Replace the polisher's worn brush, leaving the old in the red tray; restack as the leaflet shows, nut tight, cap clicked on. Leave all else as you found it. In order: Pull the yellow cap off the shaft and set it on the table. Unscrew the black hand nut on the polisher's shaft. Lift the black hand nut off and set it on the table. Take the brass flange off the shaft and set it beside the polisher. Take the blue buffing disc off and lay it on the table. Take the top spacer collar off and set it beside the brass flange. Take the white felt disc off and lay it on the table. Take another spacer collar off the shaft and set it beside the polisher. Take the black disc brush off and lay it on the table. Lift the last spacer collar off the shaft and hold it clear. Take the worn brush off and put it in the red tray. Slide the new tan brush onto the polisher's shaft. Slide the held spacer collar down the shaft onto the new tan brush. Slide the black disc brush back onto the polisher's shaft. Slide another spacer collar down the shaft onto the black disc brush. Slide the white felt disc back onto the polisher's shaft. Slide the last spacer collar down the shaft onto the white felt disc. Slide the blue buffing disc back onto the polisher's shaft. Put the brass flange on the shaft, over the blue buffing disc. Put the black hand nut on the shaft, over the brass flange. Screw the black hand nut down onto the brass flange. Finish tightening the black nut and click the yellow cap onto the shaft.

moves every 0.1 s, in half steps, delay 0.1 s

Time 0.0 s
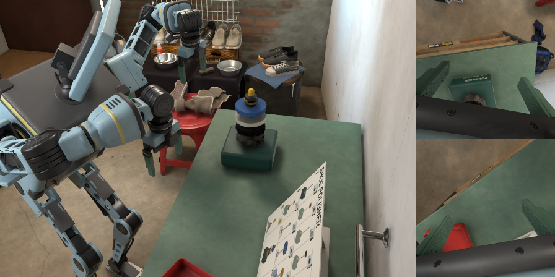C537 R456702495500600500559500580110e392660455 L475693609500600500561500579110e435656673

hold
R500494500e503502500 L500496500
R500480500e507506498 L499482502e502488501
R500466500e508502499 L499466502e503476503
R499454502498500499500e507490501 L500454500498500499500e503466503
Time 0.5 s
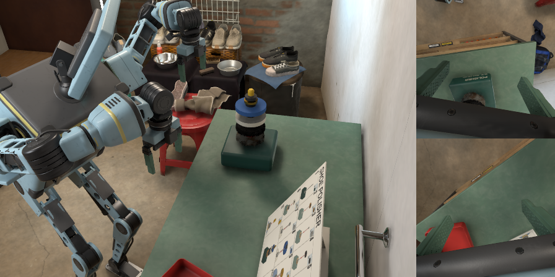C537 R456698495500600500559500580110e393660455 L474689609500600500561500580110e435653673

R499446502e506480505 L500448500e504460501
R500448500e503474505 L500448500e504458501
R500456500e501472506 L500454500e503458500
R500462500e501472506 L500460500e503462500
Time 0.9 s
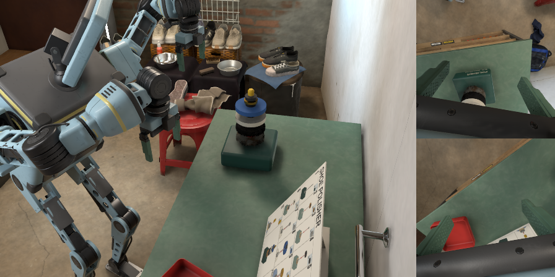C537 R456686496501600499559500580110e393655456 L474678609501600500561500580110e435644673

R500466500e501474506 L500464500e504464501
R500468500e501476506 L501466498e506464502
R500476500502500501500e500480503 L501476498502500501500e509468502
R501494498e502496501 L501492498e509484502
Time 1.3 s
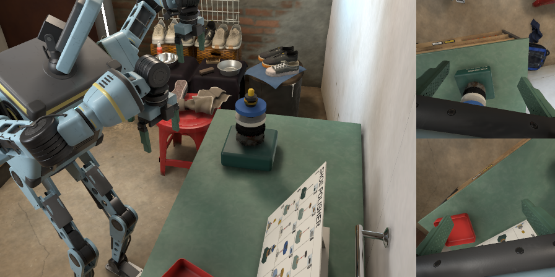C537 R456679496501600500559500580110e394649457 L474671609500600500561500579110e437636673

hold
hold
R500496500
hold
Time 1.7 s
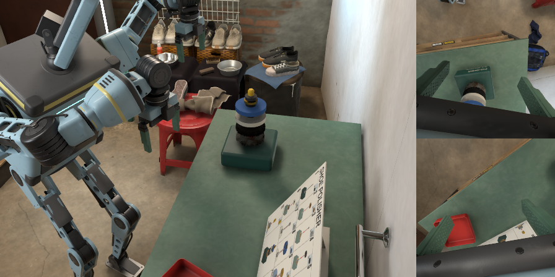C537 R456680495500600500559500580110e394650457 L475671609500600500561500579110e437636673

hold
B500502502
R500500500 B501507505
B502512510
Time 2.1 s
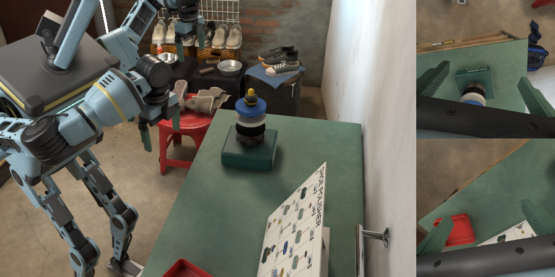C537 R457680497501600500559500581110e395650458 L475671610500600501560500580110e437636675

B502516514
B503520517
B503524519
B503528522
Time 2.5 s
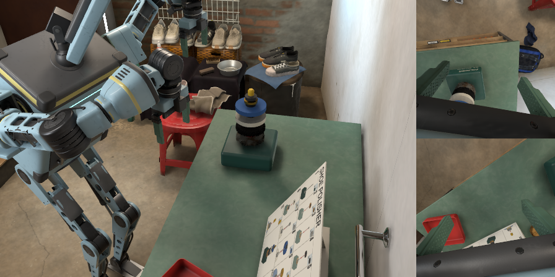C537 R467680508501600500555500584110e407650467 L479671622500600501556500583110e438636685

B504531525
B504533528
B504535529
B504536530
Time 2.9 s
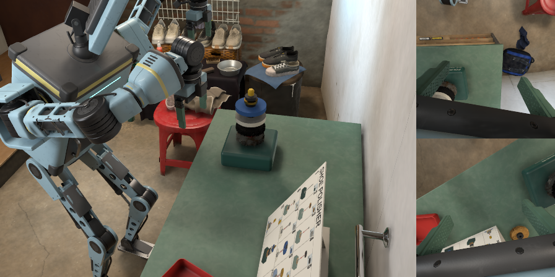C537 R481680529500600500548500588110e424650482 L483671643500600500549500587110e437636702

B505537531
B505537531
B504537530
B504536529
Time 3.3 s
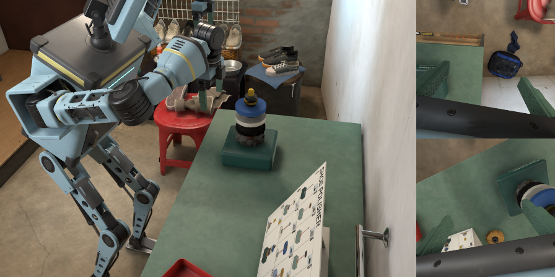C537 R495680553500600500539500592110e443650501 L487671667500600500541500591110e435636722

B504534528
B504531526
B504528524
B503525521
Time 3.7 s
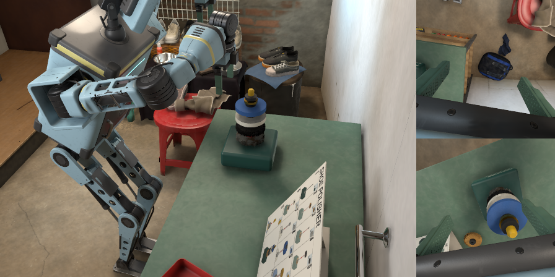C537 R505680575500600500532500595110e457650519 L488671688500600500533500594110e432636738

B502522518
B502518514
B502513511
B502508507
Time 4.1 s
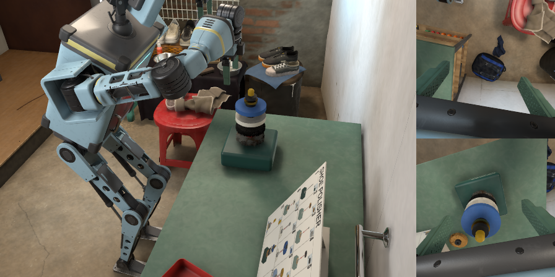C537 R510680588500600500527500596110e465650530 L487671700500600500529500596110e429636747

B501504503
hold
hold
hold
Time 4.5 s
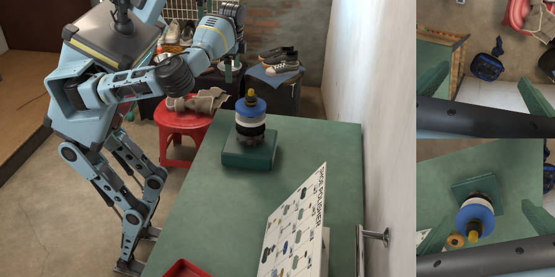C537 R511680589501600500527500596110e466650531 L487671701500600500528500596110e429636748

hold
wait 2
L502502501
L503504503496504499500
L507508503492508501500
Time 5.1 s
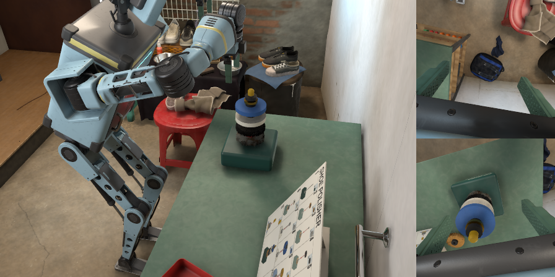C537 R511680589501600500527500596110e466650531 L487671701500600500529500596110e429637749

L512510504490510500500
L515516504487512500500e514540514
L517520501484516500500e522554518
L522524498483520499500e529560515
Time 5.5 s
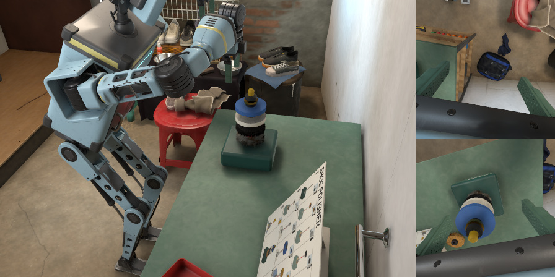C537 R511680589501600500527500596110e466650531 L490674702499600491537509593110e433646752

L528526494481524498500e534562512
L531528487481530498500e542566508
L533528478483534496500e554564500
L539530467483538496500e563566495
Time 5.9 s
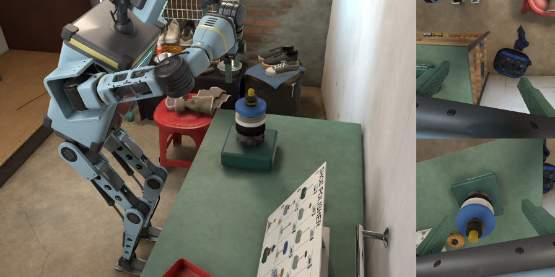C537 R511680589501600500527500596110e466650531 L496680700498597477555521581110e442660754

L542528457484540495500e571558485
L543524447487544494500e577552477
Re499498502 L543520437489548491500e583542467
L544512430492552491500e588530458
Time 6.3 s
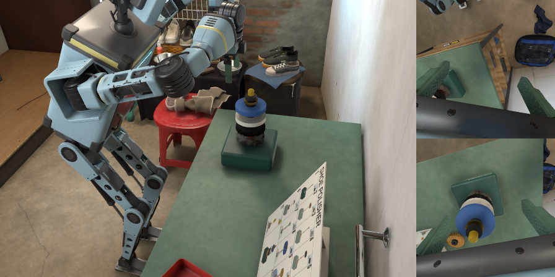C537 R511680589501600500527500596110e466650531 L505685690492594467578526556110e459671749

L541506423496552489500e586516451
L538498418498552486500e582504446
L532492415501552486500e581494437
L526490416506550487500e577484433
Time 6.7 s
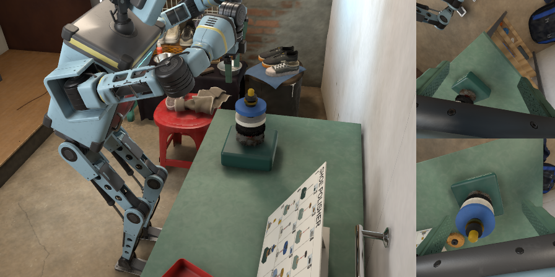C537 R511680589501600500527500596110e466650531 L514686673487594469596520520110e478673736

L522484418510548485500e567472433
L519480425513546484500e555460434
L514478432513542484500e546456437
L512480438514538486500e538456440
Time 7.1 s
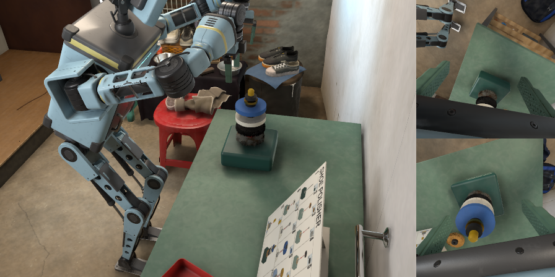C537 R511680589501600500527500596110e466650531 L519682655488597481598509485110e491665721

L508480445514534486500e530458447
L506480454514528486500e522462451
L503482464513524487500e515466458
L503484471510520490500e510466465
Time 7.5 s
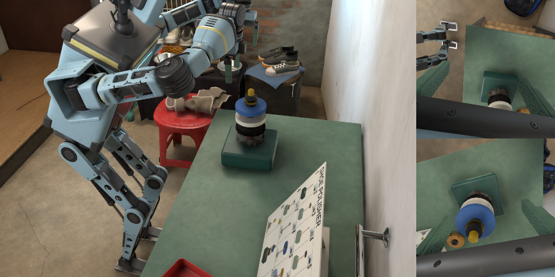C537 R511680589501600500527500596110e466650531 L520678644496600494592502462110e496656710

L502490478508514493500e507478475
L501492486507508495500e505484481
L501496493
L501500498
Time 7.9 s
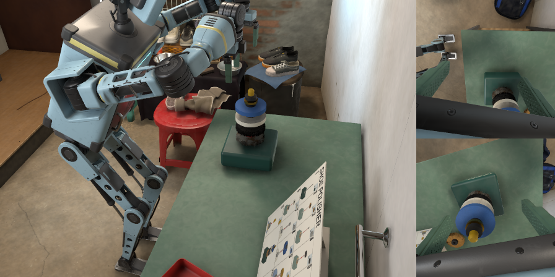C537 R511680589501600500527500596110e466650531 L521676640500600500588500453110e497652706

hold
hold
hold
R492500488500504500460e493492484
R482500475500510500460e482478465
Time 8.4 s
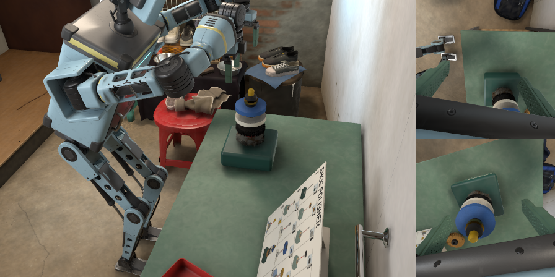C537 R511680589500600500527500596110e465649529 L521676640500600500588500453110e497653706

R470498461500518500460e470470445
R462498449500526500464e462460439
R458502443502534501500e457464435
R460502445502536501500e459478439
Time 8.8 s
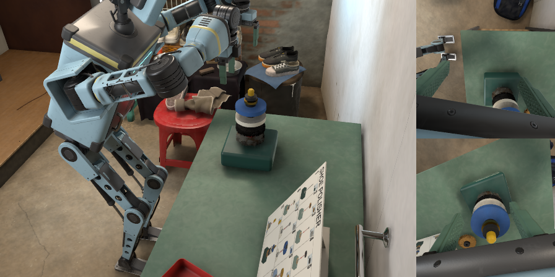C537 R504680579501600500542500591061e458642516 L521676640500600500588500453110e497653706

R460500447500536500500
R460502447499536502500
R462502449500536503500
R465502448500536503500
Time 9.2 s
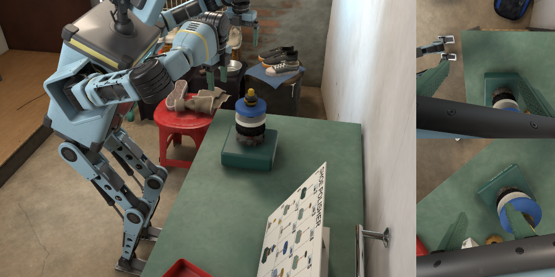C537 R495680567501600500566500575060e449641504 L521676640500600500588500453110e497653706

R465502448500536500500
R462504449500536500500
R462504449499536502500
R462504449499536502500e451498458 L498500499500500500460
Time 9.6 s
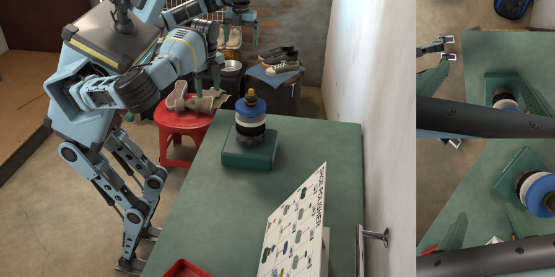C537 R487681556501600500584499554060e440642494 L521676640500600500588500453110e497653706

R459506446500536500500e445500456 L501500493500500500460e498490496
R458506443500536500500e445508456 L501500486500500500460e499484489
R460508442500534503500e444512458 L501498473500496500460e501478483
R460510445500530503500 L503500464500490500468e502472476
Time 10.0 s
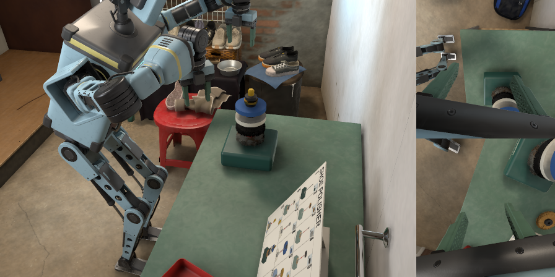C537 R478683544500600500596500529060e428643484 L521676637500600500589500454069e497650704

R467508455500520500500 L505500453498486499500e501462467
R475506467500516500500 L507500444498484499500e500458459
R488504483499546502500 L508498439500480500500e504466447
R497502495499582502500 L507500437500478500500e508480442
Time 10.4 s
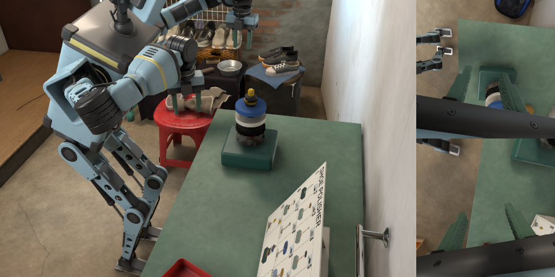C537 R471684535500600500599500510060e420645480 L522676626500600500593500464044e498642695

R502498501500598500500 L507500437498478499500
R500500500500602500500e492482504 L506500438498478499500
R500500500500604500500 L505502437500476500500
R500500500499602502500 L506502435500476500500
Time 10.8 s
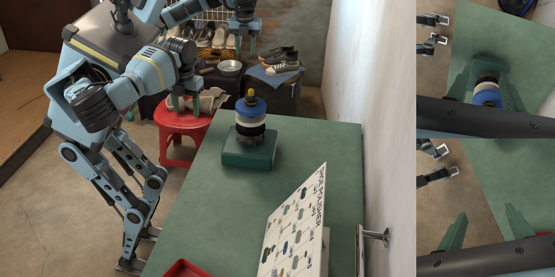C537 R471684535500600500580500441060e418642480 L523676613500600500598500480044e499640682

R500500500499602502500e493482505 L506504435498478499500
R502500501498602499500 L507504437500478497500
R500500500498602499500 L506504438501478498500
R500500500500602500500e500500500 L506506435500478500500
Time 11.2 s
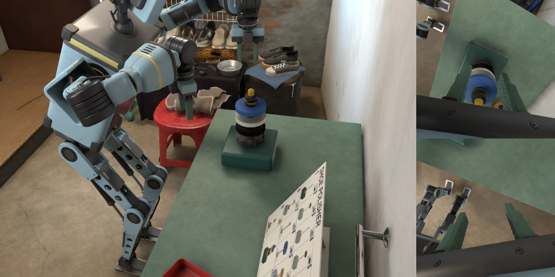C537 R472684535500600500516500401060e417638481 L525677598500600500600500498044e499639667

R500500500500602500500 L506506435498478499500
R500500500500602500500 L507508437498480499500
R500500500500602500500e501504498 L505508440498482499500e486500435
R500500500500602500500 L505508443498484499500e483500435
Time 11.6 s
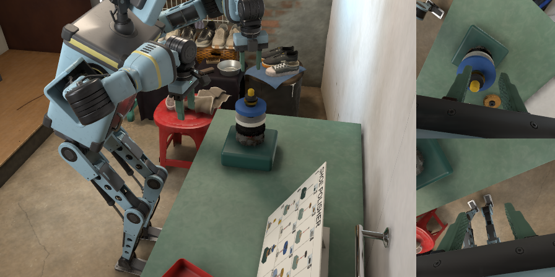C537 R472684535500600500442500419060e417639481 L526679584500600500599500514044e497640653

R498500499500602500500e501506498 L504508450498488499500
R500500500499602502500 L504510460500492500500
R500500500499602502500 L504506473
R502498501500594500500 L502504481
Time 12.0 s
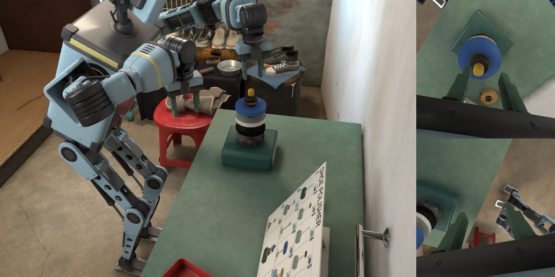C537 R471684535500600500402500483060e417638481 L527680574499600500598500522044e494641641

R500500500500558500500
R500500500500520500500 L500502497
hold
R500500500500500500500
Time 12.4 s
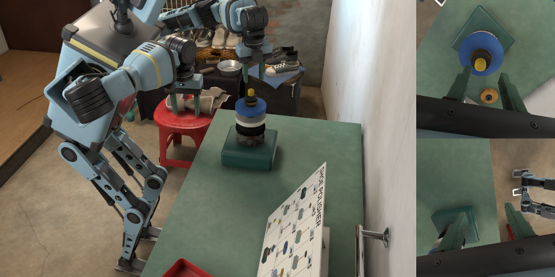C537 R472684535500600500402500518060e416637481 L527681572500600500598500522044e493642640

hold
hold
L495510496
L491524492
L491542492
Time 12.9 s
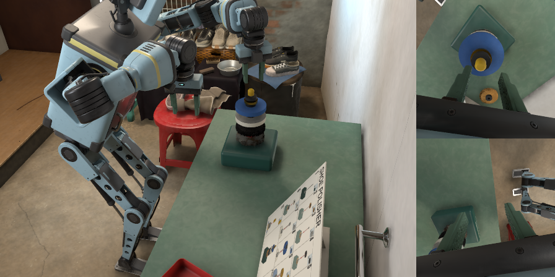C537 R471684535500600500402500518060e416637481 L526682572500600500598500522044e494643640

L492552494
L495546496
L500530500
L500514500
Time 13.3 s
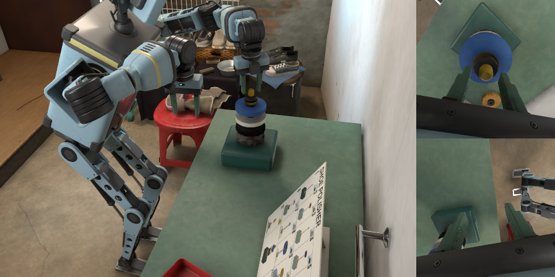C537 R472684535500600500402500518060e416637481 L525692571500600500598500522044e496647642

hold
L500500500
L500500500501498498465
hold
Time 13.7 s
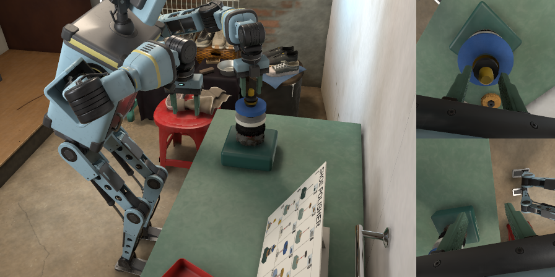C537 R471684535500600500402500518060e416637481 L525693571500600500598500522043e496647642

L498500499500500500500
hold
hold
L500500500
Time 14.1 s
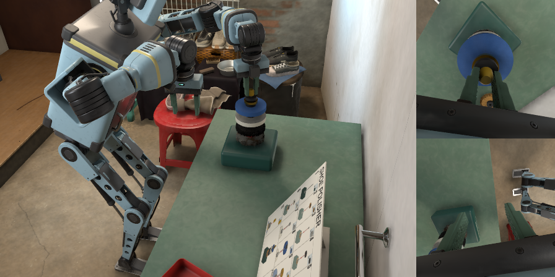C537 R472684535500600500402500518060e416637481 L525693571500600500597500523021e496647642

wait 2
R505500504 L500492500
R512500507 L500480500e493486499
R520500513 L499458502498502499500e491476498
R528498520500502500500 L501452506500504500500e490478497
R537498524 L514456524500516500500e498482512
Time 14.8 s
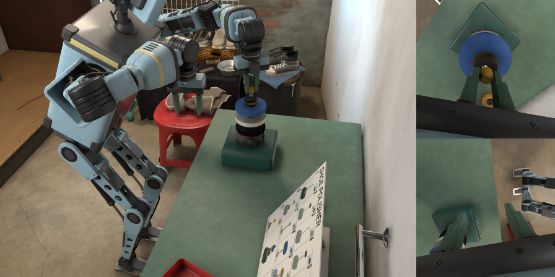C537 R475684537500600500402500518060e421636484 L525687571501600500598500521021e495643641

R543498529500502500500 L528472545502530501500e506486531
R548498533500502500500 L540492563500536500500
R552496534500504500500 L545510572500536500500
R552496534 L546532573502534501500
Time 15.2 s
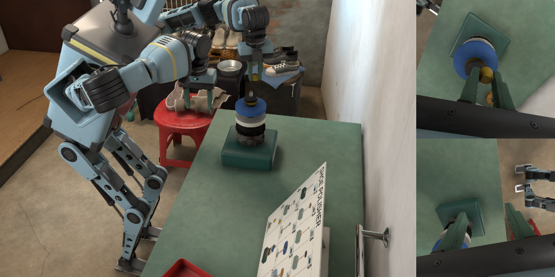C537 R484684544499600500402499520060e431634491 L531683581501600500600499500021e498643652

R552498534501504498500 L546548573502534501500
R551498533501504498500 L543562568502532501500
R552496534498504499500 L540570563500530500500e518532558
R552498534498504499500 L534578553500526500500
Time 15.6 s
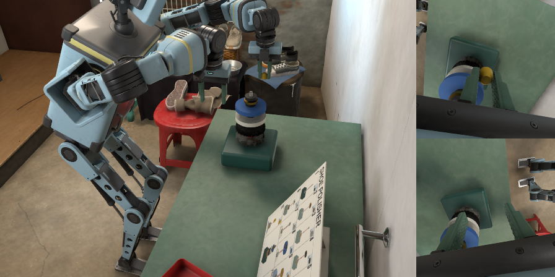C537 R496683551500600500403500523060e441633500 L541694597500600500597500475021e503650665

R552500534 L531584548500524500500
R551502533501502498500 L527592540500520500500
R551502533500504500500 L524594534500518500500
R552502534500504500500 L519596528501516498500e505544522
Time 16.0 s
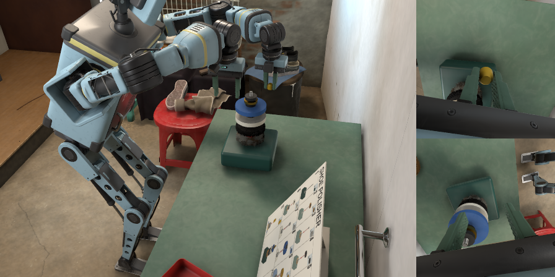C537 R507683559500600500403500526060e450633510 L547713607500600500591500458021e506661672

R552504534 L515598523501514498500e503542515
R548506533500502497500 L512598520500510500500e504546508
R543508529 L510598516500508500500e502548504
R538508526500502500500 L507598511500506500500e500550497
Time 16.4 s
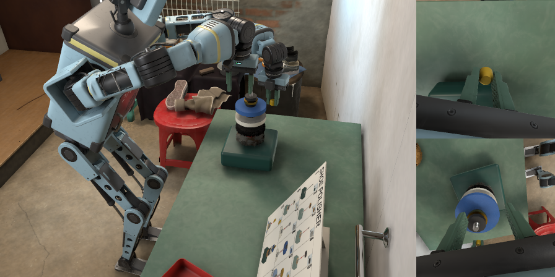C537 R518684566500600500404500528060e457636521 L551734612500600500586500450021e506671674

R532508521500502500500 L505590504500506500500e498546493
R524506514 L502570501
R514506508 L499550502
R506500505 L503522500
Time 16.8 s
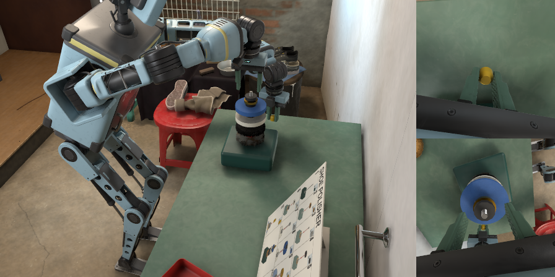C537 R524685570500600500404500528060e460638528 L551752613500600500585500447021e506679673

L500508500
hold
hold
R503508505 L500506500
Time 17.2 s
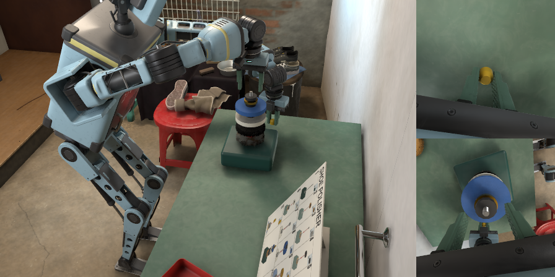C537 R525685571500600500404500528060e461638528 L551754613500600500585500447021e506680672

R504520511 L500516500
R506536512 L500524500
R504544508 L500528500
R502540504 L500522500
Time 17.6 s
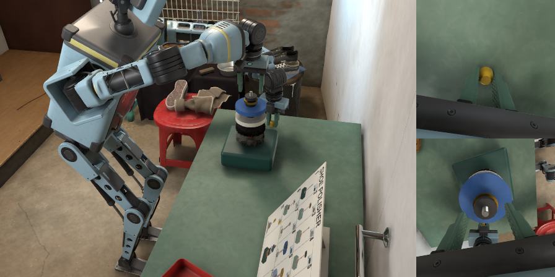C537 R526691573500600500404500528060e462641529 L551758613500600500585500447021e506683671

R500528500 L500514500
R500512500
R500504500
hold
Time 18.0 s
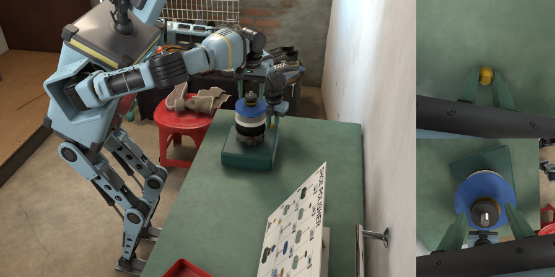C537 R526696573500600500404500528060e463643528 L551760613500600500585500447021e505684671

R500500500500500500467 L500504500500500500523
hold
hold
hold
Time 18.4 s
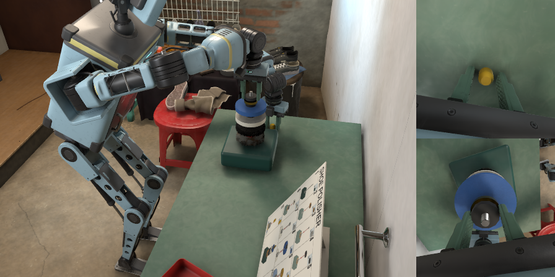C537 R526696573500600500404500528041e463642528 L551761613500600500585500447044e505684671

hold
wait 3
R500500500500454500500 L500484500
R500500500500408500500e503504500 L500466500500500500522
R500500500500390500500 L500440500500502500500
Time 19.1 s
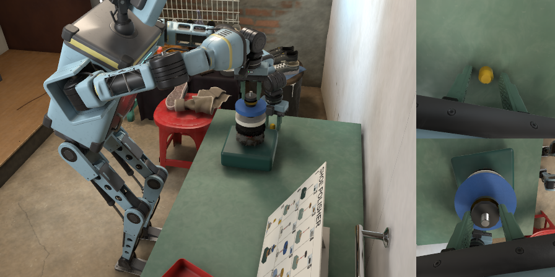C537 R526696573500600500400500495041e463643528 L551757613500600500585500447046e506682672

R500500500500388500500 L499420502500504500500e504454514
R500500500500390500500 L499408502500506500500e503446515
R502500501500390500500 L499402504500510500500e503444513
R503500500500390500500 L499400504502512501500
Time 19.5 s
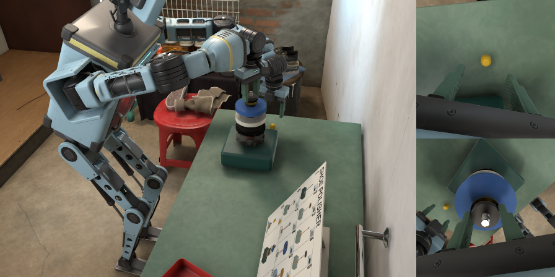C537 R526696573500600500437500422041e463646527 L551738613501600500582499443066e506671675

R503500500500390500500 L498400506500514503500
R502500501500390500500 L498400509499518502500
R502500501500388500500 L498400512500522500500
R503500503500388500500 L499402514500526500500e494450508
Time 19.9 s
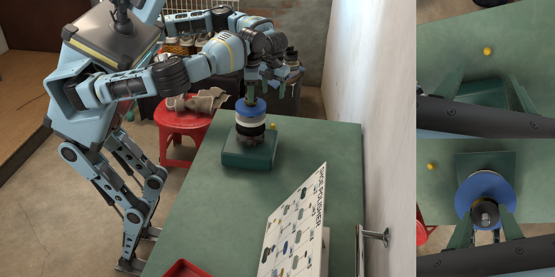C537 R525696573500600500515500401041e464649526 L551716615501600500573499432066e505661678

R503500503500388500500 L498404519502530501500e492450509
R503500503500390500500 L497412523502534501500e490460512
R502500504500390500500 L497424523499536502500e492468514
R502500504500388500500 L500438526499536502500
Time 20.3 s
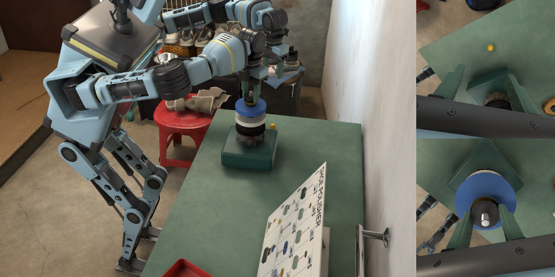C537 R526696573500600500584500445041e465651526 L550696619500600500554499416066e504652681

R502500504500388500500 L497450526502536501500
R502500504502390501500 L499460527502536501500
R501500506502390501500 L499468527500536500500
R501500506502388501500 L497478529500536500500
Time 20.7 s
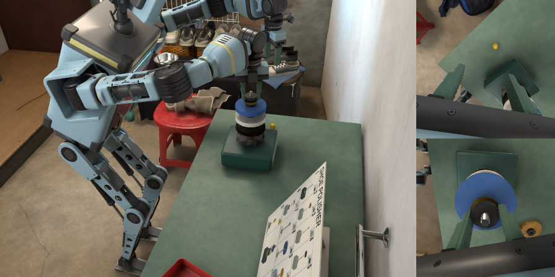C537 R526696573500600500597500525041e465653526 L550687625500600500529500404066e502648684

R499500504502388501500 L496484530500536500500
R499498504502388501500 L497490529500534500500
R499498504502390501500 L499494527500530500500e495496522
R499498504502390501500 L497498523502522501500e493492518
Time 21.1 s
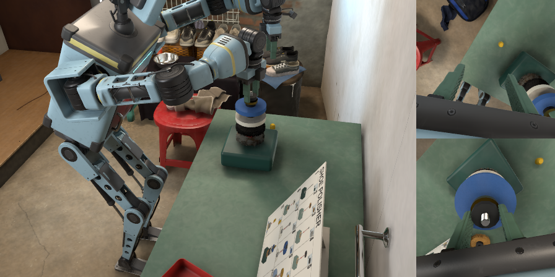C537 R526696573501600500546500589041e466654526 L549684631501600500503500400066e501648689

R499498504502388501500e500500503 L496498517500512500500e497496513
R497498503500388500500 L498500512500504500500
R497496503500396500500 L499500504500502500500
R497496503499436502500 L500502500
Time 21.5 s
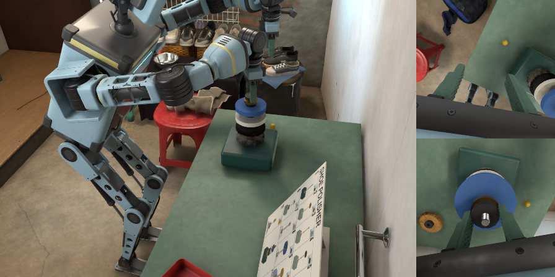C537 R526696573501600500466500594041e466655526 L549684634500600500497500400066e501648691

hold
R499496502500496500500
hold
hold
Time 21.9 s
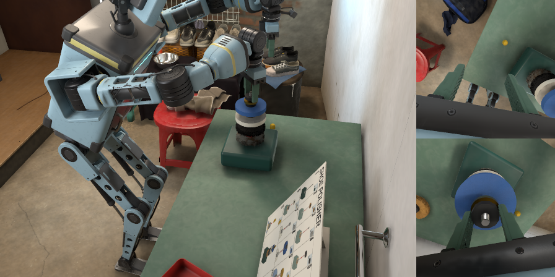C537 R526696573500600500457500590041e466655526 L549684634500600500497500400066e501648691

R499498502500502500510
R499500502500512500509
R499502502500548500500
R500502500500586500500
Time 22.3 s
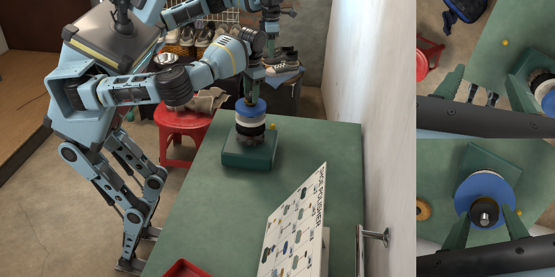C537 R526696573500600500472500596051e466655526 L549684634500600500497500400066e501648691

R501502498500604500500 L500500500
R500500497500610500500
R498500499500610500500
R500500500500610500500
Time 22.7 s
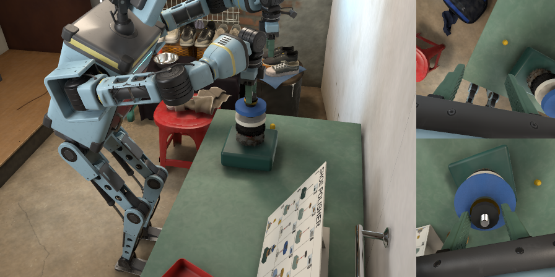C537 R526696573500600500550500587050e466654526 L549684634500600500497500400066e501648691

R500500500500612500500e500490500
R500500500500612500500
R500500500500610500500
R500502500500610500500
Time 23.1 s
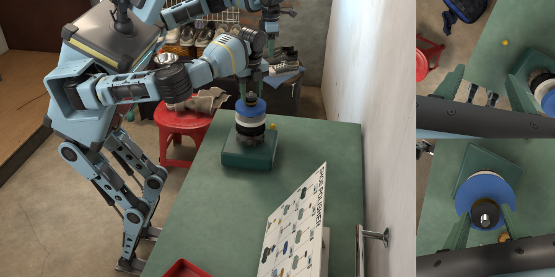C537 R526696573500600500598500520050e465653526 L549684634500600500497500400066e501647691

R500498500500610500500
R499500502500610500500e496484502
R500500500500610500500
R500498500500612500500
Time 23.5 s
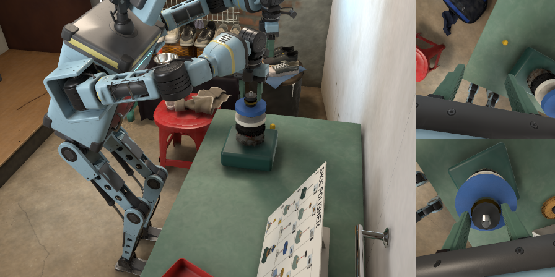C537 R526696573500600500581500441050e465650527 L549684634500600500497500400066e501648691

R500498500500610500500
R500500500498610499500
R500500500498610499500
R500500500500610500500
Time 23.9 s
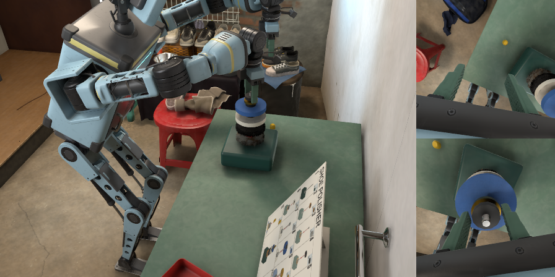C537 R526696573500600500510500401050e464648527 L549684634500600500497500400066e501648691

R500500500500610500500
R500500500500610500500
R500500500500610500500
R500500500500612500500e495482503
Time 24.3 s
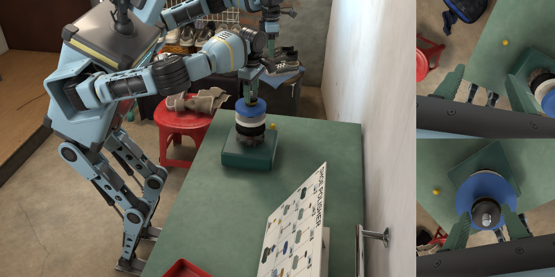C537 R526696573500600500433500426050e464647527 L549684634500600500497500400066e501648691

R500500500500612500500
R500500500500610500500
R500500500500610500500
R500498500500602500478
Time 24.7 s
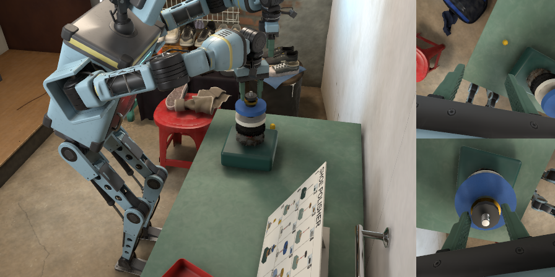C537 R526696573500600500400500501050e463643528 L549684634500600500497500400066e501647691

R500500500500562500500
R500500500500512500500
R500500500500456500500
R500500500500414500500
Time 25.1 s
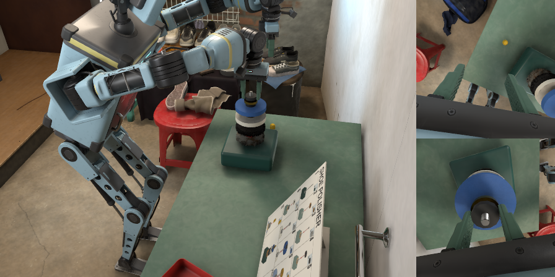C537 R526696573500600500401500514041e463643528 L549684634500600500497500400066e501647691

R500500500500394500500
R500500500500390500500
R500500500500390500500
R502500501500390500500
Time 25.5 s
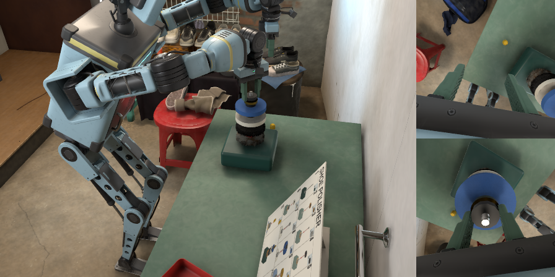C537 R526696573500600500422500437041e464646527 L549684634500600500497500400066e501647691

R502500501500390500500
R502500501500388500500e503504503
R502500501500388500500
R502500501500388500500
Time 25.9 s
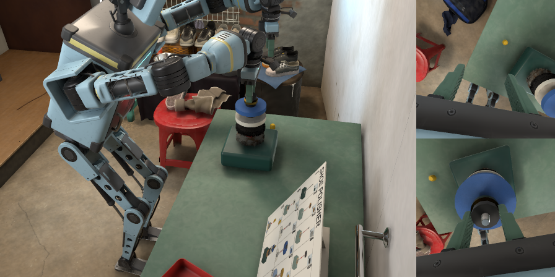C537 R525695573500600500495500400041e464648527 L549684634500600500497500400066e501648691

R503500503500390500500
R503500503500390500500
R503500503500390500500
R502500504500388500500
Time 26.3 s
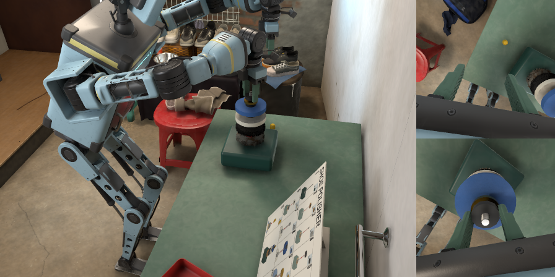C537 R526695573500600500570500429041e465650526 L549684634500600500497500400066e501647691

R502500504500390500500
R502500504502388501500
R502500504502388501500
R501500506502388501500
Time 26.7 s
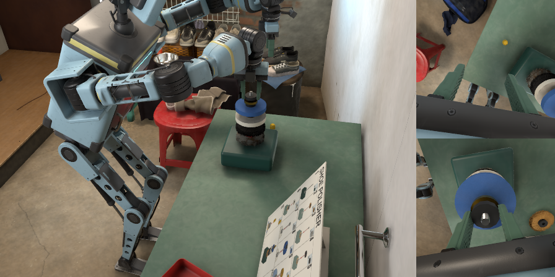C537 R526695573500600500600500505041e465652526 L549684634500600500497500400066e501648691

R501500506502390501500
R499500504502390501500
R499500504502388501500e502502501
R499500504502388501500
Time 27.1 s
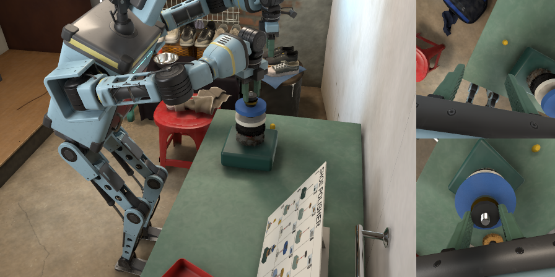C537 R526695573501600500563500577041e465654526 L549684634500600500497500400066e501647691

R499498504502388501500
R499498504500388503500
R497498503500390500500
R497498503500396500500
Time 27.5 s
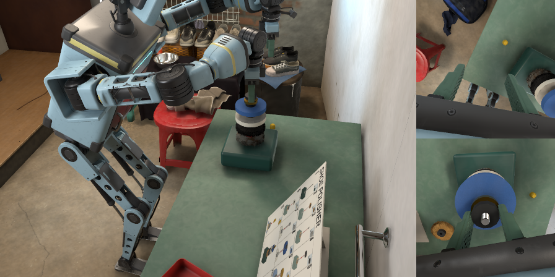C537 R526695573500600500485500599041e466655526 L549684634500600500497500400066e501647691

R497498503500434500500
hold
R499498502
hold
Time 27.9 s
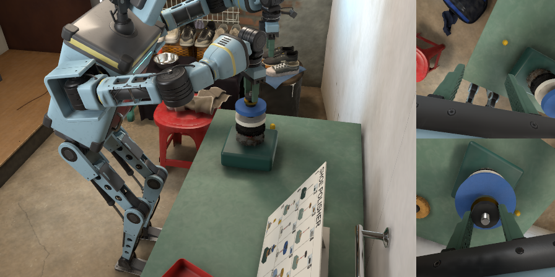C537 R526695573501600500457500590041e466656526 L549684634500600500497500400066e501647691

R499498502499500502510
R499500502499502502500
R499500502500512500500
R499502502500548500500
R499502502500586500500
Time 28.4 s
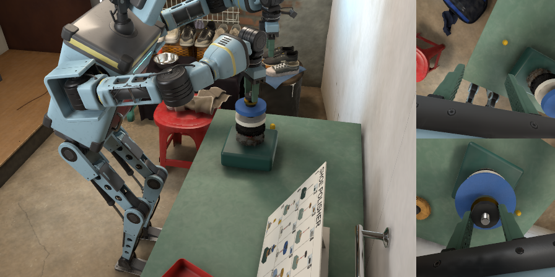C537 R526695573500600500465500594049e466655527 L549684634500600500497500400066e501647691

R500500500500604500500
R500500500500608500500e498486499
R500500500500610500500
R500500500500612500500
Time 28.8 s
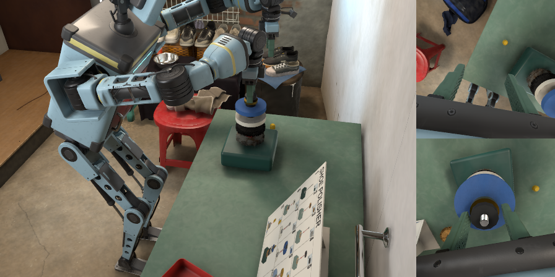C537 R526695573500600500541500591051e466653527 L549684634500600500497500400066e501648691

R501500498500610500500
R501500498500610500500
R500500500500610500500
R499500502500612500500
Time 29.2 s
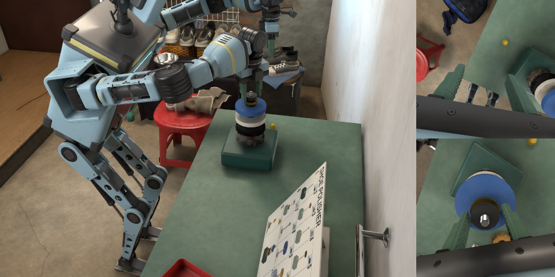C537 R526695573500600500595500531051e465652527 L549684634500600500497500400066e501647691

R500500500500612500500
R500498500500610500500
R498498499500610500500
R500500500500610500500e497488500
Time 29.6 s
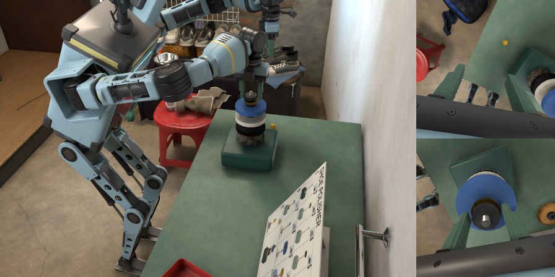C537 R526695573500600500586500450051e465651526 L549684634500600500497500400066e501647691

R500500500500610500500
R500500500499610502500
R500502500499610502500
R500500500498610499500
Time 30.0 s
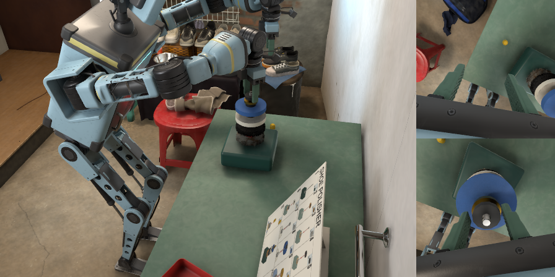C537 R526695573499600500520500402051e465649527 L549684634500600500497500400066e501647691

R500498500498610499500e495480503
R500498500500612500500
R500500500500610500500
R500500500500610500500
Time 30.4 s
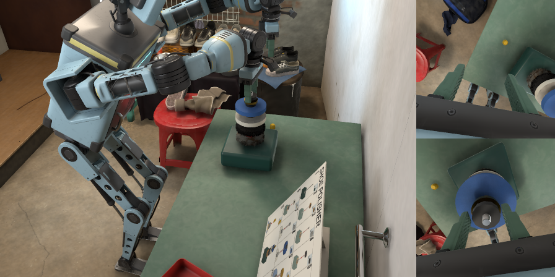C537 R526695573500600500441500419051e464646527 L549684634500600500497500400066e501647691

R500500500500610500500
R500500500500610500500
R500500500500612500500
R500500500500604500477
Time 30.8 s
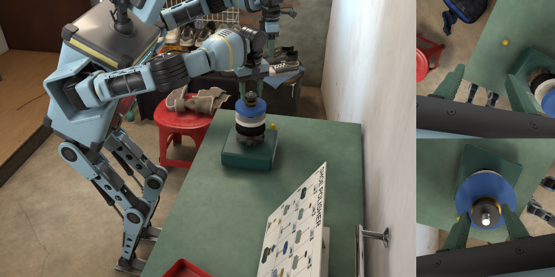C537 R526695573500600500401500490051e463643528 L549684634500600500497500400066e501647691

R500500500500562500500
R500500500500512500500
R500500500500456500500
R500500500500414500500
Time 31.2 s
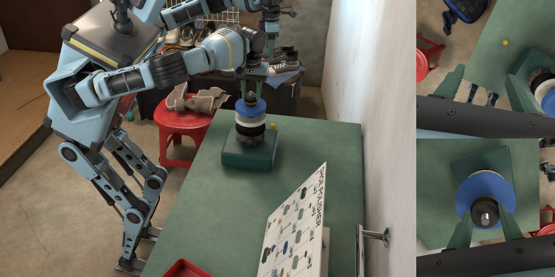C537 R526695573500600500402500521040e463643528 L549684634500600500497500400066e501647691

R500500500500394500500
R500500500500390500500
R500500500500390500500
R502500501500390500500
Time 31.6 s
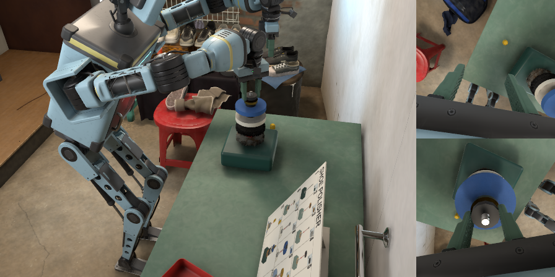C537 R526695573500600500416500446040e464646527 L549684634500600500497500400066e501647691

R502500501500390500500e502504501
R502500501500390500500
R502500501500388500500
R502500501500388500500
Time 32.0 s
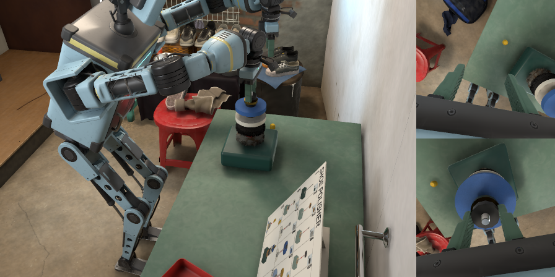C537 R525695573500600500484500401040e464648527 L549684634500600500497500400066e501647691

R503500503500388500500
R503500503500390500500
R503500503500390500500
R502500504500390500500
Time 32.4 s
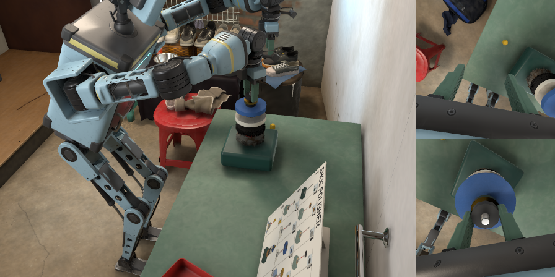C537 R526695573500600500563500422040e465650526 L549684634500600500497500400066e501647691

R502500504500388500500
R502500504502388501500
R502500504502390501500
R501500506502388501500
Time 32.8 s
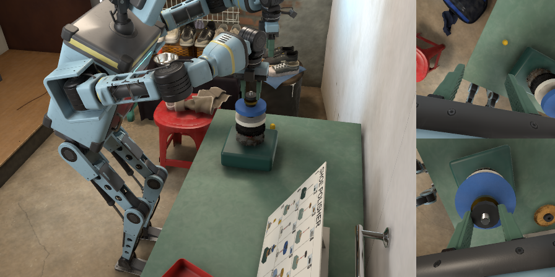C537 R526695573500600499600500494040e465653526 L549684634500600500497500400066e501647691

R501500506502390501500
R499498504502388501500
R499498504502388501500e502500501
R499498504502390501500
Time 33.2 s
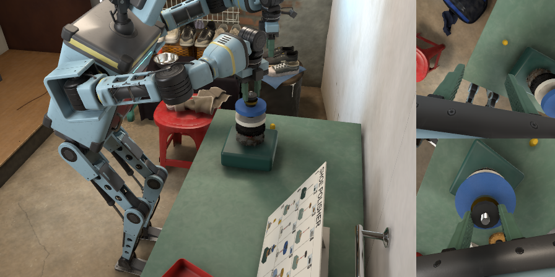C537 R526695573500600500571500571040e465654526 L549684634500600500497500400066e501647691

R499498504502390501500
R499498504502388501500
R497496503500388500500
R497496503500396500500
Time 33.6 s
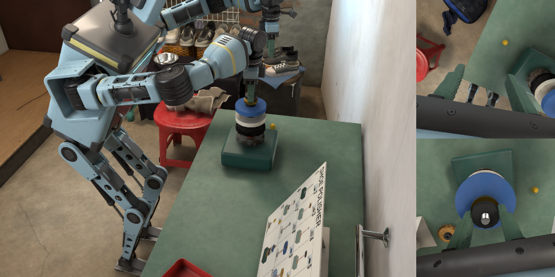C537 R526695573500600500495500600040e466655526 L549684634500600500497500400066e501647691

R497496503500436500500
R499496502500478500500
hold
hold
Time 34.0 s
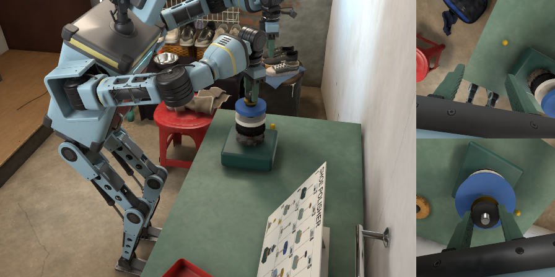C537 R526695573500600500457500590040e466655526 L549684634500600500497500400066e501647691

R499498502500502500511
R499500502500510500500
R499502502499546502500
R500502500499586502500
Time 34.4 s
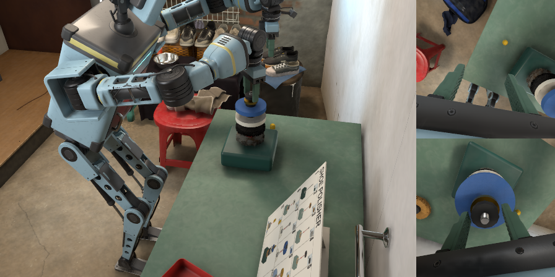C537 R526695573501600500465500594051e466655527 L549684634500600500497500400066e501647691

R500500500500604500500
R498500499500610500500
R498502499500612500500e498488499
R500500500500610500500
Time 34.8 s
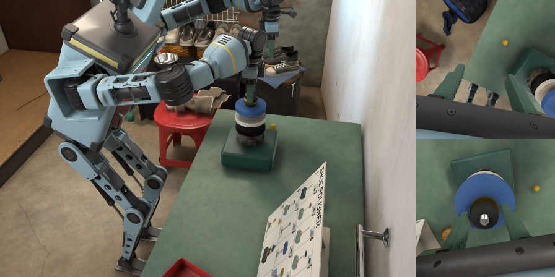C537 R526695573500600500541500591051e466654527 L549684634500600500497500400066e501647691

R500500500500610500500
R500500500500610500500
R501500498500610500500
R500500500498610499500
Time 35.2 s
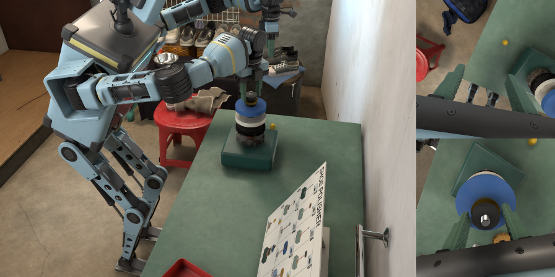C537 R526695573500600500595500531051e465652527 L549684634500600500497500400066e501647691

R500500500498610499500
R500500500500610500500
R500500500500612500500
R500500500500612500500e497484503
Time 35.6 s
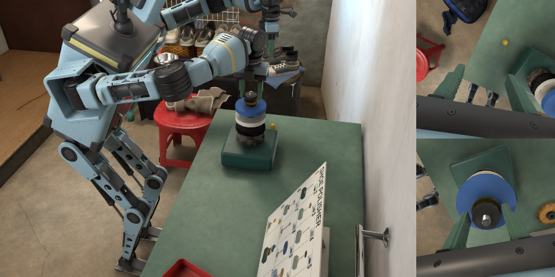C537 R526695573500600500586500450051e465651527 L549684634500600500497500400066e501647691

R500498500500610500500
R500498500498610499500
R500498500498610499500
R500502500500610500500
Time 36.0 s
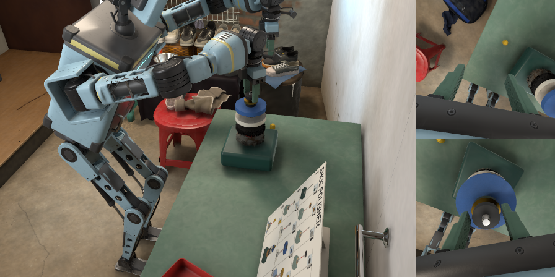C537 R526695573500600500520500402051e464648527 L549684634500600500497500400066e501648691

R500500500500610500500
R500500500500610500500
R500500500500610500500
R500500500500610500500
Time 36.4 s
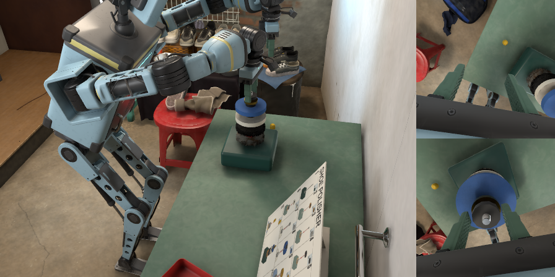C537 R526695573500600500441500419051e464646527 L549684634500600500497500400066e501648691

R502498501500610500500
R500500500500610500500
R500500500500610500500e496482505
R500500500499604502477
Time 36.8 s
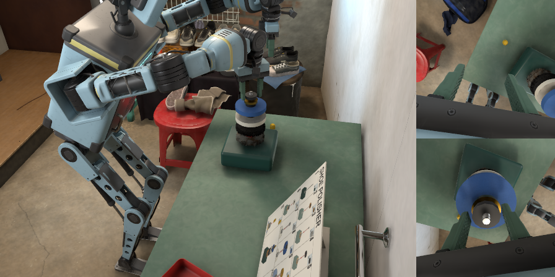C537 R526695573500600500401500490051e463644528 L549684634500600500497500400066e501648691

R500498500500564500500
R500502500500512500500
R500502500500456500500
R500502500500414500500
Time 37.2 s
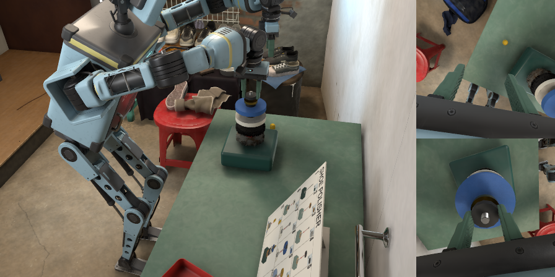C537 R526695573500600500402500521038e463643528 L549684634500600500497500400066e501648691

R500502500500394500500
R501502498500388500500
R501502498500388500500
R501502498500388500500
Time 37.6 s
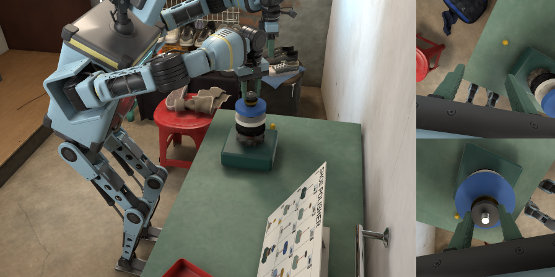C537 R526695573500600500416500446038e464646528 L549684634500600500497500400066e501648691

R503502500500388500500
R503502500500388500500
R503502500500388500500
R504502501502388501500
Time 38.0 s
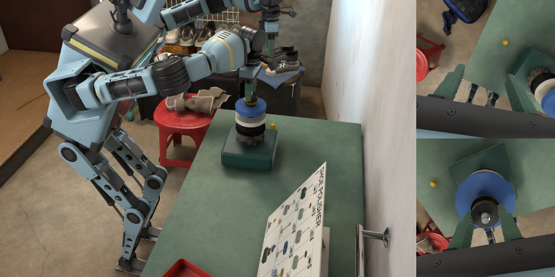C537 R525695573500600500483500401038e464649527 L549684634500600500497500400066e501648691

R503502503502388501500e502506501
R503502503500388500500
R503502503500388500500
R503502503502388501500
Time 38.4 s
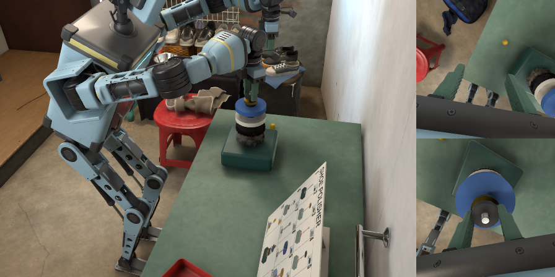C537 R525694573500600499562500422038e465650527 L549684634500600500497500400066e501647691

R502502504502388501500
R502502504502386501500
R501502506502386501500
R501502506502388501500
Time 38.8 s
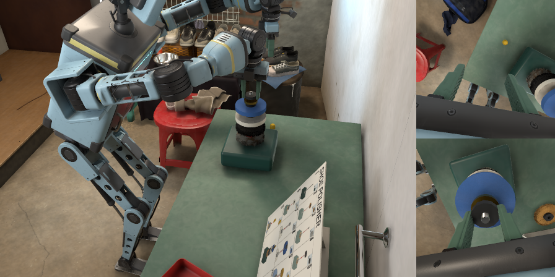C537 R526694572500600499600500494038e465652526 L549684634500600500497500400066e501647691

R501502506502388501500
R501502506502388501500
R499500504502388501500
R499500504500388503500
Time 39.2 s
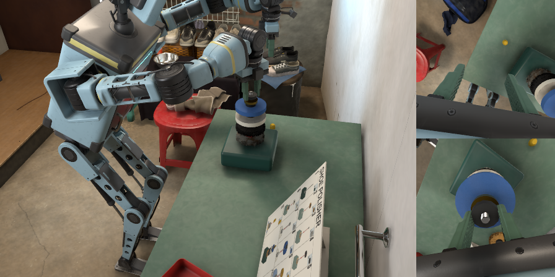C537 R526694573501600500572500570038e466654526 L549684634500600500497500400066e501648691

R498500506500388503500
R497500503500386503500e500498503
R497498503500386503500
R497498503499396502500
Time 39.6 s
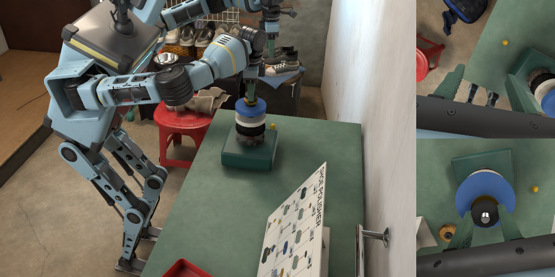C537 R526694573501600500495500600038e466654526 L549684634500600500497500400066e501648691

R497498503499436502500
R497498503499476502500
R497498500499494502500
hold
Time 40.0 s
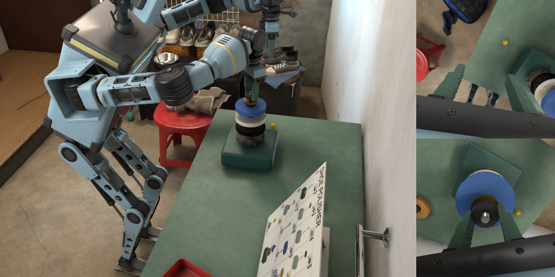C537 R526694573501600500458500591038e466655526 L549684634500600500497500400066e501648691

hold
R497484500
R497466500
R497440497500506500500
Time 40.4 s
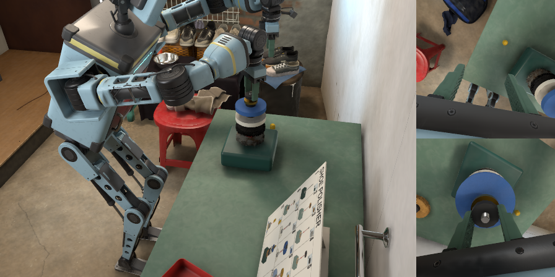C537 R526694573500600500457500590038e466655527 L549684634500600500497500400066e501648691

R496414492500512500500
R493410477500524497500
R492500501500500500500 L492496501
hold
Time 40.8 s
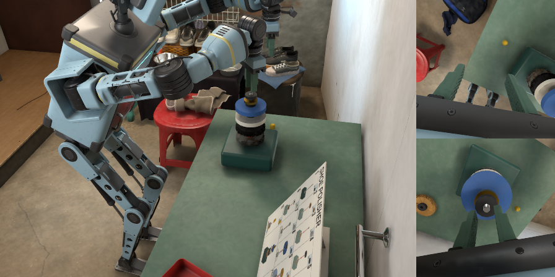C537 R525687573500600499460501592028e465651528 L548683634501600500497500400066e501647691

hold
hold
hold
R497500503500514500526
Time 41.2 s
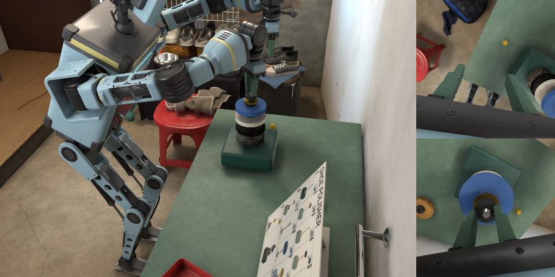C537 R525690573499600499460500592028e466653528 L549684634500600500497500400066e501648691

R502502504500532500500
R502502504500564500500
R499500502498594499500
R498500499498608499500
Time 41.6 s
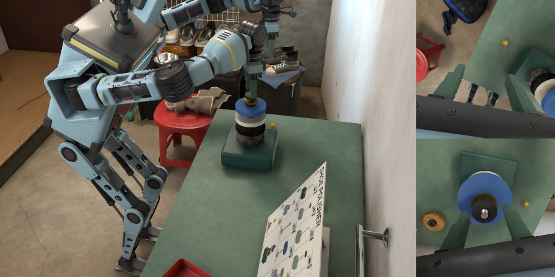C537 R525690573499600499505501600054e466652528 L549684634500600500497500400066e501648691

R500500500498610499500
R502500501498610499500
R502498501498610499500
R500498500500610500500
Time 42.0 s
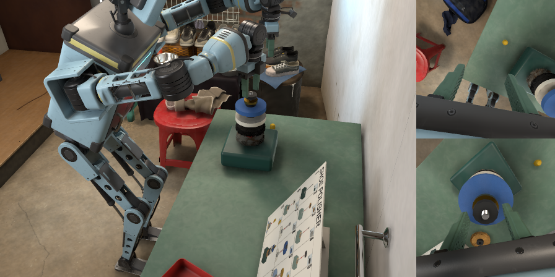C537 R526690573499600499577501564054e466651528 L549684634500600500497500400066e501648691

R498500499501610498500e497490495
R500500497498610499500
R500500500498608499500
R500502503498608499500
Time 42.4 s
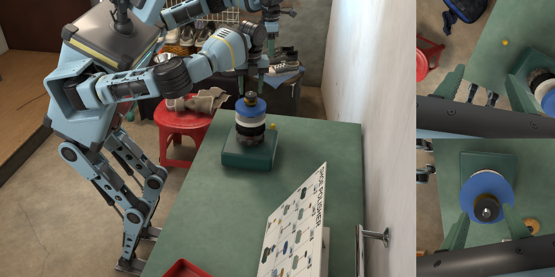C537 R525690573499600499599501486054e465649528 L549684634500600500497500400066e501647691

R500498500498610499500
R500498500498610499500
R500500500498610499500e497488503
R500500500500610500500
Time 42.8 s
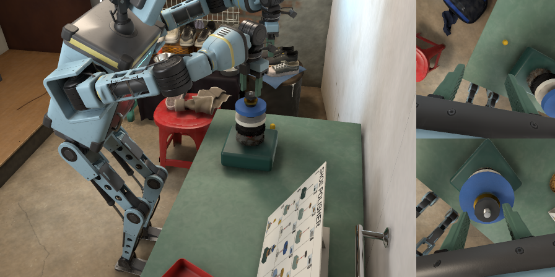C537 R525690573499600499557500418054e464648528 L549684634500600500497500400066e501648691

R500500500500610500500
R500498500498610499500
R501500498498608499500e494486501 L500500500
R500500500498608499500
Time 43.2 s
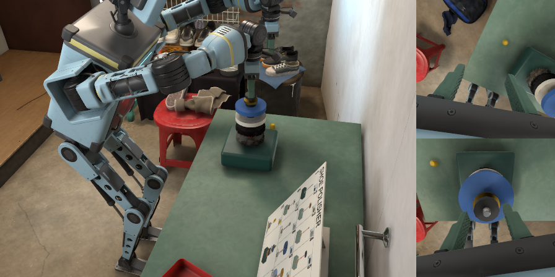C537 R525690573499600500477499403054e464645529 L549684634500600500497500400066e501648691

R500500500498606499500
R500508500500580500500
R500514500501552498500
R500518500501538498500
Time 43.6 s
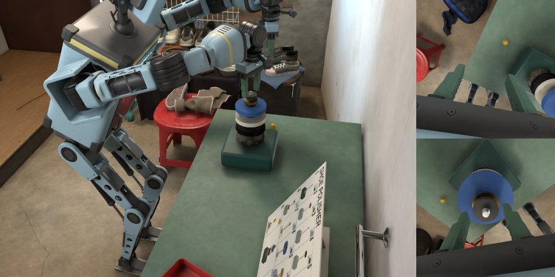C537 R525692573500600500425500433054e463644528 L549684634500600500497500400066e501648691

R500516500500534500500
R500512500500526500500
R499508502500516500500
R500504500500508500500
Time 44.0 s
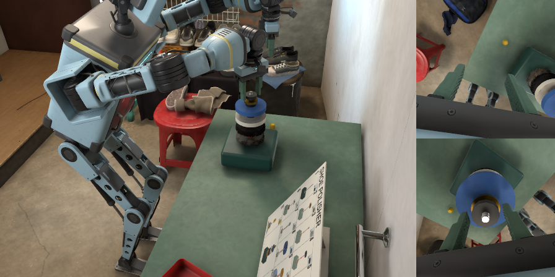C537 R525694573500600500414500450054e463645528 L549684634500600500497500400066e501648691

R500500500
hold
R500500500500500500474
R500500500
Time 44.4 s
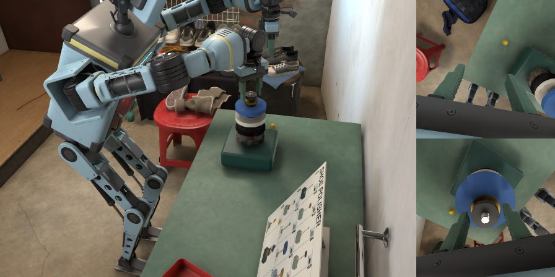C537 R525695573500600500413500451045e463645528 L549684634500600500497500400066e501648691

hold
hold
R500500500500492500500
R500500500500452500500
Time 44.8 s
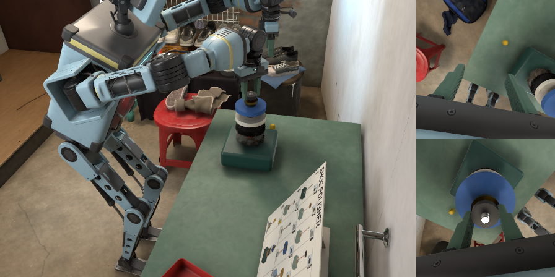C537 R525695573500600500414500449039e463645528 L549684634500600500497500400066e501648691

R500500500500412500500
R500500500500394500500
R502500501500390500500e503508500
R502500501500390500500
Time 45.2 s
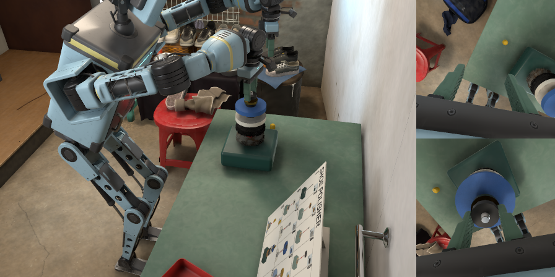C537 R525694573500600500471500404039e464647527 L549684634500600500497500400066e501648691

R502500501500390500500
R502500504500388500500
R502500504502388501500
R501500506502388501500
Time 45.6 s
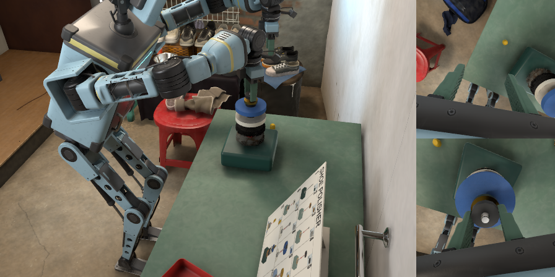C537 R525694573500600499552500414039e464649527 L549684634500600500497500400066e501648691

R501500506502388501500
R499500507502390501500
R499500507502390501500
R499500507502388501500e500504500
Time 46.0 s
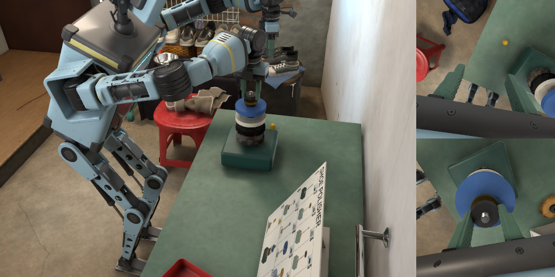C537 R526694572500600499598499481039e465652526 L549684634500600500497500400066e501647691

R498500509502388501500
R498500509503388503500
R495500509502388504500
R495500509500388503500
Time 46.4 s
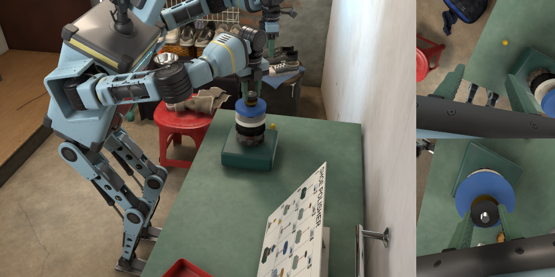C537 R526694572500600500580500560039e465653526 L549684634500600500497500400066e501647691

R494498508502388501500
R495498506502388501500
R496498505500388503500
R496496505502390501500
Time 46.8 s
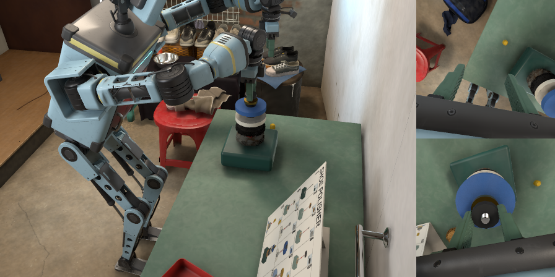C537 R526694573500600499508501600038e466654527 L549684634500600500497500400066e501647691

R496496505502398501500
R496498505502436501500
R497500503500476500500
hold
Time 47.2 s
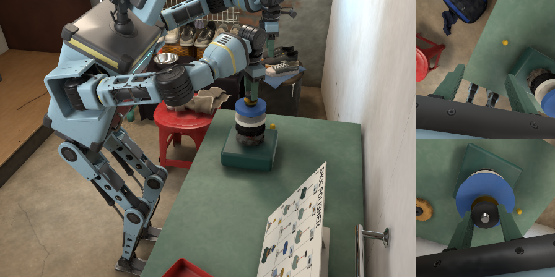C537 R526694573501600500460500592038e466655527 L549684634500600500497500400066e501647691

hold
R497484503
R497468503
R498450499502506501500
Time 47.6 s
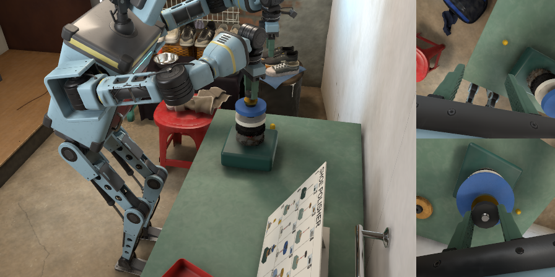C537 R526691573501600500460501592038e466653527 L549684634500600500497500400066e501647691

R496442492500512503500
R495456478500524500500
R494478462498532499500
R492492450500536500500
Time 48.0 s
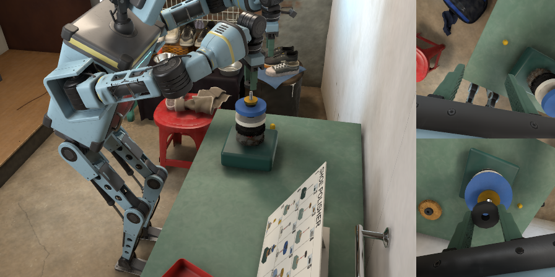C537 R525682568500600500475500597038e464649526 L549684634500600500497500400066e501647691

R490498448500536500500e483492461
R490504446500536500500 L498500493
R490508443500536500500 L494498485
R489512440502536501500 L492498475
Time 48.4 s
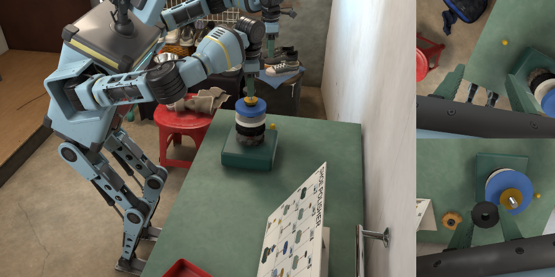C537 R523682557500600500502500600038e460649516 L548684632500600500497500400066e501648690

R489518437499536502500 L486500466
R489522437499536502500 L482500455
R488524439500536500500 L480498448
R487528436500536500500 L480500442
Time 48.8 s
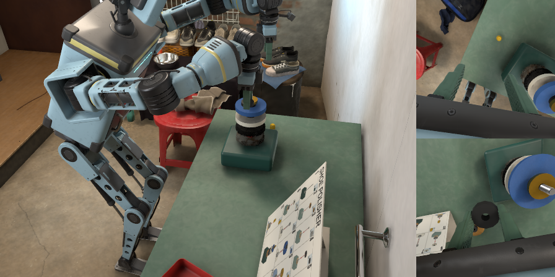C537 R520687543500600500530500595038e455651506 L545684623500600500497500400066e502647685

R487532436500536500500 L476500440e501490460
R489536437500536500500 L476500440
R487540436500536500500 L476498440
R487546436500536500500 L478500438
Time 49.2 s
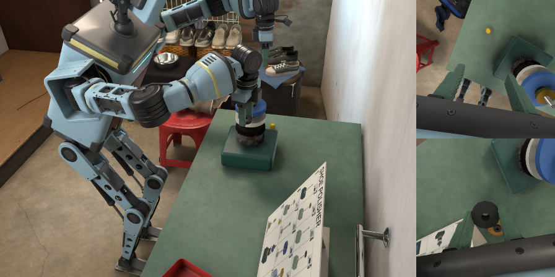C537 R518695529500600500555500584038e449656497 L539684610500600500497500400066e502646675

R489550437498536499500 L479500440
R488558439499536502500 L478502441
R488564439500536500500 L478502441e492492455
R489572440500534500500 L476504440
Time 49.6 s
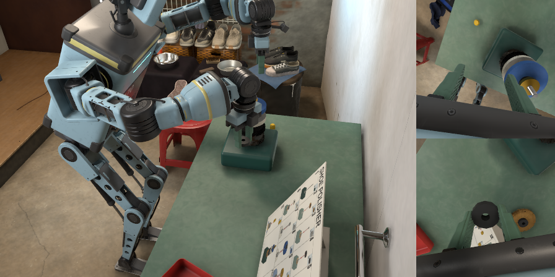C537 R515707515500600500576500565038e443662490 L535684597500600500497500400066e502645665

R490580443498534499500 L476504440
R490586448498532499500e476534478 L478506438
R491588457500528500500e480532484 L478506441
R492592465500524500500e488536490 L477508443
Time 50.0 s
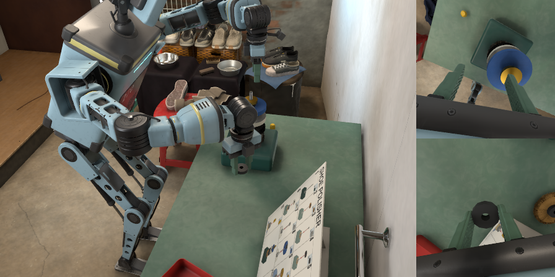C537 R513726504500600500589500545038e438670485 L529685583500600500497500400066e499645653

R494594472500522500500 L480508445
R495594481498518499500 L484510453
R497588487498512499500 L486508463
R498566493 L490506474
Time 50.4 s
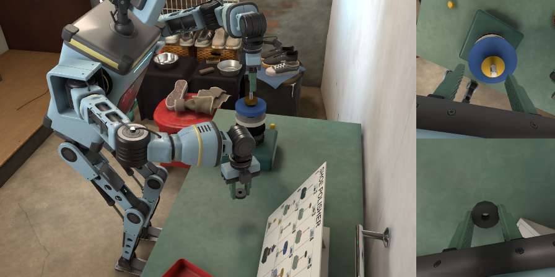C537 R512746499500600500594500533038e438679485 L525687573500600500497500400066e497647643

R498546499 L493504484
R500524500 L496502492
hold
hold
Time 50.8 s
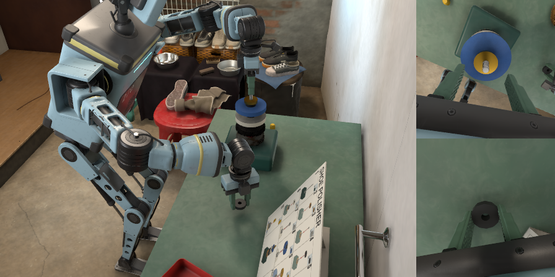C537 R512753499500600500595500532038e438682486 L524688571500600500497500400066e496647641

hold
hold
R501506498 L500512500
R501516498 L500528500501500498500
R502524501 L502544501e507512511
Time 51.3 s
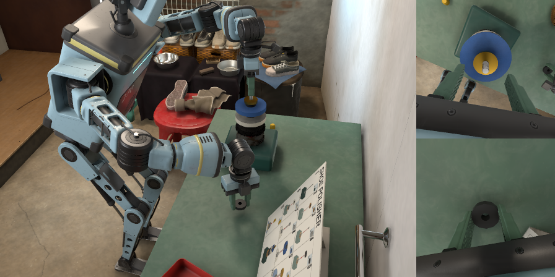C537 R512754499500600500595500532038e438683486 L524690571500600500497500400066e496648642

R502528501 L500552500
R500524500 L500544500
R500514500 L500530500
L500514500
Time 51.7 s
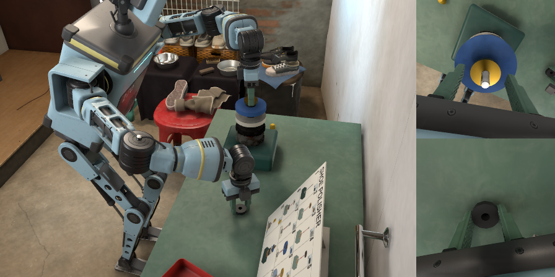C537 R513758499500600500595500533038e439685487 L524699571500600500497500400066e498652643

R500504500
hold
R500504500500500500522 L500500500500500500468
hold
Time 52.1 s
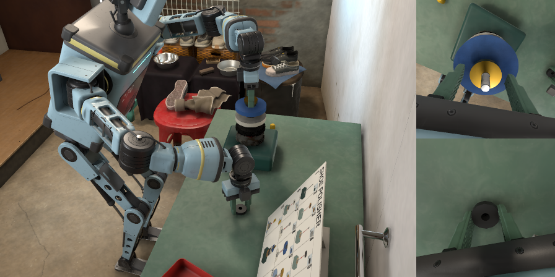C537 R513759499500600500595500533046e439685487 L524700571500600500497500400060e498652643

hold
hold
hold
hold
R500486500 L501486498
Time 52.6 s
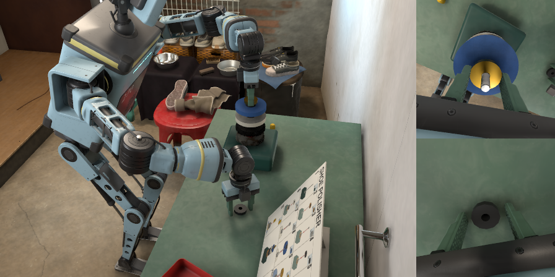C537 R513759499500600500595500533060e439685487 L524700571500600500497500400046e498652643

R502464501502500501496 L500468500
R500436503503502500500 L497444500
R499416504504506501500 L497432503498502499500
R500402510507510503500 L493432515500510500500
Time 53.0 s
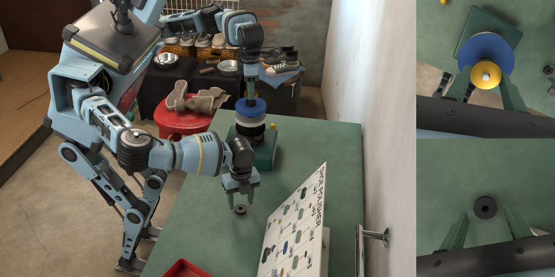C537 R513746499500600502595500531056e437680485 L524690571501600500497500400046e497648642

R500400516512512504500e500456497 L489446530500522500500
R500398526516514505500e498456499 L485470547500530500500
R499398533519518505500 L481494559502534501500e518490571
R499404543522522505500 L477512566502534501500
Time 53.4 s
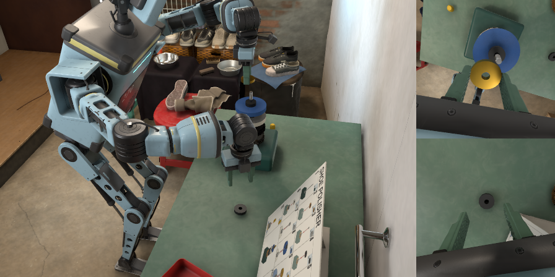C537 R512724504497599513598500520056e437671485 L521683580501600500476500403046e499644653

R501408550523526503500 L476524571502534501500
R500420557526526503500 L476542571500536503500
R501430560527526501500 L478554569500534503500
R501442560527526501500 L479566565502532501500e512536574
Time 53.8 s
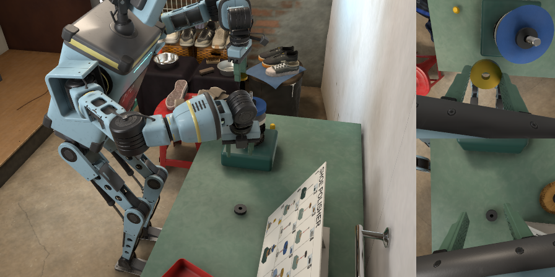C537 R512706516500595532600500500056e437667485 L516691596501600500452500412046e503649671

R502450561527526499500 L481572559502530501500e507534567
R503460564528526497500 L483580553502526501500e505538561
R504466565527526496500 L485586547500522500500
R506474566527528496500 L489590540500520500500
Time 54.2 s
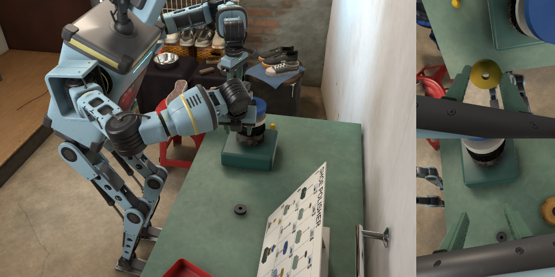C537 R513697530510587549598500481056e435667483 L512708608501600500435500424046e504658685

R507474567526528493500e482506488 L491588534500518500500
R507482567526526490500e482508488 L492592527502514501500
R510484570526526490500e485512490 L492594522502512501500
R514492572524526489500e488514493 L495594519500512500500
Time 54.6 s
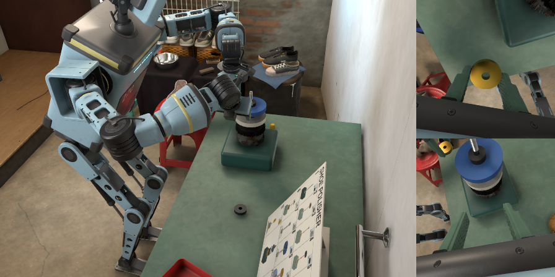C537 R514692545526575561592500461056e431669481 L510728614500600500427500432046e504668691

R518496573524526486500 L497596516500510500500
R522500574523526488500 L498592509500506500500
R523504570520522488500 L498584506500504500500
R522504556513514490500 L500564503
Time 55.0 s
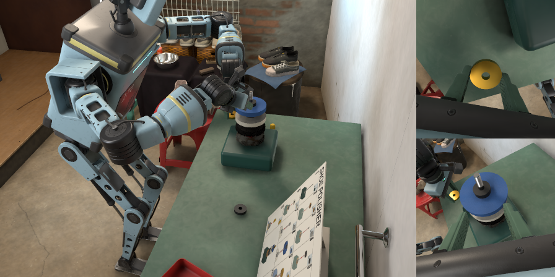C537 R519692561544561566583500444056e432672481 L509748616500600500423500436046e504679692

R518506538507508495500 L502544501
R511504519 L500522500e501504496
R503502505
hold
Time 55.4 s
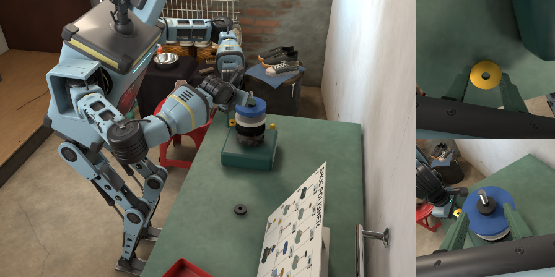C537 R521692567548558566581500441056e435672483 L509755616500600500423500436046e504681692

hold
hold
hold
R507508508 L500506500
R513514518 L500514500
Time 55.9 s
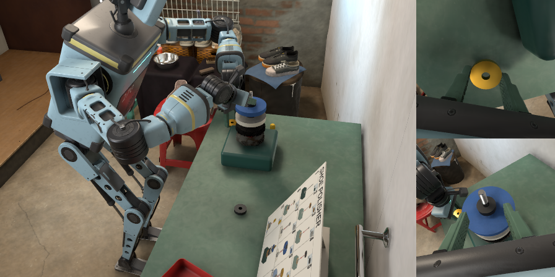C537 R522693567548558566581500441056e435673483 L509755616500600500423500436046e504681692

R520524529e525502517 L502524501
R525528533e529502521 L502526501
R520524529 L499522502
R515514520 L500512500
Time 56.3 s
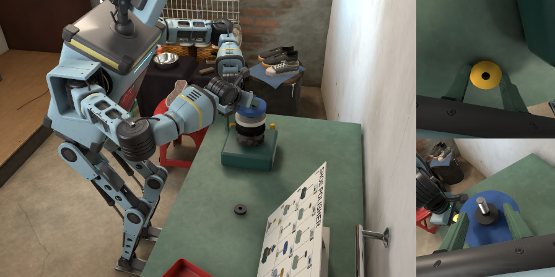C537 R527698574548558566581500442056e441674488 L509760617500600500423500436046e504684691

R507508511
hold
hold
R501500498501500498468 L500508500501500498520
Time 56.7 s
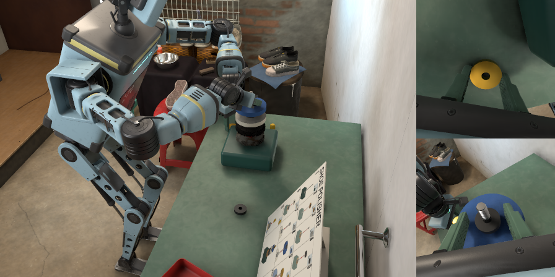C537 R527699575548558566581500441056e443674489 L509760617500600500423500436046e504684691

hold
hold
hold
hold
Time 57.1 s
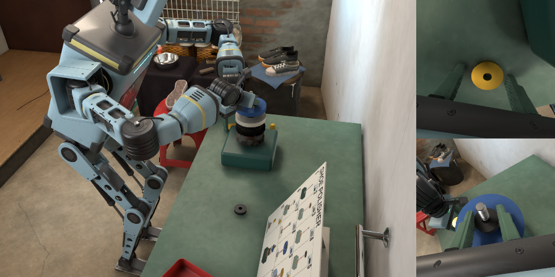C537 R527699575548557567581500441035e442674488 L510760617501600500423501436065e504684691

hold
R498484499 L494498498
R500464500 L494486498
R500438500 L498464499500500500500
R500420500 L500446500498500499480
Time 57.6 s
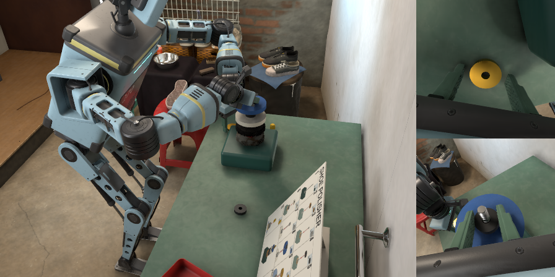C537 R527694575548557567581500442035e443671489 L509758616500600500423501436066e504683691

R498412496 L500434497497500497500
R493418487500498500500 L501426496495502496500e500458510
R475446454500494500500 L501422493492502494500e497456516
R456476424500490500500 L499422492491502492500e496462517
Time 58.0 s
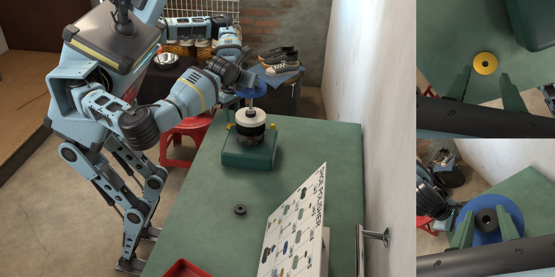C537 R526676573547557567582500443035e440664487 L509743616503600497422500437046e504674694

R448504412500488500500 L499422489489502491500e496466515
R446518413500490500500 L501420486488504490500e496466512
R447528416502490501500 L502422481484504487500e495468516
R448536417502490501500 L503426477480504487500e493470515
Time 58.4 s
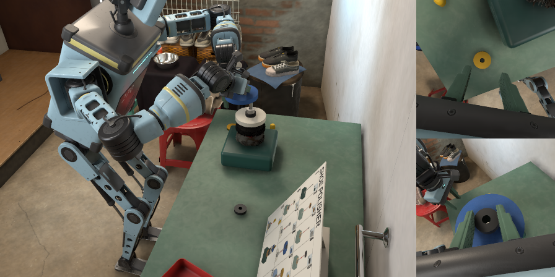C537 R515678554543557570586500448035e426670477 L510726613510599488421501439046e502667698

R451542417500490500500 L504432473478504485500
R451548420499492502500 L505438471478506485500
R453556424499492502500 L507448469477506484500
R456558426500492500500 L508456468478504482500
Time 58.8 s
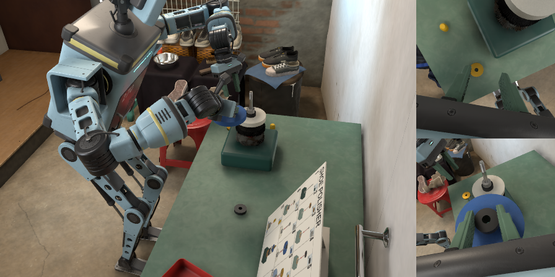C537 R504687536538557573589500454035e411675472 L511711607521594471419500442046e501663701

R458564431500492500500 L506466467478504482500
R459570433500492500500 L508470465477506484500
R462578439499494502500 L510478465476506486500
R465582444499494502500 L511482460477504484500
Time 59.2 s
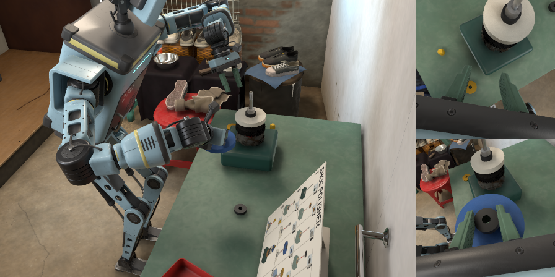C537 R495702521533557575591500460035e400680470 L512703600531584455417500444046e501664702

R470586451500494500500e478510498 L513486459477504484500
R474592456500494500500 L514490454477506484500
R478596464 L516496451476506486500
R481598472499496502500 L520500449476504486500
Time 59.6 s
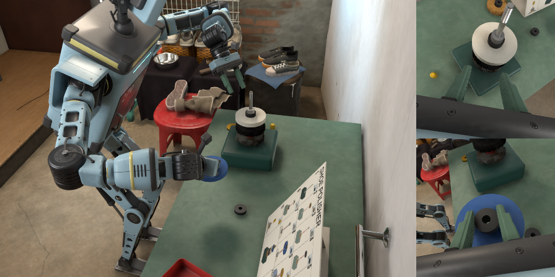C537 R489721510530557576593500464035e395683470 L515700590538571440415501447046e502669700

R488596480 L522504451480504487500
R493592487500498500500 L522506454483504489500
R495572493 L517508463489502494500
R497550497 L512506476
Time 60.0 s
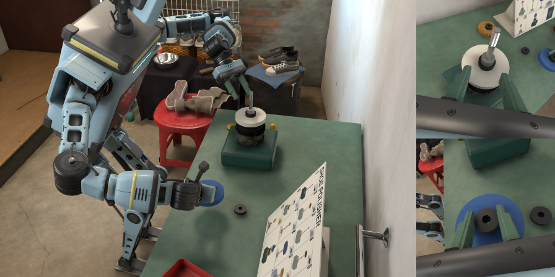C537 R487742506528557577594500465035e397690471 L519701580541558430414500450046e503675695

R498524499 L506502489
R500508500
hold
hold
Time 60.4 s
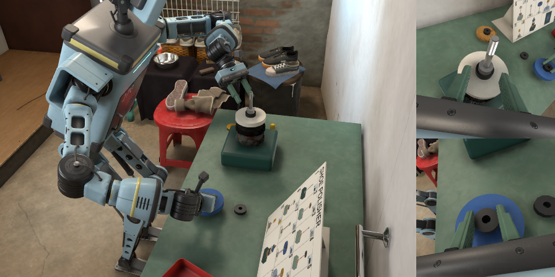C537 R487747506528557577594500465035e398691471 L520702578541557429414500450046e504675693

R500506500 L505506491
R498514499 L511512480
R498522499 L516520467
R500526500 L520526462
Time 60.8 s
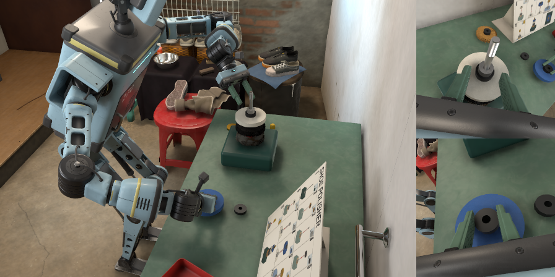C537 R487749506529557577594500465035e398692472 L522704575541557429414500450046e505676690

R500522500 L518524468
R500514500 L512516479
L505508491
R499502502499500502500
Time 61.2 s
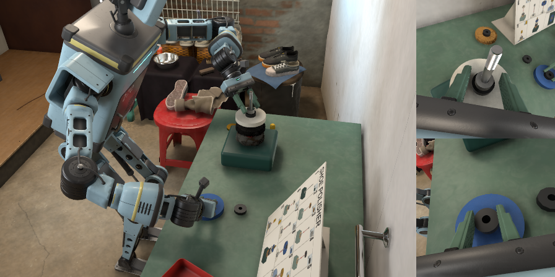C537 R487752506529557577594500465035e399694472 L525708569541558429414500450046e505679685

hold
R499504502500500500522 L500500500500500500468
hold
hold
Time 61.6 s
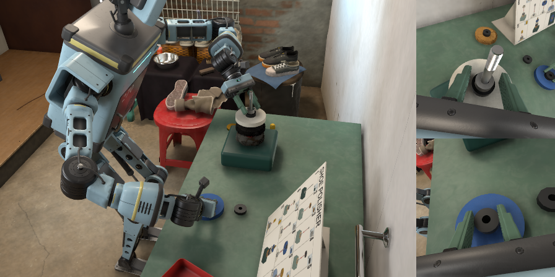C537 R487753506529557577594500465051e399694472 L525708569541557429414500450032e505679685

hold
hold
hold
R498490493 L500484500
R496476489 L500464500
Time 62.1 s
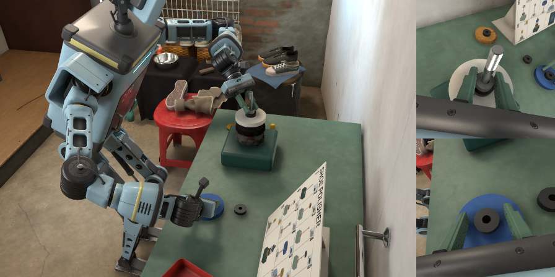C537 R487752506529557577594500465057e399694472 L525708569541558429414500450027e505678685

R498454490e492470491 L498440499
R501436496500502500500e488466490 L498422499e501446498
R506422505500504500500 L497410500
R509416515500504500500 L499410504
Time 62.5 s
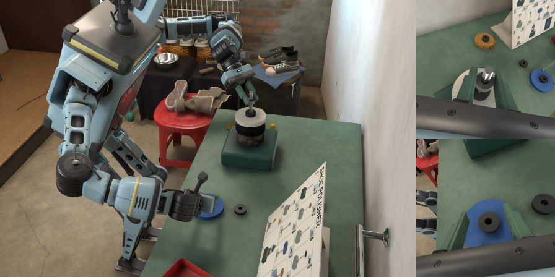C537 R486741505529557576593500464057e396687470 L525694569541557429414500450027e505667684

R514418527500506500500 L502426530500494500500
R523422539500508500500 L506446559499486502500
R528428548500508500500 L513490582499482502500
R530436555500508500500 L517530591500482500500
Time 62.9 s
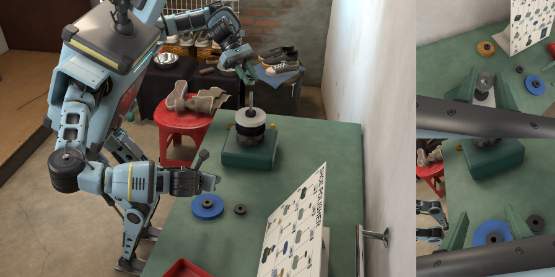C537 R490724511533558575591500459057e395683470 L526680577546557432417500444027e503662693

R535444562500508500500 L514560585500484500500
R537450566500508500500 L511574573500486500500
R537456568501508498500e537490504 L510586562500488500500
R539462570501510498500e543488507 L509592553500490500500
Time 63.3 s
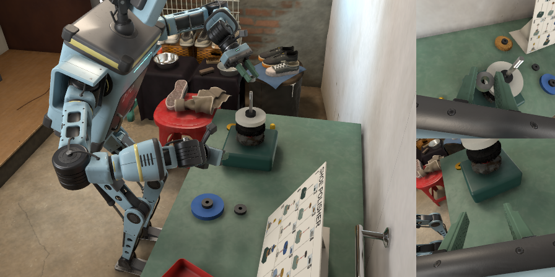C537 R497712525538558572589500454057e402681470 L529694595553557438424500435027e499671707

R540468571500510500500 L508596545501492498500
R541474574500508500500 L506600538501492498500
R542478575500508500500 L505602529500492500500
R544482576500508500500 L504604524
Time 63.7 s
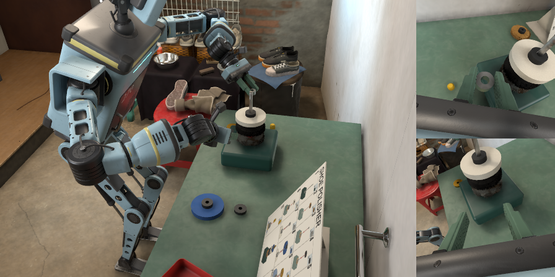C537 R506705541542558570585500448057e414680473 L530715604558557442429500430027e495683714

R544486576501508498500 L505604519500496500500
R545490575501508498500e566484527 L503604515
R542496569500508500500e560484528 L500600510500498500500
R538498559500506500500e556490529 L499594507500498500500
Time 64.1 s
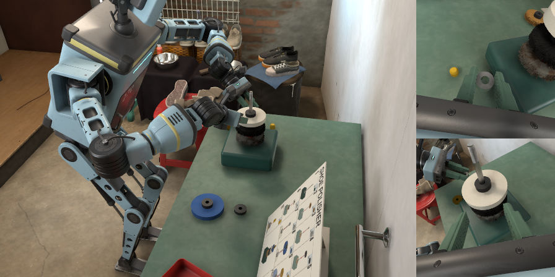C537 R516703558546558567582500443057e428677479 L531738608559557443431500428027e491695715

R527502543 L500574503
R519504528 L499552502
R510502513 L500524500
hold
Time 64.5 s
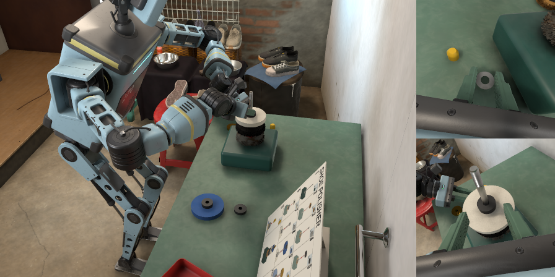C537 R521703567548558566581500442057e434677483 L531752608559557444431500427027e489702714

hold
hold
R505508507 L500508500
R512516517 L500516500
R520526529 L500524500
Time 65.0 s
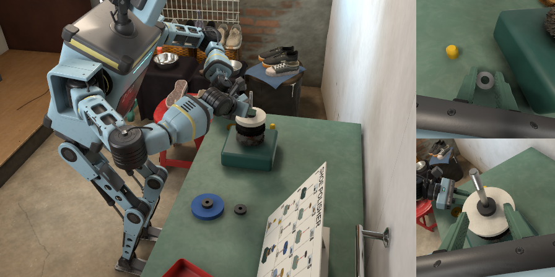C537 R522704568548558566581500442057e436678484 L531753608559557444431500427027e489703714

R526530534 L500526500
R522526530 L499522502
R515518520 L500514500
R505508509 L500508500
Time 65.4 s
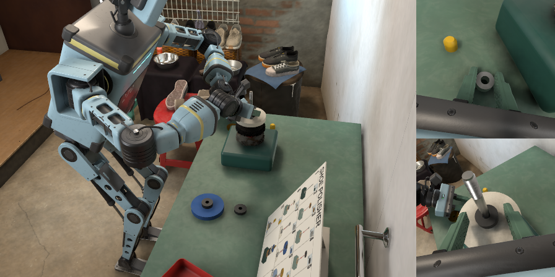C537 R527709574548557567581500442057e442680488 L531757608560557443431500427027e489705713

hold
hold
R501500498500502500468 L500508500502500501519
hold
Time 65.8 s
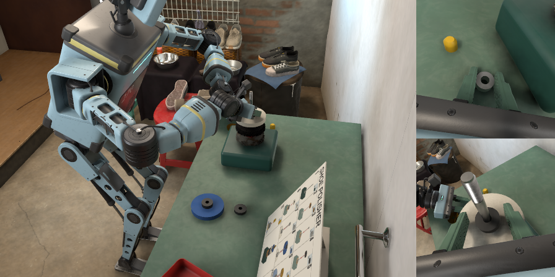C537 R527710575548557566581500441054e442680489 L531757608560557443431500427027e489705713

R503500500500500500500
hold
hold
hold
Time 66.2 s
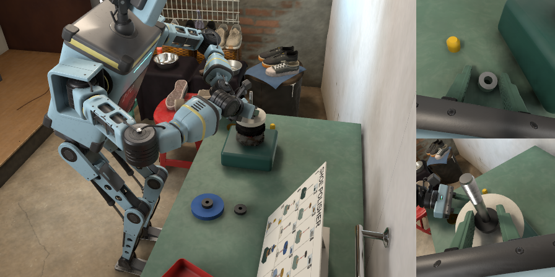C537 R528710575548557566581500441035e442680489 L532758609560557444432500427045e488705713

hold
R498486499
R498468499
R500446500
R500430500 L494506495
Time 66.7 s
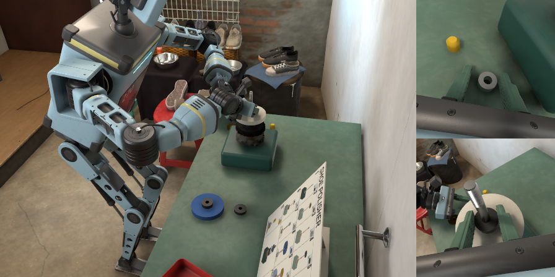C537 R527706575548558566581500441035e442677488 L532758609560557444432500427045e488705713

R501418498 L493500497
R501414498e505454504 L490494500
R500412500e505450507 L492478504
R501416496 L492464507
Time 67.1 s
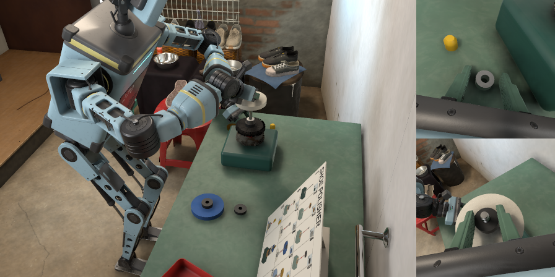C537 R527688575548557566581500441035e443668489 L530757609559557444431500427046e488703714

R503430474500504500500 L492454504
R503448446500510500500 L492446501500502500500
R501478422501512498500 L491438498500504500500
R502512412501512498500 L488436496500506500500
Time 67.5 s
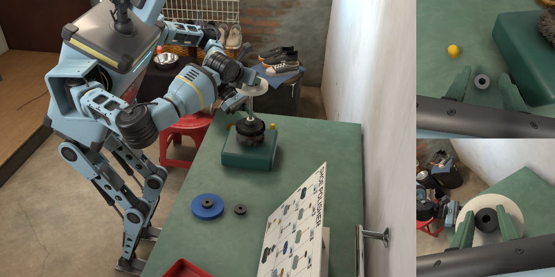C537 R528674567551557564578500437035e439664486 L529746610559557443430500428046e489697717

R502542412500512500500 L486436492500506500500
R502554417500510500500 L487438487500506500500e514464498
R502566427500508500500e463528476 L484440482500508500500e517462495
R500574436499508502500 L482440478500508500500
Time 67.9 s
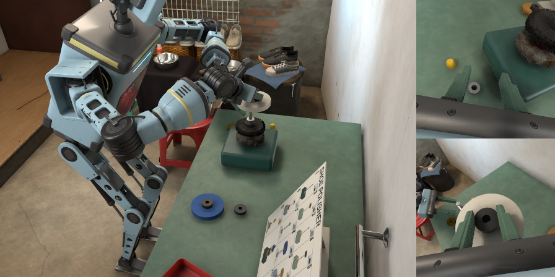C537 R528683548556557560573500431035e430671480 L526732608556557440427500432046e492689717

R498580445497508500500 L481442472500510500500
R500588452498506499500 L479448465500510500500
R500590459500506500500 L481452459500512500500
R500592464 L482456452499512502500
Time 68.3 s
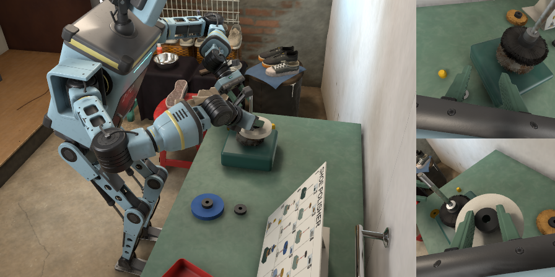C537 R529701537559557556569500428035e424678477 L521720601552557436422501437046e496683713

R501594470500504500500 L484464446500512500500
R500596477500504500500 L487472443500514500500
R499596482500504500500 L494480441500512500500
R498596486e499536507 L501488442500510500500
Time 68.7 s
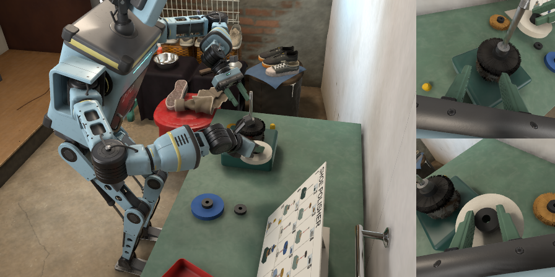C537 R529722530561558555567500426035e421688477 L518712590545557431416500445046e501680703

R499592492500502500500 L507496449500508500500
R499586494 L511500460500506500500
R498568496 L508502473
R498544499 L507502482
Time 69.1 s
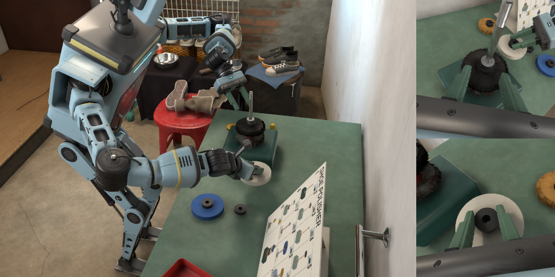C537 R529742529561558554566500425035e422696479 L520712579541557429414501450046e503679695

R500522500
hold
hold
hold
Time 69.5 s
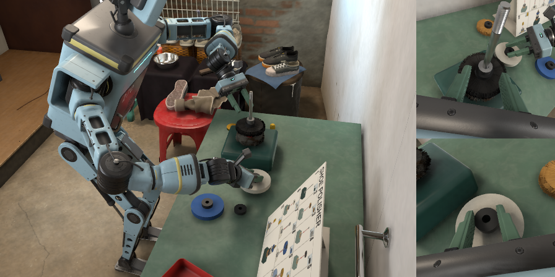C537 R529746529562557554566500425035e422697480 L520712578541557429413500450046e503679694

R499506502 L505506491
R499516502 L511514480
R500524500 L518524468
R501526498 L520530462
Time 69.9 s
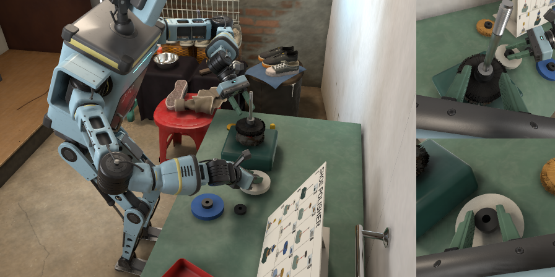C537 R529749529561557554566500425035e422699481 L522715574541557429414500450046e504681690

R500522500 L518528468
R500514500 L512518479
L506506489
R498504499 L503502497
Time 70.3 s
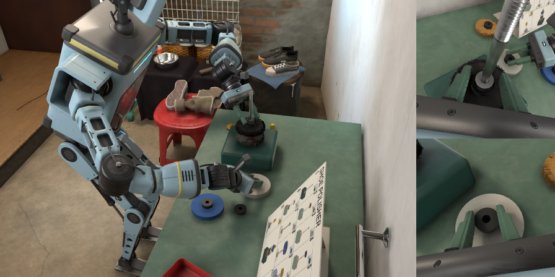C537 R529752529562557554566500425035e422701481 L525719569541557429414500450046e505683685

hold
R498504499499500502522 L500500500500500500468
hold
R500502500
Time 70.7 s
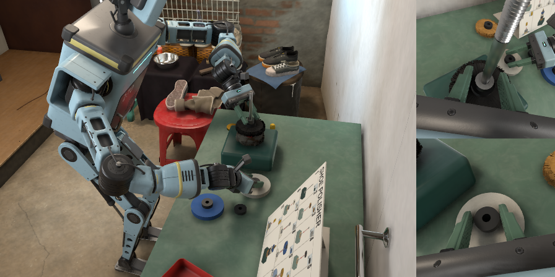C537 R529752529561558554566500425057e422701481 L525719569541557429414500450028e505683685

hold
hold
hold
L500484500
L500464500
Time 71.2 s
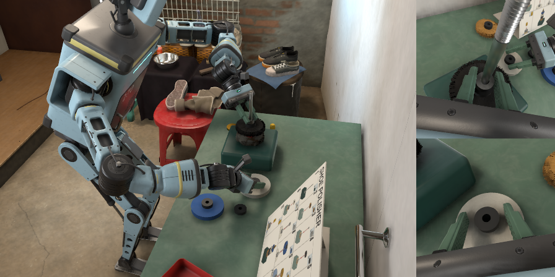C537 R529752529561558554566500425057e422701481 L525718569541557429414500450027e505683685

R497496497 L498440499
R494488495 L498424499
R495474493 L498412499
R494464495 L498408499
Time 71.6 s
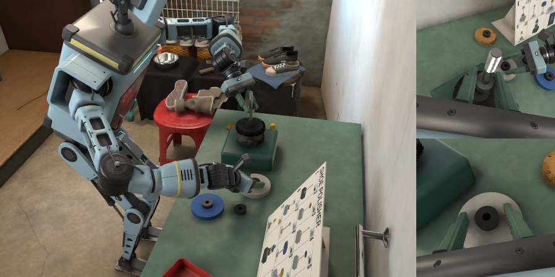C537 R528750528561558554566500425057e421699480 L525702569541557429414500450027e506673685

R493452497 L498408499
R490444500500498500500 L494410501
R488438506501496498500 L476420504499506502500
R487438510501494498500e490466487 L450436508499512502500
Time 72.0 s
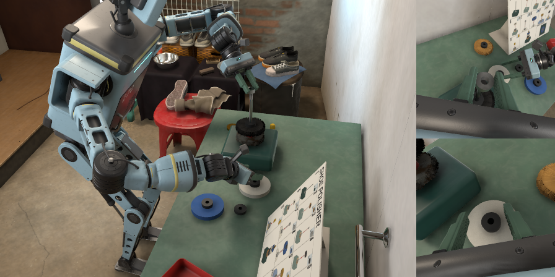C537 R526738528561557555567500426057e418693477 L523684569540557428412500452027e505662685

R483440517500494500500e493466489 L429480515500514500500e497480520
R484440523500494500500 L417528518500516500500
R483446530502492501500 L422560517500514500500
R484448536502492501500 L432576515502512501500
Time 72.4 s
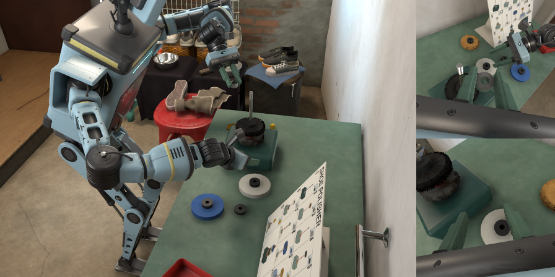C537 R522725533558557558571500429057e417687475 L507686573532557424408500461027e504663689

R484454546500492500500 L443588510502512501500
R484460551500490500500 L451594510500510500500
R486466556500490500500 L461598510500508500500
R489472558500490500500 L468600508500506500500
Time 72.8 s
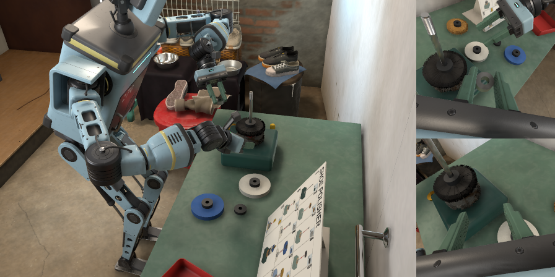C537 R518716543554558561575500434057e419684475 L496706575526557422405500468027e504676691

R494480562500490500500 L474602507500506500500
R499488566500492500500 L478604505
R505492563500492500500e536494516 L483606505500504500500
R509498559500492500500e539494519 L487604503500504500500
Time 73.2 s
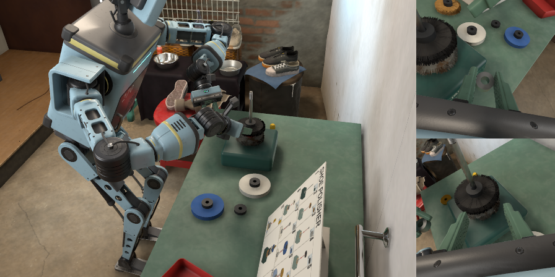C537 R518713557550558565579500439057e426682478 L490729576523557421404500471027e501692693

R515502548 L492600504
R516504538500498500500 L495594503500502500500
R513504526 L496574502
R510504516 L499552502
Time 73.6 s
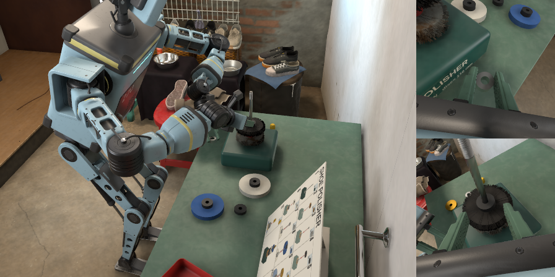C537 R521714566548558566581500441057e433683482 L489748576522557421404500473027e497705694

L500526500
R502500501
L500500500
hold
R500502503 L500502500
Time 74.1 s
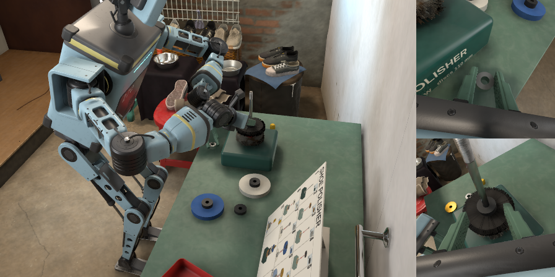C537 R521714567548558566581500441057e434683483 L489752576522557421404500473027e496707694

R507508508 L500508500501500498500
R513514516 L500514500
R520524526 L502522501
R525530533 L500526500
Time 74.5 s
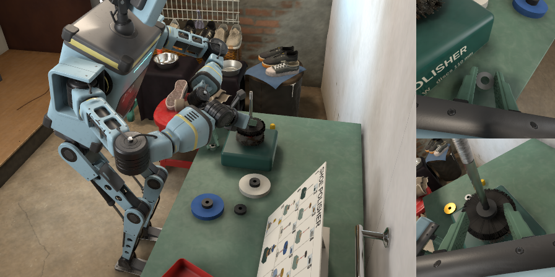C537 R524717570548558566581500441057e437684486 L489755576523557421404501473027e495708693

R520526529 L500522500
R515516520 L500514500
R507508511
L500510500
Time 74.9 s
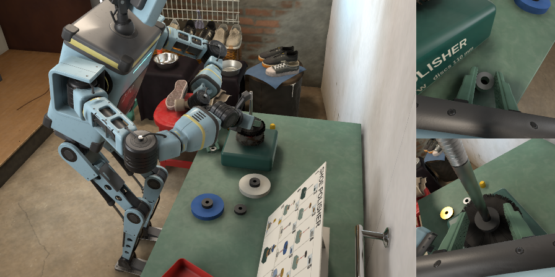C537 R527721575548558566581500441057e441686489 L489757576523557421404500473027e494710693

hold
R501500498500498500468 L500510500502500501519
hold
hold
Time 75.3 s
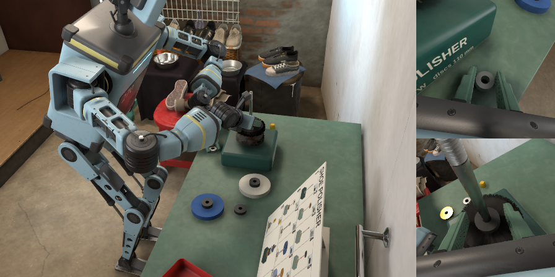C537 R528721575548558566581500442043e441687489 L490757577523557421404501472044e494710694

R498500499
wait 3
L490508497
hold
hold
R498484499
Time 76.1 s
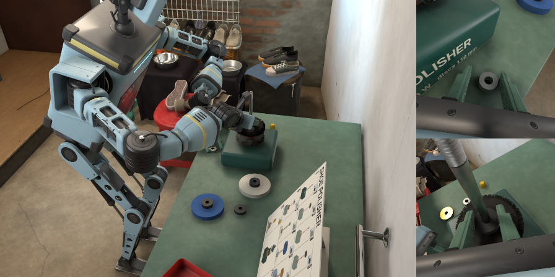C537 R528721575548558566581500442035e441687489 L490757577523557421404501472045e494710694

R498466499
R500442497e501468496
R500426497e502456494
R500414497
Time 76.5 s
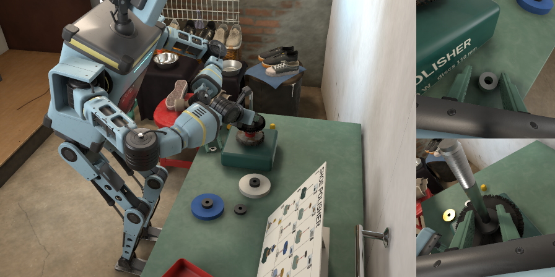C537 R528712575548558566581500442035e442680489 L490757577523557421404501472045e494710694

R500414497
R501408498
R501412498
R501412498503502500500
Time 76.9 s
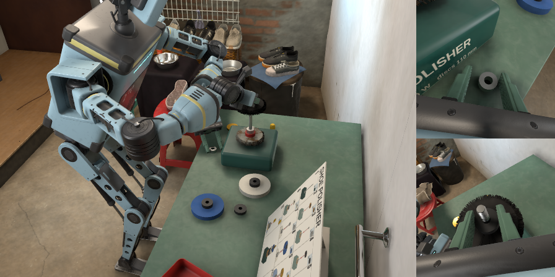C537 R528693575548558566581500442035e443672489 L490757577523557421404501472045e494710694

R498414496503500500500
R479426481500492500500 L490502500
R462442461500484500500 L489492504
R444474445500478500500 L491476508
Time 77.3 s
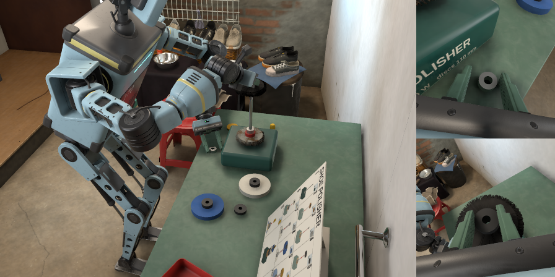C537 R525676572545558568583500444035e441667487 L489757577523557421404500472046e494710694

R433510436500478500500e444522458 L498460512
R432536435500478500500e435530456 L503448513500498500500
R435552440500480500500e438534463 L505438509500496500500
R440564447500482500500e440536470 L511434512500494500500
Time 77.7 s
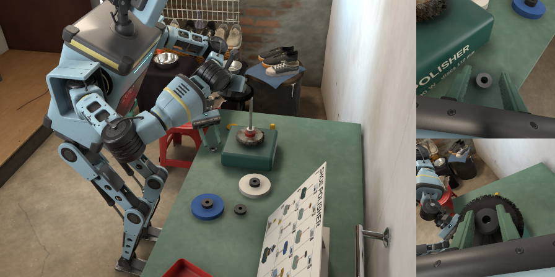C537 R511679559534557574591500458035e428672478 L489747579523557421404500472046e497703697

R445576451502484501500e439538474 L519436515500494500500
R454582455502486501500 L526438516500492500500
R459586462499486502500 L534442515500490500500
R464590468499488502500 L543446514500488500500
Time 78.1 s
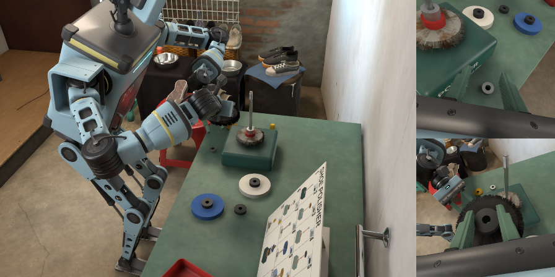C537 R500695548525557578595500469035e416681474 L494734583528557423406500467046e499694700

R470592473500490500500 L551452513500488500500
R476596478500492500500 L559460506500488500500
R481598479499494502500 L564468500500486500500
R484600485499494502500e489526501 L565480493500486500500
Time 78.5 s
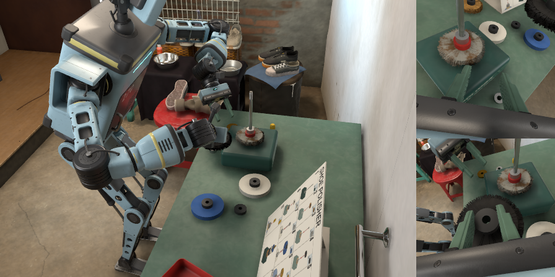C537 R494716543520557580597500476035e410688473 L505724585535557426409500458046e500686701

R486600489 L562490483500488500500
R491596492500496500500 L550498476500492500500
R494588495 L537502473498494499500
R497570497 L523504478
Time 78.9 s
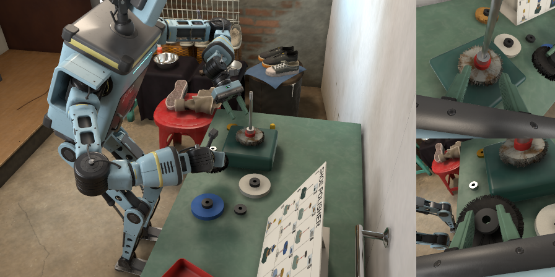C537 R491737540516557580598500480035e409695475 L518722580540558429413500451046e502685696

R498548499 L514504486500498500500
R498524499 L506502492
hold
R500500500
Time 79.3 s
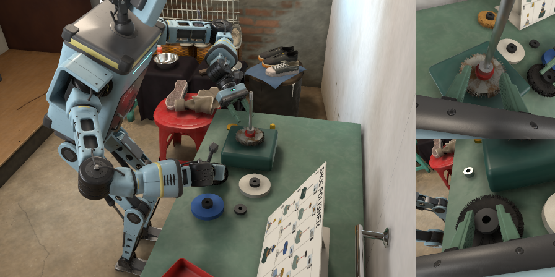C537 R491746540517557580598500480035e409698475 L520723577541557429413500450046e503686693

L499500502
L500502500
R500506500 L505506491
R500514500 L509514482
R500524500 L517524470
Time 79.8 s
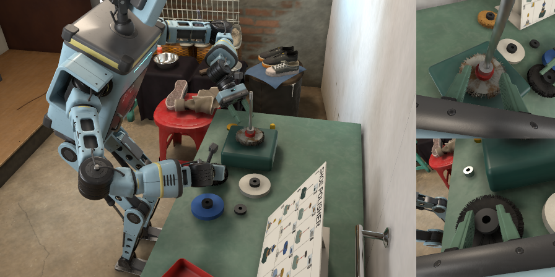C537 R491747540517557580598500480035e409698476 L521724576541557429414500450046e503687692

R500526500 L520530462
R500522500 L518526468
R500514500 L512518479
R500506500 L506508489
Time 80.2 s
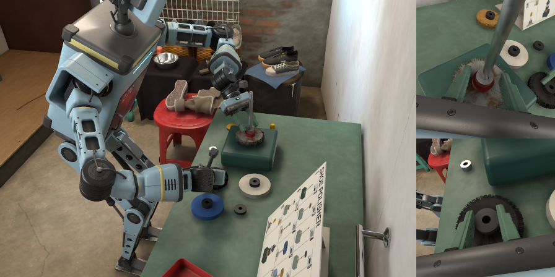C537 R491752540517557580598500479035e410701477 L525730569541557429414500450046e504690685

hold
hold
R500502500500500500521 L500500500500500500468
hold
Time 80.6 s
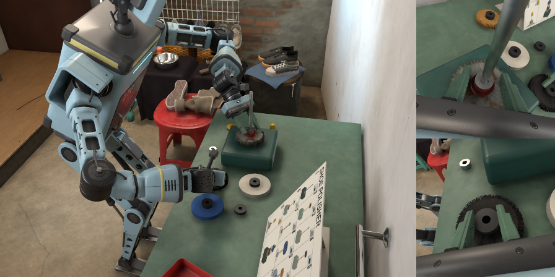C537 R491752540517557580598500479037e410701477 L525730568541557429413500450046e504690684

hold
hold
hold
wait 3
L500484500
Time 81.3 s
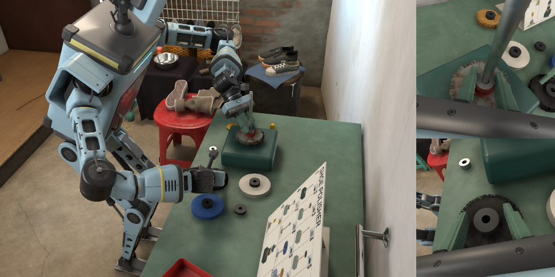C537 R491752540517557580598500479056e410701477 L525730569541557429414500450027e504690684

L500466500
R498492496 L500444500
R498484493 L498428499
R499470489 L498418499
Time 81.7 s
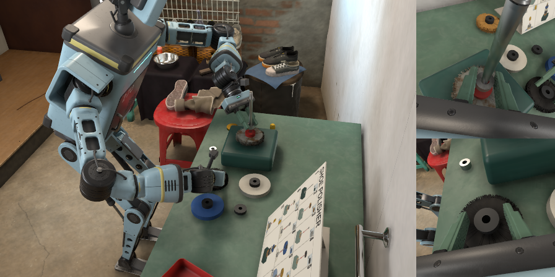C537 R491751540517557580598500479056e409700476 L525721569541557429414500450027e505683685

R500458490500502500500 L498416499
R503444493500506500500e492468488 L498412499
R508436499500510500500 L498412499
R521432506500514500500 L498412499
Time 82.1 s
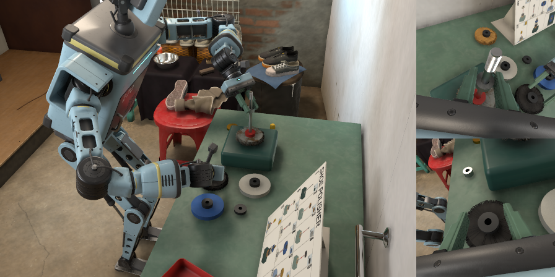C537 R492741538519557580597500476056e407694474 L525703569541557429413500450027e505671685

R529438515500516500500 L497416500
R538446526500518500500 L495414506
R544454535500520500500 L490420515499500502500
R549466544500522500500 L478442546
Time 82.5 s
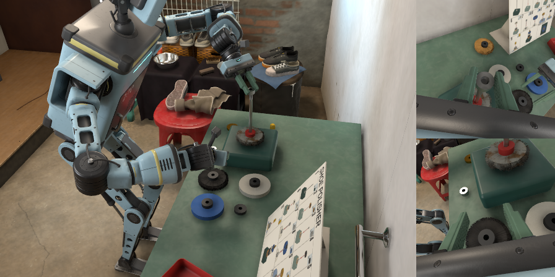C537 R499728542529557576593500464056e411690474 L525684569541557429413501450027e505660686

R551476549500522500500 L470472576
R551486551500520500500 L466492590
R551492551500518497500 L462506592
R550498553500516497500e551494520 L461512590
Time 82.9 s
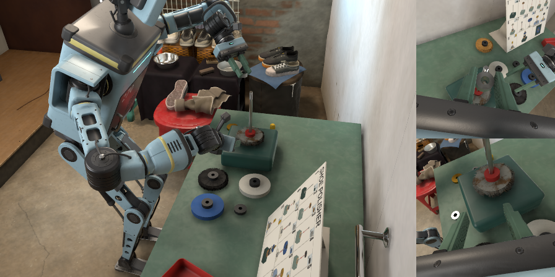C537 R510724553541558571587500450056e420690477 L518678586542557429414500450027e500660703

R547502550500514500500e554490523 L463516588
R539506544500512500500 L464516586
R531506538500508500500 L467512576
R521504528 L475508557
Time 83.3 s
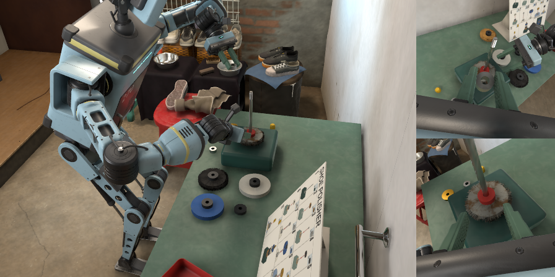C537 R519724563547557567581500442056e431689482 L510681605542557429414501450027e490663721

R515504517 L484506536
R508504506 L493504518
hold
hold
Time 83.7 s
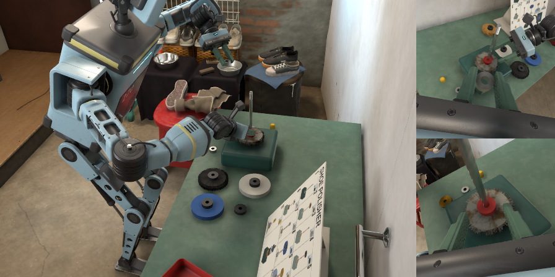C537 R522725567548557566581500441056e433689484 L507682612541557429414501450027e487664726

hold
R505508509
R513516518
R521524528
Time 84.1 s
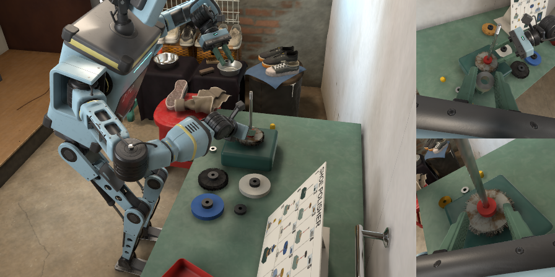C537 R523727569548557567581500442056e435690485 L507682611541557429414501450027e487664726

R525530533
R520526529
R513518518
R507508508
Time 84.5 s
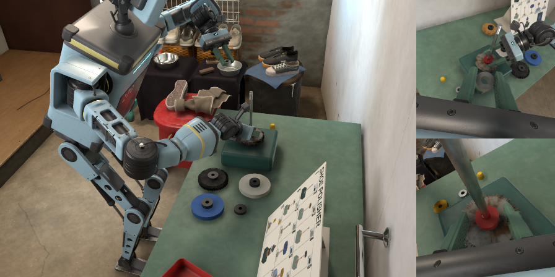C537 R527732575548557567581500441056e440693490 L507682612542557429414501450027e487664726

hold
hold
R500500500500500500468
hold
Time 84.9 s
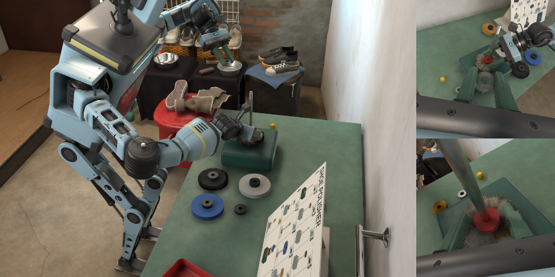C537 R528732575548557566581500441046e441693491 L507682611542557429414501450027e487664726

hold
hold
hold
hold
R500484500
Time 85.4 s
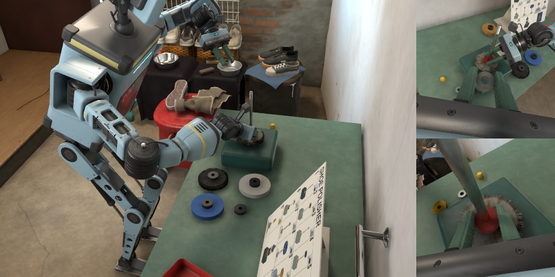C537 R528732575548557567581500441035e441693491 L507682611542557429414501450027e487664726

R500466500
R500440500
R500422500e503458493
R500412500e505452494
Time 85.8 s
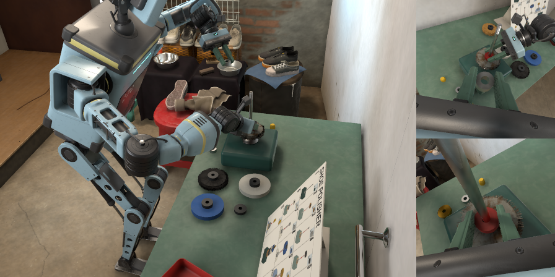C537 R528720575548557566581500441035e441687489 L507682611542557429414501450027e487664726

R500410500e505452494
R500412500 Le499494502
R501412498
R500408500
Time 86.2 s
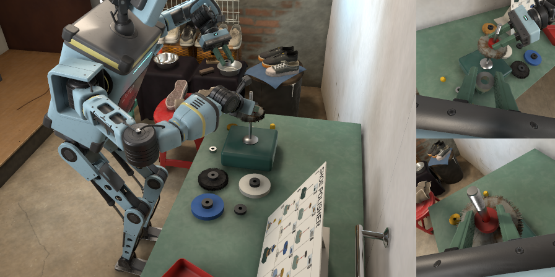C537 R527701575548557566581500441035e442678489 L507682611542557429414501450027e486663727

R500410500
R501412498
R501416498500502500500
R497432487501512498500
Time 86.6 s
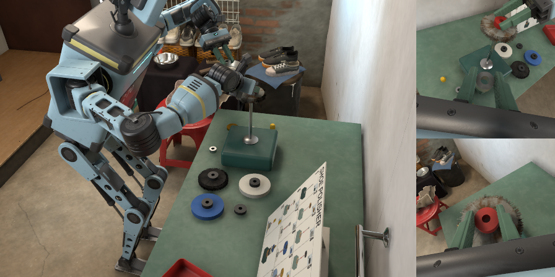C537 R527682575548558566581500441035e444669490 L507682612542557429414501450027e486663727

R491458472501524498500
R485482455500532500500
R481496441500534500500e451478466
R478504431500536500500e443486462
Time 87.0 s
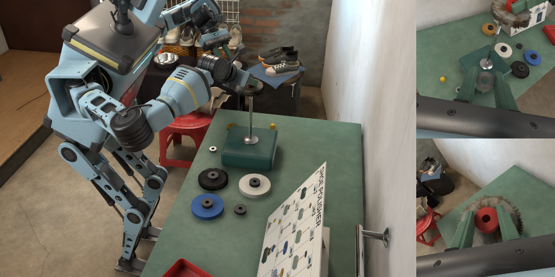C537 R524676566562557554566500425035e436663484 L507682611541557429414500450027e486663727

R476510424499536502500e445494466
R474512420499536502500e443496469
R473516419500538500500
R472518416500538500500
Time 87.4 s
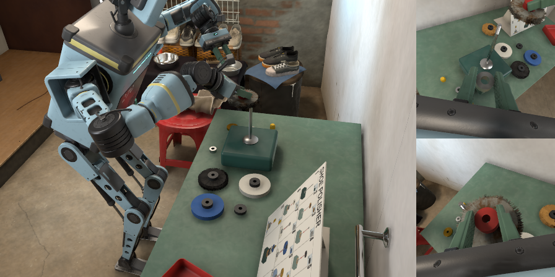C537 R519678548575557535542500409035e423662477 L507682611542557429414501450027e486662727

R471524412499536502500
R469520411500536500500
R467522410500538500500
R467522410499536502500e447508486
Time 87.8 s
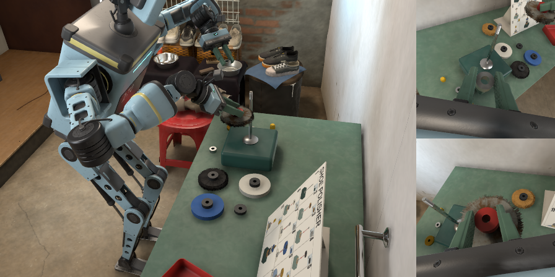C537 R512684529581557513515500401035e410666472 L507682611541557429414501450027e486662727

R469524408499536502500e446506487
R469526408500538500500e449512490
R466526408500538500500e448508491
R466530406500536500500
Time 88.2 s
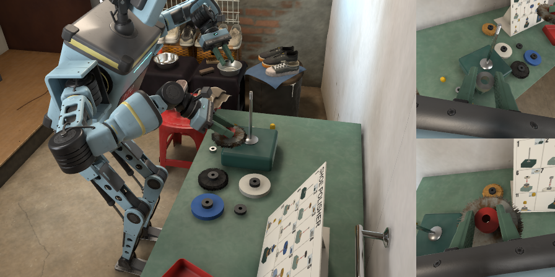C537 R505689508581557490487500401035e398668469 L507682611541557429414501450027e486662727

R466530406500536500500
R466530406499538502500
R466528406499538502500
R466530406500538500500
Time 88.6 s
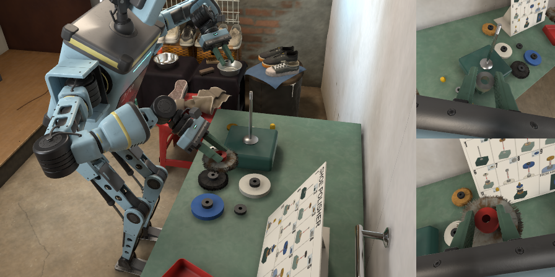C537 R498696487575558468460500408035e389671469 L507682611541557429414501450027e486662727

R466532406500538500500
R466534406499536502500
R464534407499536502500
R464534407498538499500
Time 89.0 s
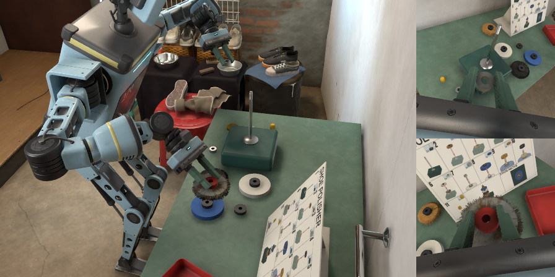C537 R491703466563558448436500423035e383672469 L507682611541557429414501450027e486662727

R464534407498538499500
R465536410500536500500
R463538412500536500500
R463540412499538502500
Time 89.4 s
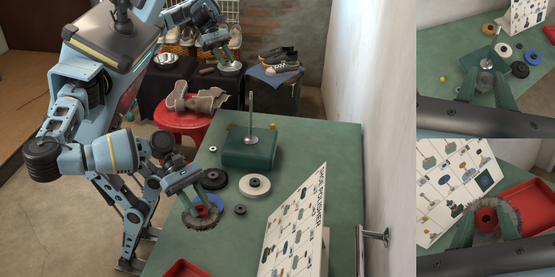C537 R483711446546557432417500444035e382674469 L507682611542557429414501450027e486662727

R466540414499538502500
R468542415500536500500e522502498
R467542420500536500500
R467542422498536499500
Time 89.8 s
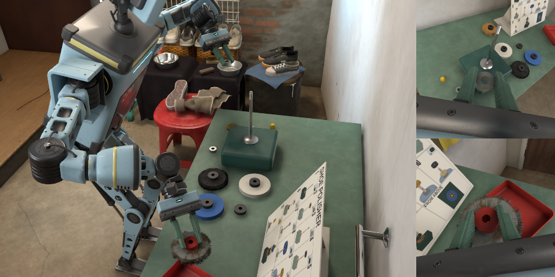C537 R476721427525557422405500469035e386675469 L507682611541557429414500450027e486663727

R471550428500536500500
R473552437499536502500
R478550451499532502500 L500500500
R487542469500520500500
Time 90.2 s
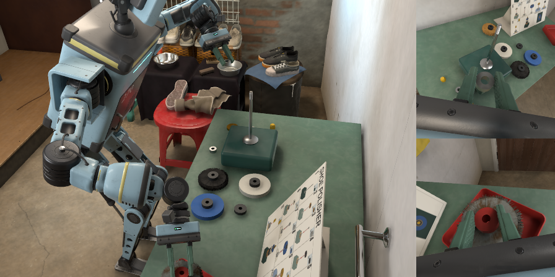C537 R470732413504557418400500495035e394679469 L507682611542557429414501450027e486663727

R494534485500508500500
R498520496500502500500
hold
hold
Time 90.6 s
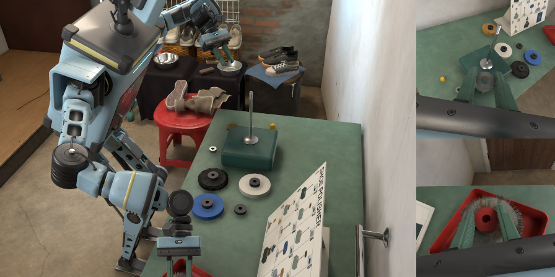C537 R469737411500557418400500499035e397680469 L507682611541557429414501450027e486663727

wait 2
R505512504
R508530509
R511550512
R510562510e526520506
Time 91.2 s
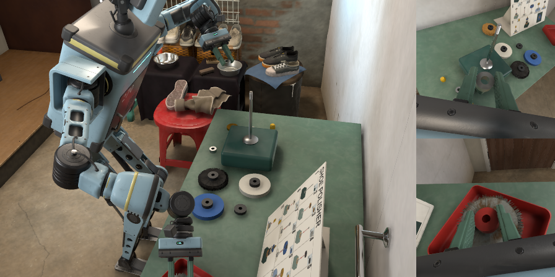C537 R470741412500557418400500499035e400683470 L507682612542557429414501450027e486663727

R505554507e523514506
R502534501500500500521
R500516500
hold
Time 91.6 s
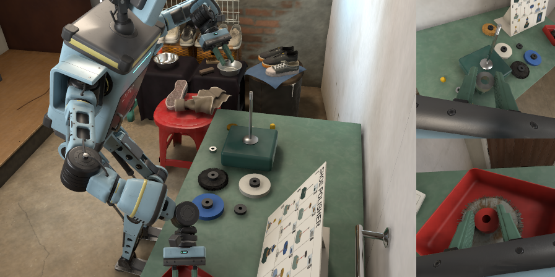C537 R472751413500557418400500499050e403685471 L507682611542557429414501450027e486662727

hold
hold
hold
R500484503
R501466508
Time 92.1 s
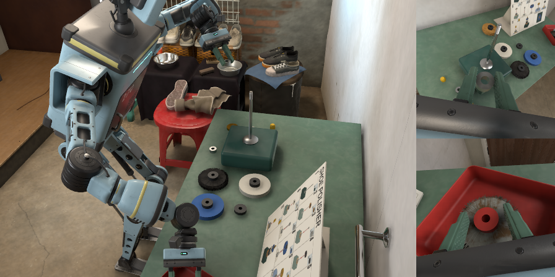C537 R471751413500557418400499499056e403685471 L507682611541557429414501450027e486662727

R503442518500498500500
R509428528500496500500
R529432547500488500500
R551448564500480500500
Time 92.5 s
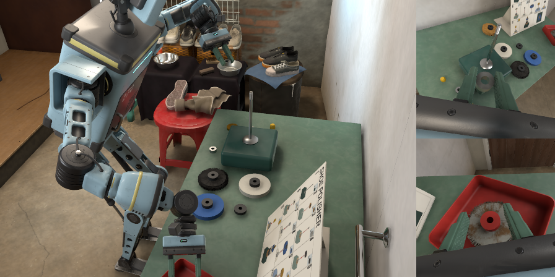C537 R473738418503557418400500497056e399680470 L507682611541557429414501450027e486662727

R564462574500478500500
R571470578500478500500e530492504
R571480578500478500500e539494506
R572484576500478500500e542498508
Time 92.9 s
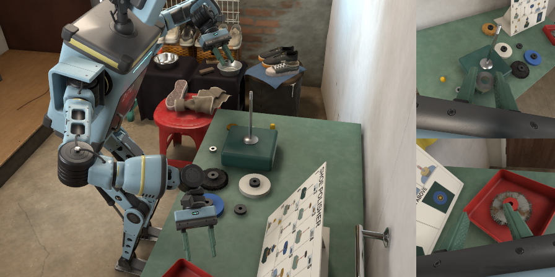C537 R487730435517557420402500480056e405679470 L507682611541557429414500450027e486663727

R574488577500480500500e550500512
R575492579500480500500
R575496579500480500500
R574498577501480498500
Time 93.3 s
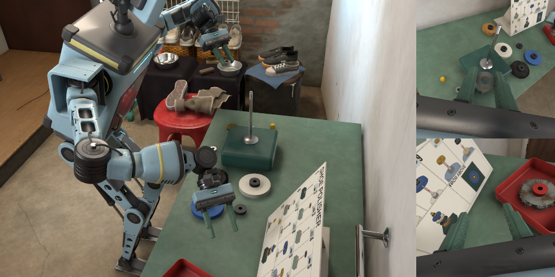C537 R503727452529557423406499465056e416680474 L507682611541557429414501450027e486663727

R574502577501480498500
R575504576500478500500e560502528
R577506577500478500500
R575510576500480500500
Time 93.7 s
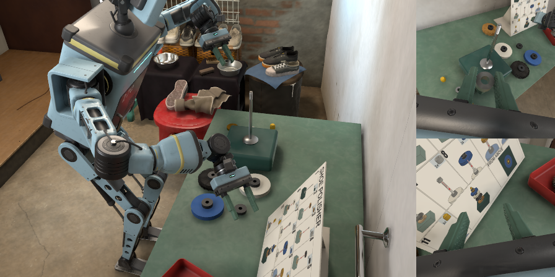C537 R519728469541557429413500450056e429681480 L507682611542557429414501450027e486663727

R574516577500480500500
R575516576500480500500
R576522574500478500500e556510545
R575526573500478500500e554510548
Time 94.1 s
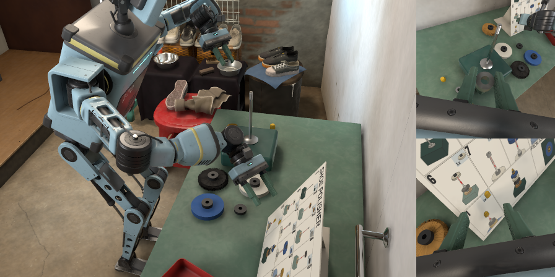C537 R536731486551557436422500438056e442684489 L507682611542557429414501450027e486663727

R574530570501478498500e551516551
R574538567501478498500
R568546560500480500500
R558550549500480500500
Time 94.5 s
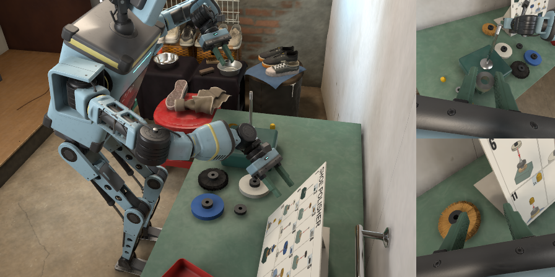C537 R552738501561557445433500426056e452689501 L507682611542557429414501450027e486662727

R540544530500486500500
R522536510500494500500
R509520502
hold
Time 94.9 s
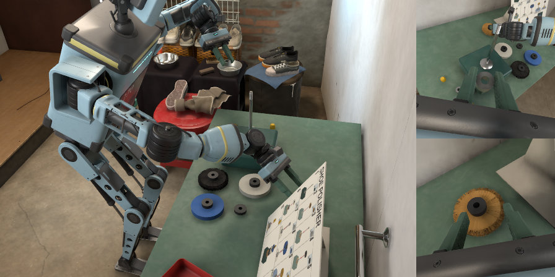C537 R560747507564558450439500421056e456693508 L507682611541557429414501450027e486662727

hold
R502486504
R504476511
R510484516
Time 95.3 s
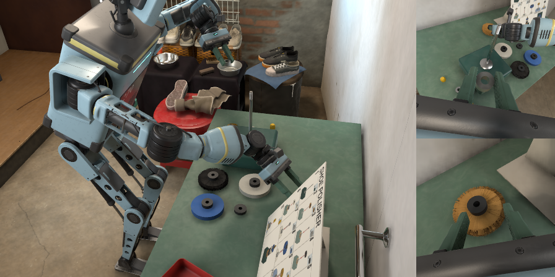C537 R561745507565557450439500421056e456692508 L507682611541557429414501450027e486662727

R515502517
R511504509
hold
R500500500
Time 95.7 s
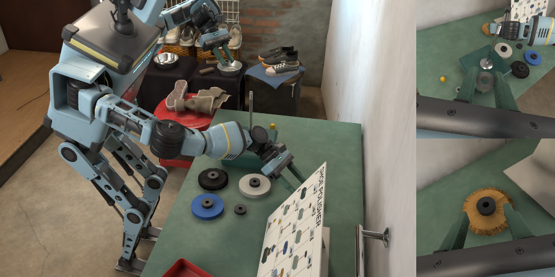C537 R563745510565558450439500421056e458692511 L507682612541557429414500450027e486662727

R500500500
R503502500
R508508493
R516516487
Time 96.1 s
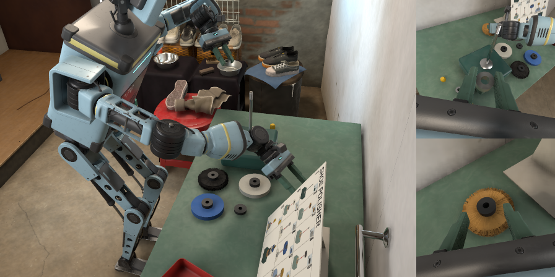C537 R563746509565558450439500421056e458693512 L507682612542557429414501450027e486662727

R526524477
R533530475e521510545
R529524480e518504545
R521512486e514502537
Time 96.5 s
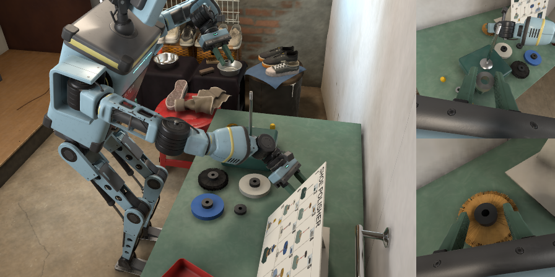C537 R570752505564558450439500421056e462695520 L507682611541558429414500450027e486663727

R509506492
R503502497
hold
R500500500500498500468
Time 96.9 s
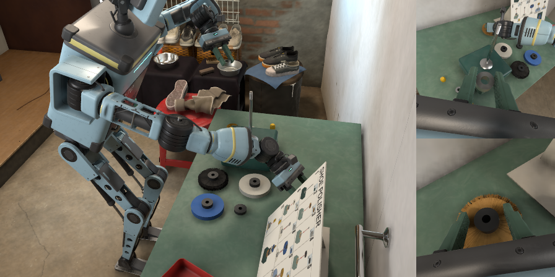C537 R571752504565558450439500421056e463695523 L507682611541557429414501450027e486663727

hold
hold
hold
hold
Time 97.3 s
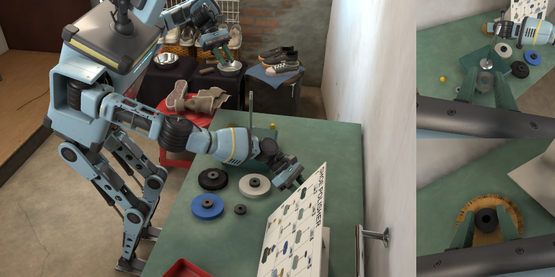C537 R571752504565558450440500420035e463695522 L507682611541557429414501450027e486663727

hold
R500484500
R500464500
R499440502500498500500
R498422506500494500500
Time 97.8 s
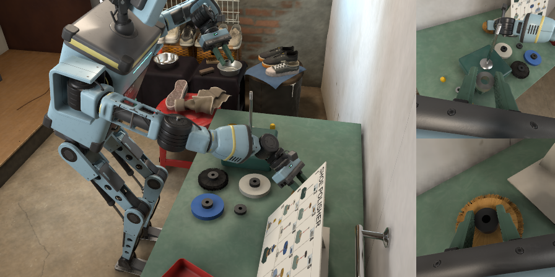C537 R571745504565558451440500420035e462691518 L507682611541557429414500450027e486663727

R496406512501488498500
R492402517501482498500
R487404523500478500500e474440446
R483406530500476500500
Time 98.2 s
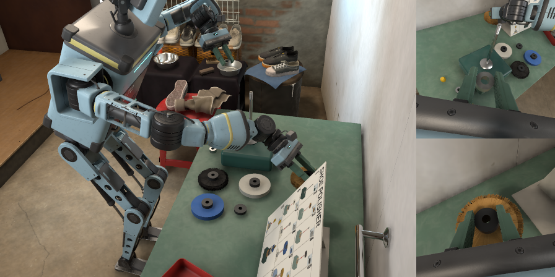C537 R569724508571557459450500413035e457679506 L507682611541557429414500450027e486663727

R479408539502472501500
R475412547502468501500
R471416551500466500500
R469422557500464500500e469458468
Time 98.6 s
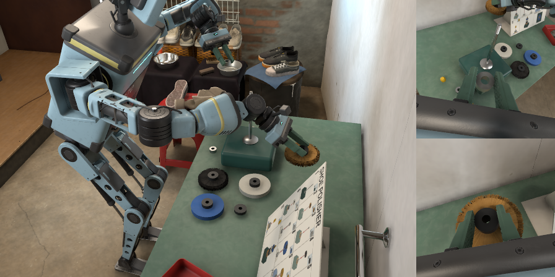C537 R563705517579557477471500404035e450669496 L507682611541557429414500450027e486663727

R467428561500462500500e469456472
R464434564500462500500
R464442564502464501500
R464454564502464501500
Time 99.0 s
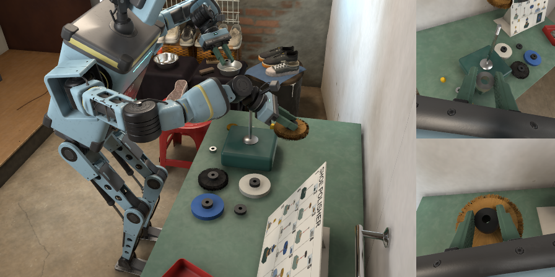C537 R555691531582557499499500400035e444661491 L507682611541557429414501450027e486662727

R463452565500462500500
R463458565500462500500
R463464565502462501500
R461468564502462501500
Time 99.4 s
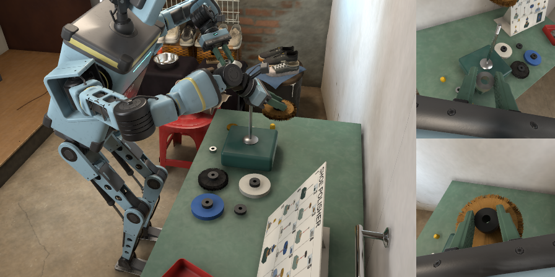C537 R546681545579558522527500404035e440658488 L507682611541557429414501450027e486662727

R463472562501464498500
R463476562501464498500
R463482562500464500500e500496500
R463484562500464500500e505496504
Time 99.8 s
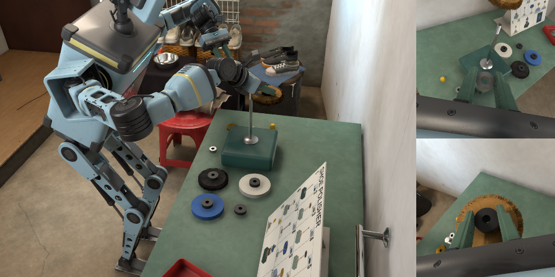C537 R538676559570557543552500415035e439657488 L507682611542557429414501450027e486662727

R462488560502462501500
R465496556502462501500
R469504552500464500500
R472514544500466500500
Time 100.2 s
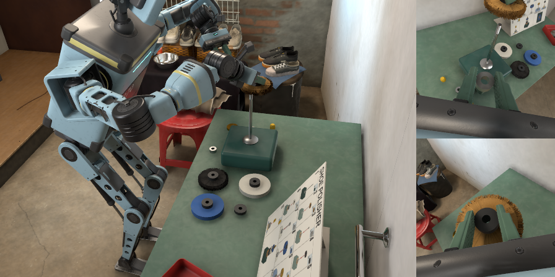C537 R530675571555557560574500432035e441659489 L507682611541557429414501450027e486662727

R482526529500476500500
R492538514500488500500
R496532505
R498522499
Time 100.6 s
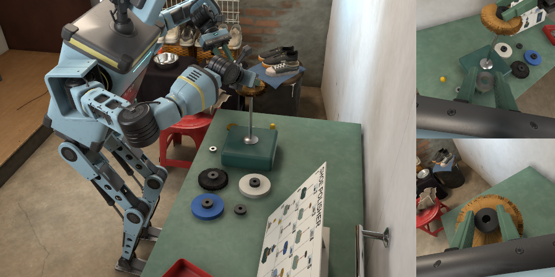C537 R527682575548557566581500442035e443665489 L507682611541557429414501450027e486662727

hold
R500504500
hold
hold
R500514500
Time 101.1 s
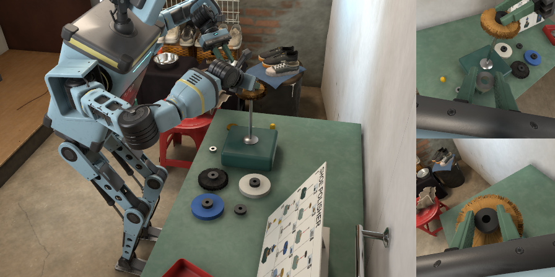C537 R527683575548557566581500441035e443665489 L507682611541557429414501450027e486662727

R500532500
R500556500
R500572500
R500582500e498532496
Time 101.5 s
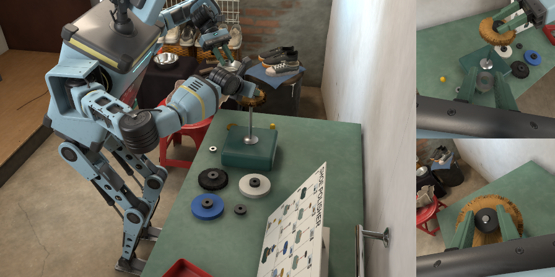C537 R528694575548557566581500441035e442671489 L507682611541557429414501450027e486662727

R500582500
R498582499
R498582499
R500586500
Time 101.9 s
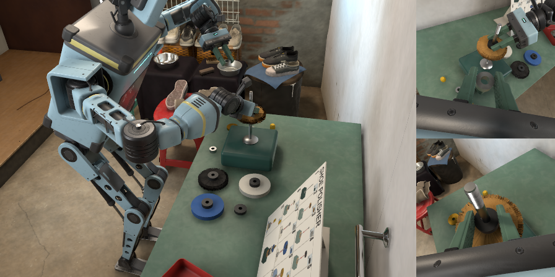C537 R528712575548557566581500441035e442679488 L507682612541557429414501450027e486663727

R500584500
R500574500
R498564499e499526507
R498544499
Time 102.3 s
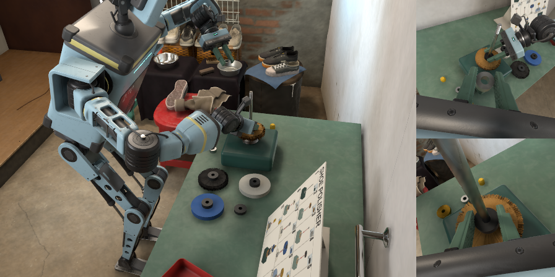C537 R528729575548557566581500441035e442687490 L507682611541557429414501450027e486663727

R500524500500500500521
R500512500
hold
hold
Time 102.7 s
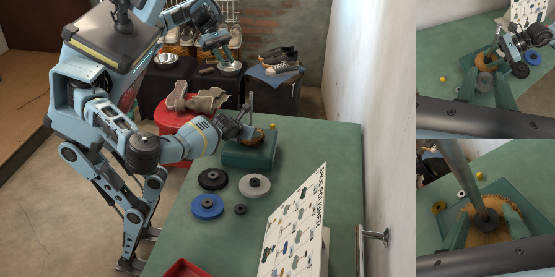C537 R528732575548557566581500441056e442689490 L507682611541557429414501450027e486662727

hold
hold
R492490491 L504500488
R482480478 L510498475
R470476458500498500500 L518496458
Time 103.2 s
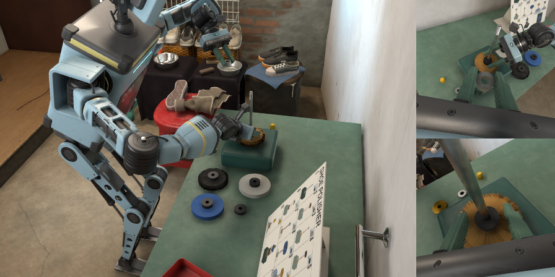C537 R526730573548557566581500441056e440687488 L508682609541557429414500450027e488662724

R456476439500494500500 L525492443
R445480428500490500500 L531490430
R439486423500484500500 L534488422
R436494423502480501500 L534488419
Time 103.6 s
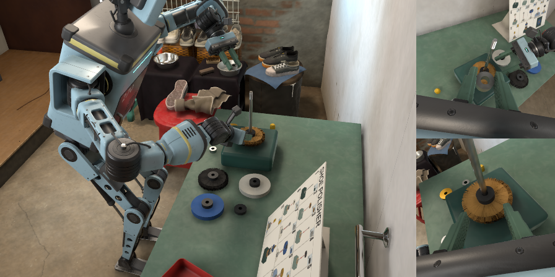C537 R515726558544557569585499447056e425687479 L514680594541558429414500450027e497660709

R435498422502480501500 L535488421
R435506422500478500500 L537492419
R433514423500476500500 L535500421
R435528427502474501500e450500486 L531516430
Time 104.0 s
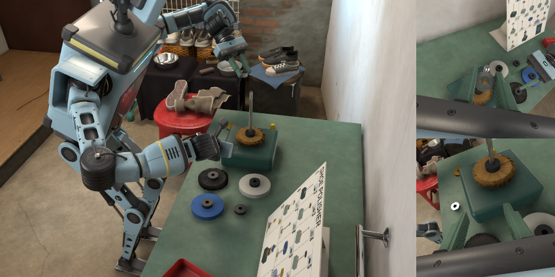C537 R500727541532557576592499461056e410688473 L522679577541558429414500450027e503659692

R439544436500474500500 L525532443
R451560453499478502500 L515540468
R466570472499482502500 L505536491
R482560491500488500500 L500526500
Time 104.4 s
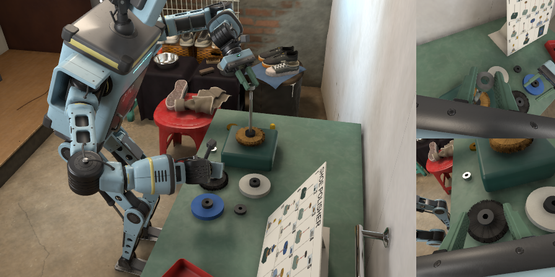C537 R490739530519557580597500477056e405691473 L525686569541557429414500450027e505663684

R494544501 L500518503
R499524502 L499510502
hold
hold
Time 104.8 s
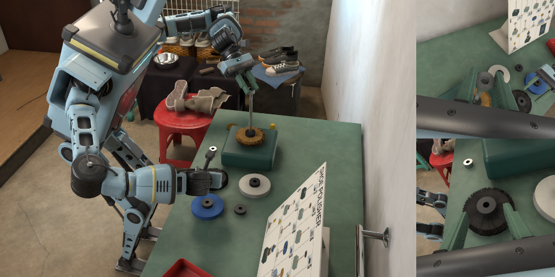C537 R489745530517557580598499479056e406694473 L525689569541557429414500450027e505665685

R502502504 L500516500
R502506510 L500534500e500510503
R503510515 L500556500e502528501
R504514521 L500572500e502542501
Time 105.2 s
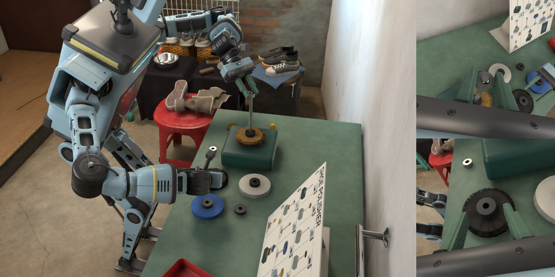C537 R489746532517557580598499479056e406694474 L525695569541557429414500450027e505668685

R504520527 L500584500
R506520528 L500584500
R506520525 L500588500
R505514522 L502586501
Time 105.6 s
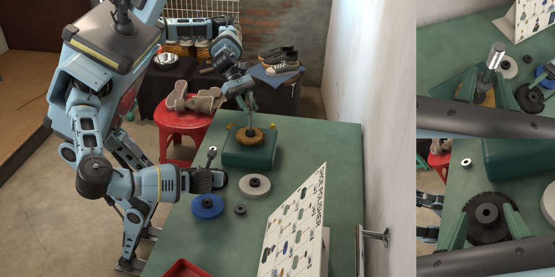C537 R491751537517557580598500479056e409697475 L525714569541557429414500450027e505680685

R503510515 L502580501501502498500
R502506510 L500570500
R502504504 L500550500
L500528500
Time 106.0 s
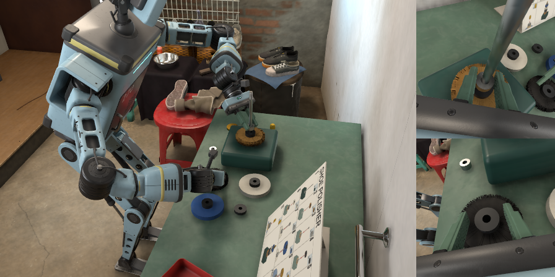C537 R491752540517557580598500479056e410698476 L525729569541557429413500450027e504689685

L500510500
hold
R500500500500500500468 L500502500500500500519
hold
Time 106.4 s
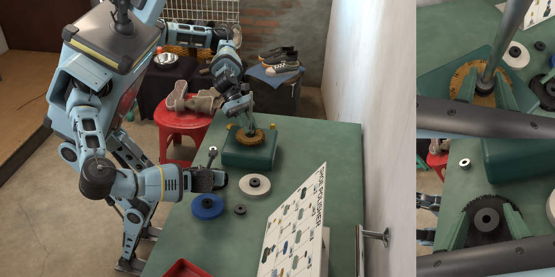C537 R491752540517557580598500479053e410698476 L525730569541557429413500450032e504690685

hold
hold
hold
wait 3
R500484500 L497494507
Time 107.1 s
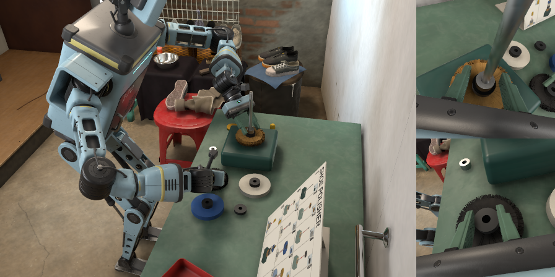C537 R491752540517557580598500479035e410698476 L525730569541557429413500450046e504690684

R500464500e501478493 L489486517
R503438500 L482478529
R503418503 L476476540
R505404504502502501500 L463480550499502502500
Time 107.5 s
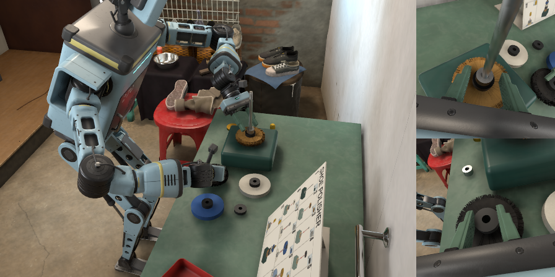C537 R491742540517557580598499479035e409692474 L523727573541557429413501450046e503688691

R507400508502504501500 L449488554500506500500
R511398512500506500500 L437496550502510501500
R516398513500506500500 L430504539502512501500
R520400516500506500500e518462499 L425512529500514500500
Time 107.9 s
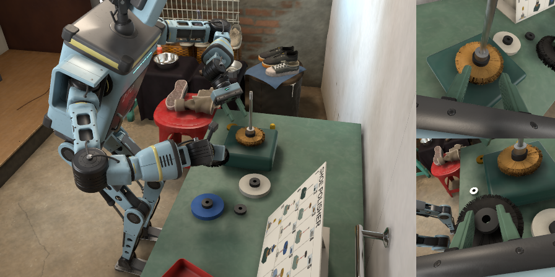C537 R493720542520558579597500476035e409685472 L511724584537557427411500455046e500687702

R525402523500508500500e524460502 L424522521500516500500
R529404528501510498500 L428534514500516500500
R532408531501510498500 L433548507502514501500
R540410537500512500500 L444560499500512500500
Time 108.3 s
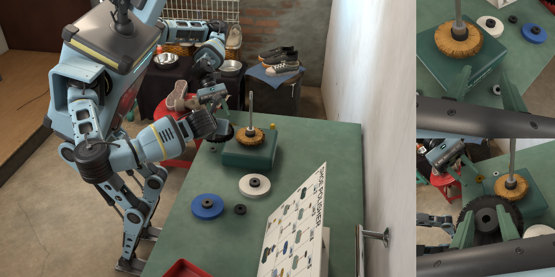C537 R498699547525558578595500469035e416677473 L495730589529557423406500465046e497693706

R546416542500514500500 L459568493500512500500
R551424549501514498500 L475566490500510500500
R557432554501516498500e560456530 L486560492
R563444559500520500500 L495546493500502500500
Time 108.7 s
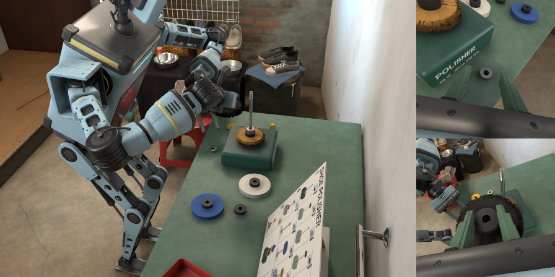C537 R509681557533557575592500460035e428669479 L487744587523557421404500472046e494702704

R567456564500522500500 L498532496
R570482566501522498500
R567504564501522498500 L500504500
R544530541500516500500
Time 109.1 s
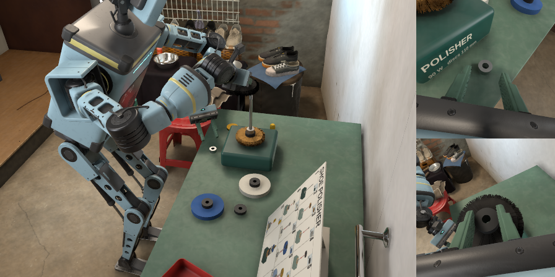C537 R523675571544557569584500446035e441662488 L486750586523557421404500473046e493705703

R519544518498508499500
R505540504
R500524500
hold
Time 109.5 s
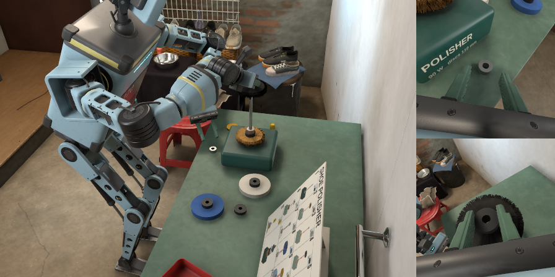C537 R527682575548557566581500441035e443665489 L486750586523557421404500473046e493705703

R500504500
hold
hold
R498514499e497500497 L501502496
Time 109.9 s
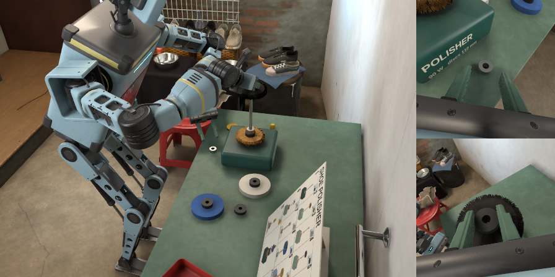C537 R527683575548557566581500442035e443665489 L486750586523557421404500473046e493705703

R500532500e497506497 L503506490
R501552498 L504512483
R500568500 L503516480
R500578500 L507518475
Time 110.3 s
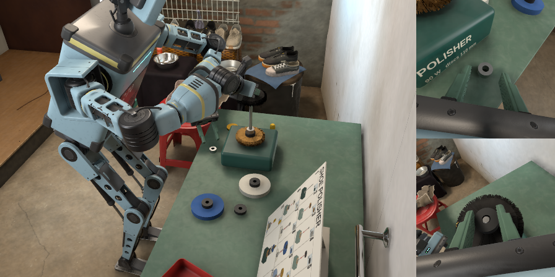C537 R528693575548558566581500442035e442669489 L487752583523557421404500473046e494706700

R500578500 L507518472
R498580499 L507518475
R498578499 L506516479
R500572500e499532502 L504510485
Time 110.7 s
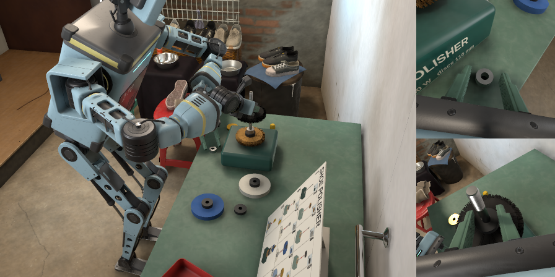C537 R528711575548557566581500442035e442678489 L489756578523557421404500473046e494709695

R500562500e500526503 L500506490
R500544500e502514501
R500526500e502510501 L501500498
R500508500
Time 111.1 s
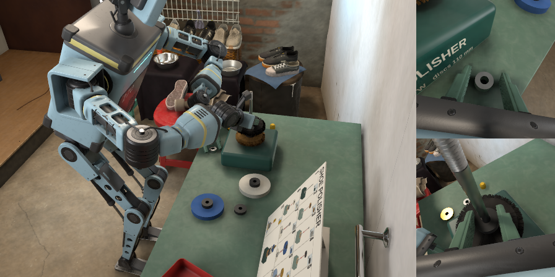C537 R528721575548557566581500441035e442682489 L489757576523557421404500473046e495710693

hold
hold
R500502500500500500521 L500502500500500500468
hold
R500500500
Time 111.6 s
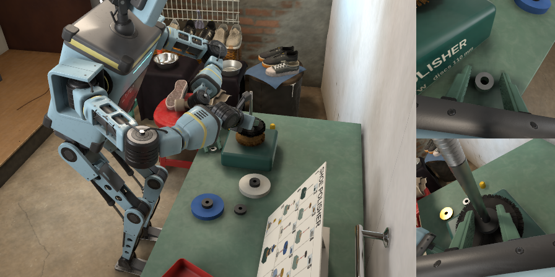C537 R528721575548557566581500441046e442682489 L489757576523557421404500473036e495710693

hold
hold
hold
R495496493 L500484500
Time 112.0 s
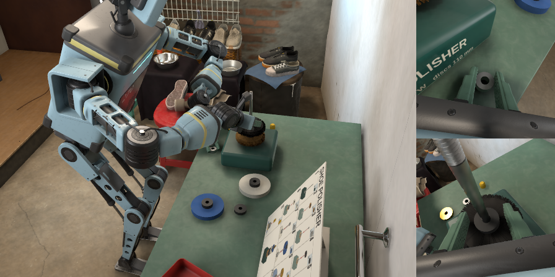C537 R528721575548557566581500441056e442682489 L489757576523557421404500473027e495710693

R490488487 L500464500
R483480476 L503438500
R477476468 L501416498
R472480452500502500500 L504402498502498501500
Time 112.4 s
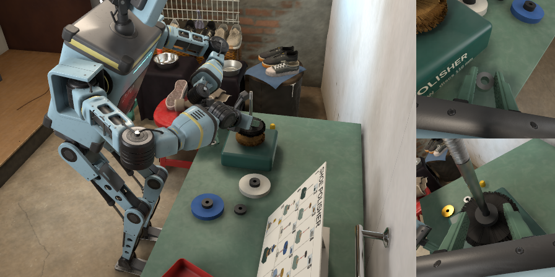C537 R524717570548557566581500441056e438681485 L489744576523557421404500473027e498702693

R469488439500504500500 L507398498500496500500
R473494432502506501500 L511396496500496500500
R480498430502508501500 L515396494499496502500
R485504426500508500500 L519396495499496502500
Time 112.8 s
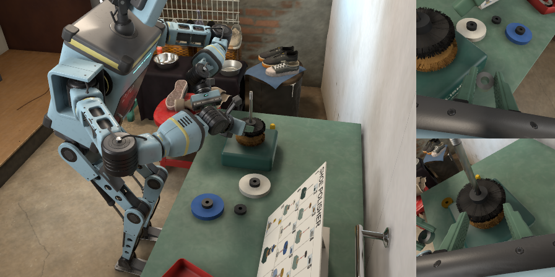C537 R519716556551557564578500438056e426680478 L492722576525557422405500470027e503687692

R489510424500508500500e455496479 L525398494500496500500
R493514425499510502500e460498483 L531400494500494500500
R498518426500510500500e466506488 L538402492500492500500
R501530429500510500500 L544406489500492500500
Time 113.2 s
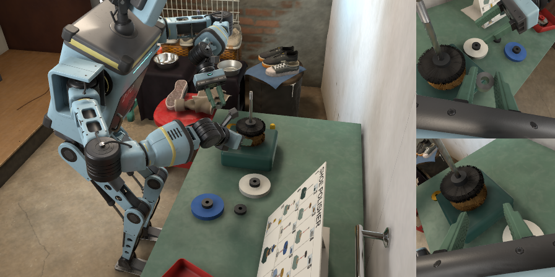C537 R517719539555557560574500432056e416681474 L498700574528557423406500466027e504671691

R505536433500510500500 L553410489500490500500
R506546441500508500500 L564420487500488500500
R509552448500508500500 L575430486498486499500
R510562459499508502500 L586458482498484499500
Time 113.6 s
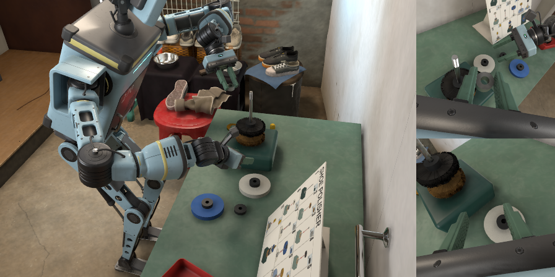C537 R518728526559557557569500428056e412685473 L512682571534558426409500458027e504660688

R511566470498508499500 L588488483500484500500
R511562483 L560522489500488500500
R508552493500502500500 L528544497
R504538501 L507540501
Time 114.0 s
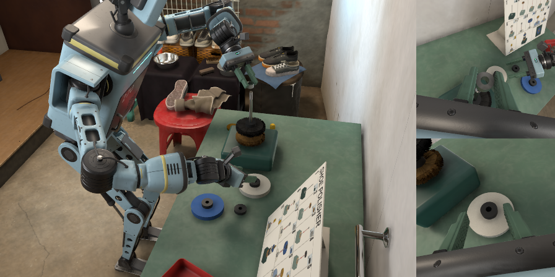C537 R521741522561557555566500425056e414691475 L525685569540558429413500450027e505662685

R502526501 L502524501
R500514500 L498510499
hold
hold
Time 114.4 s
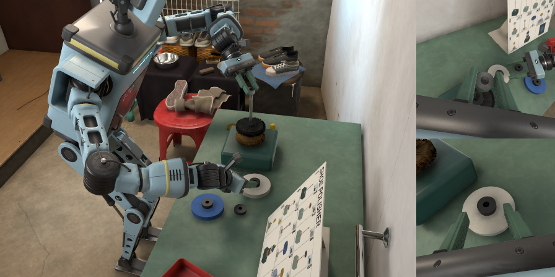C537 R521745522561557554566500425056e414693476 L525689569541557429413500450027e505664685

R502498501
hold
hold
R503502503 L500514500
R508506506 L500532500
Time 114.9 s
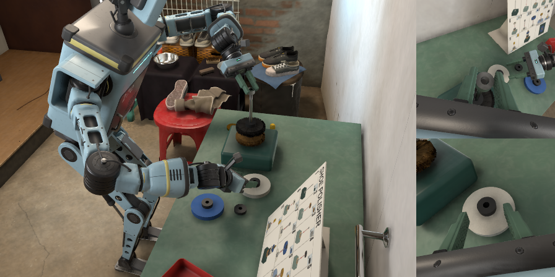C537 R521745522561557554566500425056e415693476 L525689569541557429413500450027e505665685

R512512510 L500552500
R514514514 L500568500
R519518518 L500580500
R522520520 L501582498
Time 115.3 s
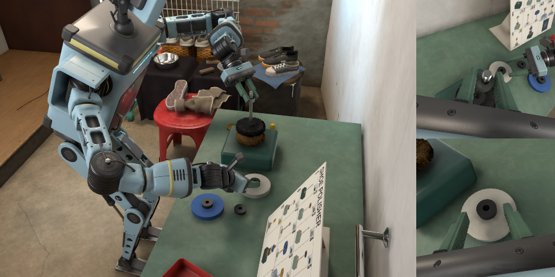C537 R524747525561557554566500425056e419695478 L525701569540557429413500450027e505673685

R520520516 L500576500
R516516513 L500566500
R512512510 L500548500
R508508506 L500530500
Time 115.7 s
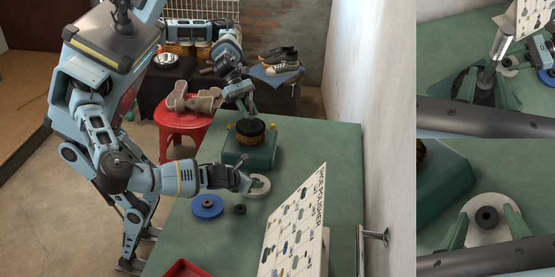C537 R528751528561557554566500425056e423698481 L525717569540557429413500450027e505682685

L500514500
hold
R500500500
R500500500500502500468 L500502500500500500519
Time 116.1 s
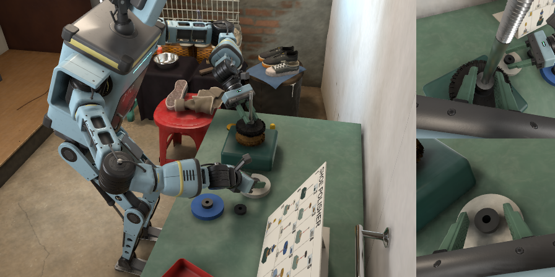C537 R529752529561557554566500425056e423698481 L525719569541557429413500450027e505683685

hold
hold
hold
hold
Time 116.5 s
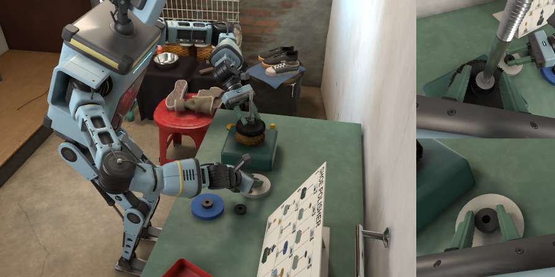C537 R529752529562557554566500425035e423698481 L525719569541557429413500450046e505683685

hold
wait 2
R500484500 L497494507
R500466500 L493488515
R502440501e500460487 L487480526
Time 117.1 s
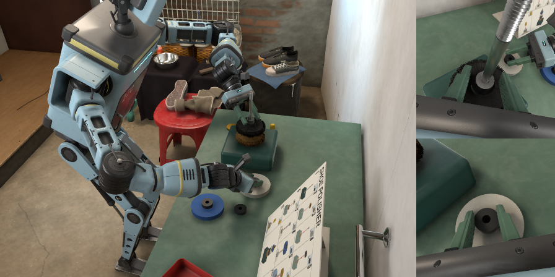C537 R529750529562557554566500424035e423696480 L525718569541557429413500450046e505683687

R502422504500498500500 L480478535502498501500
R501406506 L477480548500496500500
R500402510500498500500 L475490560500494500500
R500400513500498500500 L479498571500492500500
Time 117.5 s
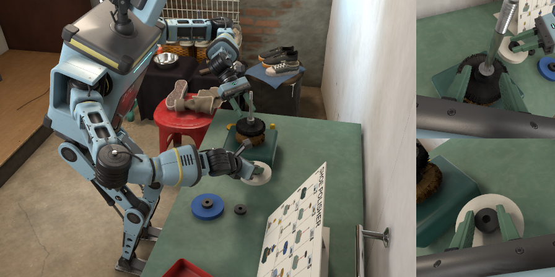C537 R529732530561557554566500425035e422686477 L521714578542557430414500448046e503681696

R501400518500496500500 L485504573500490500500
R501402521500496500500e507454498 L492512573500488500500
R501404527500496500500e512454502 L498518573500488500500
R501404534502494501500e516458505 L502528571502486501500
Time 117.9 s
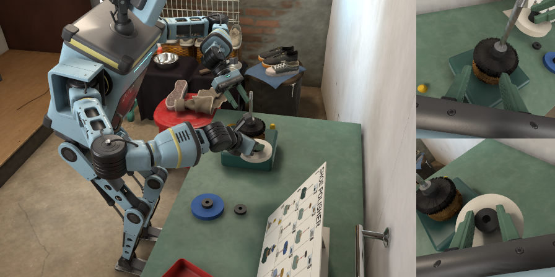C537 R529710534560558555568499427035e423676476 L518716594548557433419500442046e497683710

R500406541502494501500 L506536566500486500500
R499410546500494500500 L509546559500488500500
R499416553500492500500 L511552553500488500500
R500422564500492500500 L512560543500488500500
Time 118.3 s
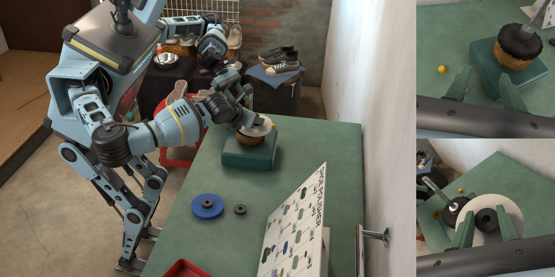C537 R528690543557558558571500430035e428667479 L519724608554557438425500434046e490687720

R501428572501492498500 L514566534500490500500
R499440581501490498500 L514568524500492500500
R497456587500488500500e541466533 L512570517501494498500
R499480591500488500500 L508564509500496500500
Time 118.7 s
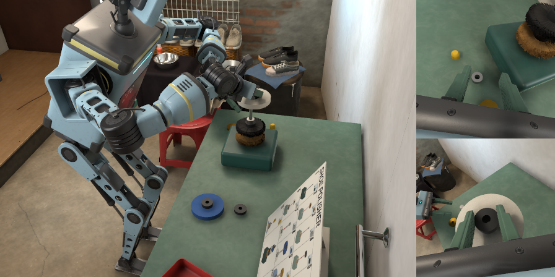C537 R528676560553557562576500435035e437660485 L522738615558557442430500429046e486694723

R499504587500488500500 L506552502500496500500
R498530557500492500500 L504538498
R498542524501496498500 L504526498
R499536504 L501514498
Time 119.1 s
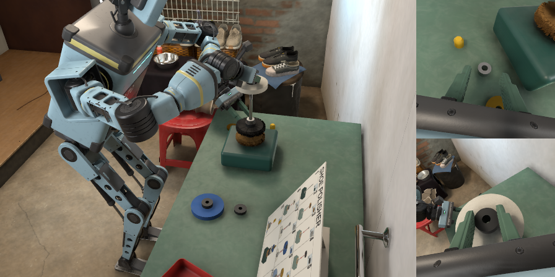C537 R528679575548558566581500441035e442661490 L524749616560557444431500427046e486699721

R498522499
R498510499
R500504500
hold
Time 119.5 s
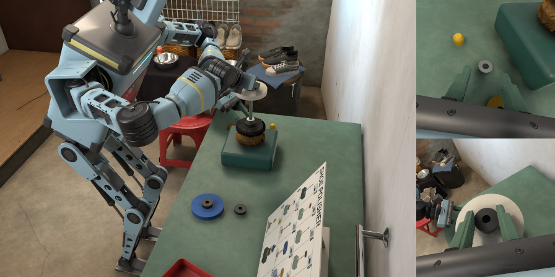C537 R527683575548557566581500441035e442663489 L524750615560557444431500427046e485700721

hold
R500512500 L503502497
R500526500 L508506493
R500546500 L512510489
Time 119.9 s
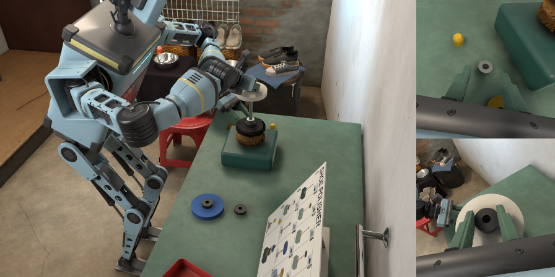C537 R527686575548557566581500441035e442664489 L524751615560557444431500427046e486700720

R500560500 L515514484
R500570500e500528497 L519518482
R501596498e503532500 L522522479e514506476
R501620498 L523522480
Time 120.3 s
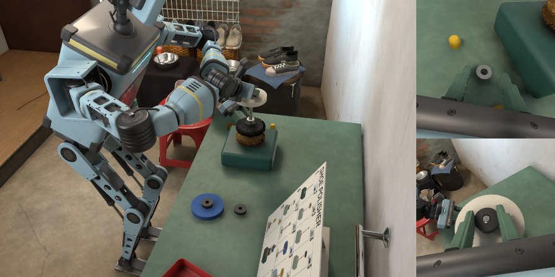C537 R528700575549557566581499441035e442670488 L528755611560557444431500427046e488702716

R500560500 L518512484
R500540500 L509510492
R500524500 L507508495
R500512500499500502500
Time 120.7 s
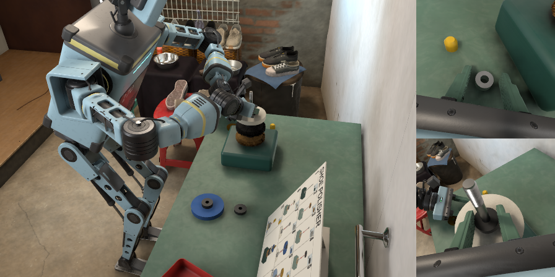C537 R528710575549557566581500441035e442675488 L531757608560557444431500427046e490703713

L501500498
hold
R500500500500500500522 L500500500500500500468
hold
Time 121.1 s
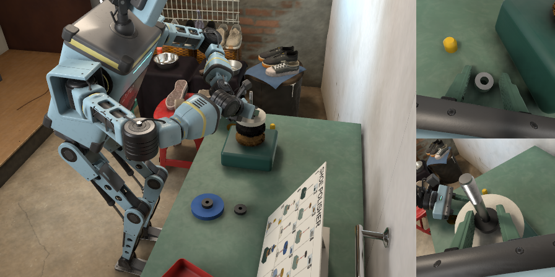C537 R528710575548558566581500441043e442675489 L531757608560557444431500427039e490703713

hold
hold
hold
hold
R493492489 L500486500
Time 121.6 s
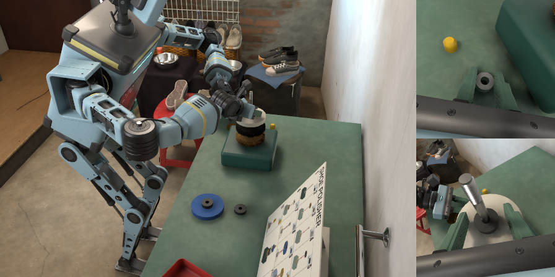C537 R528710575548558566581500441057e442675489 L531757608560557444431500427027e490703713

R485484477 L500468500
R472476462500498500500 L500444500
R460476445 L500426497500502500500
R454484430500496500500 L499412494
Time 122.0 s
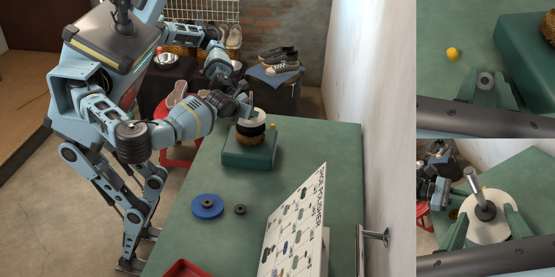C537 R522706567548558566581500442057e435674483 L531746608559557443431500428027e491697714

R450496421500492500500 L499406492500502500500
R451502417500492500500e425512463 L499404489500504500500
R451506417500492500500e430506469 L498404486
R454510417502492501500 L497404482500504500500
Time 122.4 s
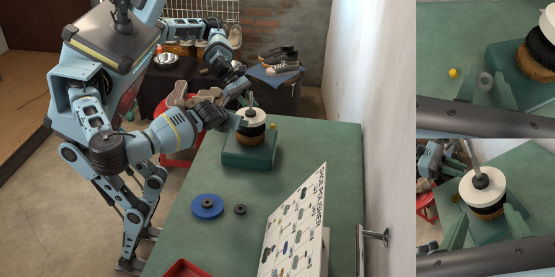C537 R511705549544557569584499446057e419676474 L531725606558557442429500429027e494686715

R454516417502492501500 L495406478502506501500
R455516415500492500500 L497404472500506500500
R454522417500490500500 L498406468499506502500
R456526418500490500500 L496410463499506502500
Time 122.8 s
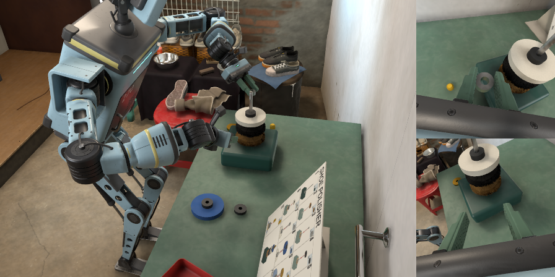C537 R501709530540557572587500452057e405679470 L530704600555557440426500432027e497675711

R457528419500492500500 L494412457500508500500e516442464
R457534419499492502500 L493418445500510500500
R457540422499490502500 L492424437500512500500
R459548426500490500500 L489436427500514500500
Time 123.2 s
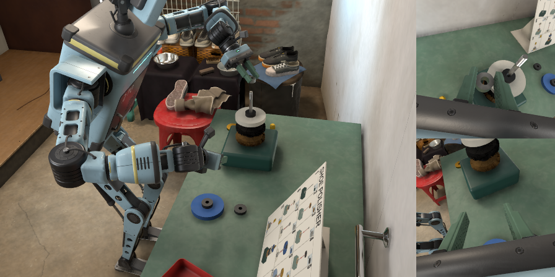C537 R492717513535557574591500458057e395680469 L528686589551558436422500438027e501664701

R464556430500492500500 L487450420500516500500
R468566438500492500500e494508501 L488478416498516499500
R470574448499492502500 L490504420498516499500
R480578464499494502500 L495530449500512500500
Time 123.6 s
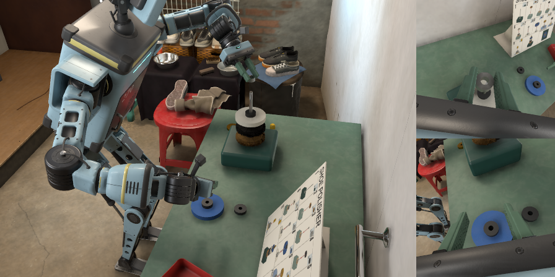C537 R485731499530557576593500463057e393682469 L526681571543557430415500448027e504660686

R488578480500496500500 L498542480
R495560493500498500500 L500536497
R497542500 L499520502
R499522502 L499510502
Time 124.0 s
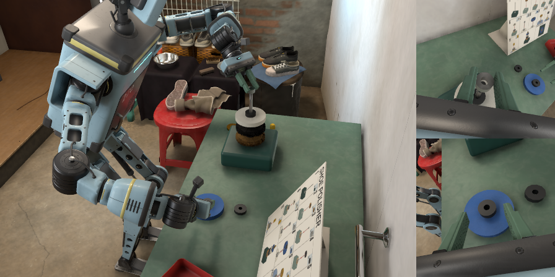C537 R483744496529557577594500465057e396687470 L525688569541557429414500450027e505664684

R500508500
hold
hold
R502502507 L500512500
R504508514 L500530500
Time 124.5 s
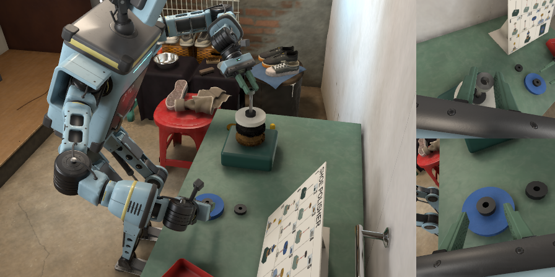C537 R483745496529557577594500465057e396688470 L525688569541557429414500450027e505665684

R508516522 L500552500
R510522529 L500566500
R511524532 L500566500
R510524529 L500564500
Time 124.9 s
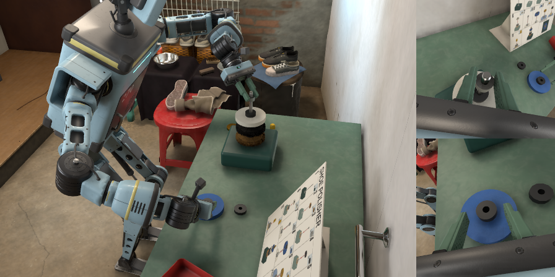C537 R485749502529557577594500465057e398690471 L525700569541557429414500450027e506673685

R508516522 L500540500
R506510515 L500522500
L500510500
hold
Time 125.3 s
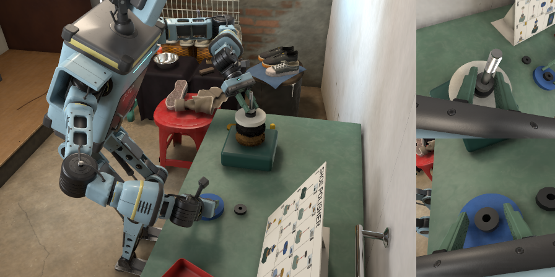C537 R487752506529557577594500465057e400691472 L525708569541557429414500450027e505677685

hold
R500500500500500500468 L500500500501500498519
hold
hold
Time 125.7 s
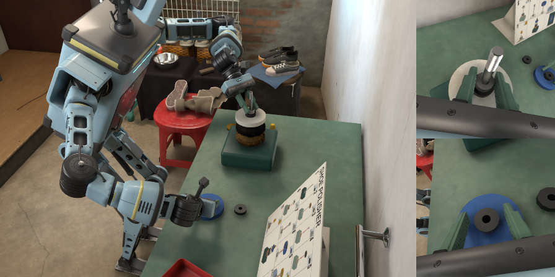C537 R487752506529557577594500465041e400691472 L525708569541557429414500450042e505677685

hold
hold
hold
R500486500 L497494507
R500466500 L492488517
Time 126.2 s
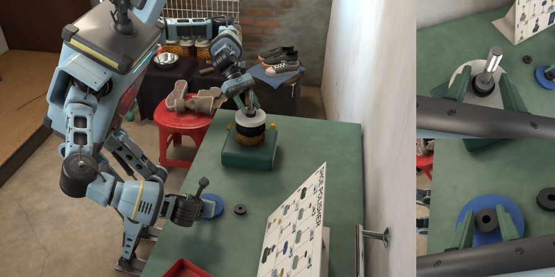C537 R487752506529557577594500465035e399691471 L525708569541557429414500450046e505676685

R502440501e491472492 L484480526
R503420505e486464492 L480476538502500501520
R507408511500502500500 L474480551508498506500
R510404516 L471486561517496511500
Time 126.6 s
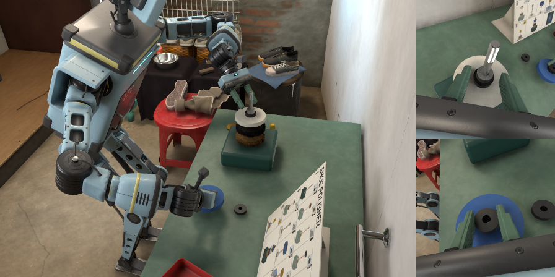C537 R487738507529558577594500465035e396684470 L522704576541559430414500450054e504673692

R515402523500504500500 L474490558522496515500
R519406531500504500500 L477496554523496516500
R524408537501504498500 L481500552524496514500
R527412543501504498500 L484502549524496514500
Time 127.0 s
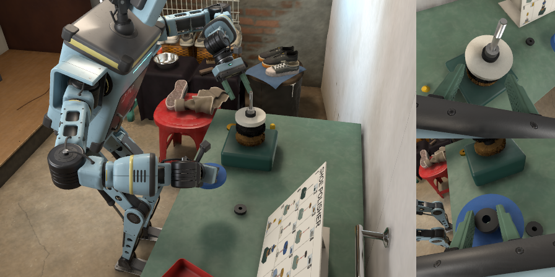C537 R490717512531558575593500462035e396679469 L516702588536573442415500447066e502665698

R530416549502506501500e524476502 L485506544523496516500e495470506
R533420555502506501500 L487510541523494516500
R538426559501506498500 L490514541523494516500
R540434563501506498500 L490520541523496516500
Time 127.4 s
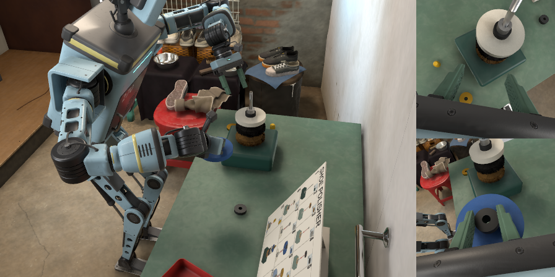C537 R497699524534557574591500458035e404675470 L513704598529585457417500444066e501660699

R541436567500508500500 L491524539523496516500
R543442571500508500500 L491528537523494516500
R545448575501508498500e557470518 L492536535522494518500
R547452576501508498500 L494544533522494518500
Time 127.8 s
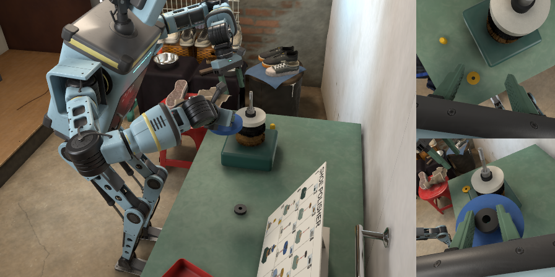C537 R506686539538557573588500453035e416670473 L511709606520594473419500441066e502660698

R547458579498508499500 L492554532523496516500
R549464580500508500500 L495564529522496515500
R550472581500510500500 L496572525519496515500e506522489
R549478583500510500500 L497574520516496513500e506524487
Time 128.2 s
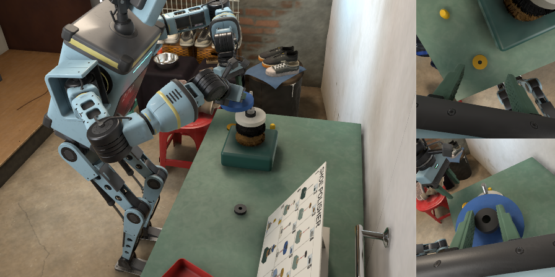C537 R516677556542557570585500448035e430664480 L510722613508599490421500438066e503665696

R549490583501510498500 L497576516512498510500e506530487
R545506578501510498500 L498574512511498509500
R531526551 L499568507508498506500
R515538523498504499500 L499558504
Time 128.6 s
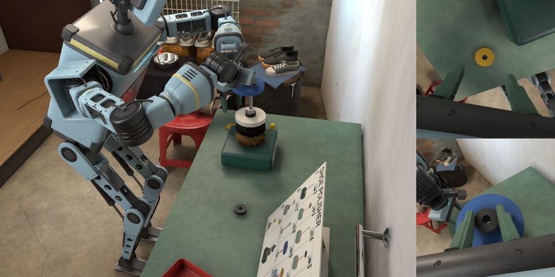C537 R526676574547557567582500442035e442660489 L509739616500600499422500437066e504672693

R503536505 L499544502
R499522502 L500528500501500498500
R498510499 L500514500
hold
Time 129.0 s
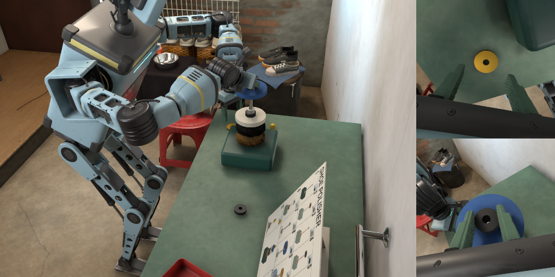C537 R527682575548557566581500441035e442662489 L509747617500600500423500437066e504676692

hold
hold
R500512500 L500508500
R501524498e498502499 L500516500
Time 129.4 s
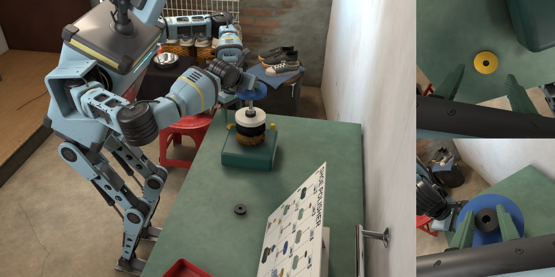C537 R527683575548557566581500441035e442663489 L509748617500600500423500437066e504676692

R501542498 L500528500
R500552500 L501536498
R500558500 L500544500
R500546500 L502538501
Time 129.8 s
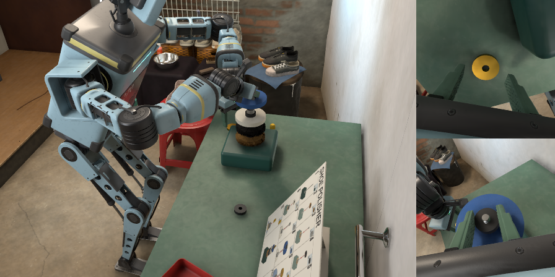C537 R528694575548557566581500441035e442667489 L509755616500600500423500437066e504680691

R498532499 L502528501
R498520499 L500518500
R500508500
hold
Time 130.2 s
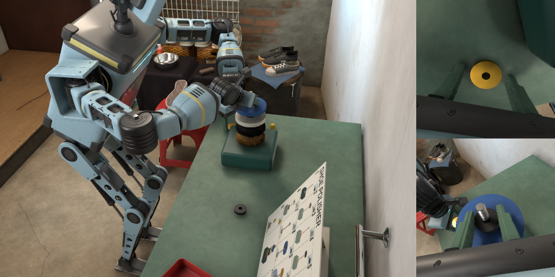C537 R527699575548557566581500441035e442669488 L509760616500600500423500437066e504682690

L500500500
R500502500500500500522 L500500500500500500468
hold
hold
hold
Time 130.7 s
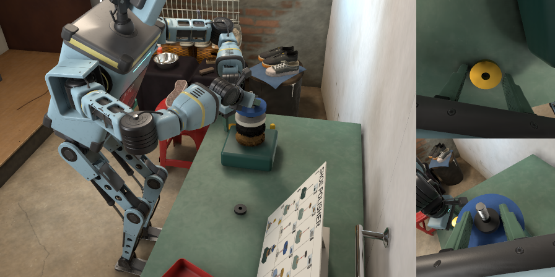C537 R528699575548557566581500441057e442669488 L509760616500600500423500437046e504682690

hold
hold
R493490489 L500486500
R483480476499500502504 L500468500
R470474455496494505500 L500442497500498500500e503464505
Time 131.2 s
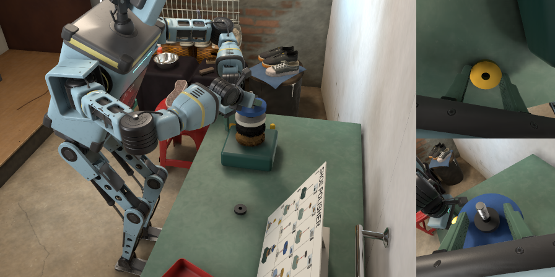C537 R527698573548558566581500441059e440668487 L509758617500600500423500437046e504681691

R462476439492488507500 L500422497
R466482427485482509500 L502408494500494500500
R472490423478476511500 L502402491500492500500
R476498424476472514500e493484497 L503402487499490502500
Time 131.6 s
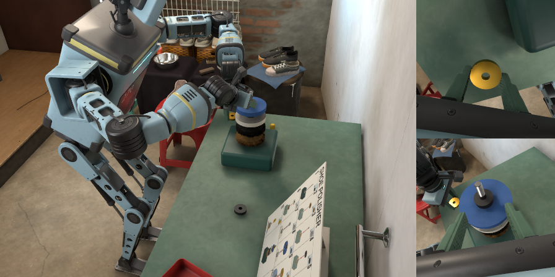C537 R519694560538566565586500450061e433667482 L510740616501600500425500434046e504671692

R482502424476472514500e500480503 L505402484499488502500e500448490
R485506426476474511500 L506404479502488501500e500446477
R486510428474472510500 L507404475500486500500e500452472
R489514427474472507500 L508406468500482500500e499454466
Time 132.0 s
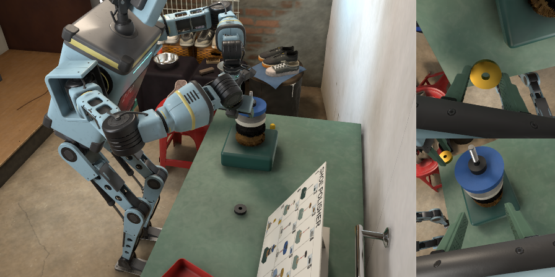C537 R515694543520579558595500468061e434664483 L511719612500600500431500428046e504660688

R492518430474474507500 L512408463500480500500e499454460
R492524430472474506500 L515412456500478500500e496454451
R494526431473474504500 L517416450500476500500e493454448
R494534431472474503500 L518424443500472500500e490458438
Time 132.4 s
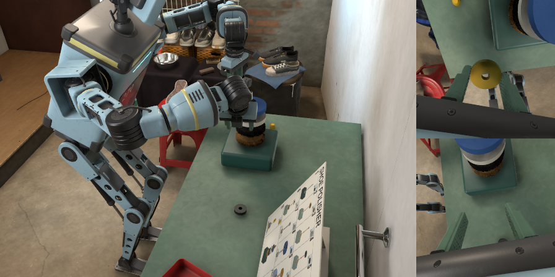C537 R514699528505590544599500488061e437662485 L514700603499600500443500418046e503650678

R495536432472474500500 L520428437498468499500
R496548435472474500500 L522440431500466497500
R497558436473474499500 L522452428500466497500
R498570439474474497500 L523466426498466499500
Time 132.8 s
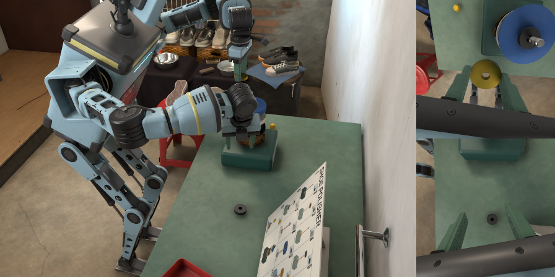C537 R513708513498597524600500508061e438663486 L518685589500600500465500406046e500643660

R498580442474474497500 L524480432498466499500
R498592452477476497500 L523500436500464500500
R500596464481480495500 L520518447501468498500
R500598474485486496500 L512534466500480497500e490512464
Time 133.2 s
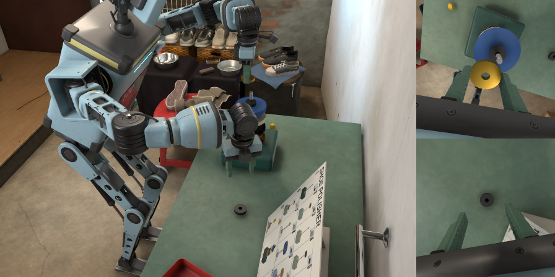C537 R513726502498600506596500527061e438670485 L523683574499600500491500400046e495644643

R500590484490490497500e500528500 L507542485498490499500e502514494
R499572494 L503534497
R501548498 L502520501
R500524497 L499510502
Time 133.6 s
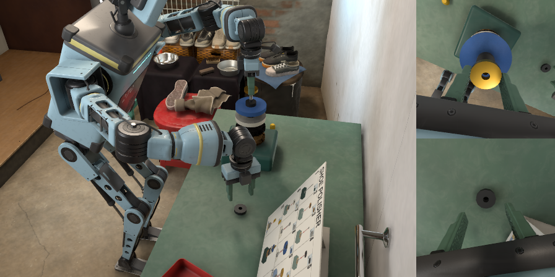C537 R513744499499600500595501532061e438676485 L525690571500600500498500400046e496647642

R498506499
hold
hold
R500512500 L501508498
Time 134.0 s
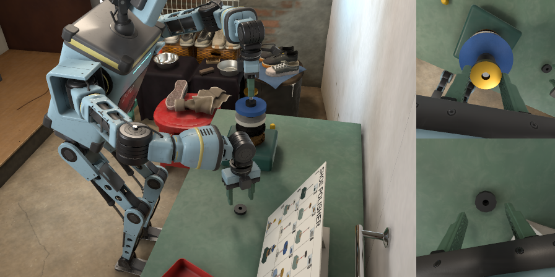C537 R513746498499600500595500532061e438676485 L524691571500600500498500400046e496647642

R500528500 L501520498
R500544500 L500532500
R499550502498500499500 L502536501
R499544502 L502530501
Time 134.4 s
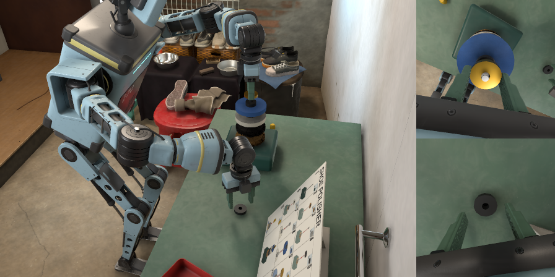C537 R513753498499600500595501532061e439680486 L524696571500600500497500400046e498650643

R500530500 L500518500
R500514500 L500508500
hold
hold
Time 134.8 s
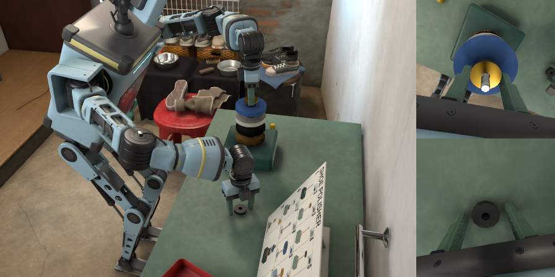C537 R513758499500600500595500532061e439682487 L524700571500600500498500400046e498652643

R500500500500500500466 L500500500500500500520
hold
hold
hold
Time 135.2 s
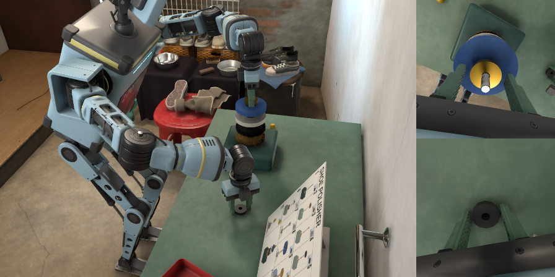C537 R513758499500600500595500532039e439682487 L525700571500600500498500400066e498652643

hold
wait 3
R500484500 L500492500
R500466500 L500480500
R502440501500496500500 L499464502
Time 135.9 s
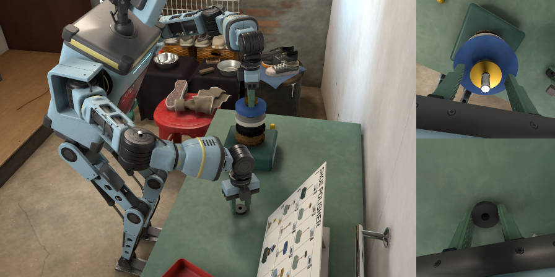C537 R513756499500600500595500532038e439680486 L525699571500600500498500400066e498651643

R501420506502492501500 L499454502e488470498
R503406513502490501500 L507450511
R505402519500486500500 L514452524500500500478
R506402525500480500500 L527468543500500500500
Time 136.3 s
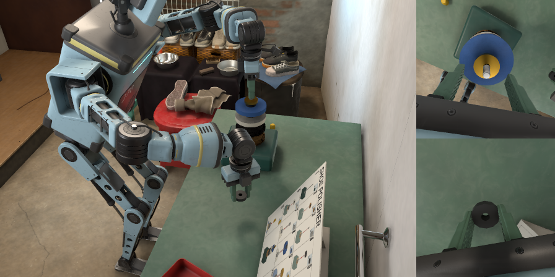C537 R513738500500600500592500538038e438672485 L525689573500600500497500400066e496645644

R508402532500478500500 L536482557
R510408542500476500500e514454514 L540494563
R510412549502472501500e518452519 L541502564
R510414557502470501500 L540512563
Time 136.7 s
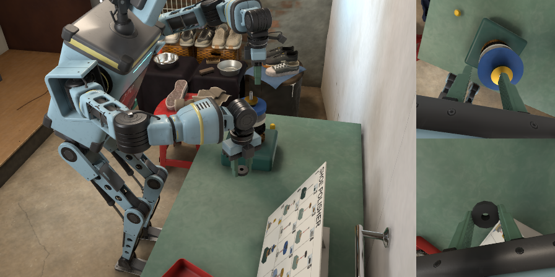C537 R514717508500600500584500554038e440662488 L533686585500600500497500400044e500645654

R512418561500468500500 L539520560
R513426567500466500500 L536532557e512512546
R515432571500464500500 L533542552
R515440574500464500500 L529548547
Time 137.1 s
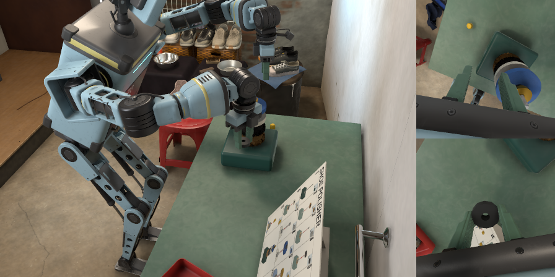C537 R517700522500600500568500573038e446655495 L542691598500600500497500400044e502648664

R515446574500464500500 L526556541
R514454575500464500500 L524562534
R514458575500464500500 L520566529
R515464577500464500500 L517570524
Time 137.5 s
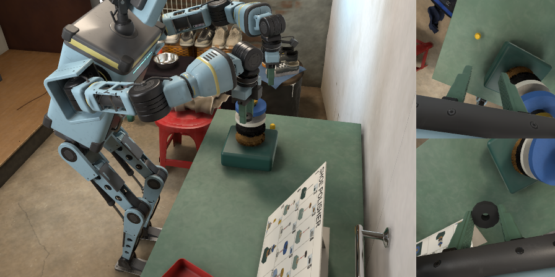C537 R520689539500600500545500589038e453649505 L547704606500600500497500400044e505656671

R515470574500464500500 L514570521e505528519
R515476574500464500500 L512572517
R514480572500464500500e523486554 L510572516
R512486571500464500500e522484556 L508572512
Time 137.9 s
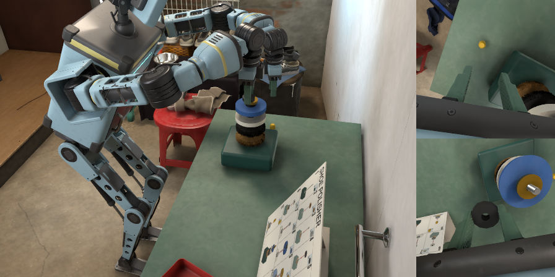C537 R523683555500600500519500598038e460646517 L550719610500600500497500400044e506663674

R513494567500464500500 L505574509
R512504561500464500500 L505576507
R510512554501466498500 L505570504
R507528536501476498500 L503564503
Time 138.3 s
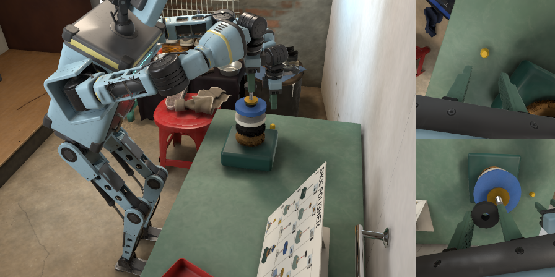C537 R525682569500600500491500600038e464646528 L551736612500600500498500400044e506671675

R503538515500488500500 L502556501e499524494
R500534503 L500542500
R500522500 L500530500
L500516500
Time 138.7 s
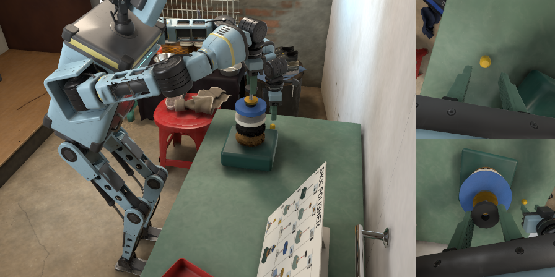C537 R526689573500600500483500598038e465650528 L551747612500600499498499400044e506676674

R500502500
hold
hold
R500506500 L500512500
R500514500 L499526502
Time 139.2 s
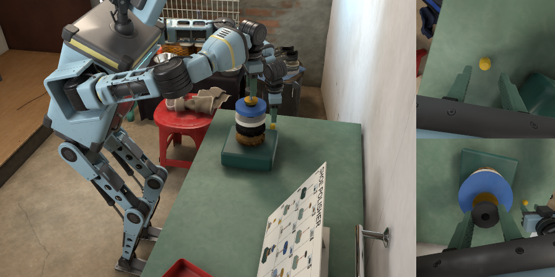C537 R526690573500600500483500599038e465650528 L551748612500600499498499400044e506677673

R500520500 L499544502
R500522500 L502552501
R500518500 L500544500
R500510500 L500528500
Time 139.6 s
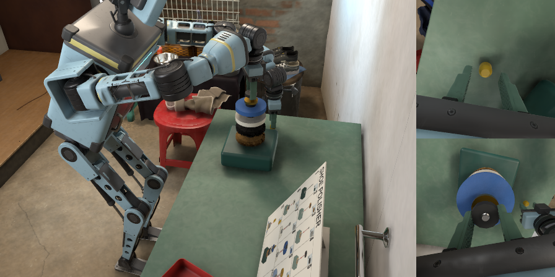C537 R526694573500600500483500599038e465652527 L551758613500600499498499400044e506682672

R500506500 L500514500501502498500
L500506500
hold
L500500500500500500465
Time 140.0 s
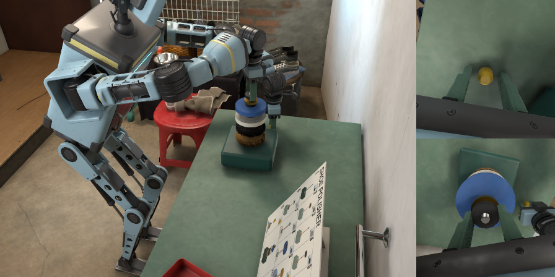C537 R526694573500600500483500599038e465652527 L551760613500600500497500400044e506683671

hold
hold
hold
hold
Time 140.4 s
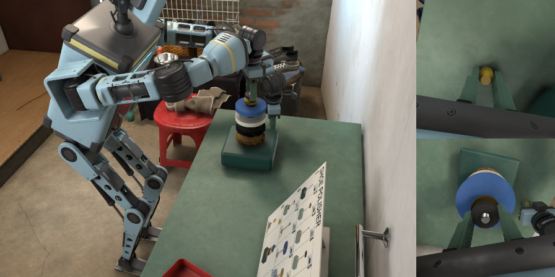C537 R526694573500600500483500599038e465652527 L551760613500600500497500400021e506683672

hold
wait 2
R500506500500546500500
R500506500500592500500
R500506500500610500500
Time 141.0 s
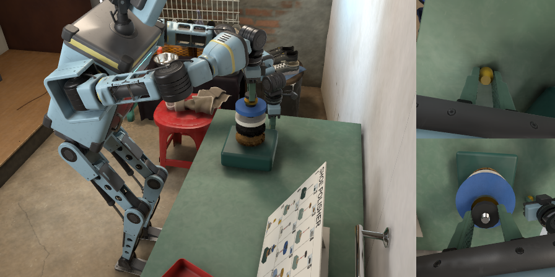C537 R526694573500600500516500599038e465652527 L551760613500600500497500400021e506683672

R500506500500612500500
R500506500500612500500
R502506501500612500500e496486502
R502506501500612500500 Le501494496
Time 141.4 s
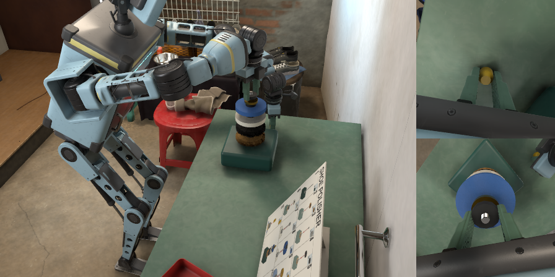C537 R526694573500600500584500554038e465650527 L551760613501600500497500400021e506684672

R502506501500612500500
R502506501500612500500
R502506501500612500500
R502506501500612500500
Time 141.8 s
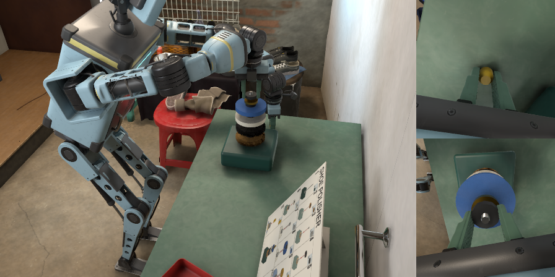C537 R526694573500600500596500473038e464647527 L551760613500600500497500400021e506683671

R502506501500612500500
R503506503500610500500
R503506503500612500500
R504506501500612500500
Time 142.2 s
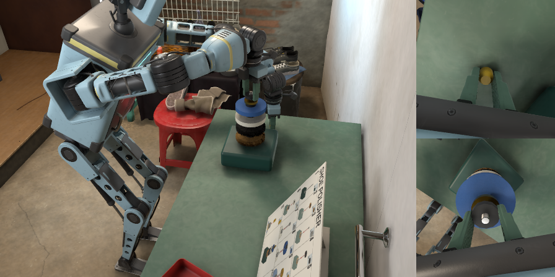C537 R526694573500600500545500411038e463645527 L551760613501600500497500400021e506683671

R504506501499612502500
R504506501500612500500
R503506500500612500500e497482507
R503506500500612500500
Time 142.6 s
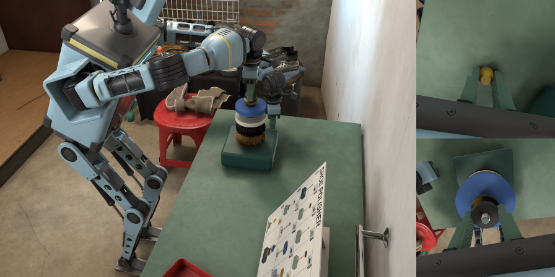C537 R526694573500600500463500407038e463642528 L551760613501600500497500400021e506683671

R503506500500612500500
R504506498500612500500
R504504498500612500500
R504504498500612500500
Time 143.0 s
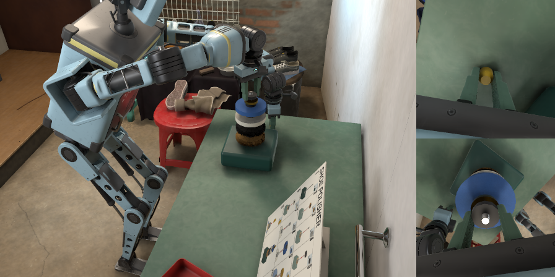C537 R526695573500600500406500465038e462639530 L551760613501600500497500400021e506683671

R503504500500610500500
R503504500500612500500
R501504498500604500512e493478512
R501502498500564500500
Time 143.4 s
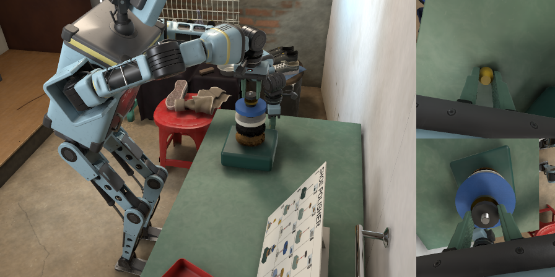C537 R526695573500600500410500544044e461635532 L551760613500600500497500400021e506683671

R501498498500514500500
R500496500500456500500
R500498500500414500500
R500500500500396500500
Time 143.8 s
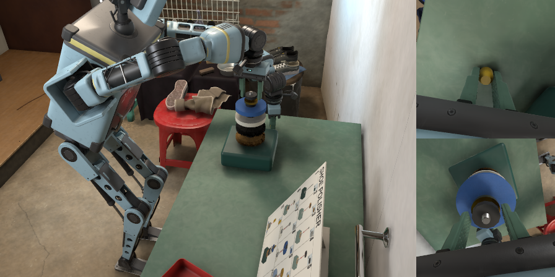C537 R526695573500600500402500521050e461636531 L551760613500600500497500400021e506683671

R500502500500390500500
R500502500500388500500
R500500500500390500500
R500500500500390500500
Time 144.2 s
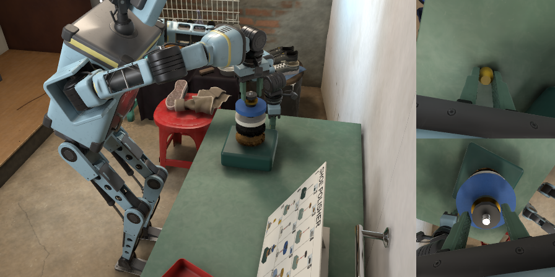C537 R526695573500600500419500442050e462640529 L551760613500600500497500400021e506683671

R500500500500390500500
R500502500500390500500
R500500500500390500500
R500500500500390500500e503506500
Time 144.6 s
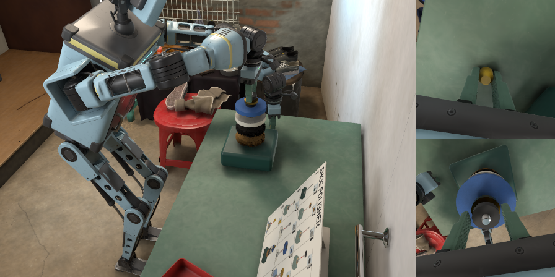C537 R526695573500600500489500401050e463644528 L551760613500600500497500400021e506683671

R502500501500390500500
R500500500500390500500
R500502500500388500500
R500502500500390500500
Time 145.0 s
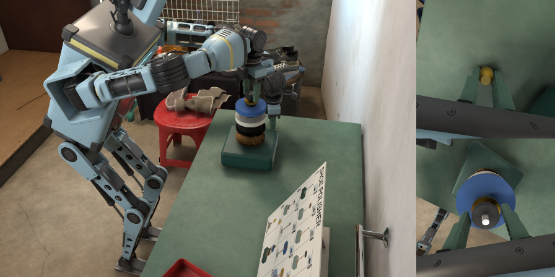C537 R526695573500600500566500425050e464646527 L551760613500600500497500400021e506683671

R500500500500390500500
R500500500500390500500
R500500500502388501500
R500500500502388501500
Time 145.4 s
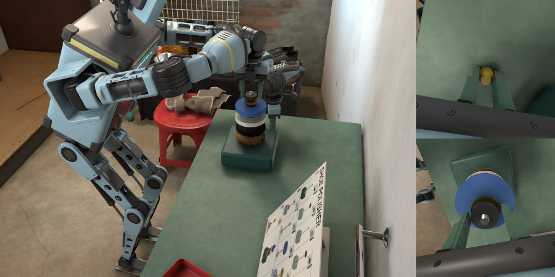C537 R526695573500600500600500499050e464649527 L551760613500600500497500400021e506683671

R500500500500390500500
R500500500500390500500e500502500
R500500500500390500500
R500500500500390500500
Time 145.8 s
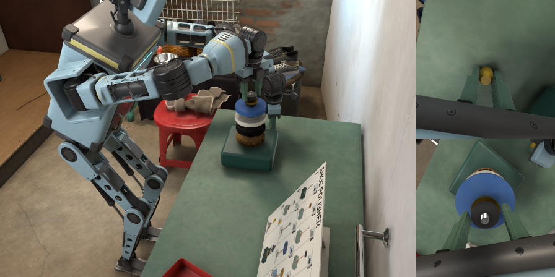C537 R526694573500600500568500574050e465650527 L551760613500600500497500400021e506683671

R500502500500390500500
R500502500500388500500
R500500500500398500500
R500500500500436500500
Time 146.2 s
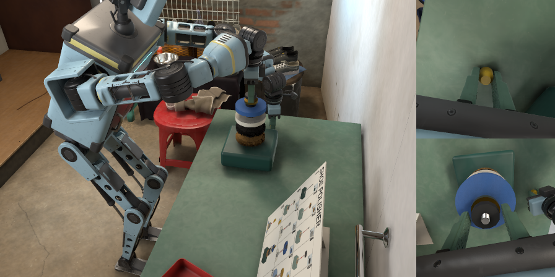C537 R526695573500600500493500600050e465653526 L551760613500600500497500400021e506683671

hold
hold
R500500500500500500478
hold
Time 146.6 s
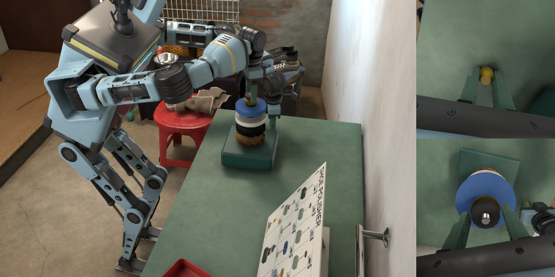C537 R526695573500600500483500598049e465653526 L551760613500600500497500400021e506683671

hold
hold
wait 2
R500500500500548500500
R500500500500594500500
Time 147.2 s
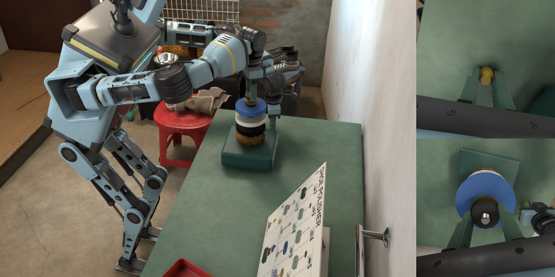C537 R526695573500600500487500599040e465653526 L551760613500600500497500400021e506683671

R500500500500610500500e497488500
R500500500500610500500
R500500500500610500500
R500500500500612500500
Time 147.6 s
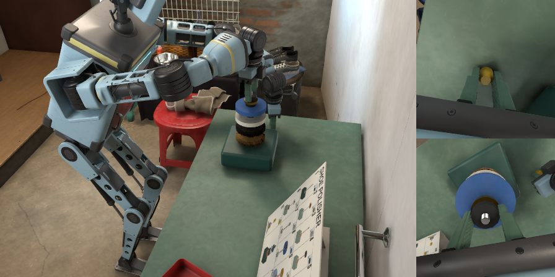C537 R526695573500600500564500577040e465651526 L551760613500600500497500400021e505682671

R502500501500610500500
R502500501500610500500e498484506
R502500501500610500500
R502500501500610500500
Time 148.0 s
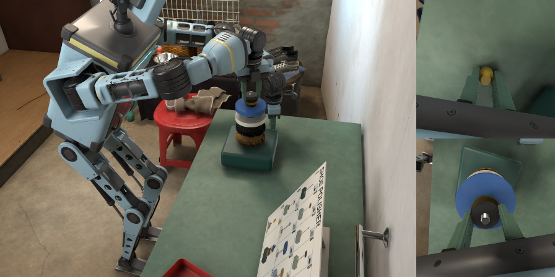C537 R526695573500600500600500504040e464649527 L551760613501600500497500400021e506683672

R502500501500612500500
R503500503500612500500
R503500503500610500500
R503498503500610500500
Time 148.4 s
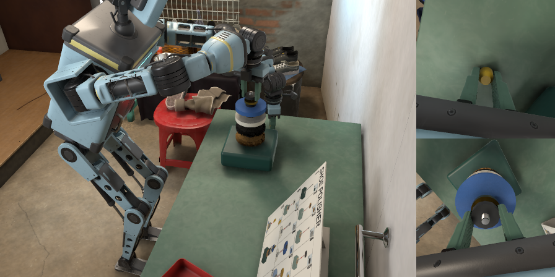C537 R526695573500600500570500428040e464647527 L551760613500600500497500400021e506683672

R504498501500610500500
R504498501500610500500e497482507
R504498501500610500500
R504498501498612499500
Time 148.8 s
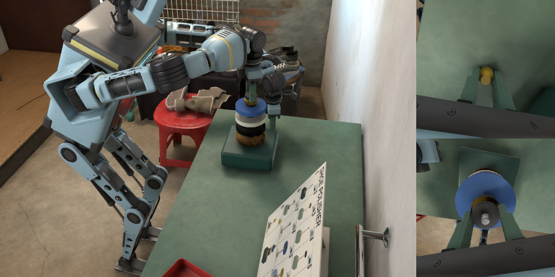C537 R525695573500600500494500400040e463644528 L551760613501600500497500400021e506682671

R504498501498612499500
R504498498498612499500
R504498498498610499500
R504498498500610500500e494478511
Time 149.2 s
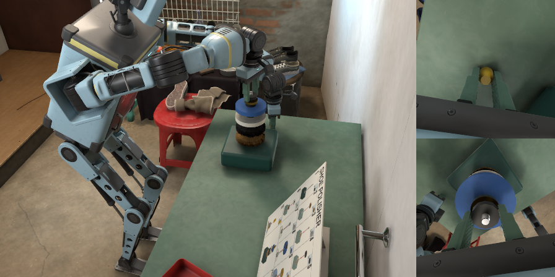C537 R526695573500600500422500438040e462641529 L551760613500600500497500400021e506683671

R504498498500612500500
R504498498497612500500
R503498497499610502500
R503498497500602500510
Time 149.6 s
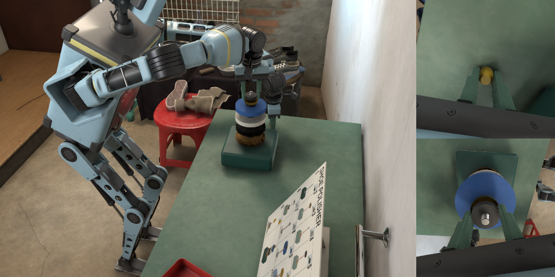C537 R526695573500600500401500517040e461637531 L551760613500600500497500400021e506683671

R501498498500562500500
R501498498500512500500
R500500500499456502500
R500500500499414502500
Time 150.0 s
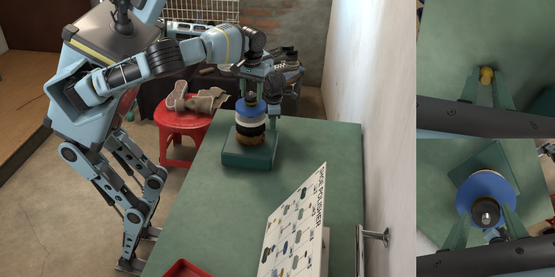C537 R526695573500600500411500546050e461636532 L551760613500600500497500400021e506683671

R500500500500396500500
R500502497500390500500
R500502500500390500500
R499500502500390500500
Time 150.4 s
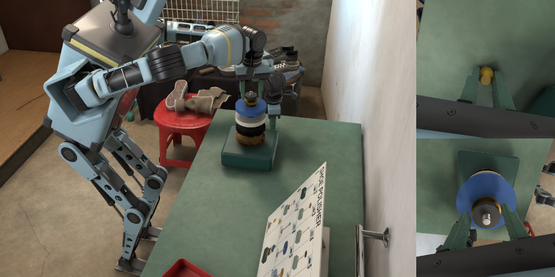C537 R526695573500600500405500470050e462640530 L551760613500600500497500400021e506683671

R500498500500390500500
R500502500500390500500e503508497
R500502500500390500500
R500500500500388500500
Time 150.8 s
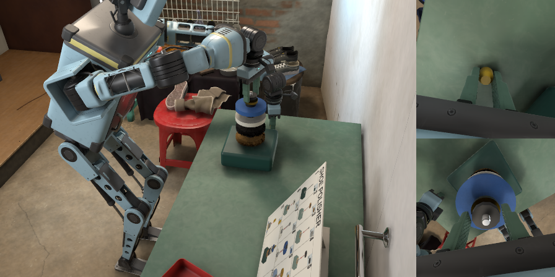C537 R526695573500600500458500409050e463643528 L551760613500600500497500400021e506683671

R500500500502390501500
R500500500502390501500
R500500500500390500500
R500500500500390500500
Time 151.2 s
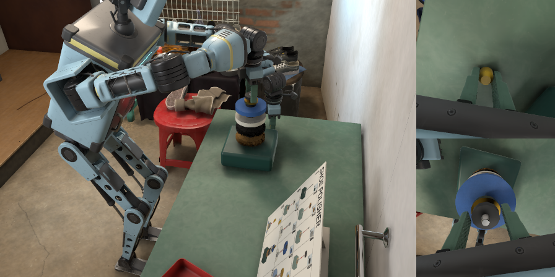C537 R526695573500600500540500408050e464646527 L551760613500600500497500400021e506683671

R500500500500390500500
R500500500500390500500
R500500500500390500500
R500500500500390500500e501506498
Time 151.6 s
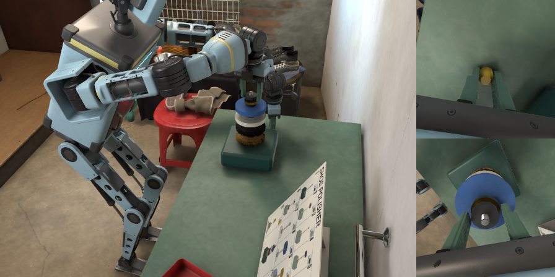C537 R526695573500600500595500468050e464649527 L551760613500600500497500400021e506683671

R499502502502390501500
R500502500502390501500
R500502500500390500500
R502498501500390500500
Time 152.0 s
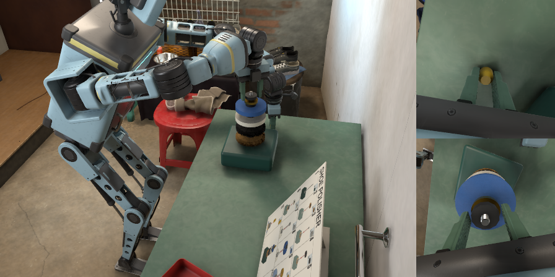C537 R526695573500600500587500549050e465651527 L551760613500600500497500400021e506683671

R500500500500388500500
R500500500500390500500
R500500500500390500500e500502500
R500500500500398500500
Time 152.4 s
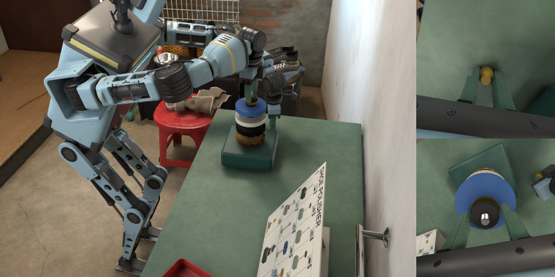C537 R526695573500600500522500598050e465653527 L551760613500600500497500400021e506683671

R500500500500436500500
hold
R500500500500496500500
R500500500500500500478
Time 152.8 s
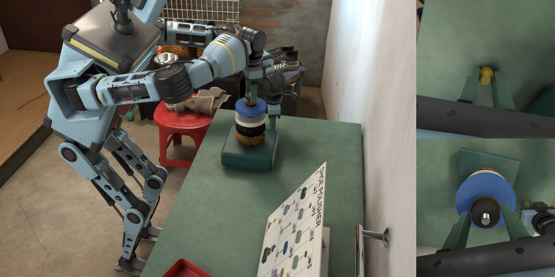C537 R526695573500600500483500599050e465653526 L551760613500600500497500400021e506683671

hold
hold
hold
hold
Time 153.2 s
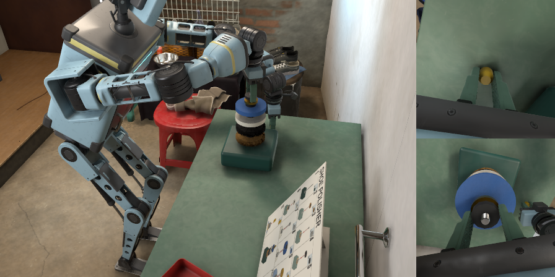C537 R526695573500600500483500599041e465653526 L551760613500600500497500400021e506683671

hold
R500500500500546500500
R500500500500594500500
R500500500500610500500
R500500500500610500500
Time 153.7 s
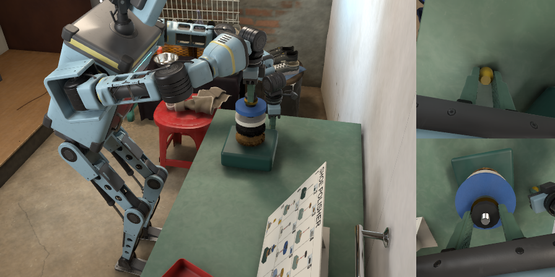C537 R526695573500600500537500593041e465652526 L551760613500600500497500400021e506683671

R500500500500610500500e497484503
R500500500500612500500
R502500501500610500500
R502500501500610500500
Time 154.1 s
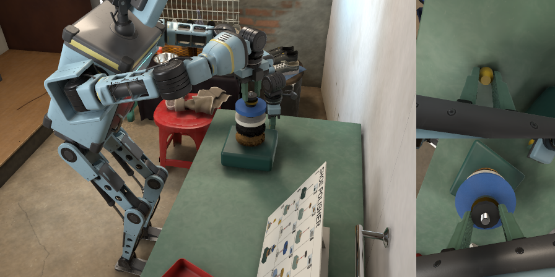C537 R526695573500600500594500535041e464650527 L551760613500600500497500400021e506683672

R502500501500610500500
R502500501500610500500
R502500501500610500500
R502500501500612500500
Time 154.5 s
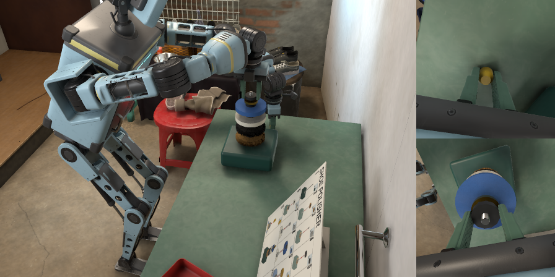C537 R526695573500600500589500454041e464648527 L551760613500600500497500400021e506683672

R503500503500612500500
R503500503500610500500e496484505
R504500501500610500500
R504500501500612500500
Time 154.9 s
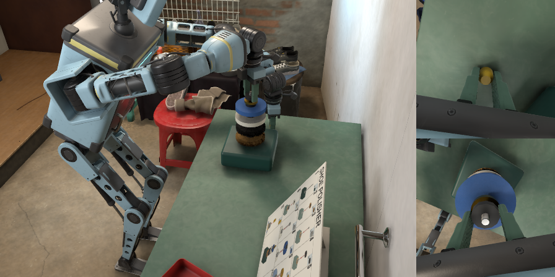C537 R526695573500600500525500403041e463645527 L551760613501600500497500400021e506682671

R504500501500612500500
R504500501500610500500
R503500500500610500500
R504500498500610500500e495480509
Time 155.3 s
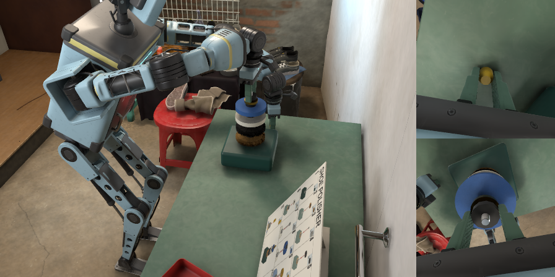C537 R526695573500600500445500417041e463643528 L551760613500600500497500400021e506683671

R504500498500612500500
R504500498499612502500
R504500498499610502500
R504500498499610502500
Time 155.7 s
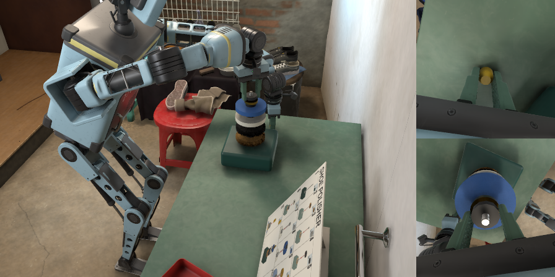C537 R526695573500600501401500485041e462639530 L551760613500600500497500400021e506683671

R503500497499612502500
R501500498499604502510
R501500498499562502509
R501500498499512502500
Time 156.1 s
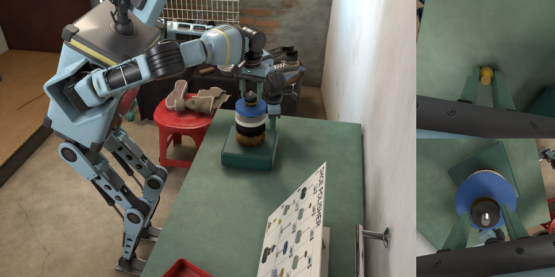C537 R526696573500600500414500552050e461636531 L551760613500600500497500400021e506683671

R500500500500456500500
R500500500500414500500
R498500499500396500500
R500500500500390500500e504510495
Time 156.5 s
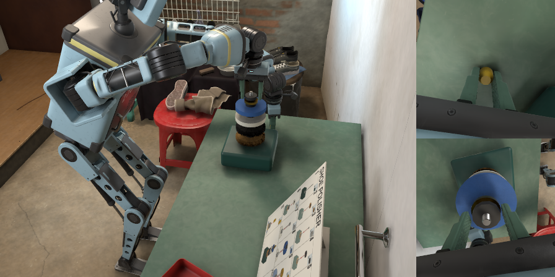C537 R526695573500600500400500502050e462639530 L551760613500600500497500400021e506683671

R500500500500388500500
R500500500500390500500
R500500500500390500500
R500502500500390500500
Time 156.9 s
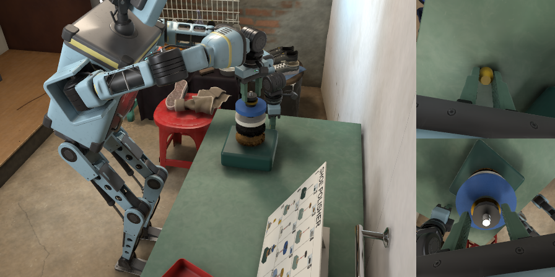C537 R526695573500600500432500426050e463642529 L551760613500600500497500400021e506683671

R500500500500390500500
R500500500500390500500
R500500500500388500500
R500500500500388500500
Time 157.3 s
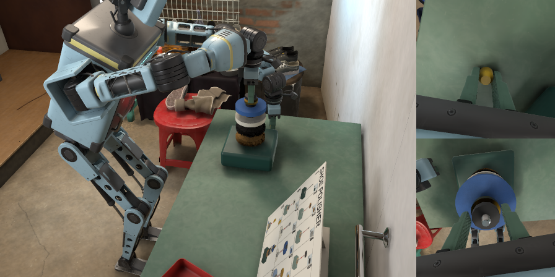C537 R526695573500600500510500400050e464646528 L551760613500600500497500400021e506683671

R500502500500390500500e500504497
R500500500500390500500
R500500500500390500500
R500502500502390501500
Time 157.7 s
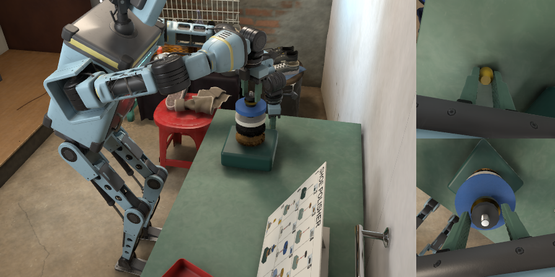C537 R526695573500600500580500440050e464647527 L551760613500600500497500400021e506683671

R500500500502390501500
R500500500500390500500
R500500500500390500500
R500500500500390500500
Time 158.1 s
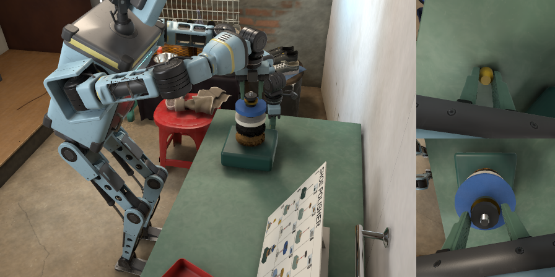C537 R526695573500600500598500520050e465650527 L551760613500600500497500400021e506683671

R500500500500390500500
R500500500500388500500
R499500502500388500500
R500500500500390500500
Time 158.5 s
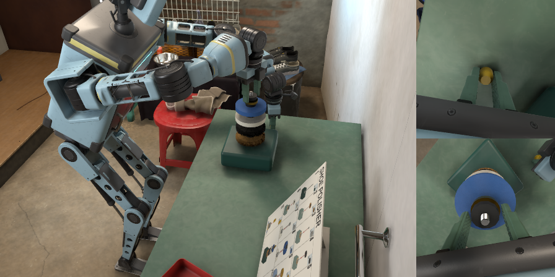C537 R526695573500600500551500586050e465652526 L551760613500600500497500400021e506683671

R500500500500390500500e498500499
R500500500502398501500
R500500500500436500500
R500500500500476500500
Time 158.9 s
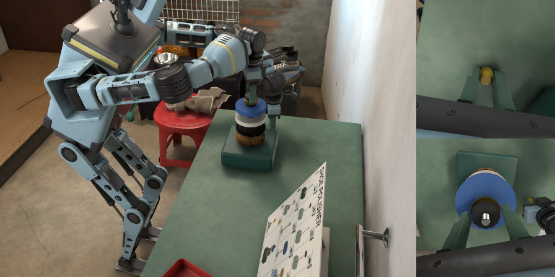C537 R526695573500600500484500599050e465653526 L551760613500600500497500400021e506683671

hold
R500500500500502500478
hold
hold
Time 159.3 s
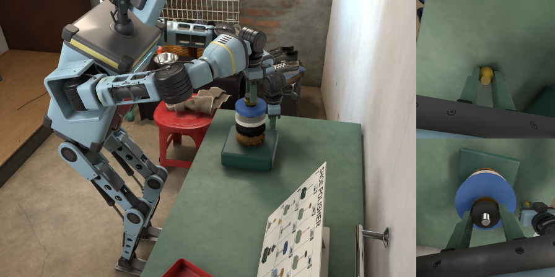C537 R526695573500600500483500599040e465653526 L551760613500600500497500400021e506683671

hold
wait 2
R500500500500546500500
R500502500500592500500
R500502500500610500500
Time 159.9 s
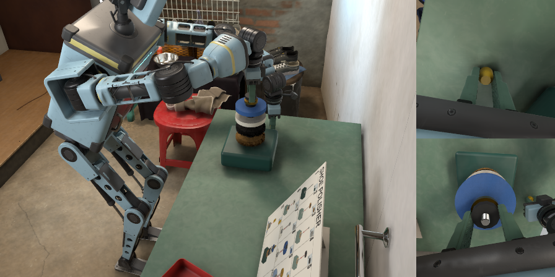C537 R526695573500600500517500599040e465653526 L551760613500600500497500400021e506683671

R500500500500610500500
R500500500499610502500
R502500501499610502500
R502500501500610500500e499486504
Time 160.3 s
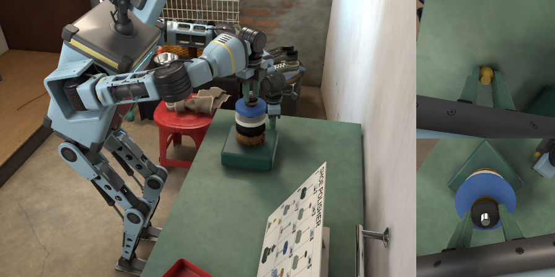C537 R526695573500600500584500554040e465652526 L551760613500600500497500400021e506683671

R502500501498612499500
R502500501499610502500
R502500501499610502500
R502500501500610500500
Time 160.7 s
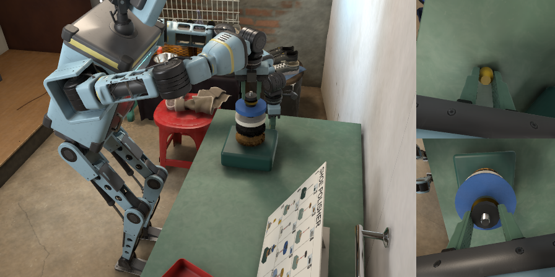C537 R526695573500600500596500473040e464649527 L551760613500600500497500400021e506683671

R502500501500612500500
R502500501500612500500e498484506
R502500501500612500500
R503500500500610500500
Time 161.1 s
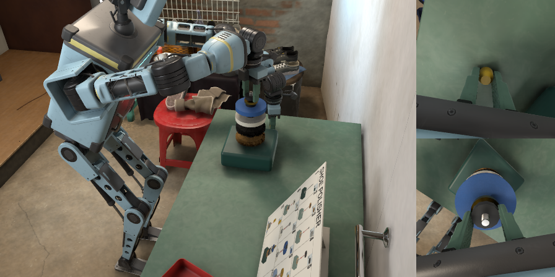C537 R526696573500600500544500410040e464646527 L551760613500600500497500400021e506683671

R503500500500610500500
R503500500500610500500
R503500500500612500500
R503500500500610500500e497482507
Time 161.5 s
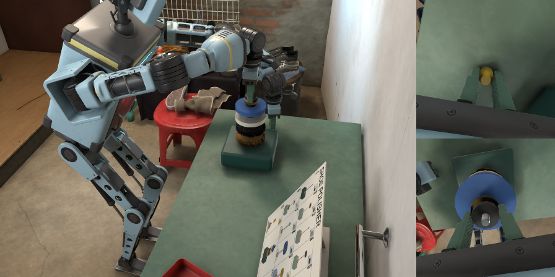C537 R526696573500600500463500407040e463644528 L551760613500600500497500400021e506683671

R503500500500610500500
R503500500500612500500
R503500500500612500500
R503500500500610500500
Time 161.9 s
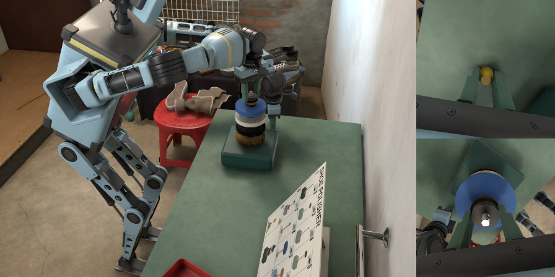C537 R526696573500600500406500465040e462641529 L551760613500600500497500400021e506683671

R503500500500610500500
R503500500500612500500e496482512
R501500498499604502510
R501500498499564502500
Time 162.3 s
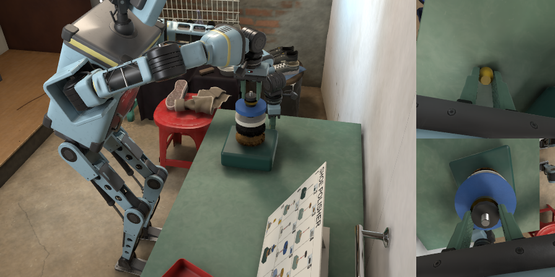C537 R526696573500600500410500544042e461637531 L551760613500600500497500400021e506683671

R501500498500512500500
R500500500500456500500
R500500500500414500500
R500500500500396500500
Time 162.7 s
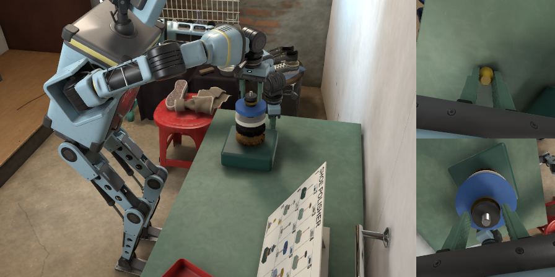C537 R526696573500600500402500522050e462638530 L551760613500600500497500400021e506683671

R500500500500390500500
R500502500500388500500
R500500500500388500500e503508497
R500500500500390500500
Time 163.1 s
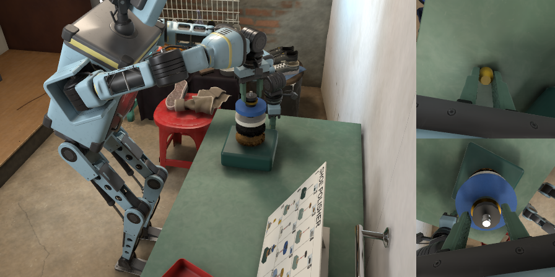C537 R526696573500600500419500442050e462642529 L551760613500600500497500400021e506683671

R500500500500390500500
R500502500500390500500
R500500500500390500500
R500500500500390500500
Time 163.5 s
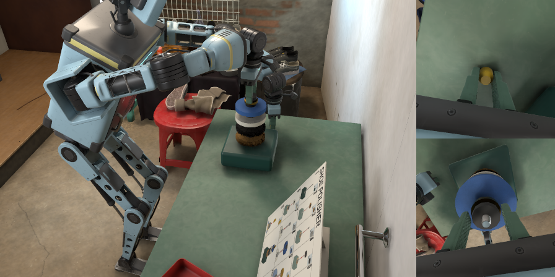C537 R526696573500600500489500401050e463645528 L551760613500600500497500400021e506683671

R500500500500390500500
R500500500500390500500
R500500500500390500500
R500502500500390500500
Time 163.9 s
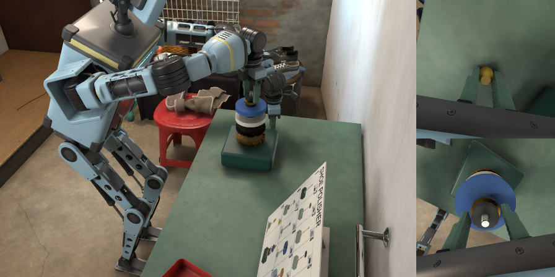C537 R526696573500600500566500425050e464648527 L551760613500600500497500400021e506683671

R500500500502390501500e503508500
R500500500502390501500
R499500502500390500500
R500500500500390500500
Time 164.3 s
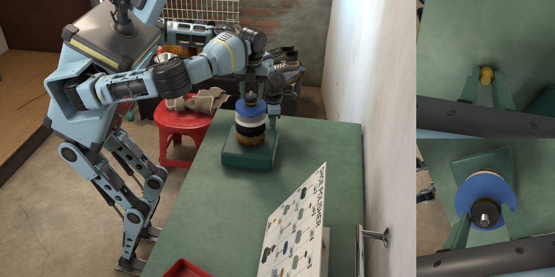C537 R526696573500600500600500499050e465650527 L551760613500600500497500400021e506683671

R500500500500388500500
R500500500500388500500
R500502500500390500500
R500500500500390500500e500500500
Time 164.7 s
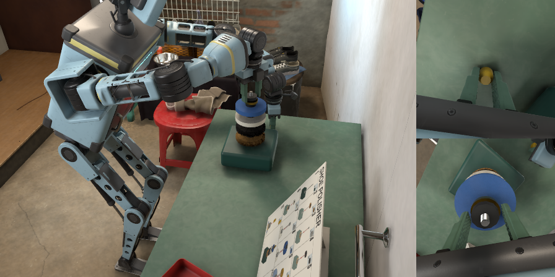C537 R526696573500600500568500574050e465652526 L551760613500600500497500400021e506683671

R500500500500390500500
R500500500500390500500
R500502500500396500500
R500500500500436500500
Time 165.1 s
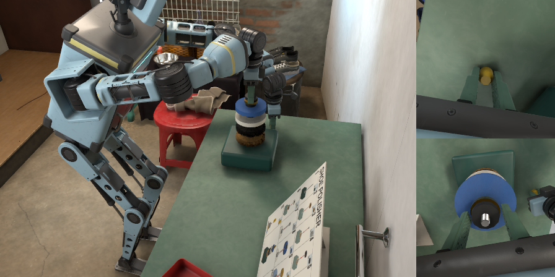C537 R526696573500600500493500600050e465653526 L551760613500600500497500400021e506683671

R500500500500478500500
hold
R500500500500500500478
hold
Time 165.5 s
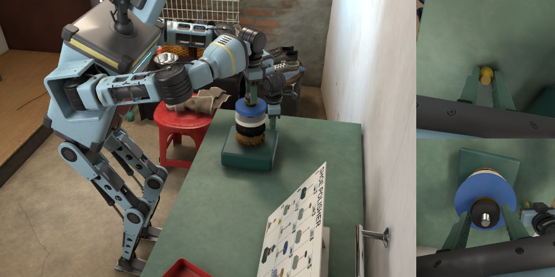C537 R526696573500600500483500598045e465654526 L551760613500600500497500400021e506683671

hold
hold
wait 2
R500500500500546500500
R500500500500594500500
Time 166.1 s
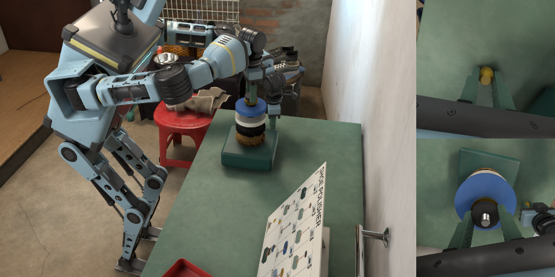C537 R526696573500600500487500599038e465653526 L551760613500600500497500400021e506683671

R500500500500610500500
R500500500500610500500
R500500500500610500500e499490502
R502500501500610500500
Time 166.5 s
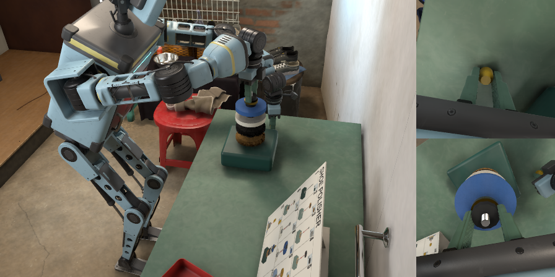C537 R526696573500600500564500577038e465652526 L551760613500600500497500400021e506682671

R502500501500610500500
R502500501500612500500
R502500501500612500500e499488504
R502500501500610500500
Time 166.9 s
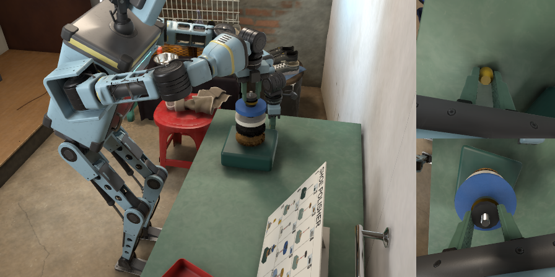C537 R526696573500600500600500504038e465650526 L551760613500600500497500400021e506683671

R502500501500610500500
R502500501500610500500
R502500501500610500500e499484507
R502500501500608500500
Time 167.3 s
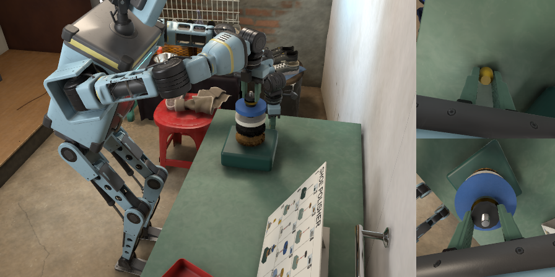C537 R526696573500600500570500429038e464648527 L551760613500600500497500400021e506683671

R503500500500588500500
R503500500500566500500
R503500500500558500500
R503500500500556500500
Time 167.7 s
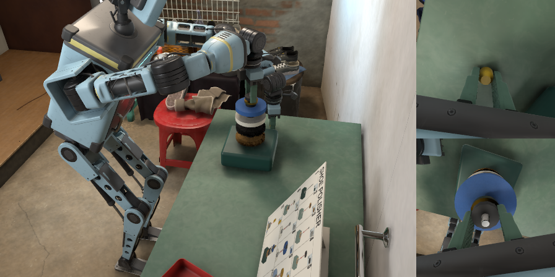C537 R526696573500600500516500401038e463646527 L551760613500600500497500400021e506683671

R503500500500554500500
R503500500500556500500
R503500500500556500500
R503500500500556500500
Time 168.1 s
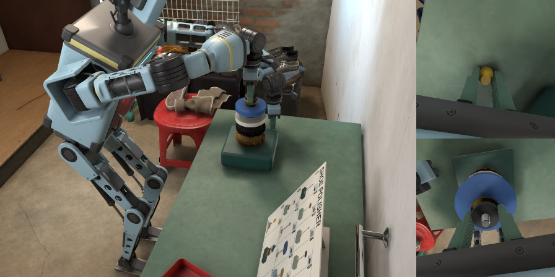C537 R526696573500600500474500403038e463645527 L551760613500600500497500400021e506683671

R503500500500556500500
R503500500500556500500e499488507
R503500500500556500500
R503500500500556500500
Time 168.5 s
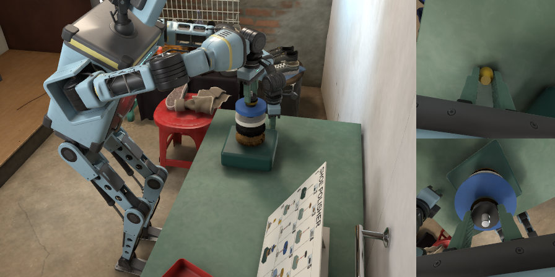C537 R526696573500600500437500422038e463643528 L551760613501600500497500400021e506683671

R503500500500556500500
R503498500500556500500
R503498500500556500500
R503498500500556500500
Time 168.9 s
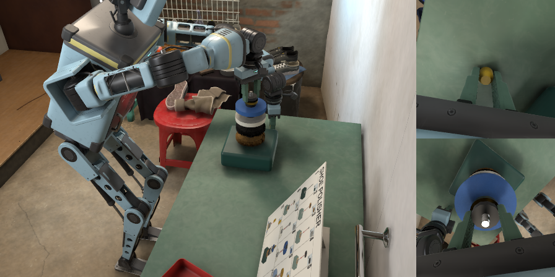C537 R526696573500600500411500454038e462641529 L551760613500600500497500400021e506683671

R503498500500556500500
R503498500500556500500
R503498500500542500500
R501498498500528500500
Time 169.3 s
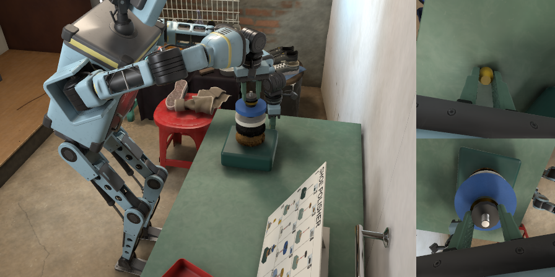C537 R526696573500600500400500491038e462640529 L551760613500600500497500400021e506683671

R501498498500524500500
R503498500500524500500
R500500500500494500500
hold
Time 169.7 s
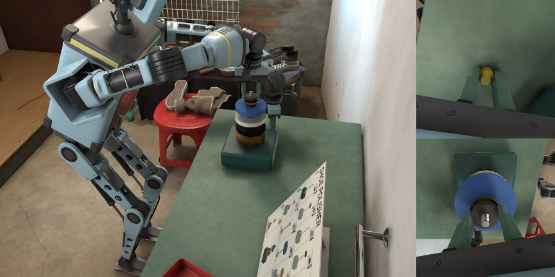C537 R526696573500600500400500504038e462640529 L551760613500600500497500400021e506683671

hold
hold
hold
R500500500500496500522
hold
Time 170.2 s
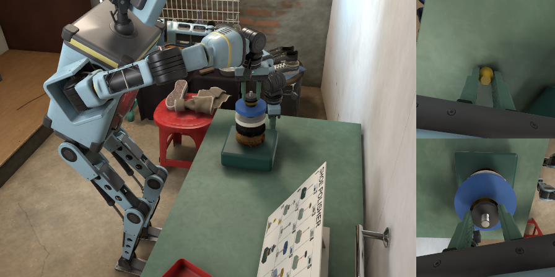C537 R526696573500600500400500499038e462640529 L551760613500600500497500400021e506683671

hold
hold
hold
hold
R500492500 L500484500
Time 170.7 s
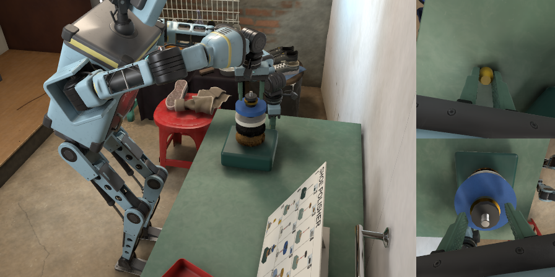C537 R526696573500600500400500498060e462640529 L551760613500600500497500400021e506683671

R500480500 L500464500
R500466500 L498438499
R497458497 L497420497
R482462481 L497406495e503446505
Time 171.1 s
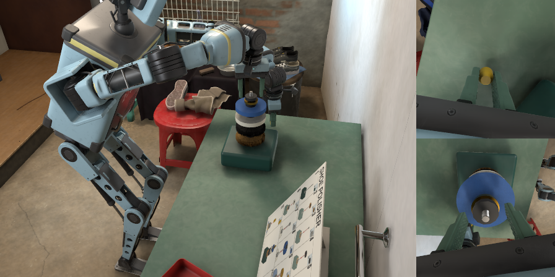C537 R526691573500600500400500498060e461637530 L551751612501600500497500400021e506677674

R467470461 L493400492
R459476449 L491398485
R454482445 L489398481
R453484447 L485402477
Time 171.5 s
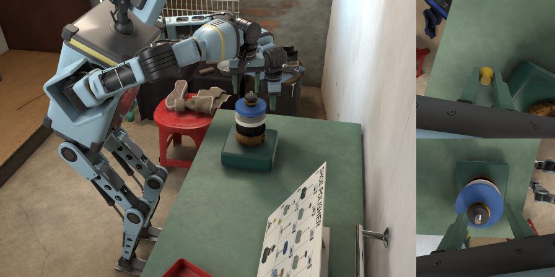C537 R518685564501600500400501498060e454633518 L550729610501600500497500400021e506665674

R453484447 L482404475e495450481
R453484447 L479404468e490446477
R453484444 L476406463e489452468
R453486444 L471412456500498503500e487458462
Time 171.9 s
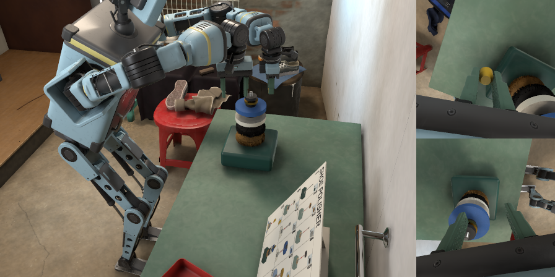C537 R508681552501600500400501498060e444631506 L546707604501600500497500400021e504654669

R454486445 L469418449e485458452
R453490447 L464426443500500500500
R451490446 L459432436
R453486444 L455442428
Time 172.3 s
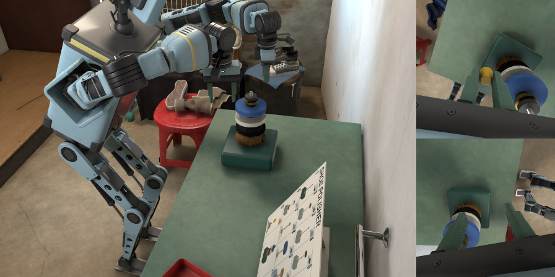C537 R498678540501600500400501498060e433631495 L538690593500600500497500400021e501646658

R453490444e446502462 L452460423
R454492445 L450482419
R455494448e453520462 L451504424e476496440
R460496455e463530463 L469530449e486506466
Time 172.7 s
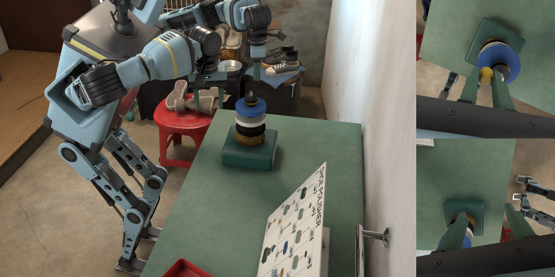C537 R487676528501600500400501498060e421633486 L527683576500600500497500400021e495644643

R466496462 L488544477
R479498472 L497540495
R485498483 L502524501
R492500491 L502510501
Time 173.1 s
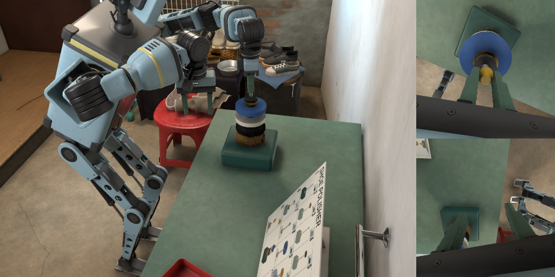C537 R481676521501600500400501498060e415637481 L524690571500600500497500400021e496647642

hold
R500500500
hold
hold
hold
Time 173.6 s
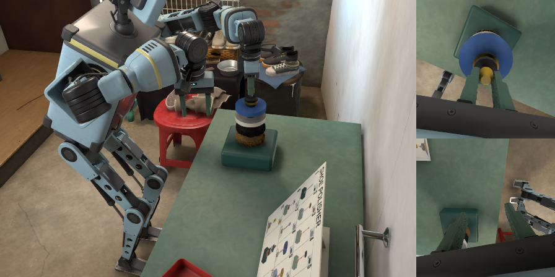C537 R480676520500600500400500498060e415637481 L524691571500600500497500400021e496647642

L498504499
L500510500
L500512500
L500512500
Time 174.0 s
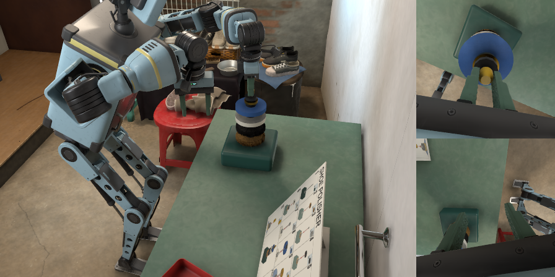C537 R480676520500600500400500498060e415637481 L524693571500600500497500400021e496648642

L500510500
L500514500
L500508500
L500502500
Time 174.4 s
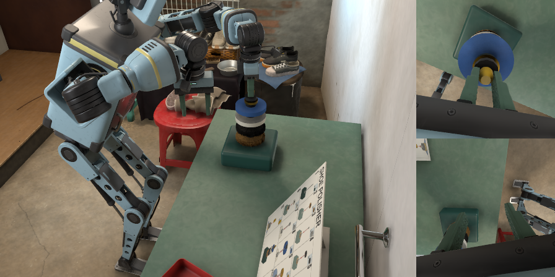C537 R480676520500600500400500498060e415637481 L524693571500600500497500400021e497648642

L500498500
L500494500
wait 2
L500496500
L500498500500500500523
hold
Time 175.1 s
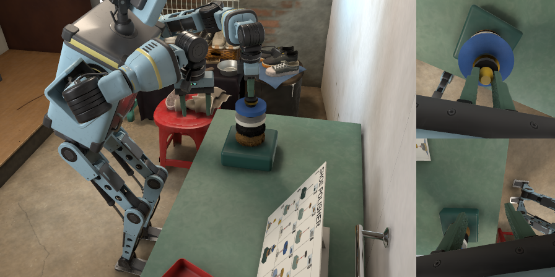C537 R480675520500600500400500498060e415637481 L524693571500600500497500400021e497648642

hold
hold
hold
hold
L498486499
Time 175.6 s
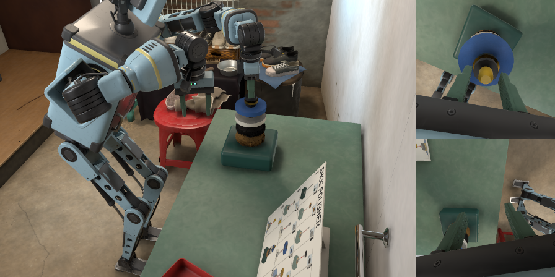C537 R480676520500600500400500498060e415637481 L524693571500600500497500400044e497648642

L497468503
L495456522
L494452546
L491456572e513470580
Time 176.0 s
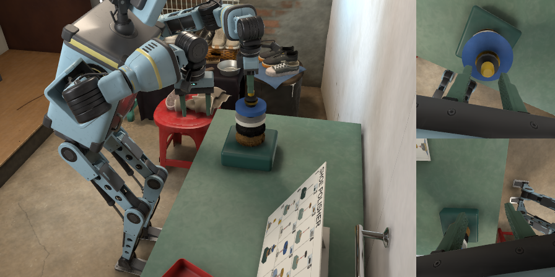C537 R480676520500600500400500498060e415637481 L524686574500600500497500400044e497644647

L487460587e513470595
L487468590e511480591
L486474581e506488585
L490486564e503496567
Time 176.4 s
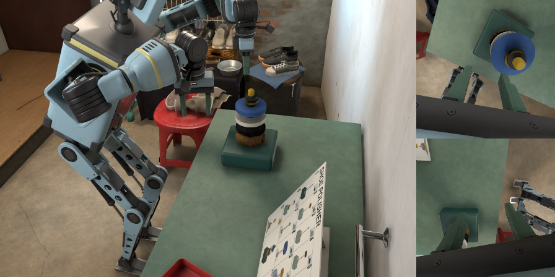C537 R480676520500600500400500498060e415637481 L521677592501600500497500400044e499639667

L493492543e499496546
L497498520
hold
hold
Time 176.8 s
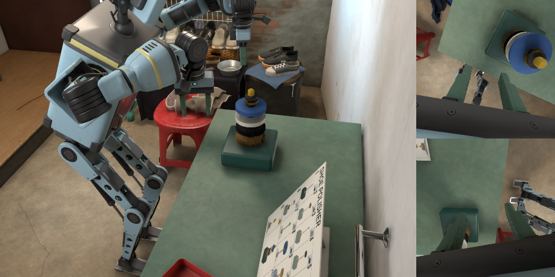C537 R480675520500600500400500498060e415637481 L520676600500600500497500400044e499638672

hold
hold
hold
hold
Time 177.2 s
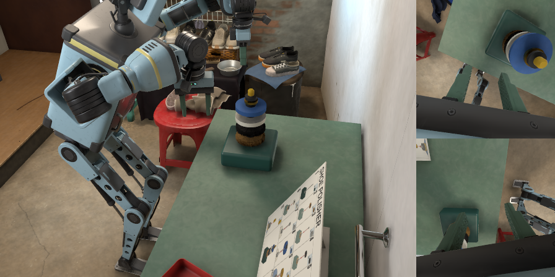C537 R480676520500600500400500498060e415637481 L520676600500600500497500400044e499638672

hold
hold
hold
hold
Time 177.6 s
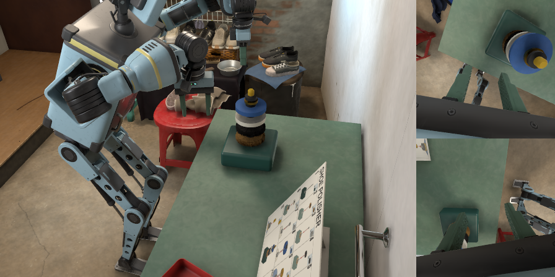C537 R480676520500600500400500498060e415637481 L520676600500600500497500400044e499638672

hold
hold
hold
hold
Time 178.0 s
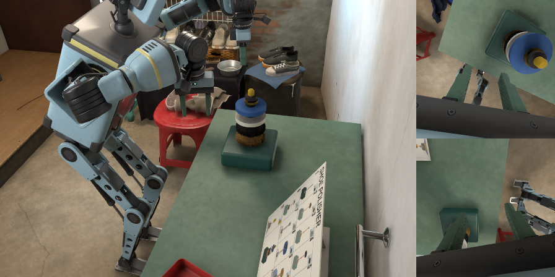C537 R480676520500600500400500498060e415637481 L520676600500600500497500400044e499638672

done
